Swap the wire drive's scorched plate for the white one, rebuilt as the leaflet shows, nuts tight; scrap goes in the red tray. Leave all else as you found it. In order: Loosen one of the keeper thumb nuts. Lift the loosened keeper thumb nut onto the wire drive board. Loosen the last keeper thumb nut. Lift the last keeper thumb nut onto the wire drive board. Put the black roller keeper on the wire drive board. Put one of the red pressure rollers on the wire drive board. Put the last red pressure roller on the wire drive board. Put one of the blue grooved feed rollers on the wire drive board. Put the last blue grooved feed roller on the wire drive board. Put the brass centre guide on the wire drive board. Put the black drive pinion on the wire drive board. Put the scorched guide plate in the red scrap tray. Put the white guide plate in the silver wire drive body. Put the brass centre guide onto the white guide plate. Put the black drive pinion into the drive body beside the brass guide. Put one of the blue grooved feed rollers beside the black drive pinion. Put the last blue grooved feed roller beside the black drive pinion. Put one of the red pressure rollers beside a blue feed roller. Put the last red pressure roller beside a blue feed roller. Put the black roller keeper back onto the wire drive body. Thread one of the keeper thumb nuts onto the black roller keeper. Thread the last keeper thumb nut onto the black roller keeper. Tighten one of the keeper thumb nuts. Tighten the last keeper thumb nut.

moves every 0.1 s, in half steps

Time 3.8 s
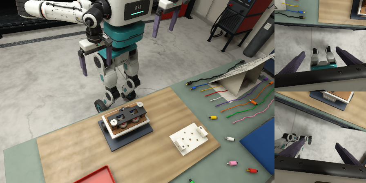C549 R469647406500600500426500433128e398588429 L552615457500600500426500433128e592559520

hold
B500500498
B501500493
B502500486
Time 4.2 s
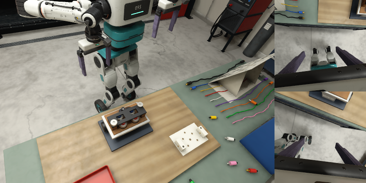C549 R467647406500600500425500434128e397588430 L551615456500600500425500434128e592559519

B502500478
B503500471
R498500501 B504500465
B504500458
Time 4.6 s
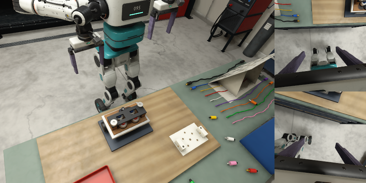C549 R457647408500600500419500442128e390588437 L545615449500600500419500442128e592559509

L499500498 B505500452
R498500501 B506500446
R498500501 B506499441
B506499436
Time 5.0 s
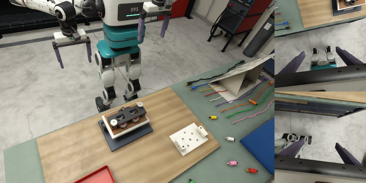C549 R438647414500600500410500456128e378588453 L532615439500600500410500456128e589559491

L498500501 B507499432
L498500501 B508500428
B508500424
B508500421
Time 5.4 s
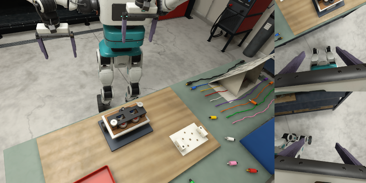C549 R416647426500600500403500478128e366588477 L513615430500600500403500477128e580559468

B508499419
R499500502 B508499418
B508499417
B509499417
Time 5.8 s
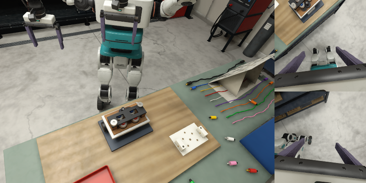C549 R395647446500600500400500503128e360588508 L490615424500600500400500503128e565559445

B509499417
B508500418
B508500420
B508500422
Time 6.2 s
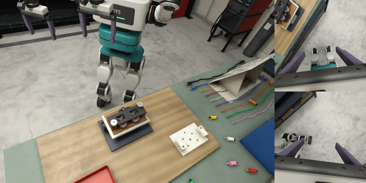C549 R380647469500600500404500527128e361588538 L467615425500600500404500527128e544559426

B508499425
B508499428
B507499432
R500500500 B506500436
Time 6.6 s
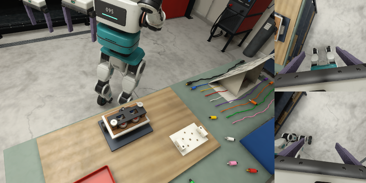C549 R371647492500600500412500547128e368588564 L447615430500600500412500547128e522559415

B506500442
R500500500 B506500447
B505500453
B504500459
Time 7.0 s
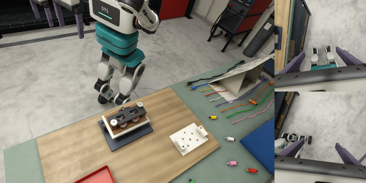C549 R369647509500600500420500561128e377588581 L434615436500600500420500560128e505559409

L502500499 B503500465
B503500472
R499500498 B502500479
B502500487
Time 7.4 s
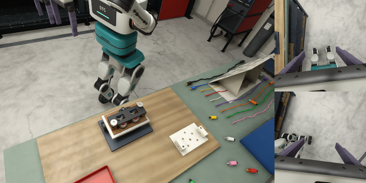C549 R368647517500600500425500566128e383588590 L428615440500600500425500566128e495559407

L502500499 B501500494
B501500501
B503500509
B506500517
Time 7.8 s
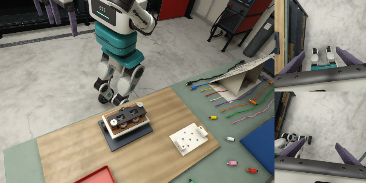C549 R368647515500600500425500566128e383588589 L428615439500600500425500566128e495559407

B509500525
R499500496 B511500532
B514500540
L501500498 B517501547
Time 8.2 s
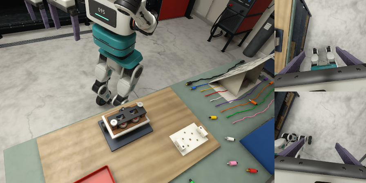C549 R364647501500600500419500559128e372588575 L432615430500600500419500559128e501559404

B519501553
R501500498 B521501559
B523501565
B524502570
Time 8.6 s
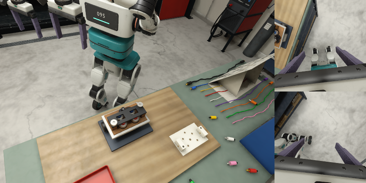C549 R362647466500600500409500541128e356588545 L443615411500600500409500541128e514559400

B525502573
R501500498 B527502576
B528502579
B528502581
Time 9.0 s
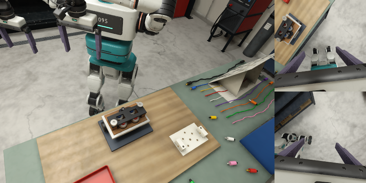C549 R369647427500600500402500518128e345588503 L460615392500600500402500518128e532559398

L502500499 B528502582
B529502582
B529502582
B528502580
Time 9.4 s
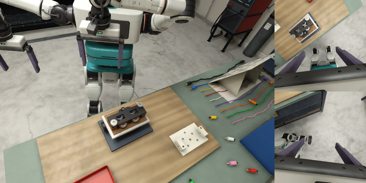C549 R386647389500600500400500493128e343588456 L483615377500600500400500493128e551559402

B527502578
B526502575
B525502571
B523502566
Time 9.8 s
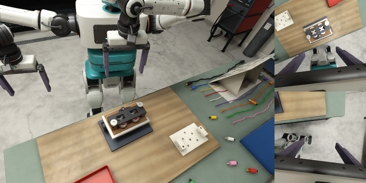C549 R409647359500600500404500471128e352588414 L506615370500600500404500471128e567559409

B521501561
B519501556
L498500501 B518501550
B515500543
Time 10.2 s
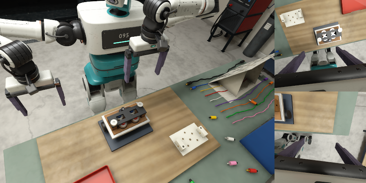C549 R427647343500600500410500457128e365588384 L521615367500600500410500457128e578559416

R498500501 B512500535
B510500528
B507500520
B504500512
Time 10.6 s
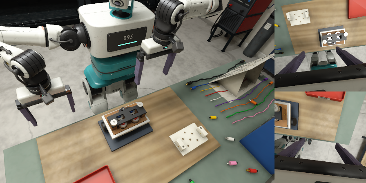C549 R439647333500600500414500449128e374588371 L531616367500600500414500449128e583559421

R499500502 L498500501
L496498501
hold
hold
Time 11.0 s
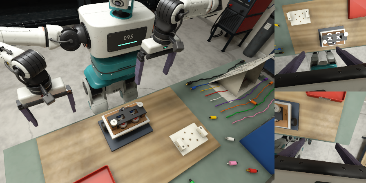C549 R440647334500600500414500449128e374588370 L531615367500600500414500449128e583559421

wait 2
L500502500500502500500
R502498499500504500500 L497516497500516500500
R504494499500510500460 L494534493500532500460
R507492496500512500460 L489558490500538500460
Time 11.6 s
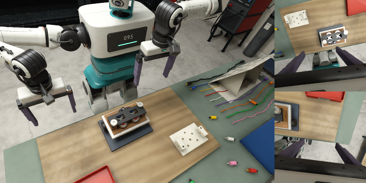C549 R440647334500600500412500452128e375588369 L531619367500600500409500460128e583561419

R511492493500512500460 L487576489500540500460
R514494492500512500500 L484592486500540500460e503542470
R516494492500510500500e512482489 L481600484500538500460e500544469
R518494491499510498460 L484592486500538500460e498546469
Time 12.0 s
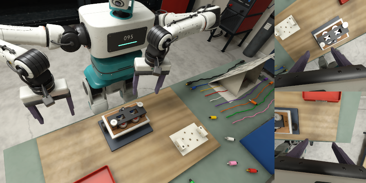C549 R443645332499600500409499460088e377584367 L527638364500600500401500488088e584571413

R520496489499512498460 L486578487500538500460e497542474
R520496489500512500467 L489556490498538501460e499534482
R520496491500510500500 L492536494498544501478e501526487
R520498491499510498500 L497518497500568500500e504522493
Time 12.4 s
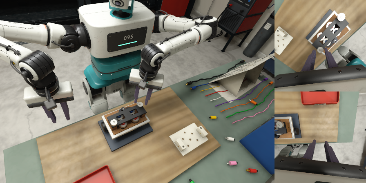C549 R447644330499600500405499467036e382576366 L525651361500600500402500520036e583578408

R518498491499512498500 L499506498500592500500e505520495
R518498491500512500500 L500500500500602500500
R520500491500512500500 L501500502500604500500
R520500491499510498500 L500500500500606500500e505518497
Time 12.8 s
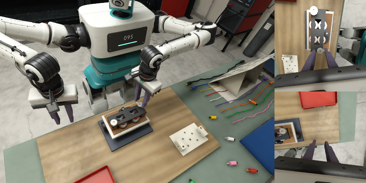C549 R452644328499600500403499476036e386571364 L525652361500600500440500580036e585584407

R518500489499510498500 L500500500500606500500
R518500489500512500500 L500500500500606500500
R520502491500512500500 L500500500500606500500e504512499
R520502491500510500500 L502500499500606500500
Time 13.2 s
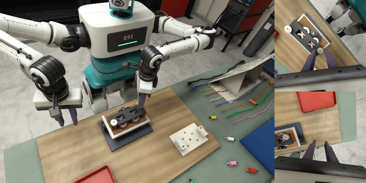C549 R455644326499600500401499484036e391567362 L525652361500600500507500600036e585587406

R518502491499510498500 L500500500500606500500
R518502491499512498500 L500500500500606500500
R520502491500512500500 L500500500500606500500e501512498
R520504491500510500500 L500500500500606500500
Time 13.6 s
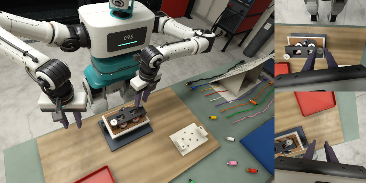C549 R460645324500600500400500493036e396564360 L525652361500600500583500556036e585591405

R518504491500510500500 L500500500500606500500
R514506492500512500500 L498500501501606502500e499508498
R513506493499512498500 L500500500501606502500
R509506496499510498500 L502500499500606500500
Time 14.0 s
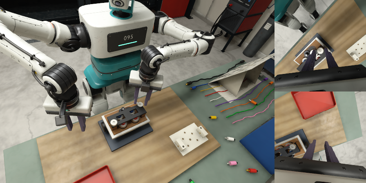C549 R463646322500600500400500502036e400562358 L525652361500600500598500480036e586593405

R503504497500510500500 L500500500500598500500
L498500501500562500500
R500500500
L500500500
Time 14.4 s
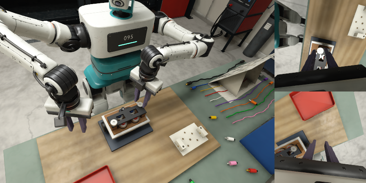C549 R464647322500600500400500506036e401561358 L525652361500600500578500437036e585595404

hold
R500500500500506500500 L500502500500500500500
R500500500500538500500 L499514498500510500500
R500500500500572500500 L499526498500518500500
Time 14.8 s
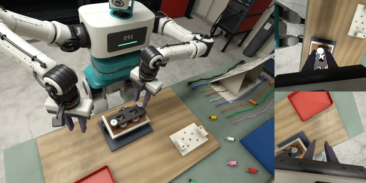C549 R464647322500600500402500518036e401560358 L525653361500600500576500435036e585596404

R500500500500586500500 L500526500e502510499
R500500500500588500500e513480509 L500518500500504500480e502502501
R500500500500588500500e500500500 L500508500498500501500
R500500500500588500500e500502500
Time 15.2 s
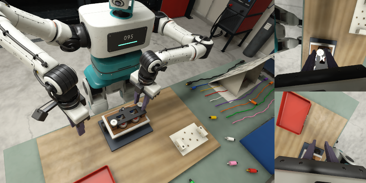C549 R464647322500600500433500575036e403557360 L525657361500600500572500431036e586597404

R500500500500588500500e498502501 L500500500500498500500
R500500500500582500500e501498502 L500500500500490500500
R500502500500552500500 L500500500500452500500
L500500500500412500500
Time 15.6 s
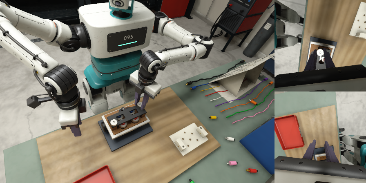C549 R464647321500600500483500599036e404556360 L525657361500600500582500443026e586597404

L500500500500394500500e501488502
L500500500500392500500
L500500500500392500500
R500500500 L500500500500392500500e501486504
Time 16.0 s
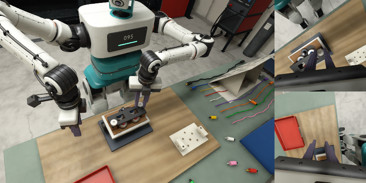C549 R464647321500600500484500599036e404556360 L525657361500600500598500520026e586596404

L498500501500392500500
L498500501500390500500
L498500501500390500500
L498500501500392500500e499484502
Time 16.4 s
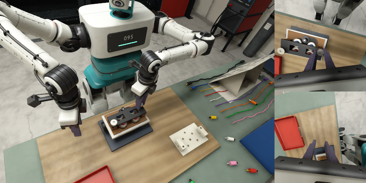C549 R464647321500600500483500599036e404556360 L525657361500600500560500580026e586593405

L498500501500392500500
L498500501500392500500
L498500499500392500500
L498500499500390500500e497480503
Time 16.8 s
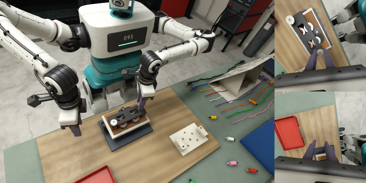C549 R464647321500600500483500599036e404556360 L525657361500600500473500596026e586590405

L498500499500390500500
L498500499500392500500
L498500499500392500500
L498500499500392500500e495480503
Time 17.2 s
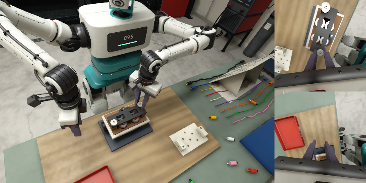C549 R464647322500600500483500599036e404556360 L525657361500600500411500545026e585587406

L499500498500392500500
L499500498500392500500
L499500498500390500500e493476504
L499500498500390500500
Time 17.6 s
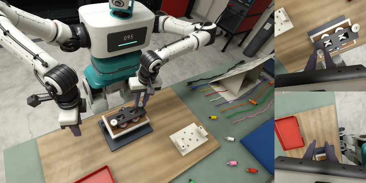C549 R464647322500600500483500599036e404556360 L525657361500600500406500466026e584582407

L499500498500392500500
L499500498500392500500e491476504
L499500498500392500500
L499500498500392500500
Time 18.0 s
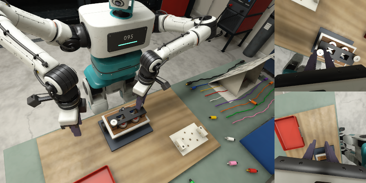C549 R464647322500600500483500599036e404556360 L525657361500600500461500408026e582577408

L499498498502390499500e487474505
L500498500502398499510
L500500500500436500508
L500500500500476500500
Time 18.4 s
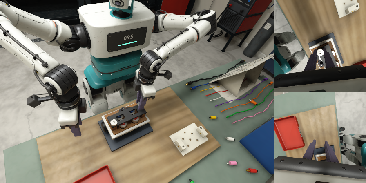C549 R464647321500600500483500599036e404556360 L525657361500600500528500404026e580573409

hold
L500500500500506500500
L500500500500546500500
L500500500500586500500e507518494
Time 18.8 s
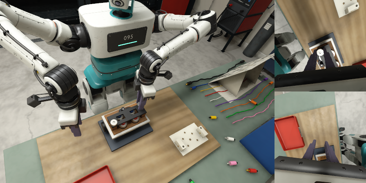C549 R464647321500600500483500599036e404556360 L525657361500600500516500401034e581574409

L500500500500604500500
L502500499499608498500
L500500500500610500500e509526494
L500500500500610500500
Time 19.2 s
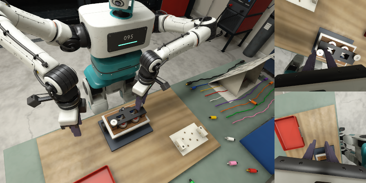C549 R464647321500600500483500599036e404556360 L525657361500600500440500420034e583579407

L500500500500608500500e505520495
L500500500500608500500
L500500500500608500500
L500500500500608500500e503518495
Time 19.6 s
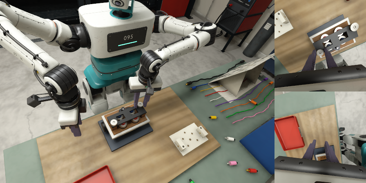C549 R464647321500600500483500599036e404556360 L525657361500600500401500489034e585584406

L500500500500608500500
L500500500500608500500
L500500500500608500500e501516496
L500500500500610500500
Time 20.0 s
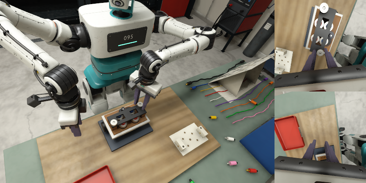C549 R464647321500600500483500599036e404556360 L525657361500600500424499565034e585588406

L500500500498610501500e501510498
L500502500498608501500
L500500500500608500500
L500500500499608498500
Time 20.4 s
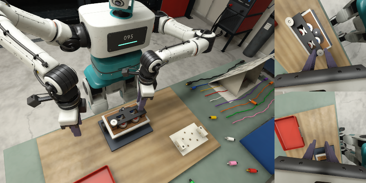C549 R464647321500600500483500599036e404556360 L525657361500600500497500600034e586591405

L500500500500608500500e499508498
L500500500500608500500
L500500500498608501500
L500500500500610500500
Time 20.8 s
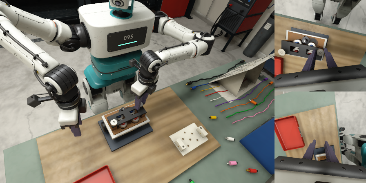C549 R464647321500600500483500599036e404556360 L525657361500600500571500571034e586594405

L500500500500610500500e499508498
L500500500500608500500
L500500500500608500500
L500502500500608500500e499510498
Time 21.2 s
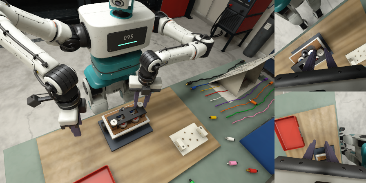C549 R464647321500600500483500599036e404556360 L525657361500600500600500506034e586596404

L500500500500608500500
L500500500500602500482
L500500500501566502500
L500500500500524500500
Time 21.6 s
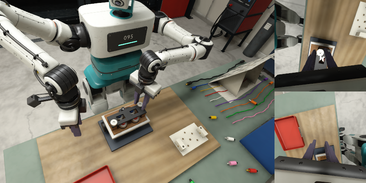C549 R464647321500600500483500599036e404556360 L525657361500600500574500433034e586598404

L500500500500504500500
hold
hold
hold
hold
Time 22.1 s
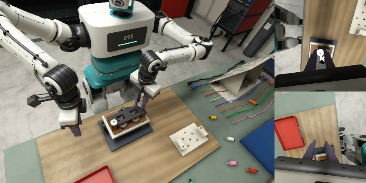C549 R464647321500600500483500599036e404556360 L525657361500600500573500432026e586598404

L500500500500454500500e501490502
L500500500500408500500
L500500500500392500500
L500500500500392500500e501488502
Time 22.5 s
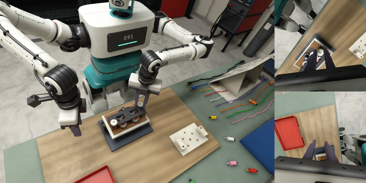C549 R464647321500600500483500599036e404556360 L525657361500600500599500490026e586597404

L500500500500392500500
L500500500500392500500
L500500500500392500500e499484502
L500500500500392500500
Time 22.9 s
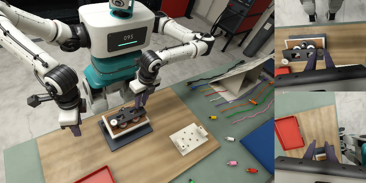C549 R464647322500600500483500599036e404556360 L525657361500600500576500565026e586594405

L500500500500390500500
L498500501500390500500
L498500501500392500500e496484501
L498500501500392500500
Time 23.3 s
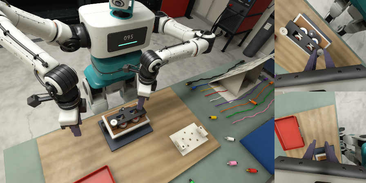C549 R464647321500600500483500599036e404556360 L525657361500600500503500600026e586591405

L498500499500392500500
L499500498500392500500e496484501
L499500498500390500500
L499500498500390500500
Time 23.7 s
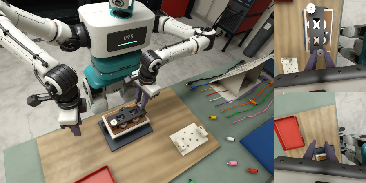C549 R464647322500600500483500599036e404556360 L525657361500600500429500570026e586588406

L499500498500392500500e495480503
L499500498500392500500
L499500498500390500500
L499500498500392500500e495480503
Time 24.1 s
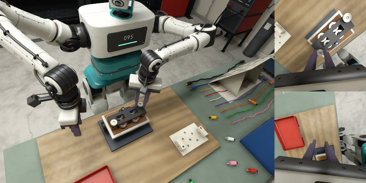C549 R464647322500600500483500599036e404556360 L525657361500600500400500496026e585585406

L499500498500392500500
L499500498500390500500
L499500498500390500500e493478504
L499500498500392500500
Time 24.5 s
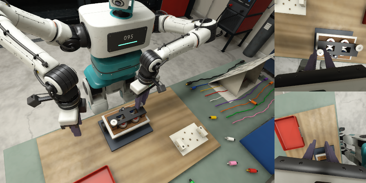C549 R464647321500600500483500599036e404556360 L525657361500600500435500424026e583580407

L499500498500392500500e491474506
L499500498500392500500
L499500498500392500500
L500500500500398500510e489476507
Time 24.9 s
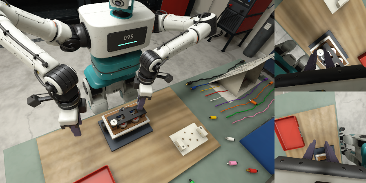C549 R464647322500600500483500599036e404556360 L525657361500600500511500401026e581575408

L500500500500436500508
L500500500500476500500
hold
L500500500500506500500
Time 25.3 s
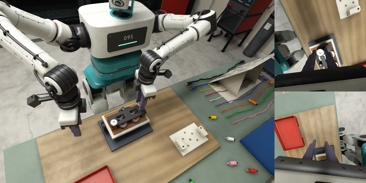C549 R464647321500600500483500599036e404556360 L525657361500600500530500405034e580573409

L500500500500544500500
L500500500500586500500e509520496
L500500500500606500500
L500500500500608500500
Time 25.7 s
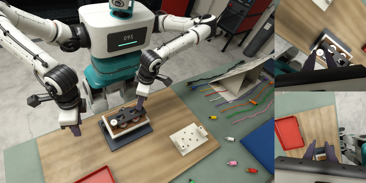C549 R464647321500600500483500599036e404556360 L524657361500600500467500405034e582577408

L500500500500608500500e509522494
L500500500500610500500
L500500500500610500500
L500502500500608500500e503518495
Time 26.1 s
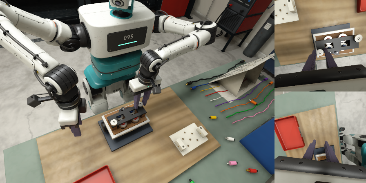C549 R464647321500600500483500599036e404556360 L524657361499600500408499460034e584582407

L500500500500608500500
L500500500500608500500
L502500499500608500500
L502500499499608498500e501516496
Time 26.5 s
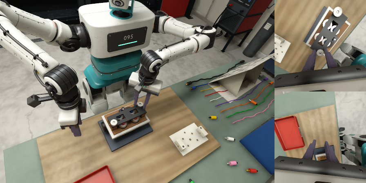C549 R464647321500600500483500599036e404556360 L525657361499600500408499540034e585587406

L500500500499608498500
L498500501500610500500e501512498
L500500500500608500500
L500500500500608500500
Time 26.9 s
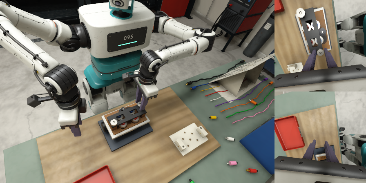C549 R464647321500600500483500599036e404556360 L525657361500600500466500594034e585590405

L498502501500608500500e501512498
L500502500500608500500
L500500500500610500500
L500500500500610500500e502512499
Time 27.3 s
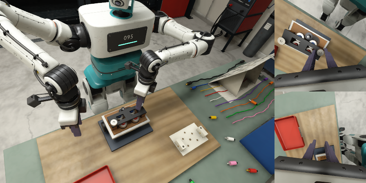C549 R464647321500600500483500599036e404556360 L525657361500600500547500588034e586593405

L500500500500608500500
L500500500500608500500
L500500500500608500500e502508499
L500500500500608500500
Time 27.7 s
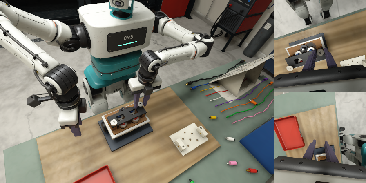C549 R464647321500600500483500599036e404556360 L525657361500600500593500536034e586595404

L500500500500608500500
L500500500501608502500e499508498
L500500500501610502500
L500500500498602501482
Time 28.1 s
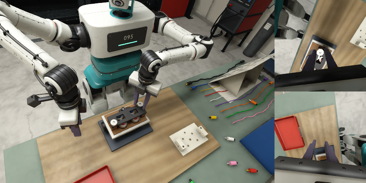C549 R464647321500600500483500599036e404556360 L525657361500600500585500447034e586597404

L500500500500564500500
L500500500500524500500
L500500500500506500500
hold
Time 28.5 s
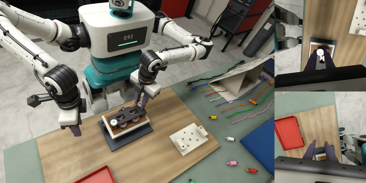C549 R464647321500600500483500599036e404556360 L525657361500600500573500431026e586598404

hold
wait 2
L500500500500454500500e501490502
L500500500500408500500
L500500500500392500500
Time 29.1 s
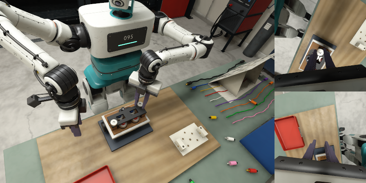C549 R464647321500600500483500599036e404556360 L525657361500600500595500469026e586597404

L500500500500392500500
L500500500500392500500e501488502
L500500500500390500500
L498500501500390500500
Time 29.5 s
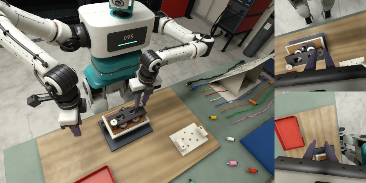C549 R464647321500600500483500599036e404556360 L525657361500600500592500540026e586595404

L498500501500392500500e499486502
L498500501500392500500
L498500501500392500500
L498500501500392500500e496482501
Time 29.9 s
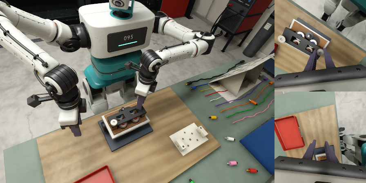C549 R464647321500600500483500599036e404556360 L525656361500600500524500597026e586593405

L498500501500392500500
L498500499500390500500
L498500499500390500500
L498500499500392500500e497482503
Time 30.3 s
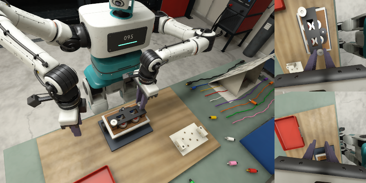C549 R464647322500600500483500599036e404556360 L525656361500600500445500583026e586590405

L498500499500392500500
L498500499500392500500
L498500499500392500500e497482503
L499500498500390500500
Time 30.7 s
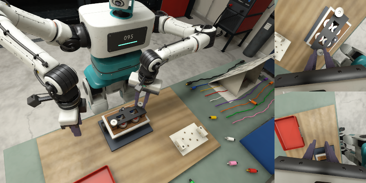C549 R464647321500600500483500599036e404556360 L525656361500600500401500516026e585586406

L499500498500390500500e497482505
L499500498500392500500
L499500498500392500500e493476506
L499500498500392500500
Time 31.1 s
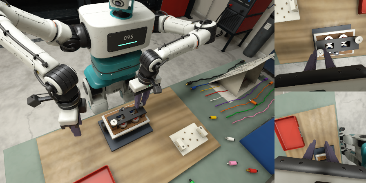C549 R464647322500600500483500599036e404556360 L525656361500600500421500439026e584581407

L499500498500390500500
L499500498500390500500e493476506
L499500498500392500500
L499500498500392500500
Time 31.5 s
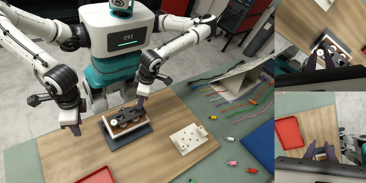C549 R464647321500600500483500599036e404556360 L525656361500600500491500400026e582576408

L500500500500398500510e489474507
L500500500500436500508
L500500500500476500500
hold
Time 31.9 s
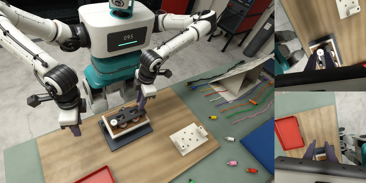C549 R464647321500600500483500599036e404556360 L525656361500600500530500405030e580573409

L500500500500506500500
L500500500500546500500
L500500500500586500500
L502500499500604500500e509524494
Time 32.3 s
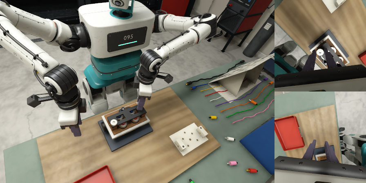C549 R464647321500600500483500599036e404556360 L524656361500600500498500400034e582576408

L502500499500608500500
L500500500500610500500
L500500500500610500500e505520495
L500500500500608500500
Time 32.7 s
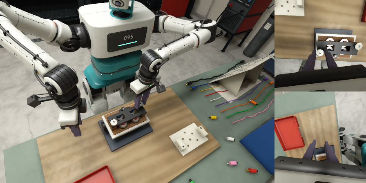C549 R464647321500600500483500599036e404556360 L525656361500600500419500442034e584581407

L500500500500608500500
L500502500500608500500e503518495
L500502500500608500500
L500500500500610500500
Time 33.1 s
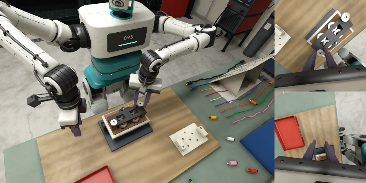C549 R464647321500600500483500599036e404556360 L525656361500600500402500520034e585585406

L500500500500602500482e503514497
L500500500499564498500
L500500500499524498500
L500500500500504500500
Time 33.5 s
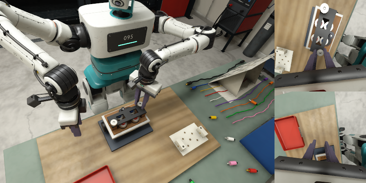C549 R464647321500600500483500599036e404556360 L525656361500600500418500557026e585587406

L500500500500494500500
L500500500500464500500
L500500500500430500500
L500500500500414500500
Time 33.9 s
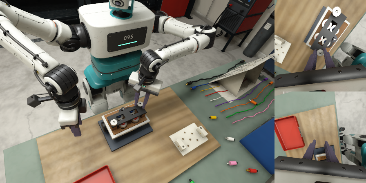C549 R464647321500600500483500599036e404556360 L525656361500600500403500524026e585586406

L500500500500412500500e497482505
L500500500500412500500
L500500500500412500500
L498500501500412500500
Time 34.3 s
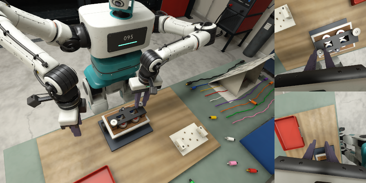C549 R464647321500600500483500599036e404556360 L525656361500600500409500459026e584583407

L498498501500412500500e493478504
L498498501500412500500
L498498501500412500500
L498498501500404500500e491476504
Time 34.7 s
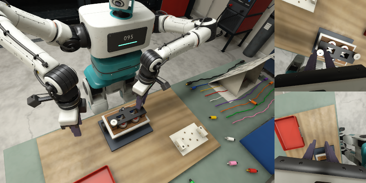C549 R464647321500600500483500599036e404556360 L525656361500600500455500411026e583579408

L498496501500398500500
L498494501500396500500
L498496499500402500500e489476507
L499498498500438500500
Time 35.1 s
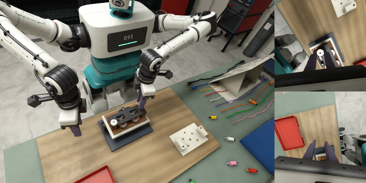C549 R464647321500600500483500599036e404556360 L525656361500600500520500402026e581574409

L498498501
hold
hold
R505500503 L499478498
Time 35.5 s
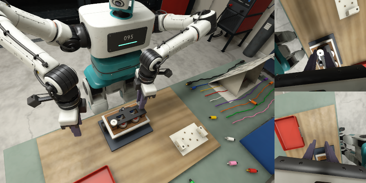C549 R464647321500600500483500599036e404556360 L525655361500600500529500404026e580573409

R512502505 L504462501
R519504510500502500500 L531468506501514502500
R526504512 L561484513500530500500
R533504514e515504486 L580496514500536500500
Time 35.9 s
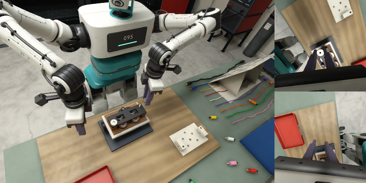C549 R469647324500600500484500599036e407555359 L533649363500600499515500401026e586572413

R535506516e511510480 L585502517500536500500
R535508516e518506483 L585510517502534499500
R537506515e521504484 L587516517501534498500
R537504515e518508481 L587522519501536498500
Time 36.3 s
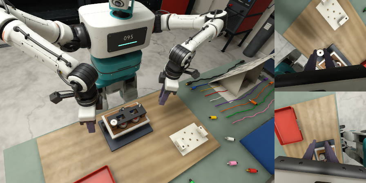C549 R477649327499600500484500599036e411556355 L552652367500600500489500401026e599576423

R535506516e521504484 L583528518500536500500
R535506516e526496489 L578536515500534500500
R535506516e526500487 L576542515500534500500
R537506515e523508484 L570550515499534498500
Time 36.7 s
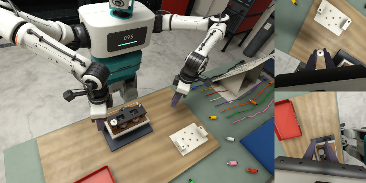C549 R485650331500600500484500599036e417556352 L570660370499600500463499407026e609583433

R535506516e525508485 L563558512499534498500
R535506516e525508483 L556568510500536500500
R535506516499502498500e522512482 L548572508500536500500
R532506512e521512484 L533570506499534498500
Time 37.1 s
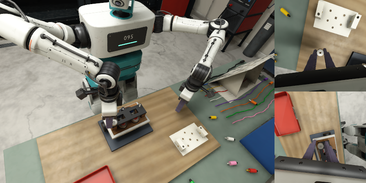C549 R492652334500600500485500599036e422558348 L581676372499600500439500420026e614592438

R526504512e519510487 L517560504499534498500
R519502510e513510488 L509544502500534500500
R512502505e508510492 L504530501500532500500
R506502500e503506495 L502516499500520500500
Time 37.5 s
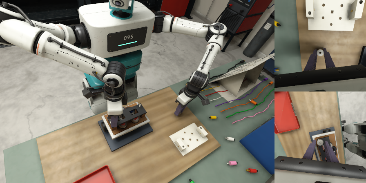C549 R496652336500600500485500599036e425560346 L583685373500600500422500437026e614597438

R502500499
hold
hold
hold
R501514502 L500502500
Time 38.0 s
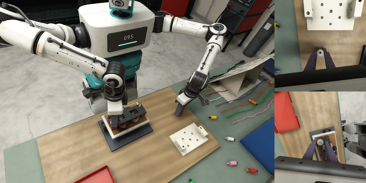C549 R496652335500600500485501599036e425561346 L583685373500600500421500438026e614597438

R501526502 L500506500
R500526500 L500512500
R500518500500500500481 L500512500500500500516
R500510500 L500508500
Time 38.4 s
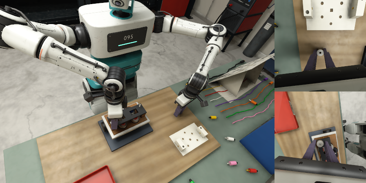C549 R496657336500600500485500599036e427562345 L583687373500600500421500438027e614598437

R500502500500498500500
R500500500
R500500500500490500500
R500500500500452500500
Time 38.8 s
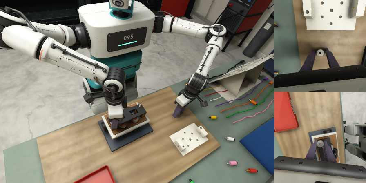C549 R496657336500600500477500597026e427562344 L583687373500600500421500438042e614598437

R500500500500414500500
R500500500500396500500e490528484
R500500500500392500500 L500496500
R500500500500390500500 L500476500
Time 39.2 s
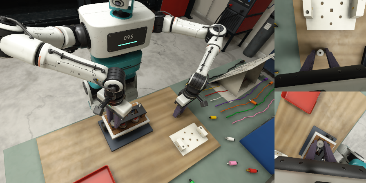C549 R496657336500600500421500562026e425567341 L583687373500600500421500438042e614598437

R500500500500390500500e493524489 L500452500500502500500e500474508
R500500500500392500500 L498432501500516500500e499464511
R500500500500392500500 L496418501500532500526e499464513
R500500500498392501500 L492406500500538500500e496462509
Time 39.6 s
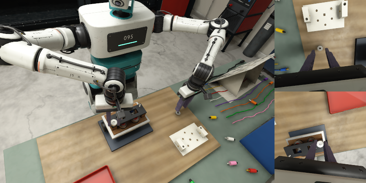C549 R496657336500600500403500474026e423572339 L582670373500600500413500451042e614592440

R500500500498392501500 L484402502500540500500e491458504
R500500500500390500500 L474400503500540500500
R500500500500390500500 L464406503502540499500
R500498500500392500500e500500500 L445424504502538499500
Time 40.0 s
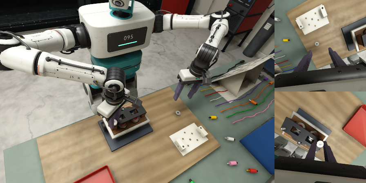C549 R496657336500600500454500411026e422575338 L576649373500600500402500480068e612583440

R500498500500392500500 L427446507502538499500
R500498500500392500500 L424474509500538500500
R500498500500392500500e501496502 L430498508500538500500
R500498500500392500500 L448510505501538502500
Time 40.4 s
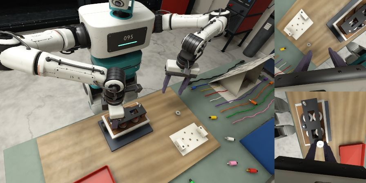C549 R496657336500600500533500406026e423575338 L560645375501600500400501509068e608579434

R500498500500390500500 L466514503501544502500
R500498500500390500500e501496502 L484510502501568502500e499508490
R500498500500392500500 L494504502500594500500e503510495
R500498500500392500500 L500500500500606500500
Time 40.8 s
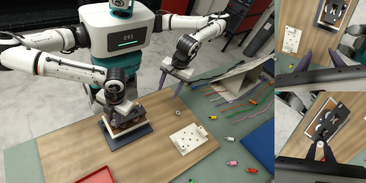C549 R496657336500600500592500460026e423575338 L557646375500600500421500562068e607581431

R500498500500392500500e499494502 L500500500500600500500
R500498500500390500500 L502500499500562500500
R500498500500390500500 L500500500500522500500
R500498500499392498500e499496502
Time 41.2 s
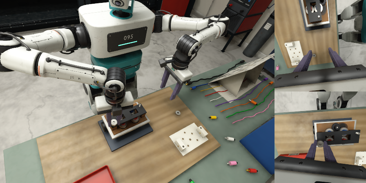C549 R496657336500600500592500540026e423576337 L557646375500600500450500587068e608584430

R500498500499392498500 L500500500
R500498500500392500500
R500498500500398500510
R500498500500436500508
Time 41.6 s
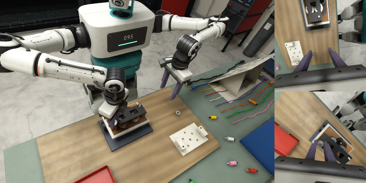C549 R496657336500600500539500592026e422576337 L557646375500600500450500587068e608584430

R500498500500476500500
hold
R500502500500506500500
R500502500500544500500
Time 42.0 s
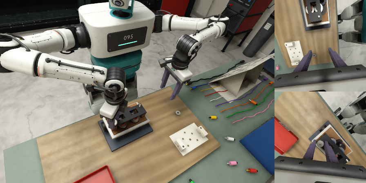C549 R496657335500600500540500592034e422576337 L557646375500600500450500587068e608584430

R500500500500586500500e501492504
R501500502500606500500
R500500500500608500500
R500500500500608500500
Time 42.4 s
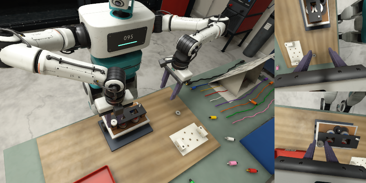C549 R496657336500600500593500537034e423573338 L557646375500600500450500587068e608584430

R500500500500610500500
R500500500500610500500e504484507
R500500500500608500500
R500500500500608500500
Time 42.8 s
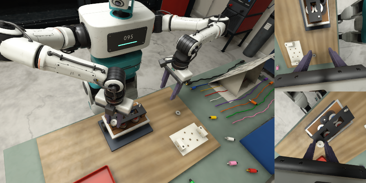C549 R496657335500600500590500457034e424569340 L557646375500600500450500587068e608584430

R500500500500608500500
R500498500500608500500
R500498500500608500500e501496502
R500500500500608500500
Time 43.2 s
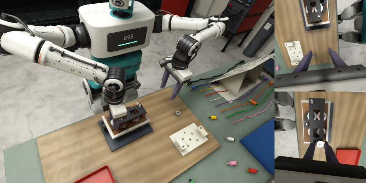C549 R496657336500600500530500405034e425566342 L557646375500600500450500587068e607584430

R498502501500608500500e500502500
R501500502500608500500e499502498
R500500500502610499500e497506497
R500500500502610499500e500502500
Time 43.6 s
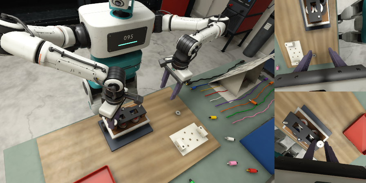C549 R496657336500600500450500413034e425566342 L557646375500600500450500587068e608584430

R500500500500608500500e502496501
R500500500500608500500e500500500
R500500500500608500500e500500500
R500500500502608499500e498504499
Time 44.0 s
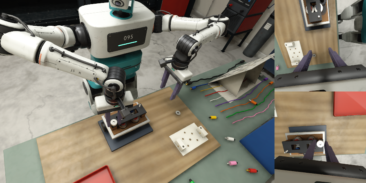C549 R496657336500600500403500477034e425566342 L557646375500600500450500587068e608584430

R500500500500608500500
R500500500500608500500e500500500
R500498500500608500500e498502499
R499500498500610500500e495508495
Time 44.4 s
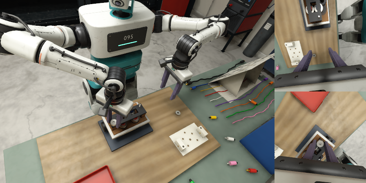C549 R496657336500600500417500556034e425565342 L557646375500600500450500587068e608584430

R500500500500610500500
R501502502500608500500e504484509
R500500500500600500482
R500500500499564498500
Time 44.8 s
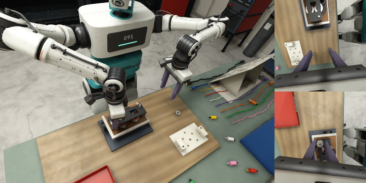C549 R496657336500600500478500598034e427563344 L557646375500600500450500587068e608584430

R500500500499526498500
R500500500500506500500
hold
hold
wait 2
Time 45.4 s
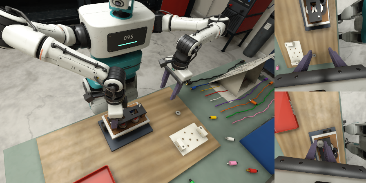C549 R496657336500600500484500599026e427562345 L557646375500600500450500587068e607584430

R500500500500454500500
R500500500500408500500e488526485
R500500500500392500500
R500500500500392500500
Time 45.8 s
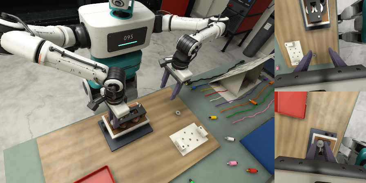C549 R496657336500600500443500582026e425566342 L557646375500600500450500587068e608584430

R500500500500392500500
R500500500500392500500e493526487
R500500500500392500500
R500500500500392500500
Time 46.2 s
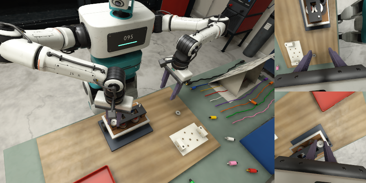C549 R496657336500600500401500515026e423571340 L557646375500600500450500587068e608584430

R500500500500390500500e496520491
R500500500500390500500
R500500500500392500500
R500500500500392500500
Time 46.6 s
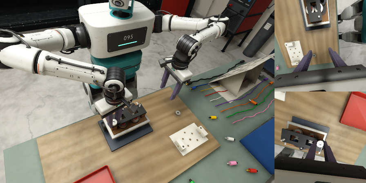C549 R496657336500600500429500430026e423574338 L557646375500600500450500587068e608584430

R500500500500392500500e500500500
R500500500498392501500
R500500500498392501500
R500500500500390500500e500498500
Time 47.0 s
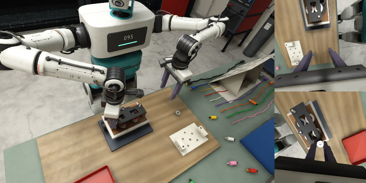C549 R496657336500600500503500400026e422575338 L557646375500600500450500587068e608584430

R500500500500390500500
R500500500500392500500e501498502
R500500500500392500500
R500500500500390500500
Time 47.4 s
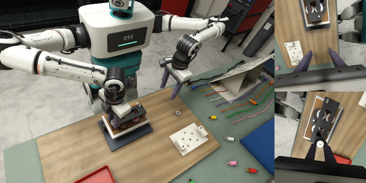C549 R496657336500600500575500434026e423575338 L557646375500600500450500587068e607584430

R500500500500390500500e500496500
R500500500500392500500
R500500500500392500500
R500500500500392500500e499498502
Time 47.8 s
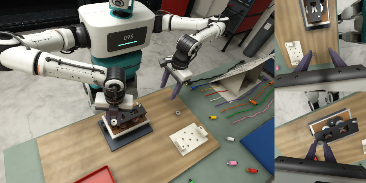C549 R496657336500600500599500510026e422576337 L557646375500600500450500587068e608584430

R500498500500392500500
R500498500500392500500
R500498500500390500500
R500498500500398500510
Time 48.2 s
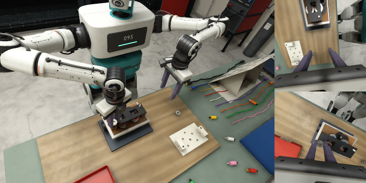C549 R496657336500600500560500580026e422577337 L557646375500600500450500587068e607584430

R500498500500436500508
R500500500500476500500
hold
R500500500500506500500
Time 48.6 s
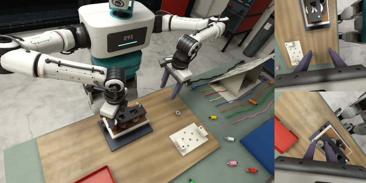C549 R496657336500600500534500594035e422577337 L557646375500600500450500587068e607584430

R500500500500544500500
R500500500500586500500
R500500500500606500500
R500500500500608500500
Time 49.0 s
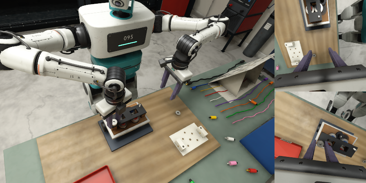C549 R496657335500600500577500563034e423574338 L557646375500600500450500587068e607584430

R501500502500608500500e502486506
R500500500500610500500
R500498500500610500500
R500498500500608500500
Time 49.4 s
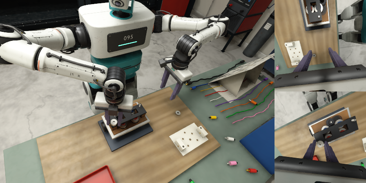C549 R496657336500600500599500486034e424571340 L557646375500600500450500587068e607584430

R500500500500608500500
R498502501500608500500e506482509
R500500500500608500500
R500500500500608500500e505490505
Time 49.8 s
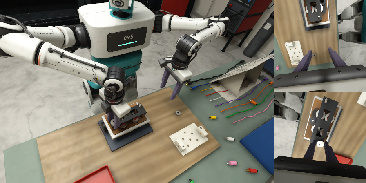C549 R496657336500600500557500418034e425566342 L557646375500600500450500587068e607584430

R500500500500608500500e502498501
R500500500500608500500e499504498
R500500500502608499500e499502498
R500500500502610499500e501496502
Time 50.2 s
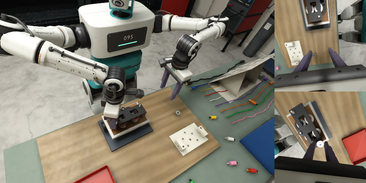C549 R496657336500600500479500402034e425566342 L557646375500600500450500587068e607584430

R500500500500610500500e500500500
R500500500500608500500e500500500
R500500500500608500500e499504498
R500500500500608500500
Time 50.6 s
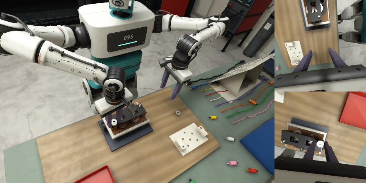C549 R496657336500600500414500449034e425566342 L557646375500600500450500587068e608584430

R500500500502608499500e500502500
R500498500500608500500e498502499
R498500501500610500500e497506497
R500500500500608500500
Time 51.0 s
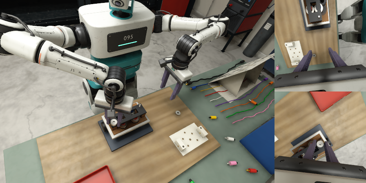C549 R496657336500600500404500529034e425566342 L557646375500600500450500587068e607584430

R500500500500608500500e500498500
R502500499500608500500e498502499
R500502500500608500500
R500500500500602500482
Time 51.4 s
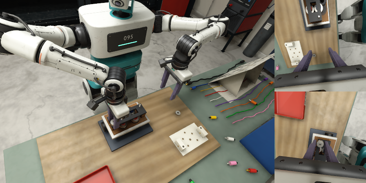C549 R496657336499600500455500589034e426564343 L557646375500600500450500587068e607584430

R500498500499566498500e502488508
R500500500499526498500
hold
hold
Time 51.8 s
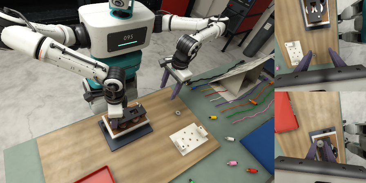C549 R496657336500600500484500599026e426563344 L557646375500600500450500587068e607584430

hold
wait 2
R500500500500454500500
R500500500500408500500
R500500500500392500500
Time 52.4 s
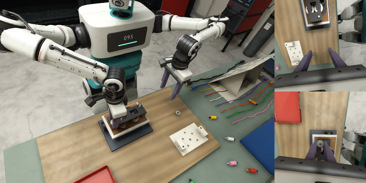C549 R496657336500600500452500588026e425565343 L557646375500600500450500587068e608584430

R500500500500392500500e492528486
R500500500500392500500
R500500500500392500500
R500500500500392500500e495522489
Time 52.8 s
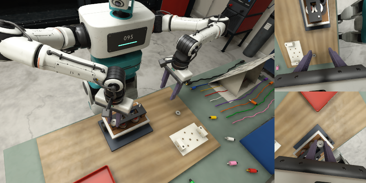C549 R496656336500600500403500525026e424570340 L557646375500600500450500587068e608584430

R500500500500392500500
R500500500498390501500
R500500500498390501500e496520491
R500500500500392500500
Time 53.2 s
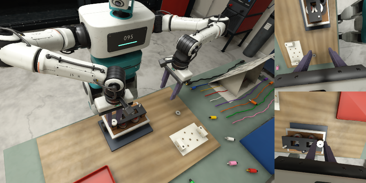C549 R496656336500600500416500446026e422574338 L557646375500600500450500587068e608584430

R500500500500392500500
R500500500500392500500e502498501
R500500500500392500500
R500500500500390500500e502498499
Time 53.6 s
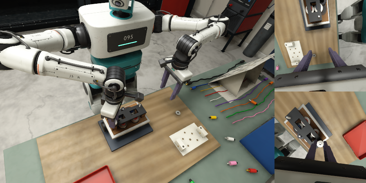C549 R496656336500600500482500402026e422575338 L557646375500600500450500587068e608584430

R500500500500390500500
R500500500500392500500
R500500500500392500500e501496502
R500500500500392500500
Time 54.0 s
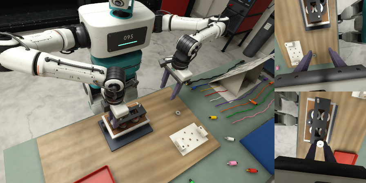C549 R496656336500600500560500420026e422575338 L557646375500600500450500587068e608584430

R500500500500390500500
R501500502500390500500e501498502
R501500502500392500500
R501500502500392500500
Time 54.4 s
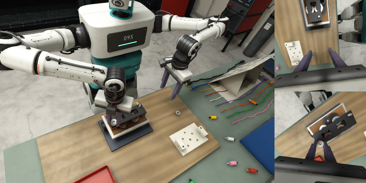C549 R496656335500600500599500490026e423575338 L557646375500600500450500587068e607584430

R501500502500392500500e498496501
R501500502500390500500e499492502
R500500500500390500500
R500500500500392500500
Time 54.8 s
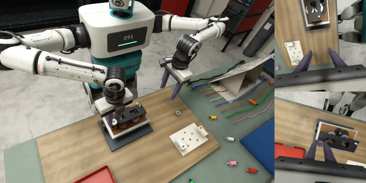C549 R496656335500600500575500566026e422575338 L557646375500600500450500587068e608584430

R500500500500400500510
R500500500500436500508
R500500500500476500500
R500500500500494500500
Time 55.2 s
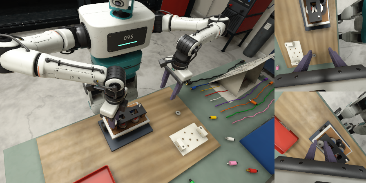C549 R496656336500600500535500594034e422577337 L557646375500600500450500587068e608584430

R500500500500506500500
R500500500500546500500
R500500500500586500500
R500500500500604500500e501490504
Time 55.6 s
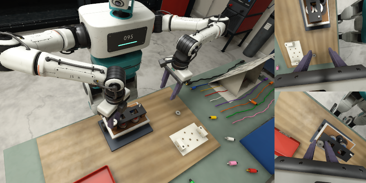C549 R496656336500600500563500578034e422575338 L557646375500600500450500587068e607584430

R500500500500608500500
R500500500500610500500
R500500500500610500500
R500500500500608500500
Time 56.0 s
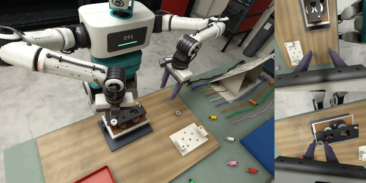C549 R496656336500600500600500506034e423572339 L557646375500600500450500587068e607584430

R500500500500608500500
R500500500500608500500e504482509
R500500500500608500500
R500498500500608500500
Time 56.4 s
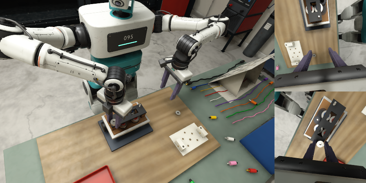C549 R496656336500600500579500439034e425567342 L557646375500600500450500587068e607584430

R500498500500602500482
R500500500500564500500
R500500500500524500500
Re497510495
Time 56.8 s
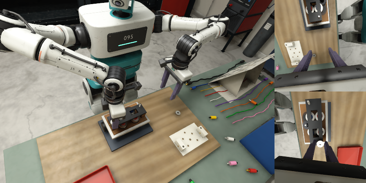C549 R496656335500600500531500405028e426564343 L557646375500600500450500587068e607584430

R500500500500496500500e493520487
R500500500500464500500e490526486
R500500500500430500500
R500500500500414500500
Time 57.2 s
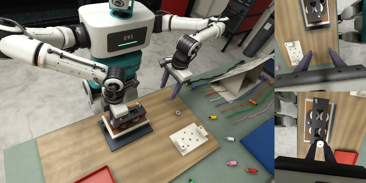C549 R496656336500600500555500416026e424568341 L557646375500600500450500587068e607584430

R500500500500412500500
R500500500500412500500
R500500500500412500500
R500500500500412500500
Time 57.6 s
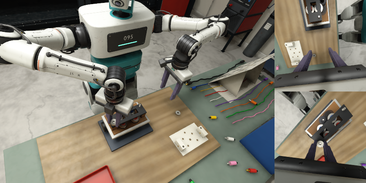C549 R496656336500600500595500469026e423572339 L557646375500600500450500587068e608584430

R500500500500412500500
R500500500500412500500
R500498500500410500500
R500498500500404500500
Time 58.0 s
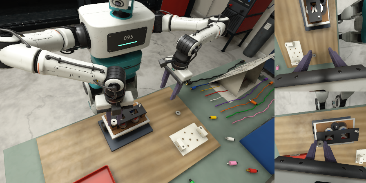C549 R496656336500600500594500535026e423574338 L557646375500600500450500587068e608584430

R500496500500398500500
R500496500500396500500
R500496500500402500500
R500498500500438500500
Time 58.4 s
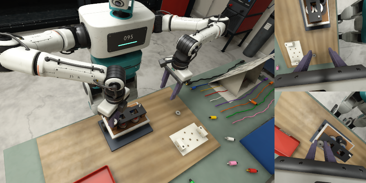C549 R496655336500600500552500586026e422576337 L557646375500600500450500587068e608584430

hold
hold
hold
R500482500 L493502496
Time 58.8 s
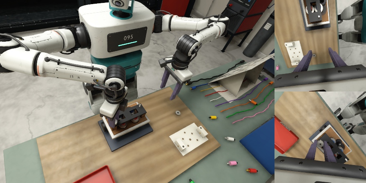C549 R496655336500600500535500594026e422577337 L557646375500600500450500587068e608584430

R496464501500502500500 L483502490
R473468499500514500500 L471504485
R448484497500528500500 L461506479e475490469
R431496495500534500500 L454506473
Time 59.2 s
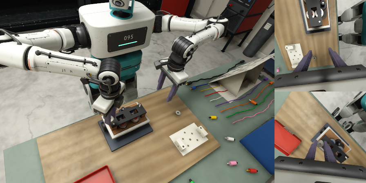C549 R491649335500600500545500589026e416575340 L551647372500600500450500587068e604583425

R424502495500536500500 L449506470
R424508495500536500500 L449506470
R427516496501534502500 L449506470
R429526496501534502500 L447508470
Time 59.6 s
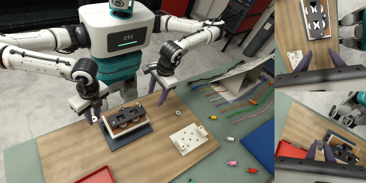C549 R474651334501600500567500574026e399581346 L540648365500600500450500587068e595583416

R433534495501534502500 L447508470
R437542496501534502500 L449508470
R441548497501534502500 L449508470e457498468
R450554497500536500500 L449506470e453496469
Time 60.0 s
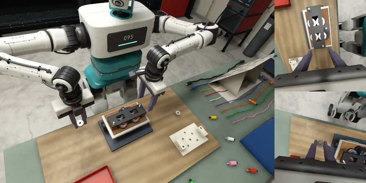C549 R460660333500600500584500554026e387591352 L528650359500600501450500587068e586583407

R456560497500536500500 L449506470
R464566497500534500500 L449508470
R473570499500534500500 L449508470
R481564499498534501500 L454506475
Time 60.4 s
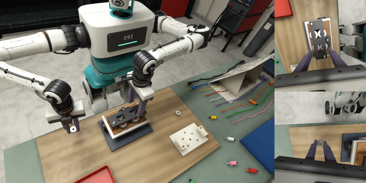C549 R452675333500600501596500529026e381600357 L517652352500600501450500587068e574585400

R489554499498534501500 L461504479
R496538499500534500500 L473504484
R498526501500532500500 L482502488
R500512500500520500500
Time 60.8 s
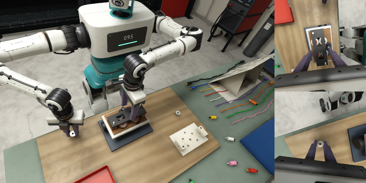C549 R450684332500600500600500504026e381602357 L511653349500600500450500587068e567586397

L498500499
hold
R500500500500500500500
L500504500
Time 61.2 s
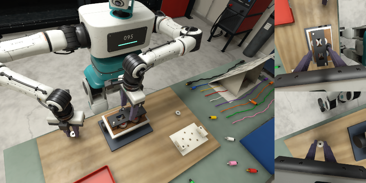C549 R450684332500600500600500501026e381602357 L510653348500600500450500587068e567586397

R500504500 L500518500
R500508500 L502532499e504510499
R500510500e503490497 L502534499e502506499
R502510499500500500514 L500524500500500500477e504508501
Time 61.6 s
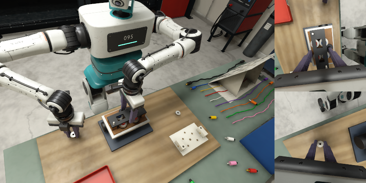C549 R450686332500600500600500501026e381601356 L511659348500600500450500587068e568588397

R502506499 L500512500
R501506502 L500504500
hold
hold
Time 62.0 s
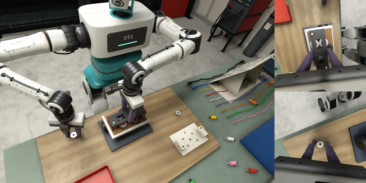C549 R451687333500600500600500501040e382600356 L510660348500600500450500587055e568589397

hold
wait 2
R499496498 L500498500
R500476500 L500486500
R500452500500502500500 L500472500
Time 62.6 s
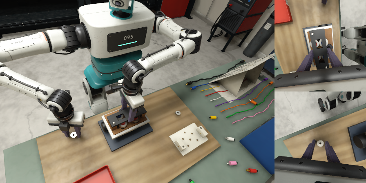C549 R451684333500600500600500501040e381600356 L510658348500600500450500587055e568588397

R506432500500516500500 L500456500
R513422503500532500491 L503448503
R528416505500538500500 L520460522
R543414505500538500500 L540480543e555484527
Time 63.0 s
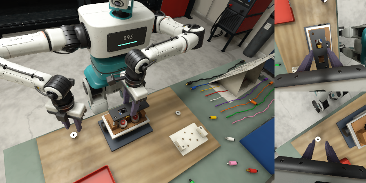C549 R455666333500600499598499478040e382596356 L513649352500600500450500587055e570584399

R562420509501540502500 L552494557e569486536
R575432511502540501500 L557498562e570490540
R584450511502538499500 L557500562e569494544
R590464512501538498500 L555500562e566498547
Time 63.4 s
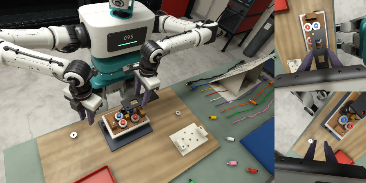C549 R472653335499600500587500450031e396578349 L526649365500600499450501587055e585581408

R597478514499540498500 L556500564e563500550
R601490513499540498500 L558500563e559500553
R602498513499538498500 L557500562e558500557
R598502512501538498500 L555500562
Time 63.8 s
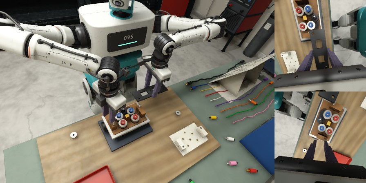C549 R494651339499600500568500427031e419565344 L538649378500600499450500587055e599582420

R585512511501538498500e585490484 L555508562
R566522508499540498500e565512479 L552520559
R540526502499540498500e537516484 L546540550
R516526500499544498500e516516490 L538556542
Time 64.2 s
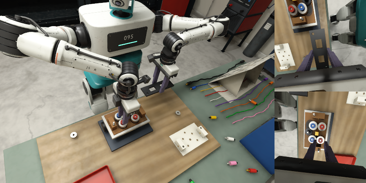C549 R506655340500600500543500410031e434565341 L549655390500600500450500587055e609585433

R504518499499566498500e502512493 L529568534
R500506500500588500500e499504496 L524574527
R500500500500600500500e498498501 L518580520
R500500500500602500500e498500501 L512580513
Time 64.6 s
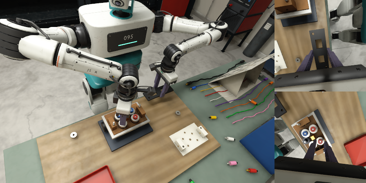C549 R506657340500600500478500402031e435567340 L554672396500600500450500587055e614594439

R498500501500602500500e498502501 L508570508
R498500499500604500500e498500501 L503558505
R500500500500604500500e500500500 L501544504
R500500500500596500500e499500498 L501530502
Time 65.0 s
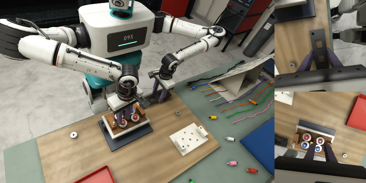C549 R506657340500600500416500446031e434567340 L555684397500600500450500587055e615601439

R500500500500558500500 L500514500
R500500500500520500500
hold
hold
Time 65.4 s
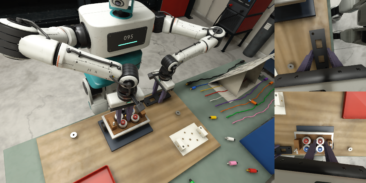C549 R506657340500600500408500461031e435566340 L554685397500600500450500587055e615602438

R500516500 L502502499
R500530500 L502506499
R500530500e501518489 L500510500
R500520500500500500480 L500510500500500500517
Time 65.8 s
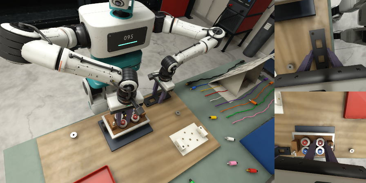C549 R506662340500600500408500461031e435569339 L555687397500600500450500587055e615603438

R500510500 L500508500
L500504500
R500500500
hold
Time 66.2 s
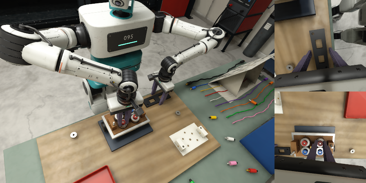C549 R506663340500600500408500461021e436569338 L555688397500600500450500587072e615603438

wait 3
R500496500 L500496500
R500482500 L500478500
R500464500 L500454500500498500500
R500442500 L497436497500484500500
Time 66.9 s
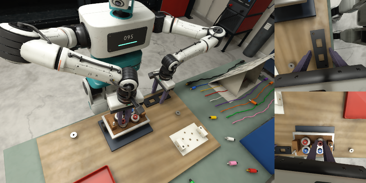C549 R506659340500600500408500461021e435568339 L555683397500600500450500586072e615601439

R498426499 L491426490500468500460
R486430487 L484422479500462500460
R471448475 L477422469500460500460e478450473
R454472458 L469428454502460499500
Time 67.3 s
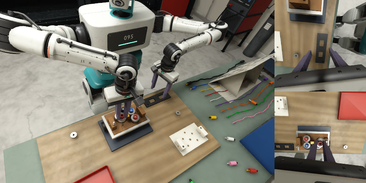C549 R503645337500600500408500461021e429564342 L552666393500600499428500570072e613592436

R441492447e442524499 L463434446502462499500
R437500442 L455446439500462500473
R438502444500500500500 L452458434498462501500
R440512445 L451470430498462501500
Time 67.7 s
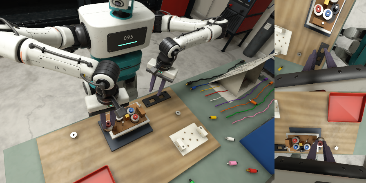C549 R490644325500600500408500461021e417569343 L542653379500600500411500546032e603584424

R441526447 L450480428500462500500e442480443
R448540452 L447490425500460500500e438486444
R454552458 L447496423498460501500e434492445
R460562465 L447500425498462501500e431496450
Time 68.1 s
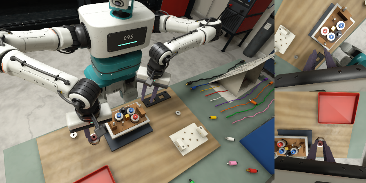C549 R478653315500600500408500461021e409576342 L531650363500600501401500517031e589581411

R468568471 L448502427498462501500
R476574477e495518495 L455512437498462501500
R483576484e506510492 L467524451498462501500
R489568488e513502493 L482530472498462501500
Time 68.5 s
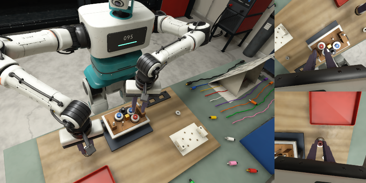C549 R472669309500600500408500461021e408581341 L521653350500600501401500488031e575582402

R492558494e513498495 L493526487498458501500
R498542499 L499516496498438501500
R498528501 L500506500498426501500
R500512500 L500500500498450499500
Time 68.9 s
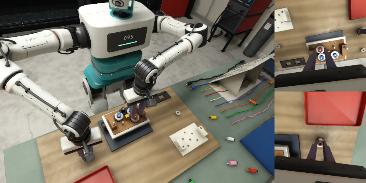C549 R471679309500600500408500461021e410581340 L520657348500600500415500447031e573583401

R500502500 L502498499500482500500
L500500500500496500500
L500500500
hold
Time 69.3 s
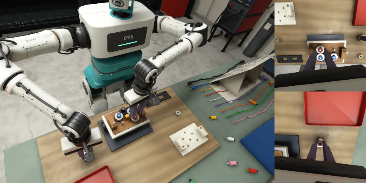C549 R471680308500600500408500461021e410582340 L520657348500600500420500440031e573582401

L500502500
R500502500 L501514502
R500506500e508492500 L499528502e501506498
R501510502e512490499 L498528501
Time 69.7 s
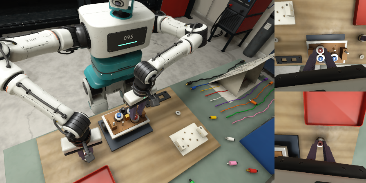C549 R471681309500600500408500461021e411581339 L520660348500600500420500440031e573583401

R502510499500500500514e510490499 L501520502500502500480
R500508500 L500510500
L500504500
hold
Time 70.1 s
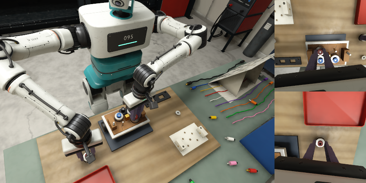C549 R472682308500600500408500461035e412580339 L520662348500600500420500440021e573584400

hold
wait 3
R500498500 L500498500
R500478500 L500484500
R501454502500498500500 L500464500
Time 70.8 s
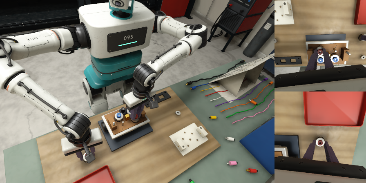C549 R472679308500600500408500461035e412579340 L520660348500600500420500440021e573584400

R503436505500488500500 L500440500
R507428511500480500496 L507426502
R516424521500476500500 L532440510
R523424533500474500500 L563464519e548478533
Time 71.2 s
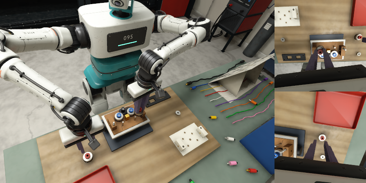C549 R474663312500600500415500447031e409574343 L524648350500600500420500440021e575578403

R534430545500472500500 L588482527e567486544
R541442553501474502500 L599496532e575496551
R545458563501474502500 L599510532e574506553
R551472567500474500500 L597524531e567514551
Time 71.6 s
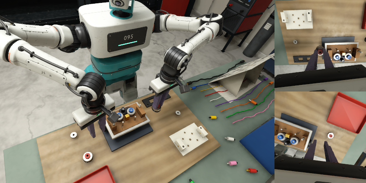C549 R483652324500600499428499431031e412567346 L546648356500600499420499440021e591577414

R552486571502474499500 L588546529e559526545
R554496573502474499500 L575566526e549532537
R554500573502474499500 L561584519
R551502569500474500500e544500486 L547590515
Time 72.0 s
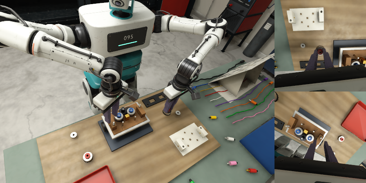C549 R495650340500600499443499418031e421562346 L561664361500600500420500440021e602584423

R545512561502474499500e540514479 L530586511
R534524545502474499500 L516574504
R519528526501474498500 L507554502
R507526513501476498500 L502536501
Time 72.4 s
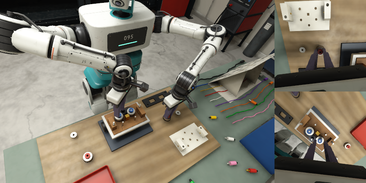C549 R501655349500600500460500408031e430564342 L565679362500600500420500440021e605592423

R501514504500486500500 L500516500
R500504500500496500500
L500498500
hold
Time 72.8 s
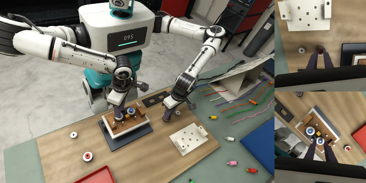C549 R501657349500600500464500407031e430565342 L565680362500600500420500440021e605594423

R500502500
R500516500 L500502500
R498530501 L500506500
R498528501 L500510500
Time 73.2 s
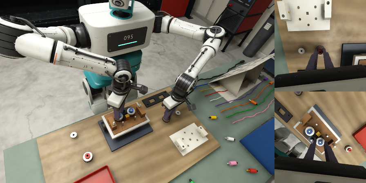C549 R501660349500600500464500407031e431566341 L565681362500600500420500440021e605594423

R500520500500500500480 L500510500500498500514
L500508500
L500504500500500500500
hold
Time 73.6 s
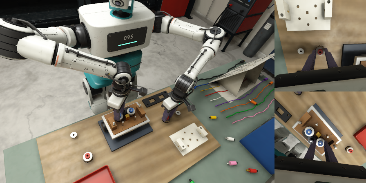C549 R501663349500600500464500407028e432567340 L565682362500600500420500440035e605595422

hold
hold
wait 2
R500498500 L500496500
R500484500 L500476500
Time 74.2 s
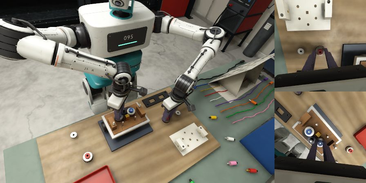C549 R501662349500600500464500407021e432567340 L564682362500600500420500440035e605595422

R500464500 L498454501500502500500e500472508
R500440500 L494436500500512500500e495464505
R495426497 L487428499500522500496
R472440480 L475424498500526500500
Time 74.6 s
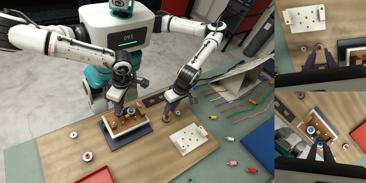C549 R500649348500600500464500407021e428563343 L563667362500600500414500449035e605588424

R448464460 L460424496500526500500
R428484446e420530504 L445432494502526499500
R418496441 L434442492502526499500
R416512439 L423458491500526500500
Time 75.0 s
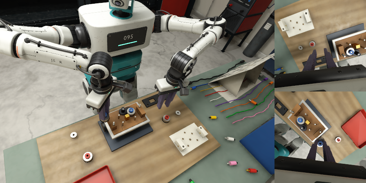C549 R484647336501600501464501407021e412569345 L550653361500600500405500467031e599582420

R418526441 L417472491500526500500e451480461
R426548447 L413486490500526500500e446486458
R436568453 L410494488501526502500e446494458
R449584462 L411500490501526502500
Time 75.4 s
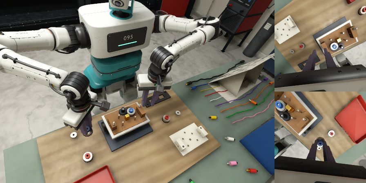C549 R469659325500600501464501407021e398579347 L530650358500600500401500487031e587579410

R462590473 L415504491500524500500
R475586484 L426512492498526501500
R487574491 L443522494498526501500
R495554495e510506491 L468528496501526502500
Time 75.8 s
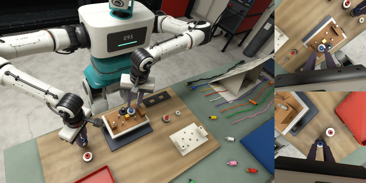C549 R464677322500600500464500407021e396586346 L516654357500600500400500507031e576581403

R498536499e511500493 L487526497501524502500
R500516500e507500496 L498514499498514501500
R500504500e502498499
L500500500
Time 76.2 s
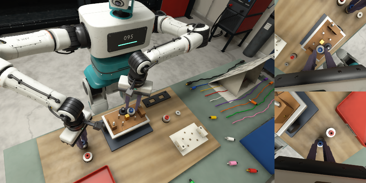C549 R464680322500600500464500407021e398586345 L515656357500600500401500515031e575583401

hold
L500502500
R500502500 L500516500
R500506500 L501530502
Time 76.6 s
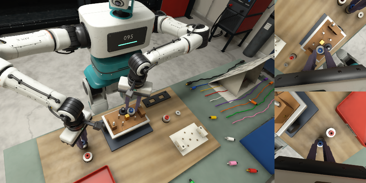C549 R464680322500600500464500407021e398586345 L515659357500600500401500515031e575584401

R500510500 L501528502
R500510500500500500514 L500520500500502500480
R500506500 L500510500
R500502500 L500504500500500500500
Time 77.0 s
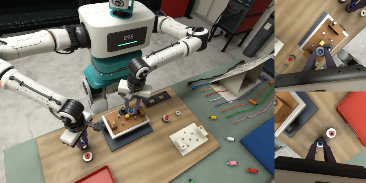C549 R464682321500600500464500407034e398586344 L515663357500600500401500516028e576586401

R500502500
hold
hold
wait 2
R500496500 L500498500
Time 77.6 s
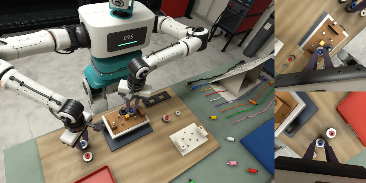C549 R464683321500600500464500407035e398586344 L515663357500600500401500516021e576586401

R500476500 L500484500
R502454501 L500464500e498478507
R505434505500508500500 L500440500e496466509
R510424508500518500495 L504426501e499464513
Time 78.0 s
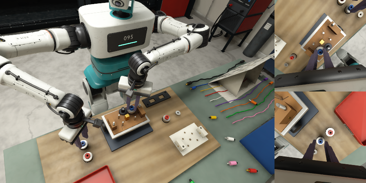C549 R464673322500600500462500408035e396584346 L515656357500600500401500516021e575582402

R524418514500522500500 L526430512
R539420523501522502500 L554448523
R554428531501522502500 L581472535
R565442537502522499500 L595492541e581498557
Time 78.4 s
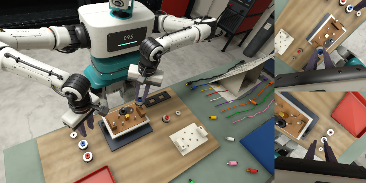C549 R472656326500600499447499415030e401575347 L526644361500600499401500516021e584578409

R575462541502522499500 L600512544e580508562
R580480545500522500500 L596528543e574518561
R583492549500522500500 L586552537e564530554
R585498548501522498500e580472490 L573572533e553540546
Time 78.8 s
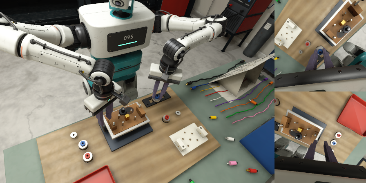C549 R487651335499600499435499424030e417564345 L544649369500600499401500516021e601582422

R584500546501524498500e578492484 L557588527e542546533
R580502545502522499500e575508478 L542594518e531548523
R568514540501522498500e562532469 L526590512e519544510
R551528530499522498500e545566457 L514578507e509536502
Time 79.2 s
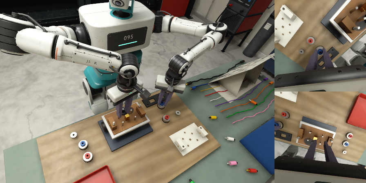C549 R507652346499600500421499438030e434566341 L556671375500600500401500516021e608592428

R529532515499522498500e523568463 L507556502
R511528503501522498500e509544479 L502538501
R502514501e500518492 L501518502
R501504502499504498500e497506497
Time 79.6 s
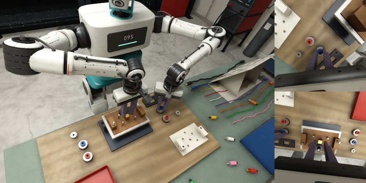C549 R511657348500600500413500450030e438576335 L557680375500600500401500516021e609596428

hold
hold
R499520498 L500502500
R498536501 L498506501
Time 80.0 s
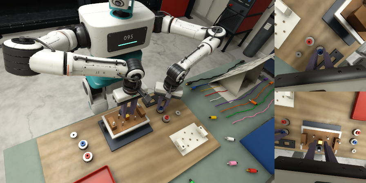C549 R511659348500600500413500450030e438576335 L557680375500600500401500516021e609596427

R498534501e506520492 L499510498
R500524500500500500478e504518493 L500510500500500500514
R500512500e503510497 L500508500
hold
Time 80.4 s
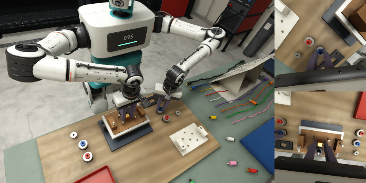C549 R510664348500600500413500450030e439580334 L557682375500600500401500516021e609597427

hold
hold
hold
hold
hold
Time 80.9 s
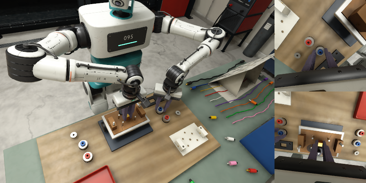C549 R511664348500600500413500450017e439580334 L557682375500600500401500516035e609598427

L500496500
R500488500 L500478500
R500476500 L500456500
R500460500 L496442499500494500500
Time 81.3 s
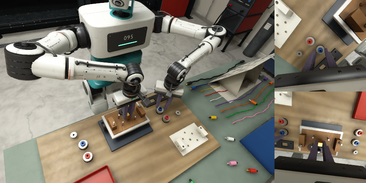C549 R510661348500600500413500450017e438578334 L557676375500600500401500515035e609595428

R496448499 L493436498500486500495
R480440489 L484432494500484500500
R459440476 L473432493502484499500e479460485
R432462460e426486517 L462438489502486499500e474460478
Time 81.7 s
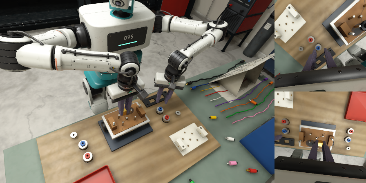C549 R506650346501600500413500450017e431574337 L554663374500600500400500504032e607588427

R413488450e410494521 L454442483500486500500e468466473
R403500447e408504526 L447452481500484500500e462472466
R403502445e412512529 L439462479500484500500e457474462
R402506443 L432476478500484500500e452480457
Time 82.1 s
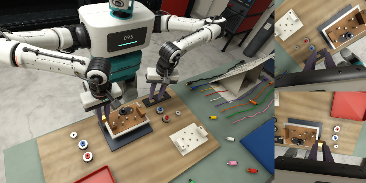C549 R483648333501600500413501450017e411575342 L540651370500600500400500491030e598581420

R402512443 L429488475501486502500e449486455
R405522444 L429496473501486502500
R408534448 L429500475500484500500
R412546448 L427500475498484501500
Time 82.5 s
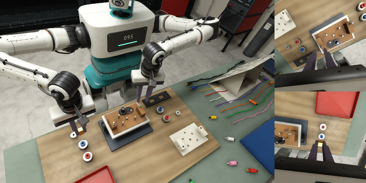C549 R463654321501600500413501450017e394585348 L525651364500600501402500480030e586579410

R417558451 L427500475498484501500
R427572457499500502500 L429500475500486500500
R439582464 L432504476500486500500e437496471
R458580474 L444516482498484501500
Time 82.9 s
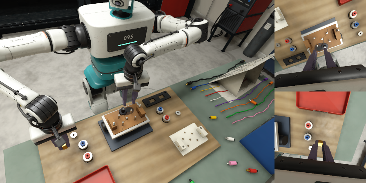C549 R448671312500600501413500450017e386595353 L509651359501600501405501469030e572578402

R473572484e495510503 L462528487498484501500
R487556491e500498500 L480532493499486502500
R495538497e505494497 L493524496499486502500
R499518498e503498497 L498514499
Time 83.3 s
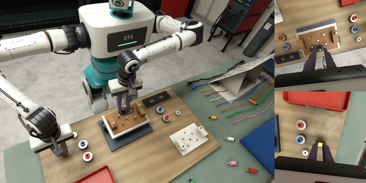C549 R445682311500600500413500450017e385596353 L505657357500600500409500458030e567581399

L500504500500498500500
hold
hold
R500502500 L501518502
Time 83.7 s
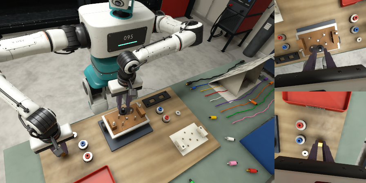C549 R445682311500600500413500450017e386596353 L505658357500600500409500458030e567581399

R501506502 L501534502
R500510500 L500534500
R500512500500500500517 L500524500500500500478
R500508500
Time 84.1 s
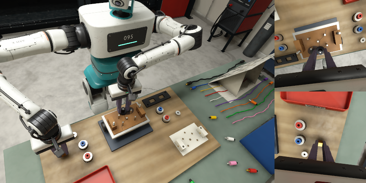C549 R445684311500600500413500450017e386596352 L505664358500600500409500458030e567584398

L500504500
R500502500
hold
R500500500
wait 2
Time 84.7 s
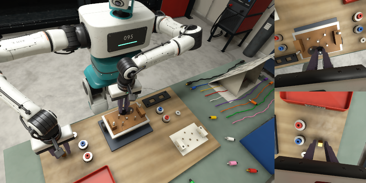C549 R445684311500600500413500450034e386596352 L505664358500600500409500458017e567584398

R500496500 L500496500
R500478500e499484504 L500482500
R502454501e496486507 L500464500
R510430506e496486507 L500442500
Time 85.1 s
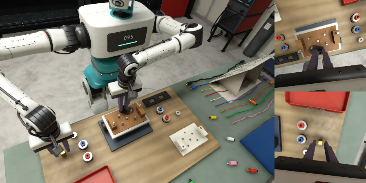C549 R446677311500600500413500450034e385594353 L505659358500600500409500458017e567583399

R521418515 L505430503
R541416524 L532442512
R559422536 L562464525e557476535
R574434545 L586484536e578484546
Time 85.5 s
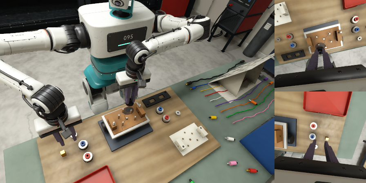C549 R454661316500600499413500450034e388587352 L512649360500600500409500458017e574576403

R581446549 L597494541e586496552
R586460552 L600500542e585502556
R591472555 L600502542e580506562
R594482558 L600508542e575510565
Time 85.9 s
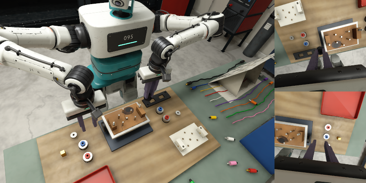C549 R475652329499600499413499450034e401574348 L536648370500600499409499458017e593576416

R594490558e579462477 L599516540e570516569
R595496556e583470478 L597524539e566522570
R595500556e591470483 L595534539e559528569
R596500558e594470490 L588546537e551532567
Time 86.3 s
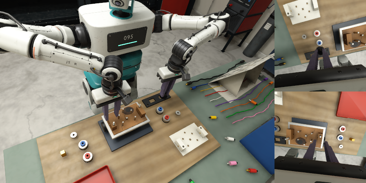C549 R496651342499600499413499450034e421565344 L557655379500600500409499458017e608581432

R593500556e592488488 L581556535e543536563
R578502546e570538467 L562554525e531532548
R559502534501498498500e549596444 L544550518
R536502520501500498500e530604449 L535548514
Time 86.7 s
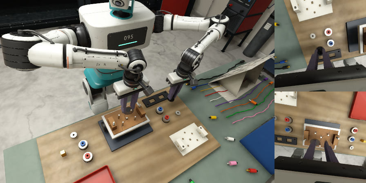C549 R511651352499600500414499449034e438573337 L570667384500600500409500458017e615589443

R516500506e512560474 L525536510
L512516505
hold
hold
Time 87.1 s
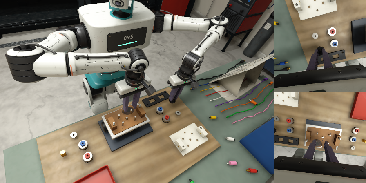C549 R512651352500600500413500450034e439580334 L572670385500600500409500458017e616591445

hold
R500484500 L507512502
R496466499e490476509 L514526505
R489446497e480454520 L514540507
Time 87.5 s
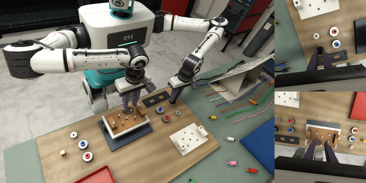C549 R512646352500600500413500450034e438578334 L574674386500600500409500458017e617593446

R475438492e468442527 L509544504
R448452483e441460526 L504540501
R421474475 L502530499
R406492471e401508517 L498522501
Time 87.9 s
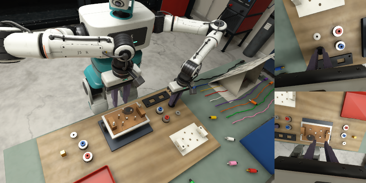C549 R501637348500600500413500450034e426570340 L575682386500600500409500458017e617597446

R401498470e399512524 L500514500500500500517
R401500470 L500510500
R403500469
R403502469
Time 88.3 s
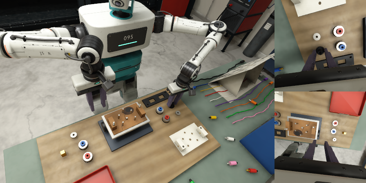C549 R477637341501600500413501450034e404576345 L575684386500600500409500458034e617598446

R403502469 L500500500
R412504473501500502500
R428504477
R447504481
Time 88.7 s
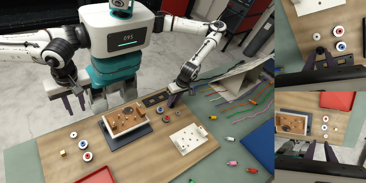C549 R461638336501600501413502450034e389586352 L575684386500600500409500458034e617598446

R463504487 L500496500
R481502492 L500476500
L500460500
R500500500 L500470500
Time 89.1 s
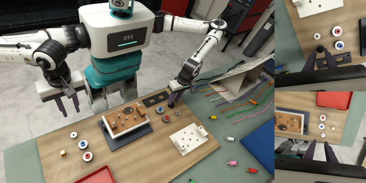C549 R456638334500600500413501450034e386589354 L575678386500600500409500458034e617596447

hold
hold
hold
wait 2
R498500499499502498500
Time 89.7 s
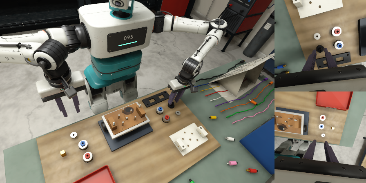C549 R456638334500600500413500450034e386589354 L575678386500600500409500458034e617595447

R495500497499504498500
R491500498501506498500
R491500496501508498500
R488502495501510496500
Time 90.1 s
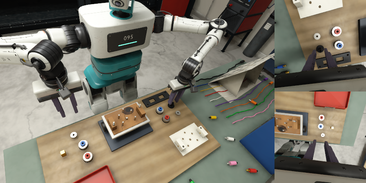C549 R455638334502600501411502454034e384591355 L575678386500600500409500458034e617595447

R488502495501510496500e485506514
R487502497503512495500e487506514
R489502497502512493500e485514514
R488506495504514493500e483520515
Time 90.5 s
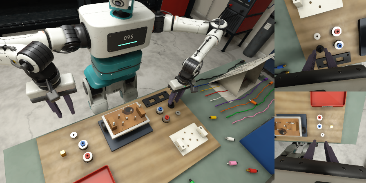C549 R452639333507600502407508463034e381594358 L575678386500600500409500458034e617595447

R489506497504514493500e482518517
R491506498506514490500e484520517
R496508499505514488500e485530514
R498512499507514488500e490532511
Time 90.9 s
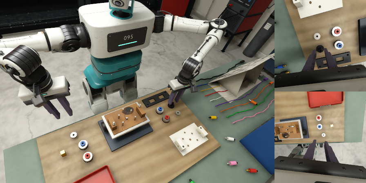C549 R450640332516599505405517474034e378599361 L575678386500600500409500458034e617595447

R502512499509514487500
R509512502509512485500
R515514502509510485500e497540505 Le499500498
R521514503511508485500e502542499 Le500502500
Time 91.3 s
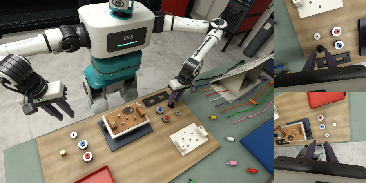C549 R452643332526596510405527483034e376607363 L575678386500600500409500458034e617595447

R528510505510506483500e507546494
R535512507512504484500e510546491 Le501496502
R541512508512502484500e517546485
R550506508511500485500e522542480
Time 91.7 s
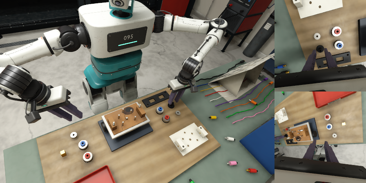C549 R461646334539590518410541489034e378617361 L575678386500600500409500458034e617595447

R557504512511498485500e525538477
R562500515511494485500e534536471
R564498516509492487500e539532467
R567496518508490490500e542524464
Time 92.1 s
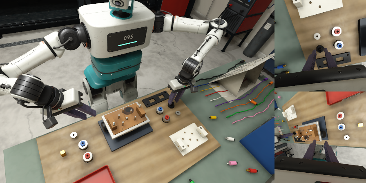C549 R474646337546585527414550489034e386625355 L575678386500600500409500458034e617595447

R568492522506488492500e546514461
R568488524505486495500e549506458
R567486526503484495500e550498460
R563486529501482498500e555488459
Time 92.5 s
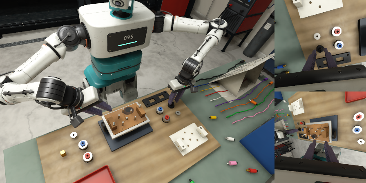C549 R489643343545582535418554480034e397626345 L575678386500600500409500458034e617595447

R559486530498484501500e554480461
R556486531495484503500e554474463
R551488530493484506500e553466466
R544490528494486508500e554460469
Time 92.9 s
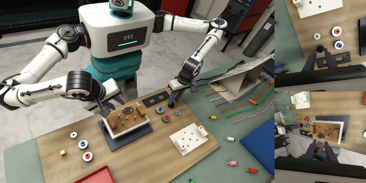C549 R501641349537585537419549468034e409621337 L575678386500600500409500458034e617595446

R538490525492488510500e547456473
R533492522488488511500e548450477
R527494518487490512500e545448482
R522496515485492512500e540444486
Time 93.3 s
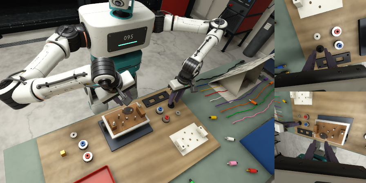C549 R507639354526591532418538458034e420610332 L575678386500600500409500458034e617595447

R517498510485492512500e537442492
R514498505485494512500e532442496
R509498502485496514500e533442500
R506498498483498513500e530444503
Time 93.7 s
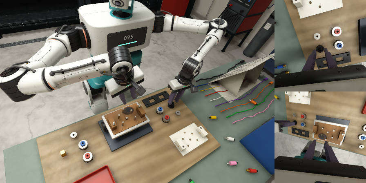C549 R510639355515597521416524450034e428597330 L575678386500600500409500458034e617595447

R503498495483500513500e524452504
R500498492484500510500e520452507
R499498490486500510500e517452510
R497498490488502509500e515458511
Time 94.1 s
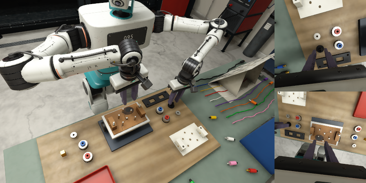C549 R510639353506599510415511449034e433586332 L575678386500600500409500458034e617595447

R497496490487502507500e513466509
R497496490489502507500e513470509
R497498490491502506500e510476508
R498498492493502504500e506480507
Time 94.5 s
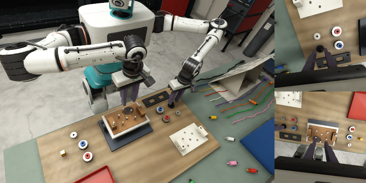C549 R510638351501600503414502450034e436580334 L575678386500600500409500458034e617595447

R498498494495502503500e503484505
R499498496497500503500
R499500498498500501500
hold
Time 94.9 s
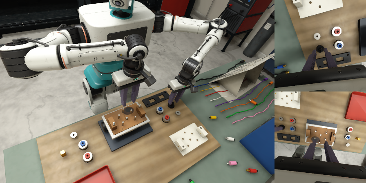C549 R509638350500600500413500450034e436578335 L575678386500600500409500458034e617595447

hold
hold
R505504503 L508494492500498500500
R510508506 L517486479500496500506
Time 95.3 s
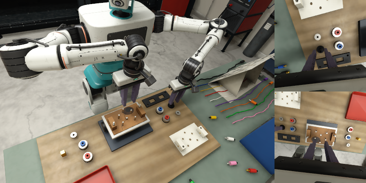C549 R510638351500600500413500450034e437578335 L576677385500600500410500457034e617595447

R515514509 L532486463500494500500
R520520511 L543490452500494500500
R524524514 L550492439500494500500
R529526515 L557494432e487498466
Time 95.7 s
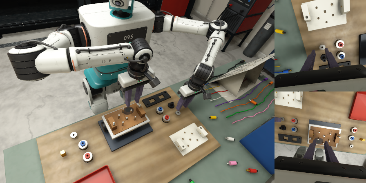C549 R515643354500600500413500450034e441579334 L586675373499600500411500453040e616595442

R529526515 L560496429498496499500e484496461
R527526518 L562498428498494499500
R529526517 L562502428499494498500
R529526515 L560504431499494498500
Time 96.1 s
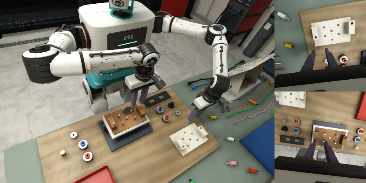C549 R521649357500600500413500450034e449580334 L599675358499600501413500450040e612596433

R524524514 L552506437498494499500
R520520513 L544508447498496499500
R515514509 L532510463498496499500
R512510505 L521510476499494498500
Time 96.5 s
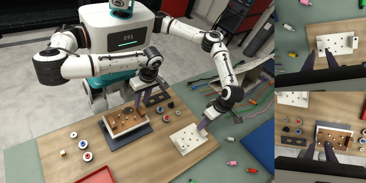C549 R525652359500600500413500450034e454582334 L607676349499600500415499447040e606600423

L509506487
L503502497
hold
L500500500
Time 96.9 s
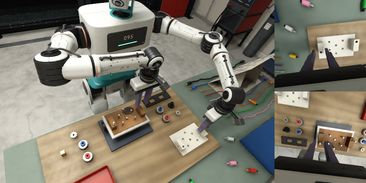C549 R526653360500600500413500450034e455582334 L609677347500600500416500446040e605601422

R500502500e499492502
R498518501
R499536502
R500542500
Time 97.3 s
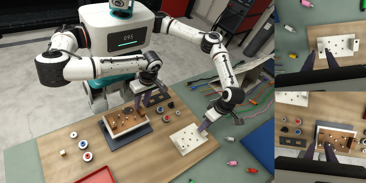C549 R525658360500600500413500450034e455583334 L609677347500600500416500446040e605601422

R499536498
R500532500
R500528500
R500520500
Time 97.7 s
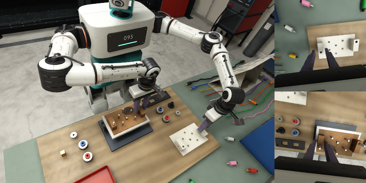C549 R525664360500600500413500450034e456587333 L609677347500600500416500446040e605601422

R500514500500500500478
R501508502
R500504500
R500502500
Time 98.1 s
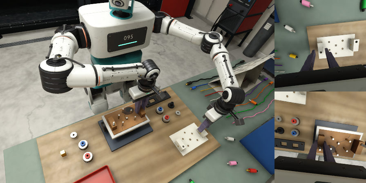C549 R525666360500600500413500450021e456588333 L609677347500600500416500446040e605601422

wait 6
R500500500
R500490500
R500478500
R500466500
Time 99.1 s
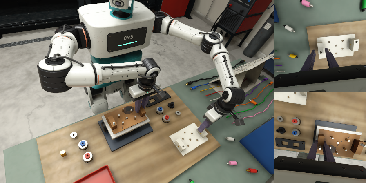C549 R525663360500600500413501450021e456587333 L609677347500600500416500446040e605601422

R500458500
R499454498499500502500
R500450500e498470509
R500448500e498470509
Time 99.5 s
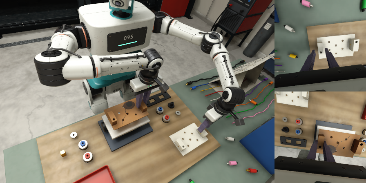C549 R525653360500600500413500450021e455582334 L609677347500600500416500446040e605601422

R498450494e494476508
R487464466e477490500
R477482434e461504492
R469494411e454512489
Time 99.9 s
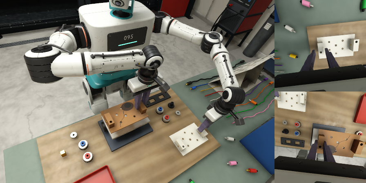C549 R523647353500600500413500450021e450580334 L609677347500600500416500446040e605601422

R465500404e452512492
R465500404
R465498404
R464498402
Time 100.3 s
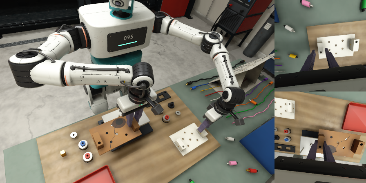C549 R514647329500600501414500450021e440584332 L609677347500600500416500446040e605601422

R464500402
R465502404
R465504404
R465512404e493510498
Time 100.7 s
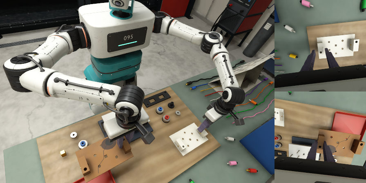C549 R507647310500600501414500450021e436587332 L609677347500600500416500446040e605601422

R466524408e499510498
R468534409e505518497
R469544413e509524496
R474558422
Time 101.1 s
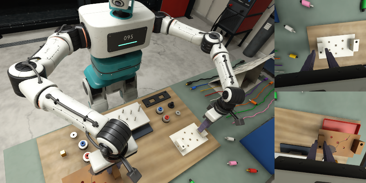C549 R499656288500600501413501450021e437591331 L609677347500600500416500446040e605601422

R477568434
R485570450
R491564467
R496550485
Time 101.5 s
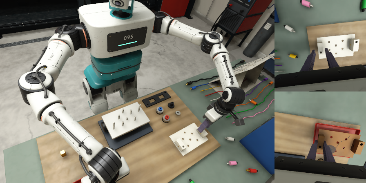C549 R495671279500600501413500450021e440599329 L609677347500600500416500446040e605601422

R501534496
R501516498
hold
R500498500
hold
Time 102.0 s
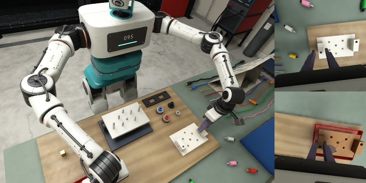C549 R495675278500600500413500450021e441602329 L609677347500600500416500446040e605601422

R499502502 L500504500
R493516506 L498520501500506500500
R488530511e480508501 L498536501500510500500
R490534509e485508500 L498536501e498508499
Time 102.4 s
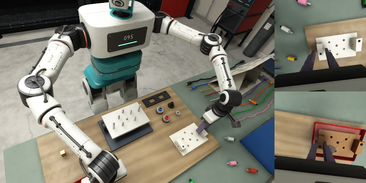C549 R494679280500600500413500450021e439603329 L608682347500600500414500450040e605603421

R495530503e496510499 L500526500e498508499
R500522500e500506500 L500512500e498504501
R500516500500500500517 L500506500500500500472
R502508499
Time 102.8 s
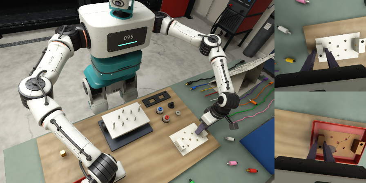C549 R494684280500600500413500450021e438605329 L608685347500600500414500450040e605604421

R500504500
hold
hold
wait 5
R500498500 L500498500
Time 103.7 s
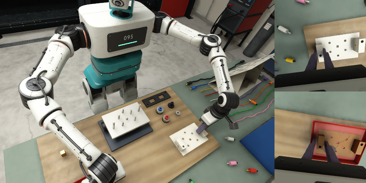C549 R494684280500600500413500450038e438605329 L608685347500600500414500450021e605604421

R500488500 L500488500
R500476500 L500474500
R500460500 L498458499
R497452503 L498446501499500502500
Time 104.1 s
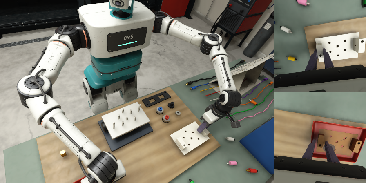C549 R494679280500600500413500450038e438603329 L608680347501600500414501450021e605601421

R483464513 L492430502
R466480521500500500497 L480422503
R454490529 L462418504
R450492532 L444420508e496454507
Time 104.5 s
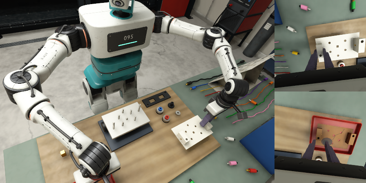C549 R487674284500600499413500450035e428600330 L604664348500600500414500450021e605594423

R451494533e439490514 L429432512e494454508
R449498534 L419444513
R449498534 L410458513
R448500532 L405470515
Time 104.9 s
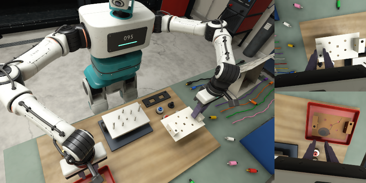C549 R476673291500600500413500450035e414599334 L587652350500600500414500450021e604586424

R448498532 L403482515
R448500532 L403488515e482480486
R451502533 L401494516
R449504534 L400498514
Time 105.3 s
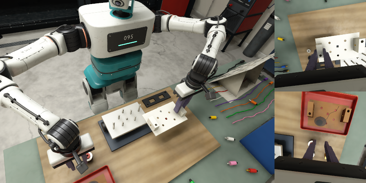C549 R465673298500600500413500450035e402600339 L565649354501600500414500450021e600582421

R448504532 L401500516
R450504532 L401498516
R451506533 L400498514e459484469
R450510532 L402498513
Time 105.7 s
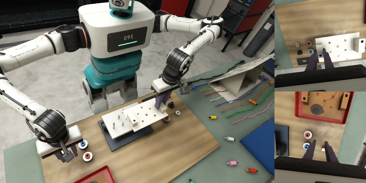C549 R454674306500600500413500450035e391602347 L543649357500600500414500450021e592579414

R456514528 L413500514
R465514524 L427502513
R477514516 L450506507
R487512507 L468508504
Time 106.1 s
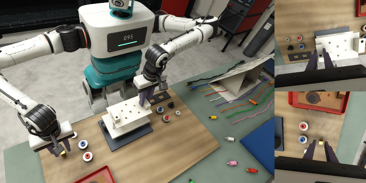C549 R446677311500600500413500450035e384604353 L528650359500600500414500450021e584578409

R495508503 L484506502
L496502501
hold
hold
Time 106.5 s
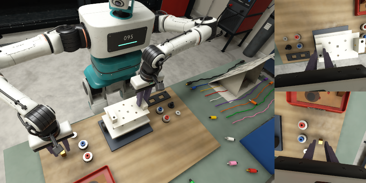C549 R446678311500600500413500450035e384605353 L526651360500600500414500450021e583578408

R498516501 L500502500
R496530499 L498504501
R498530499 L498510501
R500522500 L500514500
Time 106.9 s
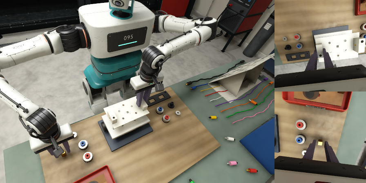C549 R445683311500600500413500450035e384606353 L525652360500600500414500450021e583579408

R500512500 L500510500
hold
hold
hold
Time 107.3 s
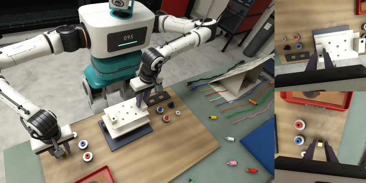C549 R445684311500600500413500450035e384606353 L525653360500600500414500450021e583580407

L499510498
L499518496
L500514500
L501506502
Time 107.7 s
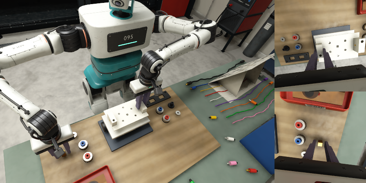C549 R445684311500600500413500450035e384606353 L525656360500600500414500450021e584581407

L501504504
L501502502
L500502500
L499502498
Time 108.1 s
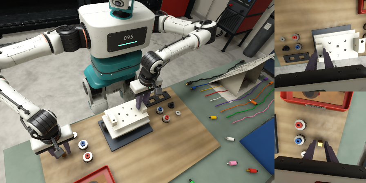C549 R445684311500600500413500450035e384606353 L526657360500600500414500450021e584581407

hold
hold
hold
L500516500e498500499
L500530500
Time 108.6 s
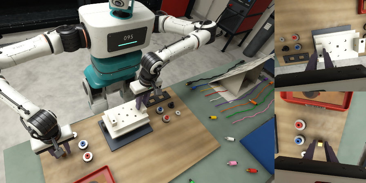C549 R445684311500600500413500450035e384606353 L526659360500600500414500450021e584582407

L498532501
L498528501
L500522500
R500500500500498500473 L500516500500500500511
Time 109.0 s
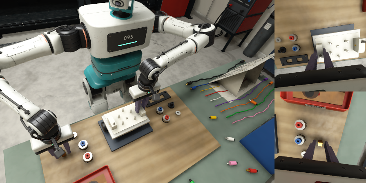C549 R445684311500600500413500450035e384606353 L525665360500600500414500450021e584584406

L500508500
L500504500
hold
hold
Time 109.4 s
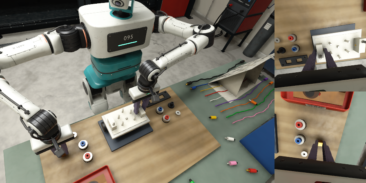C549 R445684311500600500414500449017e384606353 L525667360500600500414500450032e584585405

hold
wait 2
R500496500 L500496500
R500476500 L500482500
R502452501 L500462500
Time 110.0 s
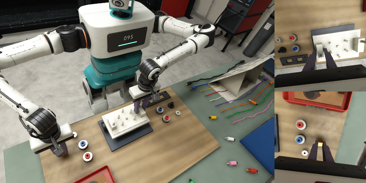C549 R445681311500600500414500449017e384606353 L526664360500600500414500450032e584585406

R507434504 L500440500
R517422510e507480496 L504428501
R534420520 L522444513
R549422529 L543470524500502500504
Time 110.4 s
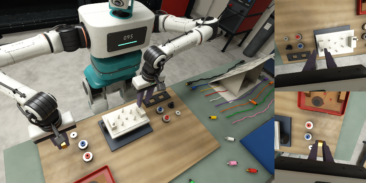C549 R450664314500600500414500449017e385602352 L529651362500600500413500450032e585579409

R563432535 L562490533e551492545
R572442539 L569498536500502500500e555494552
R578454544 L570504538500504500500
R581462547e555466465 L570508538
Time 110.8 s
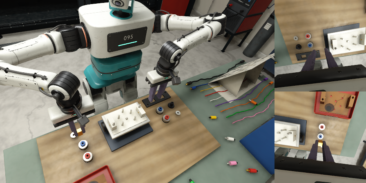C549 R464653322500600500414500449017e394597345 L542651368500600499412499452036e597578420

R583472549e563466465 L570516540502502499500
R585480550e568466468 L570520538502502499500
R587490550 L567526536
R587494550 L565530537502502499500
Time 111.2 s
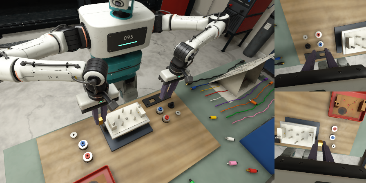C549 R485648334499600500414499449017e409589338 L559656378499600500412499453036e608582432

R588498552 L563538535502504499500
R587500550 L560544532
R587506550e587478486 L553552528499502498500e524524543
R580516545500502500500 L545558523499502498500
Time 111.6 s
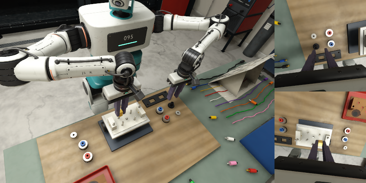C549 R504649345499600500414499449017e428584333 L571666384500600500411500455036e615588444

R556536533 L531558517500504500500
R532554519 L520554511
R512550505 L510540506499502498500
R502534501 L504526501499502498500
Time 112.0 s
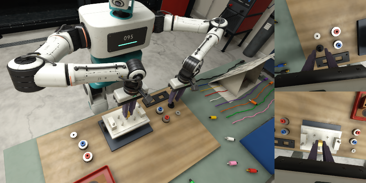C549 R510659348499600500413499450017e438587331 L575677387500600500410500457036e617594447

R500516500 L501514502
R500504500 L500504500
hold
hold
R498502499 L500516500
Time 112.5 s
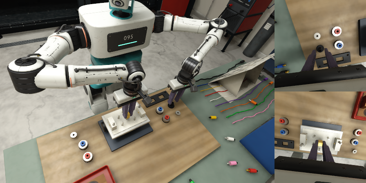C549 R511660349499600500413499450017e438588331 L575678387500600500410500457036e617595447

R498506499 L502530499
R498512499 L502530499
R498516501 L502520499
R498516501 L500512500
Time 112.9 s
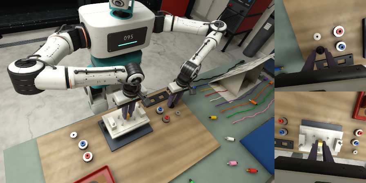C549 R510663348500600500413500450017e438589331 L575684387500600500410500457036e617598446

R500514500
R500508500
hold
hold
R500502500500500500511 L500498500500500500472
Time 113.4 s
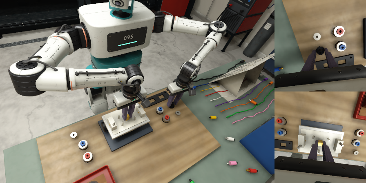C549 R510664348500600500413499450017e438590331 L575684386500600500410500457036e617598446

R500504500
L500500500
hold
hold
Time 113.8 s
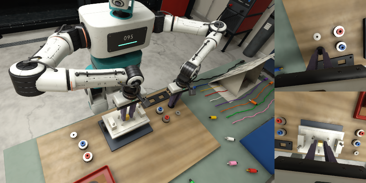C549 R510665348500600500413499450028e438590331 L575684386500600500410500457017e618598446

hold
hold
R500496500 L500496500
R500476500 L500476500e499484502
R498454499500498500500 L498452499e497470505
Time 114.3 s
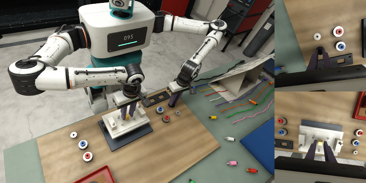C549 R510661348500600500414500450028e438589331 L575680386500600500410500457017e617596446

R488440495500492500500 L489430497
R476440488500484500509e467474509 L480416493
R456460472500480500500 L458414482
R436482461500480500500 L440418474
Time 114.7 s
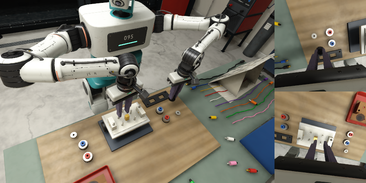C549 R503651344500600500420500440031e431585333 L569663384500600500410500457017e615588444

R424494456500480500500 L424430468
R422498456501480502500 L414440464e454458434
R425502458501480502500 L409454462e446462429
R424504456501482502500 L405464459e442470428
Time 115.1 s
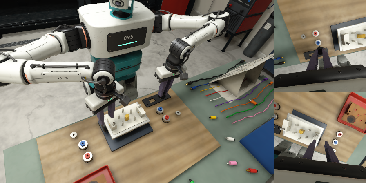C549 R486651334500600500430500428037e414590336 L550651376501600500410501457017e605579430

R427512457500482500500 L400476458e436478428
R429522458500480500500 L400484458e430484431
R435538463499480502500 L400492458e425490435
R443552465499480502500 L400496458e420494438
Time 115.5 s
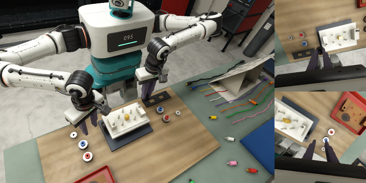C549 R471657326500600500442500419037e400595341 L528648367501600500410501457017e589576414

R454566473498480501500 L398500458e415498442
R463574479500482500500 L400504458e415502450
R476570486500482500500 L419518465
R487560491498480501500 L442532474
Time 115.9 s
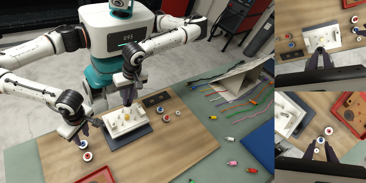C549 R464672322500600501454500411037e393601345 L508650359501600500410501457017e571576402

R495544497498480501500 L469536485
R500530500500482500500 L488532495
R500514500500488500500 L498520499
hold
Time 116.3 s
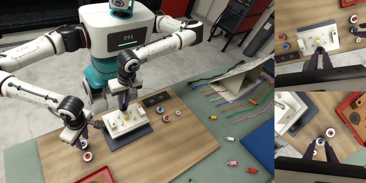C549 R464678321500600500464500407037e393603345 L505656357500600500410500457017e567580399

R500500500
hold
R500502500
R500512500 L502500499
R498522501 L500504500
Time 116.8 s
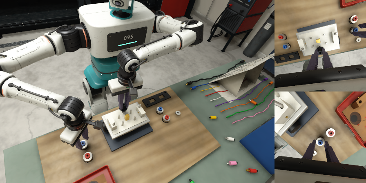C549 R464680321500600500464500407037e393604345 L505656357500600500410500457017e567580399

R498520501 L501512502
R498514499 L501516502
R499508498 L500510500
hold
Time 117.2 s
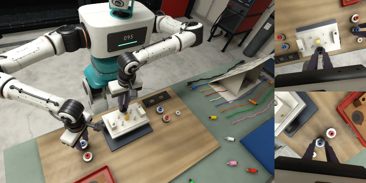C549 R463682321500600500464500407037e393605345 L505659357500600500410500457017e567581399

hold
hold
L500514500
L500526500
L500526500
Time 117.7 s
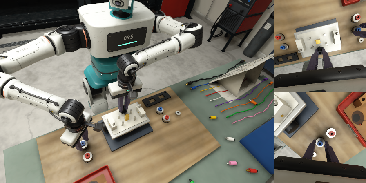C549 R464682321500600500464500407037e393605345 L505662357500600500410500457017e567583398

R500500500500500500474 L500520500500500500511
L500512500
hold
L500502500
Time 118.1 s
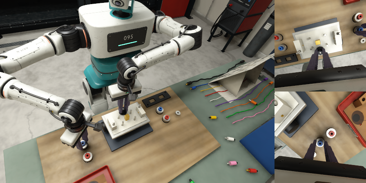C549 R464682321500600500464500407021e393605345 L505664357500600500410500457020e567584398

R500500500
hold
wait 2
R500496500 L500496500
R500476500 L500476500e500482506
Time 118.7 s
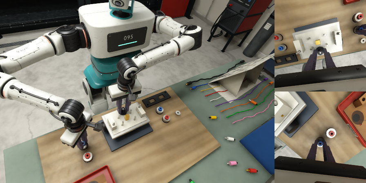C549 R463682321500600500464500407021e393605345 L505664357500600500410500457028e567584398

R502452499 L504454501500502500500e503474510
R505434503 L516438506500508500500e515470517
R508424506e502474499 L534436512500516500509e531472523
R518418514 L561458521500520500500e556482531
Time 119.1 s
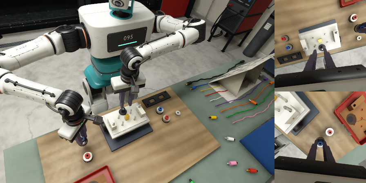C549 R464669322500600500464500407021e393601345 L509652359500600499407500463028e571578402

R528416520 L584486530500520500500e577494540
R538422527 L595498533502518499500
R546430534 L596502535502518499500
R556444541 L595506533502520499500
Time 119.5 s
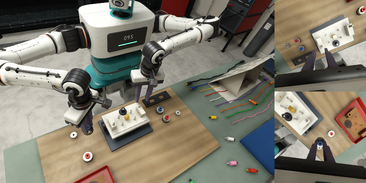C549 R471654327500600500464500407021e399594342 L526650364500600499403500475037e588578412

R565458549 L595512533502520499500
R571476552 L589528531502520499500e562518556
R574490553 L580548529499518498500
R574498555e571474479 L568566524499518498500
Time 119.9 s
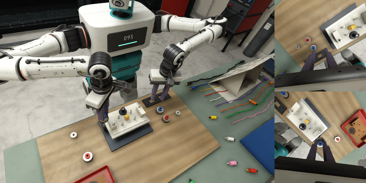C549 R485646337499600500464500407021e413588336 L546655371499600500400499490037e603583424

R570502554e570476484 L555578519502520499500
R557518543e559490487 L537578513502520499500
R541536529e541504489 L520570507499518498500
R521538515 L509552502499518498500
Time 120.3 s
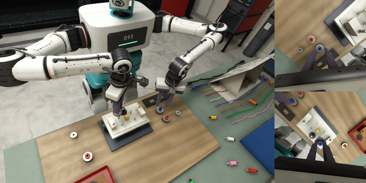C549 R500650348499600500464500407021e427586333 L557673375500600500400500507037e608592428

R508528506 L504534501500518500500
R501514502 L502516499
L500506500
hold
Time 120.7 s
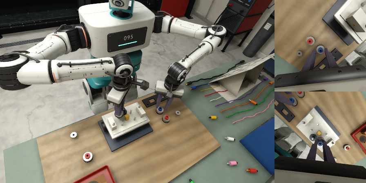C549 R501654349500600500464500407021e428587332 L557678375500600500401500515037e609595428

hold
R499502498 L498510501
R499504496 L498520499
R499510498 L499522498
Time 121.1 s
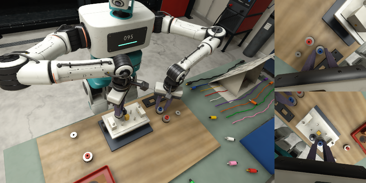C549 R501655349500600500464500407021e428588332 L557680375500600500401500515037e609596427

R500514500 L500516500
R500510500 L501508502
R500504500
hold
hold
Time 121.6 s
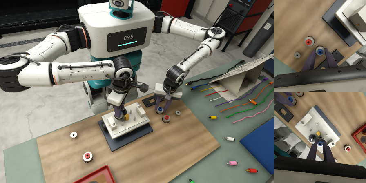C549 R501657349500600500464500407021e428589332 L557682375500600500401500515037e609597427

R500512500
R500526500
R500526500
R500518500500500500510 L500500500500502500474
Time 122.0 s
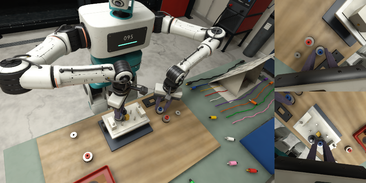C549 R501661349500600500464500407021e428591332 L557682375500600500401500515037e609597427

R500510500500500500508
R500504500
hold
hold
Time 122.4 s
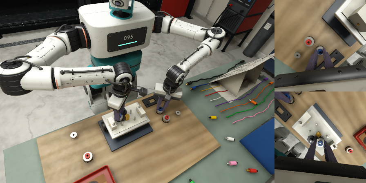C549 R501663349500600500464500407029e428592331 L557682375500600500401500516021e609597427

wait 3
R500496500 L500496500
R500476500 L500478500
R497456497500502500500 L499452498
R488444485500512500500 L496432499
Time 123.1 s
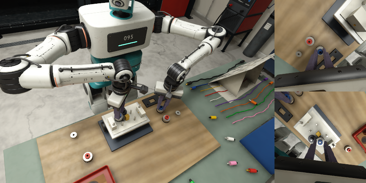C549 R501659348500600500464500407029e428590332 L557679375500600500401500515021e609595428

R477448469500522500507e470476512 L491420496e493456504
R462468450500526500500 L481414490e484452494
R450488435500526500500 L470410487e478454487
R445500425500526500500 L458416482e469456477
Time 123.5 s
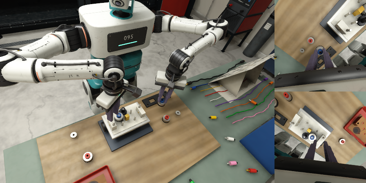C549 R495650340500600500450500414029e418588335 L554661374500600500401500515021e606586427

R445502423498526501500 L448424476
R445510425499526502500 L435438472
R448522429498526501500 L424454468
R452538434500526500500 L416474464
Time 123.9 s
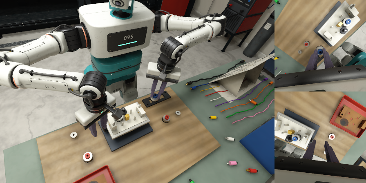C549 R481653322500600500432500427036e408592337 L539645368500600500401500515021e595578418

R456550441500526500500 L413488461e430486446
R464564449498526501500 L413498461498500501500e427492449
R473574460498526501500 L418506462e428500455
R481572474498526501500 L437528473e447512464
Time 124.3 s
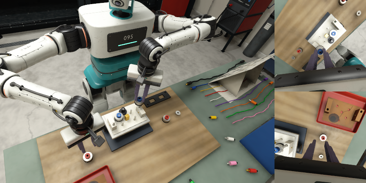C549 R473666311500600501419500442036e404598339 L520645359500600500401500515021e579577406

R488562485498526501500 L461546483e471520475
R496546493498526501500 L483544492
R499532498500524500500 L495532497
R501516502500514500500 L498516501
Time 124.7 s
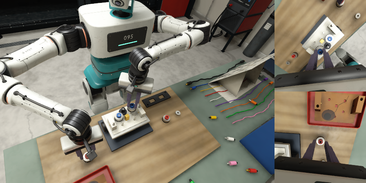C549 R472677308500600500409500459036e404601338 L515653357500600500401500515021e575581402

R500504500 L500504500
hold
hold
R498512501 L500502500
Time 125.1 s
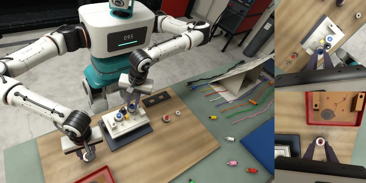C549 R472678308500600500408500460036e404601338 L515654357500600500401500515021e575581402

R498522501 L500504500
R498522501 L500510500
R499514498 L500516500
R500508500
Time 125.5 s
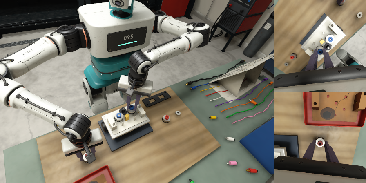C549 R471682308500600500408500460036e404602338 L515656357500600500401500515021e575583402

hold
R500500500
hold
L500502500
L500514500
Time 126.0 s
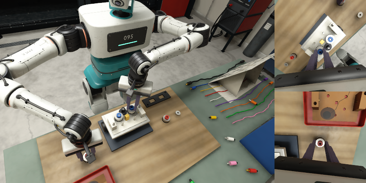C549 R471682308500600500408500460036e404603338 L515657357500600500401500515021e575583402

L500526500
L500524500
R500500500500502500475 L500518500500500500510
L500510500500500500508
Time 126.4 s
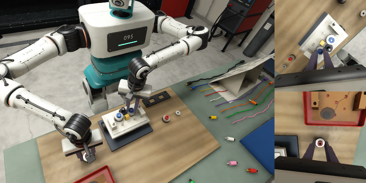C549 R471682308500600500408500461036e404603338 L515662357500600500401500515021e575585401

L500504500
L500502500
hold
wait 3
R500496500 L500498500
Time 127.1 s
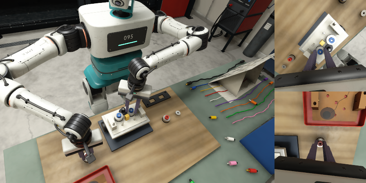C549 R471682308500600500408500461021e404603338 L515663357500600500401500515029e576586401

R500478500 L500488500
R500452500 L500476500
R503432503e497474505 L500460500e498476507
R508418506e501468502 L504452501500498500500e501472512
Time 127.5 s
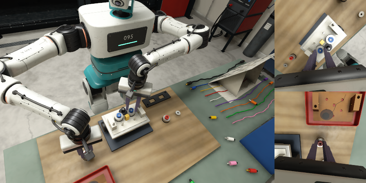C549 R471674308500600500408500461021e403600339 L515658357500600500401500515029e575583401

R516412514e508470500 L532456504500486500500e522476519
R524410523e515470496 L564468508500476500507e545482532
R537414532e523466494 L587484510500472500500e560490540
R546424542 L600498511500470500500e565498545
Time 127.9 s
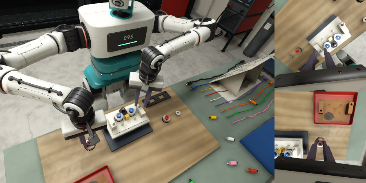C549 R475657312500600500408500461021e406593338 L524651358500600499400500503029e584579408

R554440550 L604504512500470500500e565500549
R562454556 L602510513502470499500
R568474561 L596526512502470499500
R570488564 L590546512502470499500
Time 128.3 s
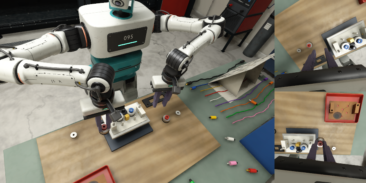C549 R490644325499600500408499461021e416586335 L549653361499600500403499477036e598581419

R571500566e561480488 L577566509500470500500
R568506563e562480492 L562580507499470498500
R551526547 L542578503499470498500
R532546529 L523570502500470500500
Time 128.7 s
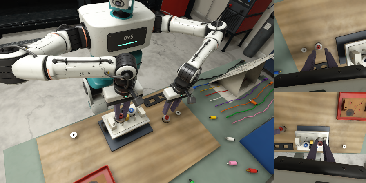C549 R504647338499600500408499461021e429583333 L563669362500600500410500456036e605589424

R514546513 L511554501500470500500
R503534505 L504536501499472498500e499508496
R501516502 L500518500499484498500e497498497
hold
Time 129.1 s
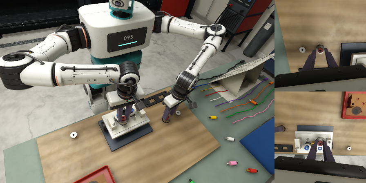C549 R506654340500600500408500461021e431586332 L564678362500600500420500440036e605592423

L500500500500500500500
hold
L501502502
R501500498 L501510502
R501504498 L502520499
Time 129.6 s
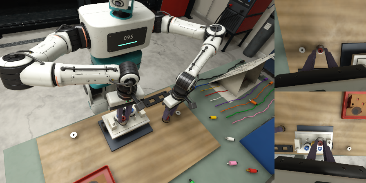C549 R506655340500600500408500461021e431586332 L565679363500600500420500440036e605592423

R500510500 L502522499
R500514500 L500516500
R500510500
hold
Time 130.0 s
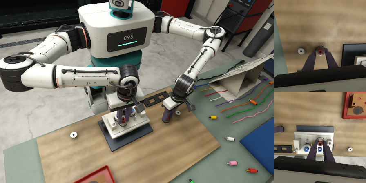C549 R506657340500600500408500461021e431588332 L565682363500600500420500440036e605594423

hold
R500514500
R500526500
R500526500
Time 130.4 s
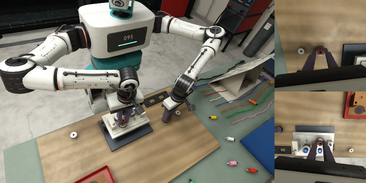C549 R506661340500600500408500461021e432589331 L565682363500600500420500440036e605594423

R500518500500500500510 L500500500500500500475
R500510500500500500508
R500504500
hold
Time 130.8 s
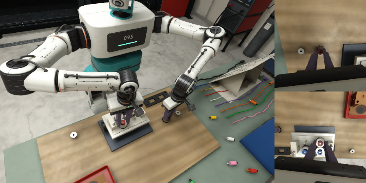C549 R506663340500600500408500461029e432590331 L565682363500600500420500440021e605594423

hold
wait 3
R500498500 L500498500
R500488500 L500478500
R500476500 L500454500
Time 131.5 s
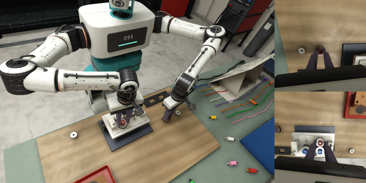C549 R506661340499600500408500461029e432590331 L565679362500600500420500440021e605593423

R500462500 L496436499
R494452500500496500500e489474507 L491430498
R470456495500484500500 L484426496
R445468494500470500513 L475424492e482460494
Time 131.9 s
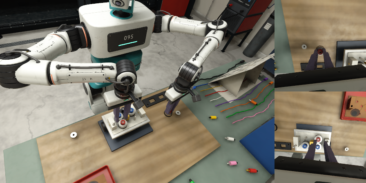C549 R502652339500600500412500453029e429586333 L562664362500600500420500440021e604587424

R421484490500464500500 L464428489e474460486
R410494488500462500500 L457432484e470466481
R406500487501462502500 L448442483e464472474
R406504487501462502500 L439452479e459474469
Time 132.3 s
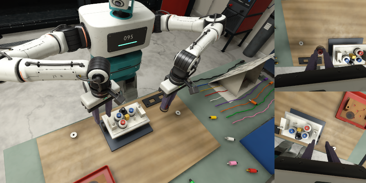C549 R482651337500600500429500430042e410590337 L552650359500600500420500440021e598579420

R406512487501462502500 L430466477e454480465
R408522487501462502500 L426476476e449486462
R415536489501462502500 L426490476e446494460
R421548490501462502500 L423496475e444498461
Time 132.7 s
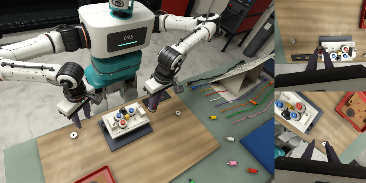C549 R463657334500600500451500413042e391597347 L536646353500600500420500440021e586576411

R432562491500462500500 L421500475e442500461
R442572492500462500500 L426506476e443504465
R459572494499464502500 L444522482e456510472
R476564496499464502500 L463534487
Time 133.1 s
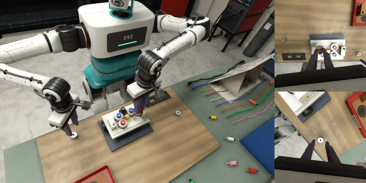C549 R452672332500600500478500402042e381604356 L521649349500600500420500440021e574577403

R489546499498462501500 L483534492
R496532499500464500500 L493526498
R498516501500478500500 L496512501
L500502500
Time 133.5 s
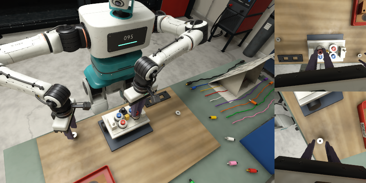C549 R450678332500600500499500400042e380606357 L520654348500600500420500440021e572580401

hold
hold
L500502500
L500504500
L501510502
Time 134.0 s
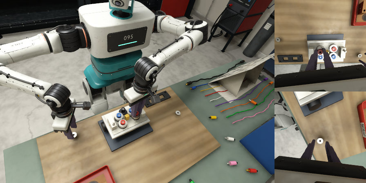C549 R450678332500600500498500400042e380606357 L520655348500600500420500440021e573580401

L501516502
hold
L500502500
hold
hold
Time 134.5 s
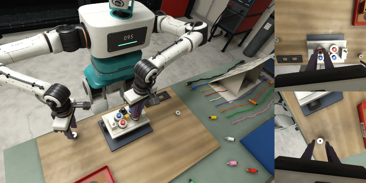C549 R450678332500600500498500400042e380606357 L520657348500600500420500440021e573581401

L500514500
L500526500
L500526500
R500500500500498500500 L500518500500500500510
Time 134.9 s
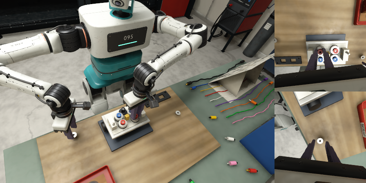C549 R450678332500600500498500400042e380606357 L520661348500600500420500440021e573584400

R500500500500486500500 L500510500500500500508
R500500500500474500500 L500504500
R500500500500468500500
R500500500500468500500
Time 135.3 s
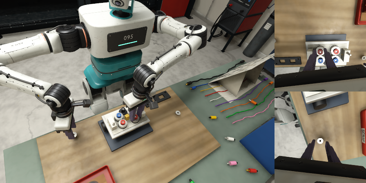C549 R450678332500600500515500401042e380606357 L520663348500600500420500440029e573584400

R502500499500468500500
R500500500500468500500
R500500500500468500500
R500500500500468500500 L500496500
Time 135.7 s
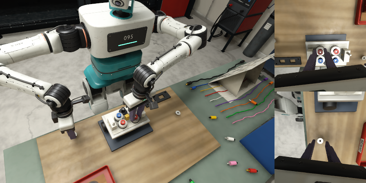C549 R451678332500600500538500408042e380606357 L520663348500600500420500440029e573584400

R500500500500468500500 L500476500
R500500500500468500500 L503456503500502500500e501474510
R500500500500468500500 L510446516500516500500e513468517
R500500500500468500500 L521448532500532500540e529472525
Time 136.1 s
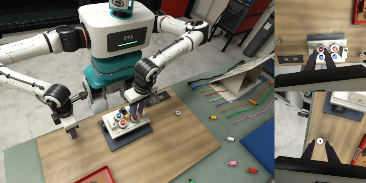C549 R451678332500600500560500420042e380606357 L521655350500600500417500444029e574580402

R500500500500468500500 L535466549500538500540
R500500500500468500500 L548488566500538500540
R500500500500468500500 L554500573502538499537
R500500500500468500500 L552502573502540499500
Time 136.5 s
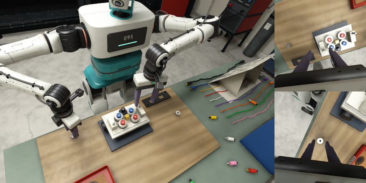C549 R451678332500600500578500437042e380606357 L530650363500600499405500470074e588578411

R500500500500468500500 L552506573502540499500e564502556
R500500500500468500500 L552510573502538499500
R500500500500468500500 L550518574502538499500
R500500500500468500500 L549528570502538499500
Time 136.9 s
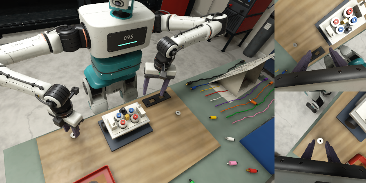C549 R451678332500600500591500458042e380606357 L542653379500600499400500500074e602580424

R500500500500468500500 L546540565502538499500
R500500500500470500500 L543550561502540499500
R500500500500470500500 L539560554502540499500e535534547
R500500500500468500500 L532566545502538499500
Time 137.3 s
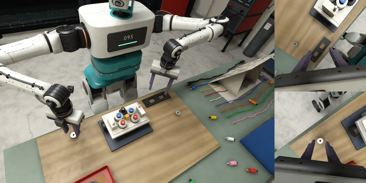C549 R451678332500600500598500481042e380606357 L551663392500600499404500530074e612587436

R500500500498468501500 L521566534502538499500
R500500500498468501500 L513560519500538500500
R500500500500468500500 L506546509500538500500
R500500500500468500500 L503532503499542498500
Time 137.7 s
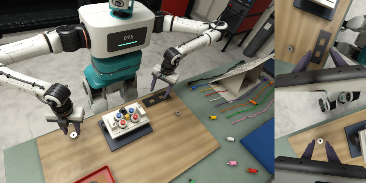C549 R451678332500600500600500506042e380606357 L554676397499600500417499556074e615595440

R500500500500468500500 L502516499499560498500e501504498
R500500500500470500500 L500504500500574500500e497498497
R500500500500482500500 L500500500500550500500
L500500500500518500500
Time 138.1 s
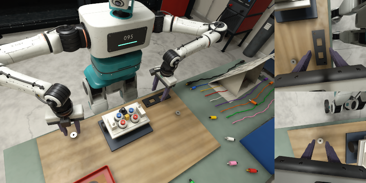C549 R451678332500600500597500526042e380606357 L555678397500600500448500586074e615596439

hold
hold
L500516500
L502532499500500500500
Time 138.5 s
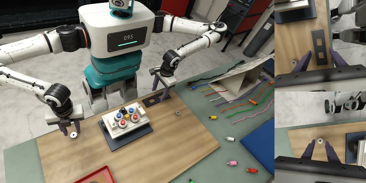C549 R451678332500600500597500526042e380606357 L555679397500600500449500586074e615596439

L502536499
L500530500
L500522500
L500516500500500500471
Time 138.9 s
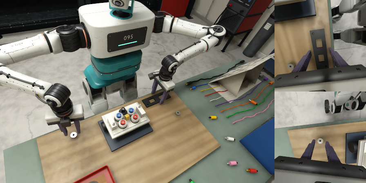C549 R451678332500600500597500526042e380606358 L555686397500600500450500586074e615600438

L500510500
hold
L500502500
hold
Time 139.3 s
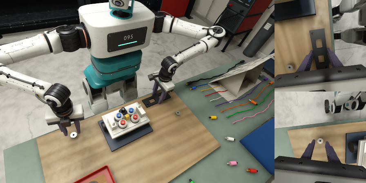C549 R451678332500600500597500526042e380606358 L555687397500600500450500586055e615601438

hold
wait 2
L500496500
L500478500
L499454498
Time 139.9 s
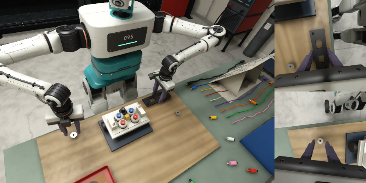C549 R451678332500600500597500526042e380606358 L555684397500600500450500586055e615600439

L497432497
L494418493e495454503
L488412487e486446493
L480410478
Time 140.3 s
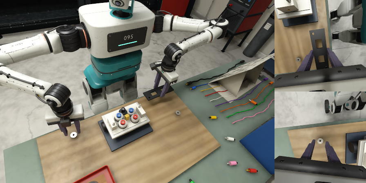C549 R451678332500600500597500526042e380606357 L553666395500600500450500586055e614591439

L469414467
L457424455
L448448441
L439470433
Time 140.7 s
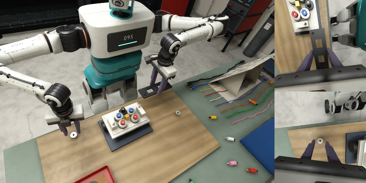C549 R451678332500600500597500526042e380606357 L543652384500600501450500586055e606582429

L434488428e438484427
L433498426e434490430
L433500424e431498433
L433500424e428502438
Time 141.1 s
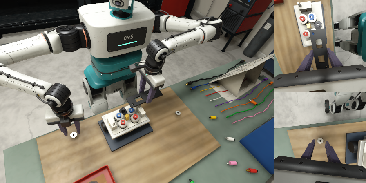C549 R451678332500600500597500526042e380606357 L528651368500600501450499586055e591580413

L433502424e425506443
L435502426e423508450
L442502435
L452504444
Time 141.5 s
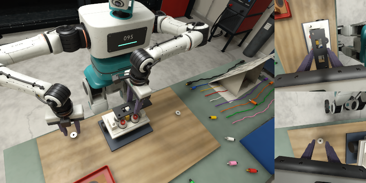C549 R451678332500600500597500526042e380606357 L514651353500600501450499586055e574582401

L467508459
L481512474
L493508487
hold
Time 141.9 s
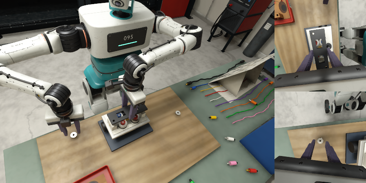C549 R451678332500600500597500526042e380606357 L511653348500600500450500586055e567584398

hold
hold
R500516500 L500502500
R498534501 L500506500
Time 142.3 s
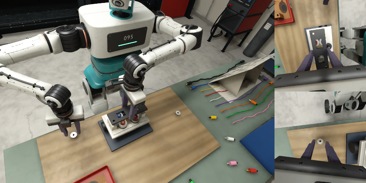C549 R451680332500600500597500526042e380606357 L511653348500600500450500586055e567584398

R498536501 L501514502
R500530500 L501516502
R500524500 L502512499
R500516500
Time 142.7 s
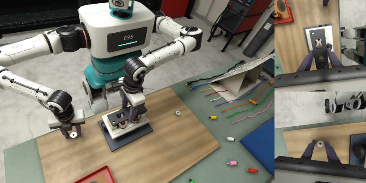C549 R450687332500600500597500526042e381607357 L511656348500600500450500586055e568586398

R500508500e501496496 L500500500
Re501494496
hold
hold
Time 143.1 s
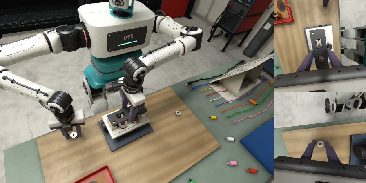C549 R450687332500600500597500526042e381607357 L511656349500600500450500586055e568586398

L499510498
L499518496
L499516498
L501506502
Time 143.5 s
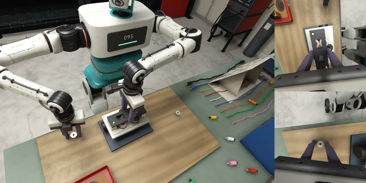C549 R450687332500600500597500526042e381607357 L511659348500600500450500586055e568587397

L501504504
L502506506
L501504502
L499502498
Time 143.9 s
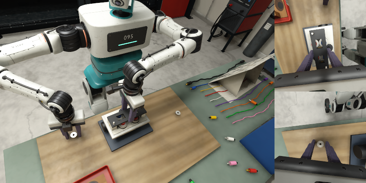C549 R450687332500600500597500526042e381607357 L511660349500600500450500586055e568587397

L499502498
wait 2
R500500500500500500474 L500502500500500500511
L500504500
hold
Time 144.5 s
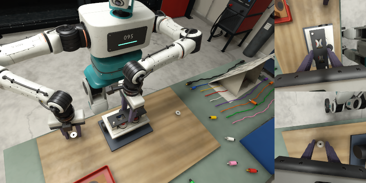C549 R450687332500600500597500526039e381607357 L511660348500600500450500586065e568588397

hold
hold
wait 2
R500496500 L500496500
R500476500 L500476500
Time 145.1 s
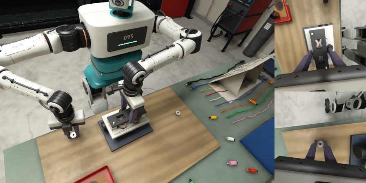C549 R450687332500600500597500526026e381607357 L511660348500600500450500586066e568588397

R500454500500498500500 L507456502500498500500e500474508
R504444501500486500500 L530456511500486500500e522466519
R508440500502472499500 L559464520500472500476e549474529
R516436500501466502500 L582480528500466500500e570482538
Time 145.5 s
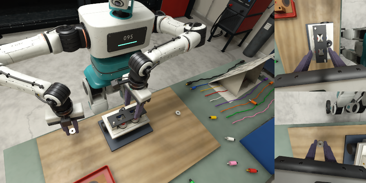C549 R451675332501600500593500536026e380606357 L517651351500600500441500581066e573582401

R525436502501466502500 L595494531500466500500
R536438503501466502500e529474470 L600500534500468500500
R544444503500468500500e535470466 L600502534502468499500
R550450503500468500500 L598504534502466499500
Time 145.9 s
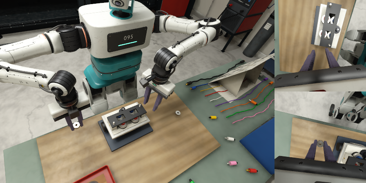C549 R459662333500600499581501559026e386601351 L538651358500600499422500563042e591581413

R555456504502466499500 L598510534502466499500
R561462505502466499500 L597516533502468499500e557506560
R565468504500468500500 L595524533502468499500e551506561
R567478505500468500500 L593534534502466499500
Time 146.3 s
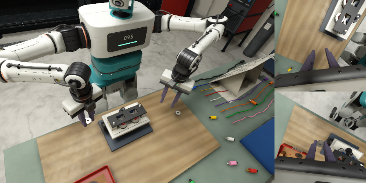C549 R472653334499600500564500577026e398595342 L560654365500600499409500541042e604582426

R569484505499466498500 L589544531502466499500
R571492504499466498500 L581556526500468500500
R571496504500466500500 L573566525499468498500
R563500504500466500500e561484480 L555568519499466498500
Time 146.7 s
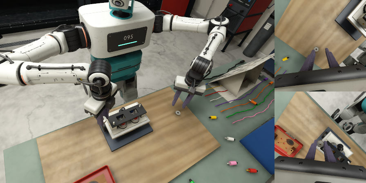C549 R487651335499600500542500591026e413591335 L578666371500600500401500517042e613589438

R553504505499468498500 L534564512500466500500
R536506503499468498500 L516552506502468499500e505516503
R523508500499468498500 L507536502502470499500e498504494
R510506499499480498500 L502516499499480498500e499502498
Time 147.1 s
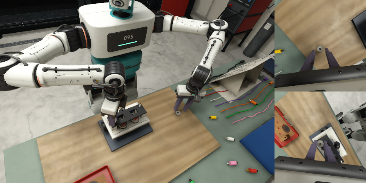C549 R496652336500600500518500598026e421590333 L583677373500600500400500492042e614593439

hold
R500500500500500500500 L500500500
L500500500
L500502500
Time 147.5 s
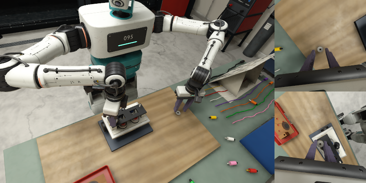C549 R496653336500600500515500599026e421590333 L583678373500600500401500489042e614593439

R500502500 L500516500
R500504500 L500532500
R500510500 L499536498
R500516500 L501530498
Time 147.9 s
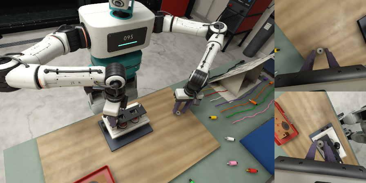C549 R496653335500600500515500599026e422591333 L583683373500600500401500489042e614596438

R500516500 L500522500
R500512500 L500516500
R500506500 L500508500
hold
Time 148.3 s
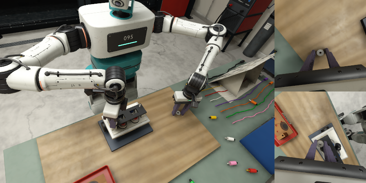C549 R496656335500600500515500599026e421592333 L583687373500600500401500489042e614598437

hold
R500502500500546500500 L500500500500500500474
R500502500500592500500e501490502
R500502500500608500500
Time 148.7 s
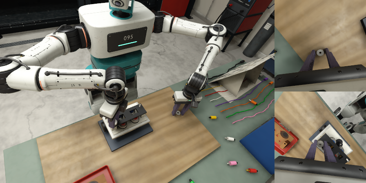C549 R496656335500600500547500588026e421591333 L583687373500600500401500489041e614598437

R502502499500608500500
R502502499500608500500e501490502
R502502499500608500500
R502500499500608500500
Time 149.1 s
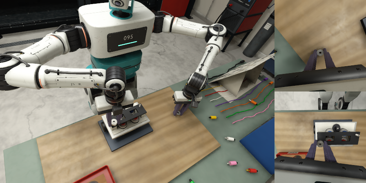C549 R496656335500600500597500526026e422589333 L583687373500600500401500489026e614598437

R500500500500608500500e499488502 L500496500
R500500500500610500500 L500478500
R502500499500610500500 L500454500500498500500
R502500499500608500500e501486504 L500438500500484500500
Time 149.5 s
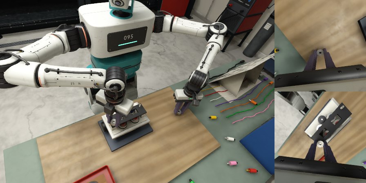C549 R496657335500600500584500446026e421588334 L583682373500600500401500489026e614596438

R502500499500608500500 L498428501501468502500e496462509
R502500499500608500500 L494422502501462502500
R502500499498608501500 L490418501500462500500
R502500499500610500500 L486418502502462499500
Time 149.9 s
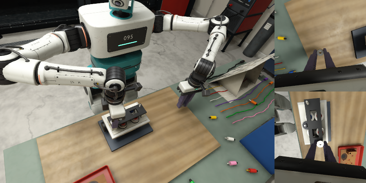C549 R496657335500600500519500402026e422585334 L581665373500600499407500463026e614588441

R502500499500610500500e499486504 L480418501502460499500
R502500499500608500500 L469420502500460500500
R502500499499608498500 L462428504500462500500e483456496
R502500499498608501500 L444448506501462502500e478458487
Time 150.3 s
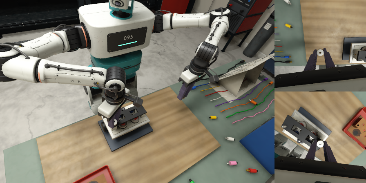C549 R496657335500600500441500420026e422582335 L575648374501600499422500437026e610579440

R502500499500608500500 L432472507501462502500e476468479
R502500499500610500500 L431492506500462500500e476474477
R502500499498610501500 L439504505501460502500
R500500500498608501500e502482506 L458510505501460502500
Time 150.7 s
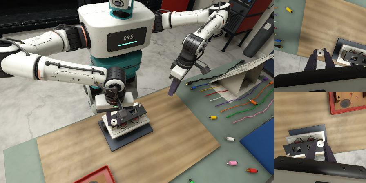C549 R496657335500600500401500489026e422580336 L561645375501600500444500417026e605572436

R500500500500608500500 L474512503501456502500
R500500500500608500500e502482508 L488508501500436500500
R502500499500608500500 L496502499500414500500
R502500499500608500500 L500498500498404501500
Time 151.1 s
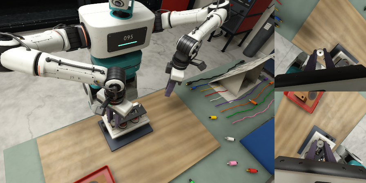C549 R496657335500600500424500565026e423576338 L557646375500600500489500401026e603570434

R500500500498602501510e504482507 L500500500498408501500e489474507
R500500500498566501508 L502500499500442500500
R500500500500524500500
R500500500500504500500 L500500500
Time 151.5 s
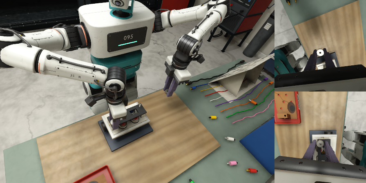C549 R496657335500600500464500593035e423573338 L557646375500600500532500405026e601566435

R500500500500494500500 L500500500500500500500
R500500500500454500500
R500500500500414500500e497512495
R500500500500396500500
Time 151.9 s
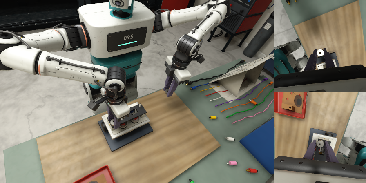C549 R496657335500600500436500577034e423575338 L557646375500600500533500405026e601566435

R500500500500392500500
R500500500500390500500e497516495
R500500500500390500500
R500500500500392500500e499512496
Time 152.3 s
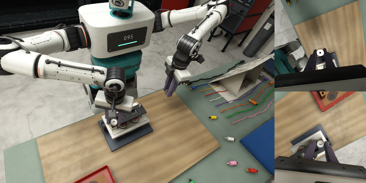C549 R496657335500600500400500505034e422579336 L557646375500600500533500405026e601566435

R500500500500392500500
R500500500500392500500
R500500500501392502500e501512496
R500500500500392500500
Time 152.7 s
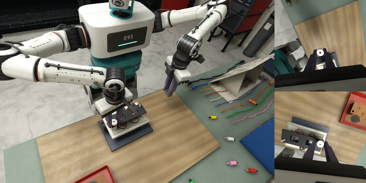C549 R496657335500600500428500431034e422582335 L557646375500600500533500405026e601567435

R500500500500392500500e499510496
R500500500500392500500
R500500500500390500500
R500502500500390500500e499508498
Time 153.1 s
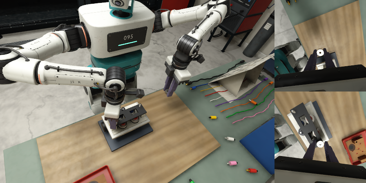C549 R496657335500600500502500400034e421585334 L557646375500600500533500405026e601566435

R500500500498392501500
R500498500498392501500
R500500500500392500500e499510498
R500500500500392500500
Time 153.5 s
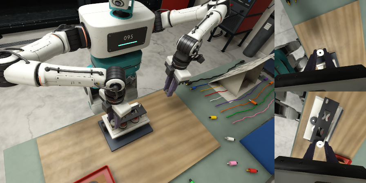C549 R496657335500600500574500433034e421587334 L557646375500600500533500405026e601566435

R500500500500392500500
R500500500500390500500e499506498
R500500500500392500500
R500500500500392500500
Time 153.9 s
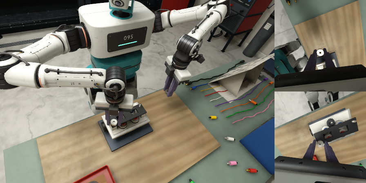C549 R496656335500600500600500509034e421589333 L557646375500600500533500405026e601566435

R500502500500392500500
R500500500500392500500e499508498
R500500500500390500500
R500500500500390500500e502504499
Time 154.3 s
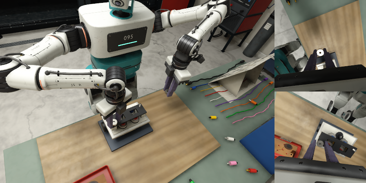C549 R496657335500600500561500579034e422591333 L557646375500600500533500405026e601566435

R500500500500400500482
R500500500500436500500
R498500501500474500500
R500500500
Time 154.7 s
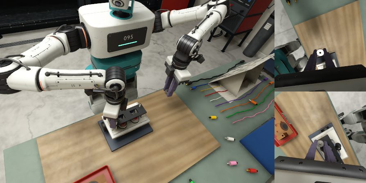C549 R496657335500600500515500599026e421592333 L557646375500600500533500405026e601567435

hold
hold
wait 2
R500500500500546500500
R500500500500592500500e501490502
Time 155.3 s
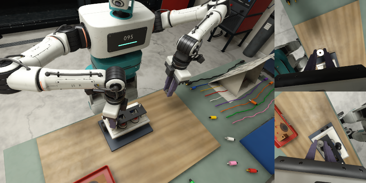C549 R496657335500600500528500596026e421592333 L557646375500600500533500405026e601567435

R500500500500608500500
R501500502500608500500
R501500502500608500500e501488502
R501500502500608500500
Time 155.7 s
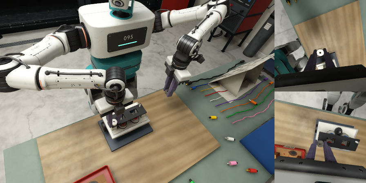C549 R496657335500600500589500545026e421590333 L557646375500600500533500405026e601566435

R501500502500608500500
R501500502500608500500e499490502
R501500502500610500500
R501500502500610500500e501486504
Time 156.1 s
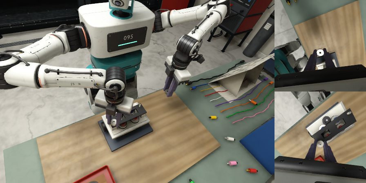C549 R496657335500600500594500465026e421588334 L557646375500600500533500405026e601566435

R502500501500608500500
R502500501500608500500
R502500501500608500500e503486503
R502500501500608500500
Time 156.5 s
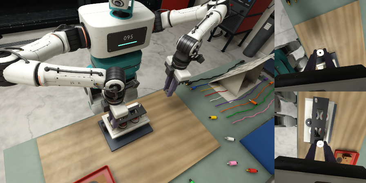C549 R496657335500600500538500408026e421585334 L557646375500600500533500405026e601566435

R502500501500608500500
R502500501500610500500
R502500501498610501500e503484503
R502500499498608501500
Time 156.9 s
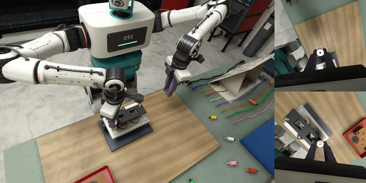C549 R496657335500600500458500409026e421583335 L557646375500600500533500405026e601566435

R502500499500608500500e503484505
R502500499500608500500
R502500499500608500500
R502500499498610501500e503484505
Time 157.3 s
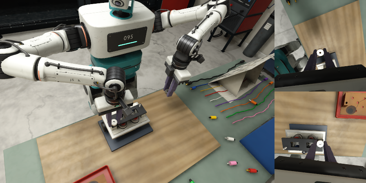C549 R496657336500600500409500459026e422581336 L557646375500600500533500405026e601566435

R502500499498610501500
R502500499500608500500
R502500499500608500500e503482505
R500500500500608500500
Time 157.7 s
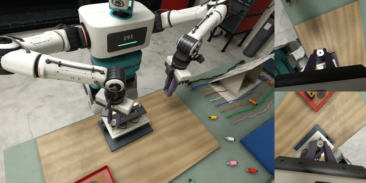C549 R496657336500600500412500548026e422577337 L557646375500600500533500405026e601566435

R500500500500608500500
R500500500500602500510e504482507
R500500500500564500508
R500500500500524500500
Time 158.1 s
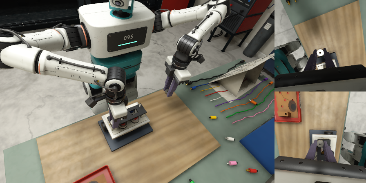C549 R496657335500600500462500593026e423574338 L557646375500600500533500405026e601566435

R500500500500506500500
R500500500500494500500
R500500500500454500500
R500500500500414500500
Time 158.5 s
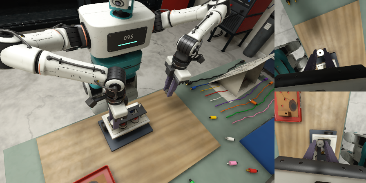C549 R496657336500600500459500591034e423575338 L557646375500600500533500405026e601566435

R500500500500396500500e497514495
R500502500500392500500
R498500501500390500500
R500500500500390500500e495514495
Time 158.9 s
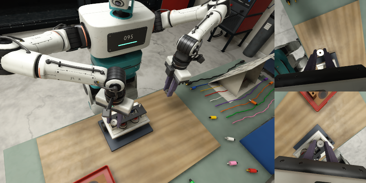C549 R496657336500600500403500526034e422579336 L557646375500600500533500405026e601566435

R500500500500392500500
R500500500501392502500
R500500500500392500500e501512496
R500500500500392500500
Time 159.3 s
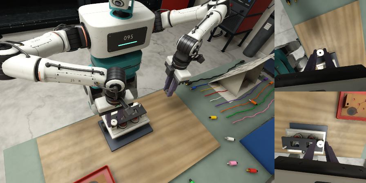C549 R496657336500600500415500447034e422581335 L557646375500600500533500405026e601566435

R500500500500392500500e499512496
R500502500500390500500
R499500498500390500500e499508498
R500500500500392500500
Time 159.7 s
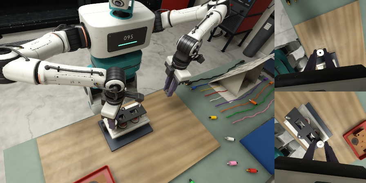C549 R496657335500600500482500402034e421584335 L557646375500600500533500405026e601566435

R500500500500392500500
R500500500500392500500e503508497
R500500500498392501500
R500500500498392501500
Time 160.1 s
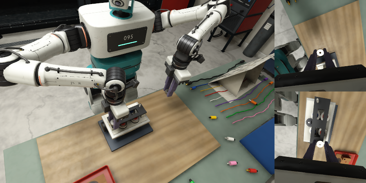C549 R496657335500600500559500419034e422586334 L557646375500600500533500405026e601566435

R500500500500392500500e499510498
R500500500500392500500
R500500500500390500500
R500500500500390500500e499508498
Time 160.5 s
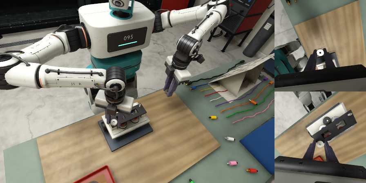C549 R496657335500600500598500478034e422589333 L557646375500600500533500405026e601567435

R500500500500392500500
R500500500500392500500
R500500500500392500500e499508498
R500500500500392500500
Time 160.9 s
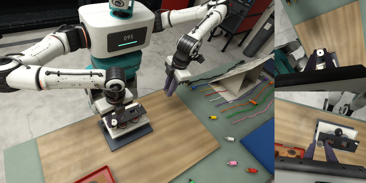C549 R496657335500600500576500565034e421591333 L557646375500600500533500405026e601566435

R500500500500392500500
R500502500500398500482e502504499
R500500500500434500500
R500498500500474500500
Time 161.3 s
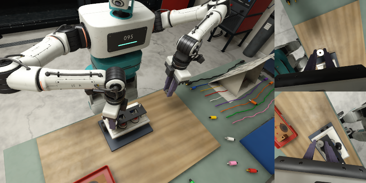C549 R496657335500600500517500599034e421592333 L557646375500600500533500405026e601566435

R500500500
hold
hold
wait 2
R500500500500546500500
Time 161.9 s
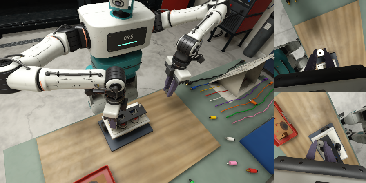C549 R496657335500600500515500599026e421592333 L557646375500600500533500405026e601566435

R500502500500592500500
R500502500500608500500e501490502
R501502502500608500500
R501502502500608500500
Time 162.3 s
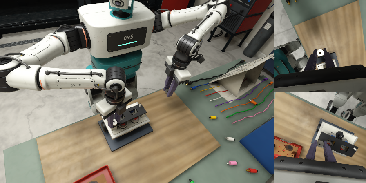C549 R496657335500600500571500570026e422591333 L557646375500600500533500405026e601566435

R501502502500608500500e499488502
R501502502500608500500
R501502502500610500500
R501502502499610498500e499492502
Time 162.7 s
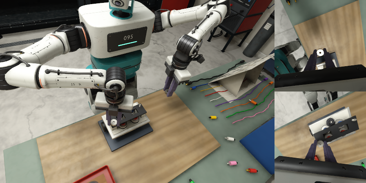C549 R496657335499600500599501485026e422589333 L557646375500600500533500405026e601566435

R501502502499608498500
R502502501500608500500e501490502
R502502501500608500500
R502502501499608498500e501488504
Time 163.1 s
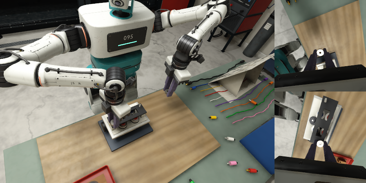C549 R496657335499600500556500417026e422587334 L557646375500600500533500405026e601566435

R502502501499608498500
R502502501499608498500
R502502501500610500500e501486504
R502502501500610500500
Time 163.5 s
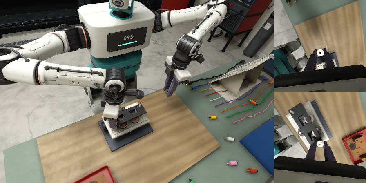C549 R496657335500600500478500403026e422584335 L557646375500600500533500405026e601566435

R502502499500608500500
R502502499500608500500e503486503
R502502499498608501500
R502502499498608501500
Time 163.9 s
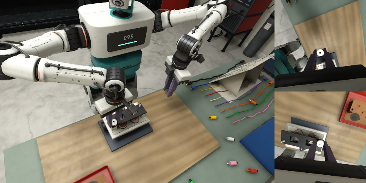C549 R496657336500600500413500450026e422581335 L557646375500600500533500405026e601566435

R502502499500610500500e503486505
R502502499500610500500
R501502498500608500500
R501502498500608500500e503482505
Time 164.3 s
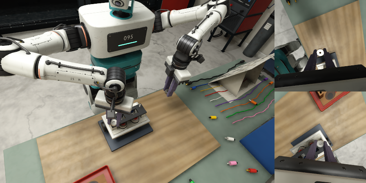C549 R496657336500600500404500529026e422579336 L557646375500600500533500405026e601567435

R499502498500608500500
R499502498498610501500
R499502498498602501510e504484507
R500502500500564500508
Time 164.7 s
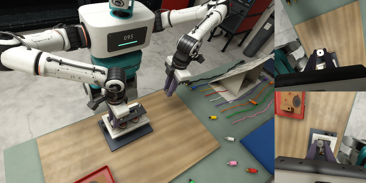C549 R496657336500600500455500589026e423575338 L557646375500600500533500405026e601566435

R500502500500524500500
hold
R500500500500492500500
R500498500500454500500
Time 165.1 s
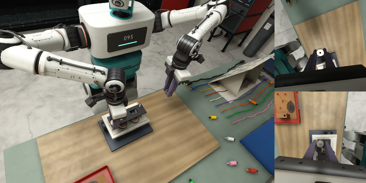C549 R496657336500600500463500593034e423575338 L557646375500600500533500405026e601567435

R500498500500414500500
R500500500500396500500e497512495
R499500498500394500500
R500500500500392500500
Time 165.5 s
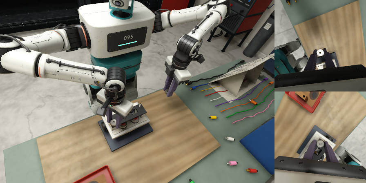C549 R496657335500600500411500546034e422578337 L557646375500600500533500405026e601566435

R500502500500392500500e497514495
R500502500500392500500
R500500500500392500500
R500500500500392500500e497512497
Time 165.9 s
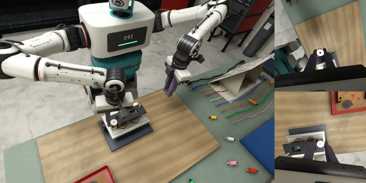C549 R496657335500600500406500466034e422581335 L557646375500600500533500405026e601566435

R500500500500392500500
R500500500500392500500
R500500500500392500500e501508498
R500500500501392502500
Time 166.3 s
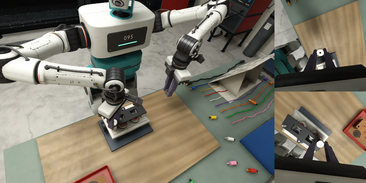C549 R496657335500600500461500408034e421584335 L557646375500600500533500405026e601566435

R500500500498392501500
R500500500500392500500e501508498
R500500500500400500482
R500500500500438500500
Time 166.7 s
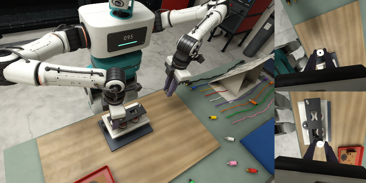C549 R496657335500600500530500405034e422586334 L557646375500600500533500405026e601566435

R500500500500476500500
hold
R500500500500506500500
R500500500500546500500
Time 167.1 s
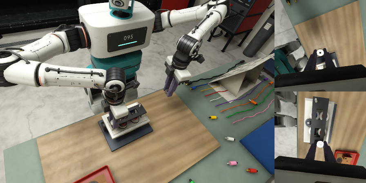C549 R496657335500600500546500411026e422586334 L557646375500600500533500405026e601566435

R500500500500586500500e501488504
R500500500500604500500
R500500500500608500500
R500500500500610500500e501486504
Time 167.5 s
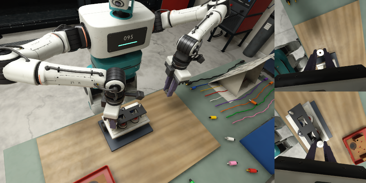C549 R496657335500600500476500403026e421585335 L557646375500600500533500405026e601567435

R500500500500610500500
R500500500498608501500
R500500500500608500500e501488504
R500500500500608500500
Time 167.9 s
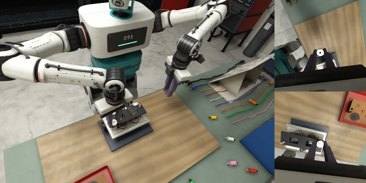C549 R496657335500600500418500443026e422582335 L557646375500600500533500405026e601566435

R500500500500610500500e503484505
R501500502500610500500
R501500502500602500500
R502500499500566500500
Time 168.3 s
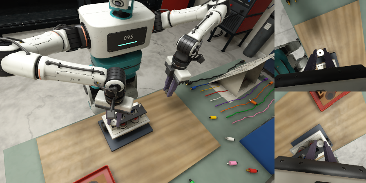C549 R496657336500600500404500528027e422579336 L557646375500600500533500405026e601566435

R501500498500526500500
R500500500
hold
R500500500500506500500
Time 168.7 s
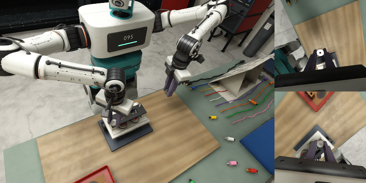C549 R496657335500600500408500539026e422579336 L557646375500600500533500405026e601566435

R500500500500544500500e501488504
R500500500500576500500
R500500500500558500500
R500500500500524500500
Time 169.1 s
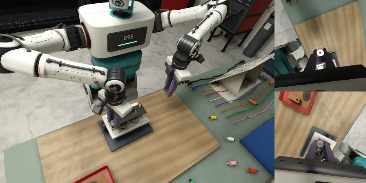C549 R496657336500600500428500569027e423577337 L557646375500600500533500405026e601566435

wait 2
R500500500500502500510
R500500500500500500500
hold
R500500500500498500500
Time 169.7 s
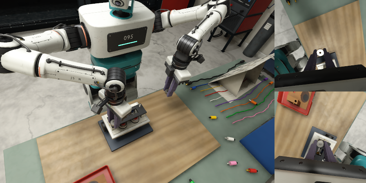C549 R496657335500600500429500570032e423577337 L557646375500600500533500405026e601566435

hold
R500496500500498500500 L498500499500498500500
R500478500 L491498496
R500458500500496500500 L479496491500498500500
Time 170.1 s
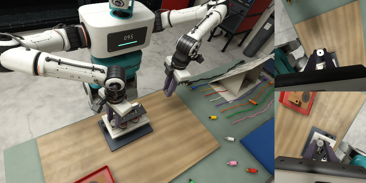C549 R496654336500600500428500569036e422576337 L556646375500600500534500406026e601566434

R496438499500484500500e491478513 L465496486500498500500
R487426497500470500534e484476517 L453496479500496500500
R463434493500464500500 L444496475
R437450489500464500500 L437498473498498501500
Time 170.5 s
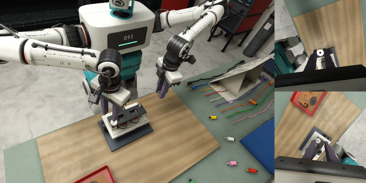C549 R491640334500600500414500552036e418573340 L545645370500600500536500407026e594565427

R417474484500464500500 L435498472498498501500
R409492482501462502500 L434498470500496500500e450492457
R404502482501462502500 L435502472e448494460
R407502483501464502500 L439508472499498502500e453500463
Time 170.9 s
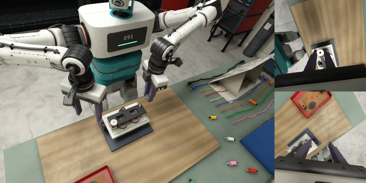C549 R471638331501600500403501526070e400581345 L531646364500600500538500407026e583563417

R415504485501464502500 L453520479499498502500
R431504487499462502500 L470532487498496501500
R450504490499462502500 L483532492498496501500
R467502494501466502500 L495522497
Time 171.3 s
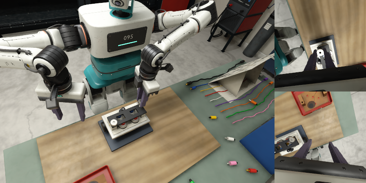C549 R457639328501600500400501498070e388589351 L525652361500600499540499408026e578565412

R483502496501480502500 L500512500
hold
hold
hold
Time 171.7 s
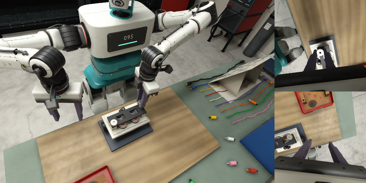C549 R456639328500600500400500492070e387591352 L525653361500600499540499408026e578566412

L498502501502498499500
L498504501
L500510500500500500500
L500516500
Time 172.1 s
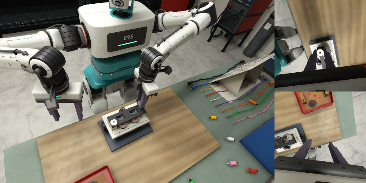C549 R456639328500600500400500492070e387591352 L525654361500600500541500409026e578567411

L500516500
L499512498
hold
hold
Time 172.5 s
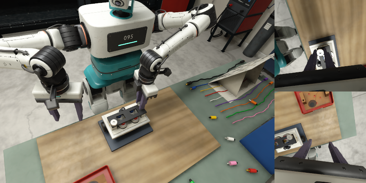C549 R456639328500600500400500492070e387591352 L525656361500600500541500409026e578568410

L499500498500546500500
L500500500500592500500e513522495
R500500500 L500500500500608500500
L500500500500608500500
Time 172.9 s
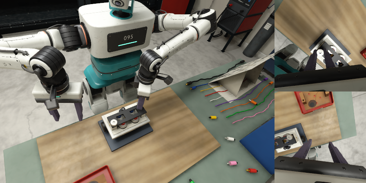C549 R456639328500600500400500492070e387591352 L525656361500600500477500403026e580572409

L499500498500608500500e513526495
L499500498500608500500
L499500498500608500500
L500500500500608500500e509520496
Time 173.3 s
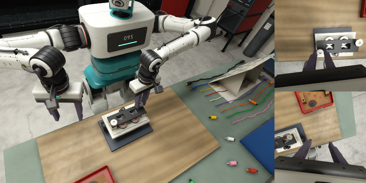C549 R456639328500600500400500492070e387591352 L525656361500600500413500450026e583578408

L500500500500610500500
L500500500500610500500
L500500500500608500500e507520496
L500500500500608500500
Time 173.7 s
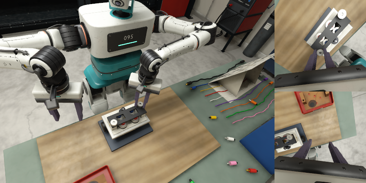C549 R456639328500600500400500492070e387591352 L525656361500600500404500530026e584583407

L500500500500608500500
L500500500500608500500e503516497
L500500500500608500500
L500500500500608500500
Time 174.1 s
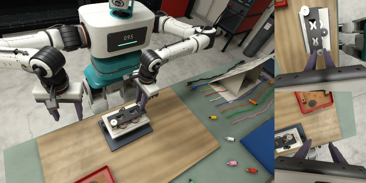C549 R456639328500600500400500492070e387591352 L525657361500600500456500590026e585587406

L500500500500608500500e501512498
L500500500500610500500
L500500500500610500500
L500500500500608500500e501514498
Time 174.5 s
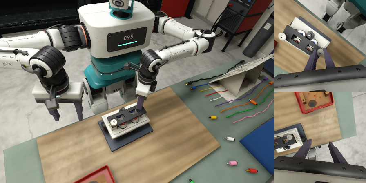C549 R456639328500600500400500492070e387591352 L525657361500600500527500596026e586591405

L500500500500608500500
L499500498500608500500
L499500498500608500500e499512496
L499498498500610500500
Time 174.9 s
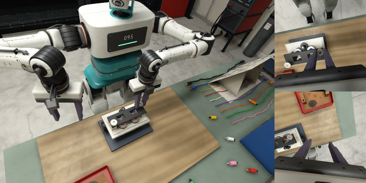C549 R456639328500600500400500492070e387591352 L525657361500600500593500537026e586593405

L500498500500610500500e499508498
L500498500500608500500
L499498498500608500500
L499498498500602500510e499508498
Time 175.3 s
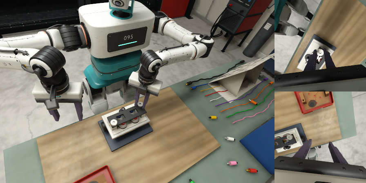C549 R456639328500600500400500492070e387591352 L525657361500600500594500466026e586596404

L499498498500564500508
L499498498500524500500
L500500500500506500500
L501502502500494500500
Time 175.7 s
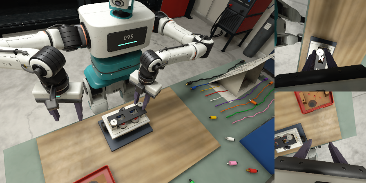C549 R456639328500600500400500492070e387591352 L525656361500600500580500440034e586597404

L501500502500454500500
L500500500500414500500e501490502
L500500500500396500500
L500500500500392500500e501484504
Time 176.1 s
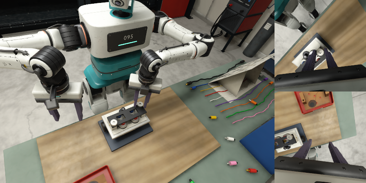C549 R456639328500600500400500492070e387591352 L525656361500600500600500500034e586595404

L500500500500390500500
L500500500500390500500
L500500500500392500500
L500500500500392500500e499484502
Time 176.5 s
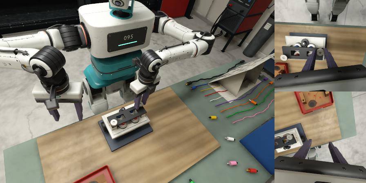C549 R456639328500600500400500492070e387591352 L525657361500600500568500573034e586593405

L500500500500392500500
L500500500500392500500
L500500500500392500500e497482503
L500500500500390500500
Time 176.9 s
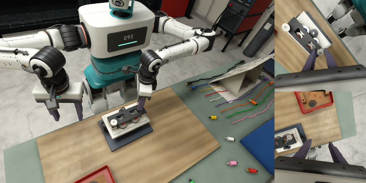C549 R456639328500600500400500492070e387591352 L525657361500600499493501600034e586589405

L500500500500390500500
L500500500500392500500e497484503
L500500500500392500500
L500498500501392502500e497480505
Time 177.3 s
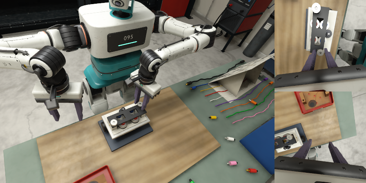C549 R456639328500600500400500492070e387591352 L525657361500600500422500562034e585586406

L500500500501392502500
L500500500500392500500
L500500500500392500500e493478504
L500500500500392500500
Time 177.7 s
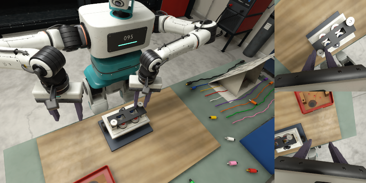C549 R456639328500600500400500492070e387591352 L525657361500600499401500485034e584581407

L500500500501390502500
L500500500501390502500e491476504
L500500500500392500500
L498498501500392500500
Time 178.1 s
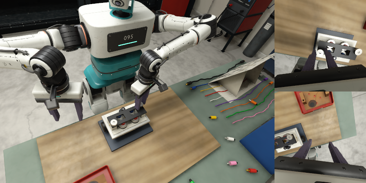C549 R456639328500600500400500492070e387591352 L525657361500600500444500417034e582576408

L500500500500392500500e489474507
L502500499500392500500
L500500500500392500500
L498500501501398502482e486474508
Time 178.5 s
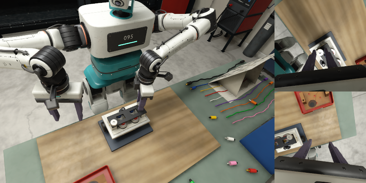C549 R456639328500600500400500492070e387591352 L525657361500600500521500402034e579571409

L500500500501436502500
L500498500500476500500
hold
hold
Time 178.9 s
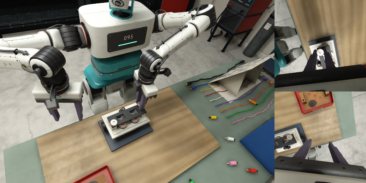C549 R456639328500600500400500492070e387591352 L525656361500600500540500408026e578568410

L500500500500500500500
hold
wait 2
L500500500500546500500
L500500500500592500500
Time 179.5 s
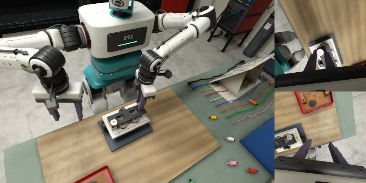C549 R456639328500600500400500492070e387591352 L525656361500600500518500402026e579570410

L502500499498606501500e515526494
L502500499498608501500
L502500499500608500500
L501500498500608500500e509522494
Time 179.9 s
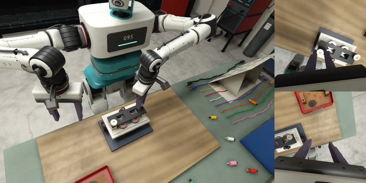C549 R456639328500600500400500492070e387591352 L525657361500600500441500420026e582576408

L499500498498608501500
L499500498498608501500
L499500498500610500500e507520496
L499500498500610500500
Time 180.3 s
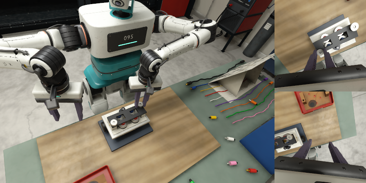C549 R456639328500600500400500492070e387591352 L525657361500600500401500489026e584581407

L499500498500608500500
L499500498500608500500e505518497
L499500498500608500500
L499500498500608500500
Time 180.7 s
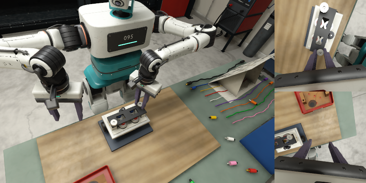C549 R456639328500600500400500492070e387591352 L525657361500600500424500565026e585585406

L499500498500610500500e503516497
L499500498500610500500
L499500498500608500500
L498500499500608500500e501512498
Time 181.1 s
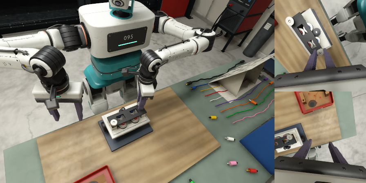C549 R456639328500600500400500492070e387591352 L525657361500600500496500600026e586589405

L498500499500608500500
L498500499500610500500
L498500501500610500500e501514498
L498500501500608500500
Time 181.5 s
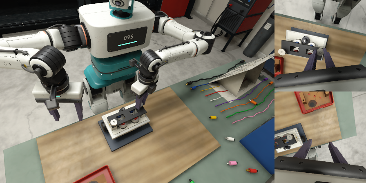C549 R456639328500600500400500492070e387591352 L525657361500600499571500571026e586592405

L498500501500608500500e499508498
L498500501500610500500
L500500500500610500500
L500500500500608500500e499508498
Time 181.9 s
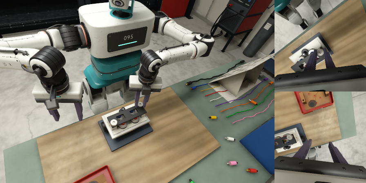C549 R456639328500600500400500492070e387591352 L525657361500600499600500496026e586595404

L500500500500608500500
L500500500500602500510
L500500500500564500508
L500500500500524500500
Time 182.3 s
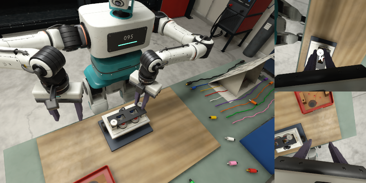C549 R456639328500600500400500492070e387591352 L525657361500600500581500441026e586597404

hold
L500500500500494500500
L500500500500456500500e498490501
L500500500500414500500
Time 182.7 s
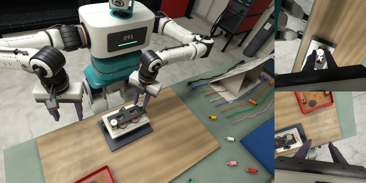C549 R456639328500600500400500492070e387591352 L525657361500600500592500460034e586596404

L500500500500394500500
L500500500500390500500e498488501
L500500500500392500500
L500500500500392500500
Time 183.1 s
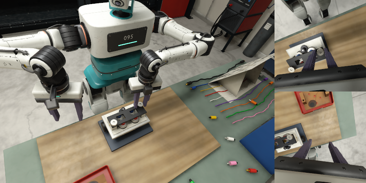C549 R456639328500600500400500492070e387591352 L525657361500600499595500530034e586594405

L501500502500390500500e499486502
L500500500500390500500
L500500500500392500500
L500500500500392500500e499484502
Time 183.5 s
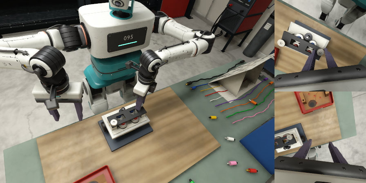C549 R456639328500600500400500492070e387591352 L525657361500600499533500594034e586592405

L500500500500392500500
L500500500501392502500e499486502
L500500500501392502500
L500500500500392500500e497482503
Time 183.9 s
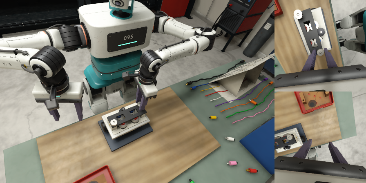C549 R456639328500600500400500492070e387591352 L525657361500600499463500593034e586589406

L500500500500392500500
L500500500500392500500e495480503
L500500500502390501500
L500498500500390500500
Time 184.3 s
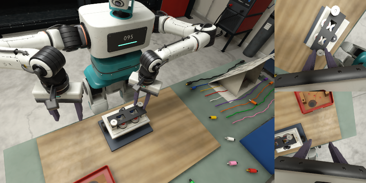C549 R456639328500600500400500492070e387591352 L525657361500600500403500526034e585584406

L500500500500392500500e495478505
L500500500500392500500
L500500500500392500500
L500500500500392500500e493476506
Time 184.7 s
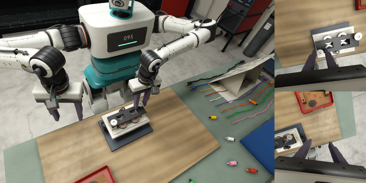C549 R456639328500600500400500492070e387591352 L525657361500600500415500447034e583580407

L500500500501392502500
L500498500500392500500
L500500500500392500500e489474507
L500500500498390501500
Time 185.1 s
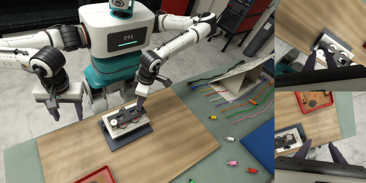C549 R456639328500600500400500492070e387591352 L525657361500600500481500402034e581575408

L500500500500390500500
L500500500501400502482e485474506
L500500500500436500500
L500500500500476500500
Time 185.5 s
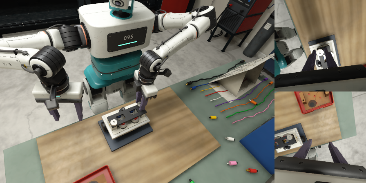C549 R456639328500600500400500492070e387591352 L525657361500600500540500408033e578569410

L500500500
hold
L500500500500500500500
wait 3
L500500500500546500500
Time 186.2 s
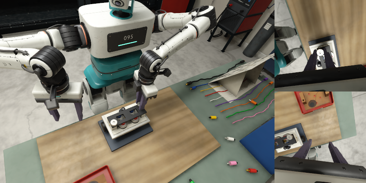C549 R456639328500600500400500492070e387591352 L525657361500600500540500408026e578569410

L500500500500590500500
L500500500500606500500e515526494
L500500500500608500500
L500500500500610500500e513526495
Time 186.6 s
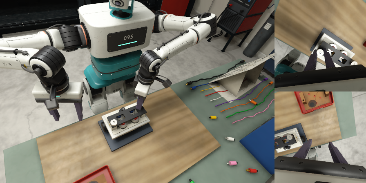C549 R456639328500600500400500492070e387591352 L525657361500600500458500409026e581575408

L499500498500608500500
L499500498500608500500e509522496
L499500498500608500500
L499500498500608500500e507520496
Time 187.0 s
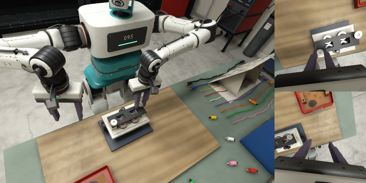C549 R456639328500600500400500492070e387591352 L525657361500600500409500459026e583581407

L499500498500610500500
L499500498500610500500e505518497
L499500498500608500500
L499500498500608500500
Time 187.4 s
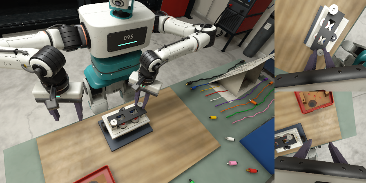C549 R456639328500600500400500492070e387591352 L525657361500600500413500548026e585585406

L499500498500608500500e503516497
L499500498500608500500
L499500498500610500500
L499500498500610500500e501514498
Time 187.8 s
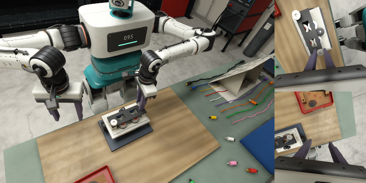C549 R456639328500600500400500492070e387591352 L525657361500600500476500597026e586589406

L499500498500608500500
L499500498500608500500
L499500498500608500500e501512498
L500500500500608500500
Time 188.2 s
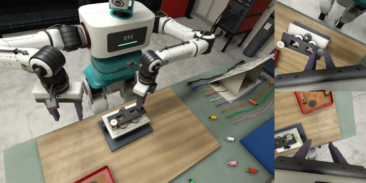C549 R456639328500600500400500492070e387591352 L525657361500600500555500584026e586592405

L500500500500610500500
L500500500500610500500e499508498
L500500500500608500500
L500500500500608500500
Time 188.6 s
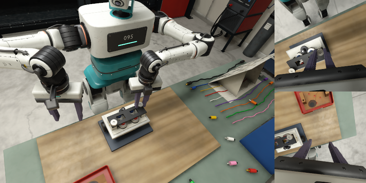C549 R456639328500600500400500492070e387591352 L525657361500600500599500517026e586595405

L500500500500608500500e499510498
L500500500500610500500
L500500500500602500510
L500500500500564500508
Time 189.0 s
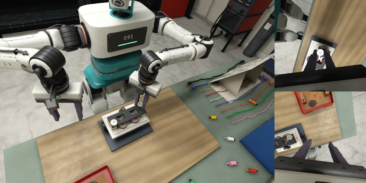C549 R456639328500600500400500492070e387591352 L525657361500600500583500444026e586597404

L500500500500524500500
hold
L500500500500494500500
L500500500500456500500e501488502
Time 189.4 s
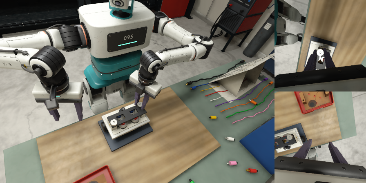C549 R456639328500600500400500492070e387591352 L525657361500600500584500445026e586598404

L500500500500414500500
L500500500500394500500
L500500500500392500500e501490502
L500500500500392500500
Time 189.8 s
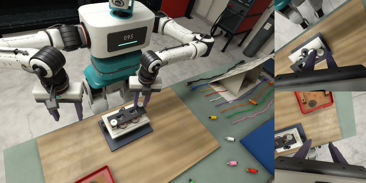C549 R456639328500600500400500492070e387591352 L525657361500600500598500520034e586595404

L500500500500392500500
L500500500500392500500e499486502
L500500500500392500500
L500500500500392500500
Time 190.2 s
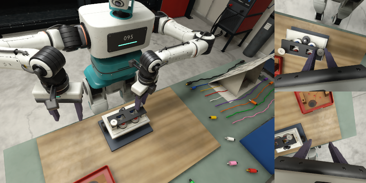C549 R456639328500600500400500492070e387591352 L525657361500600500552501585034e586593405

L500500500500392500500e499484502
L500500500500392500500
L500498500500392500500
L500500500502392499500e497482503
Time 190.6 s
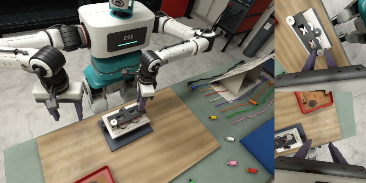C549 R456639328500600500400500492070e387591352 L525657361500600499474501596034e586590405

L500500500500392500500
L500500500500392500500
L500500500500400500482
L500500500501438502500e499488502
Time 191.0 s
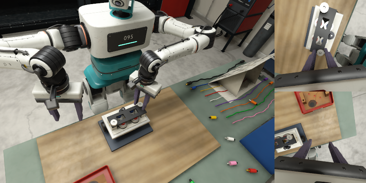C549 R456639328500600500400500492070e387591352 L525657361500600500415500553034e585587406

L500500500501478502500
L500500500500494500500
L500500500500506500500
L500500500500546500500
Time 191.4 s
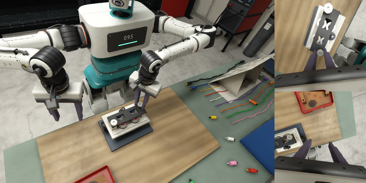C549 R456639328500600500400500492070e387591352 L525657361500600500416500554026e585586406

L500500500500586500500
L500500500500604500500e501514498
L500500500500608500500
L500500500500610500500
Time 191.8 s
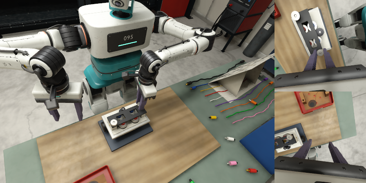C549 R456639328500600500400500492070e387591352 L525657361500600500478500598026e585589405

L502500499500610500500e501512498
L502500499500608500500
L502500499500608500500
L501500498500608500500e502508499
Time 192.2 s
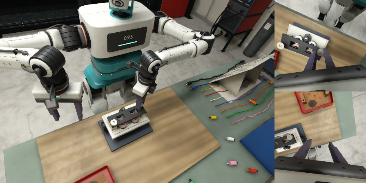C549 R456639328500600500400500492070e387591352 L525657361500600500548500588026e586593405

L501500498500608500500
L499500498498610501500
L499500498498602501500
L500500500500564500500
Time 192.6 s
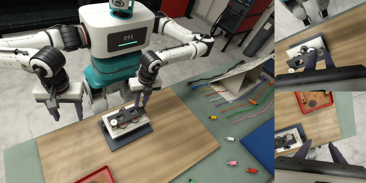C549 R456639328500600500400500492070e387591352 L525657361500600500597500522026e586595404

L500500500500524500500
hold
hold
L500500500500546500500e500498500
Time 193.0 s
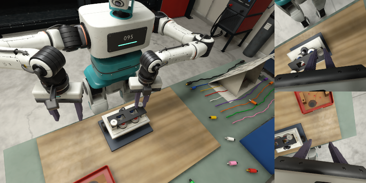C549 R456639328500600500400500492070e387591352 L525657361500600500598500518026e586596404

L500500500500584500500
L501500502500562500500
L501500502500524500500
hold
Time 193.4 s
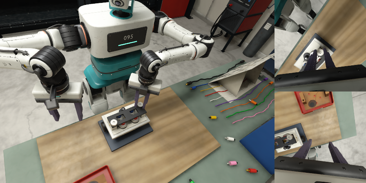C549 R456639328500600500400500492070e387591352 L525657361500600499598500478026e586596404

hold
L500500500500544500500
L500500500500580500500
L500500500500560500500e500502500
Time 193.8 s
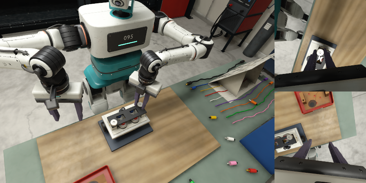C549 R456639328500600500400500492070e387591352 L525657361500600500585500447027e586597404

hold
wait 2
L500500500500502500510
hold
L500500500500500500500
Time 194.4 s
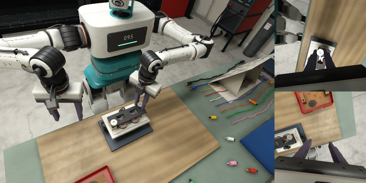C549 R456639328500600500400500492070e387591352 L525657361500600500582500443032e586597404

hold
L500500500500498500500
L500498500
L500480500
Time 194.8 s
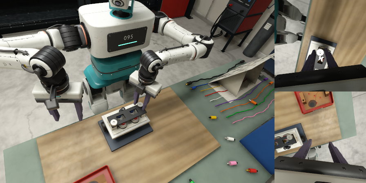C549 R456639328500600500400500492070e387591352 L525657361500600500583500444036e586597404

L500456500500496500500
L503438503500484500500
L510430508500470500534
L526434522500464500500e518462522
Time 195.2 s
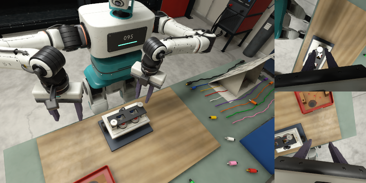C549 R456639328500600500400500492070e387591352 L526645362500600499589500454036e586591405

L544448536502464499500e536466536
L560472548502464499500e554482550
L568492557500462500500e563498558
L571500560500462500500e565502566
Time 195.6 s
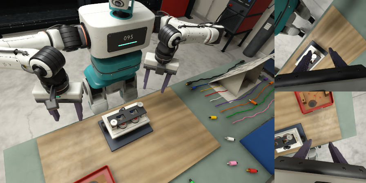C549 R456639328500600500400500492070e387591352 L540638373500600499599500485070e597587416

L571502558502464499500
L563504552502464499500
L553504544502464499500
L539504531502462499500
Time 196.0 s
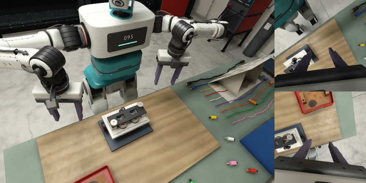C549 R456639328500600500400500492070e387591352 L553638384500600499599500513070e608588430

L526504520502466499500
L513504511502480499500
hold
L500500500
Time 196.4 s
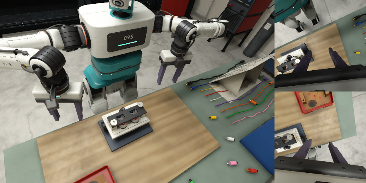C549 R456639328500600500400500492070e387591352 L555639386500600500597500526070e611589434

hold
L500500500500500500500
hold
hold
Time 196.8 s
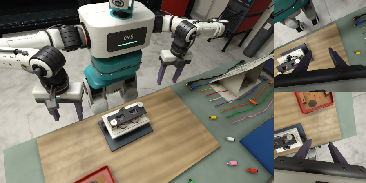C549 R456639328500600500400500492070e387591352 L555639386500600500597500526070e611588434

hold
hold
hold
hold
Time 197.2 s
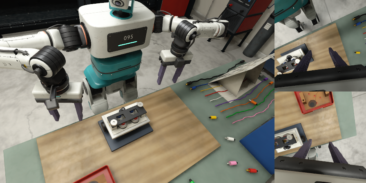C549 R456639328500600500400500492070e387591352 L555639386500600500597500526070e611589434

done
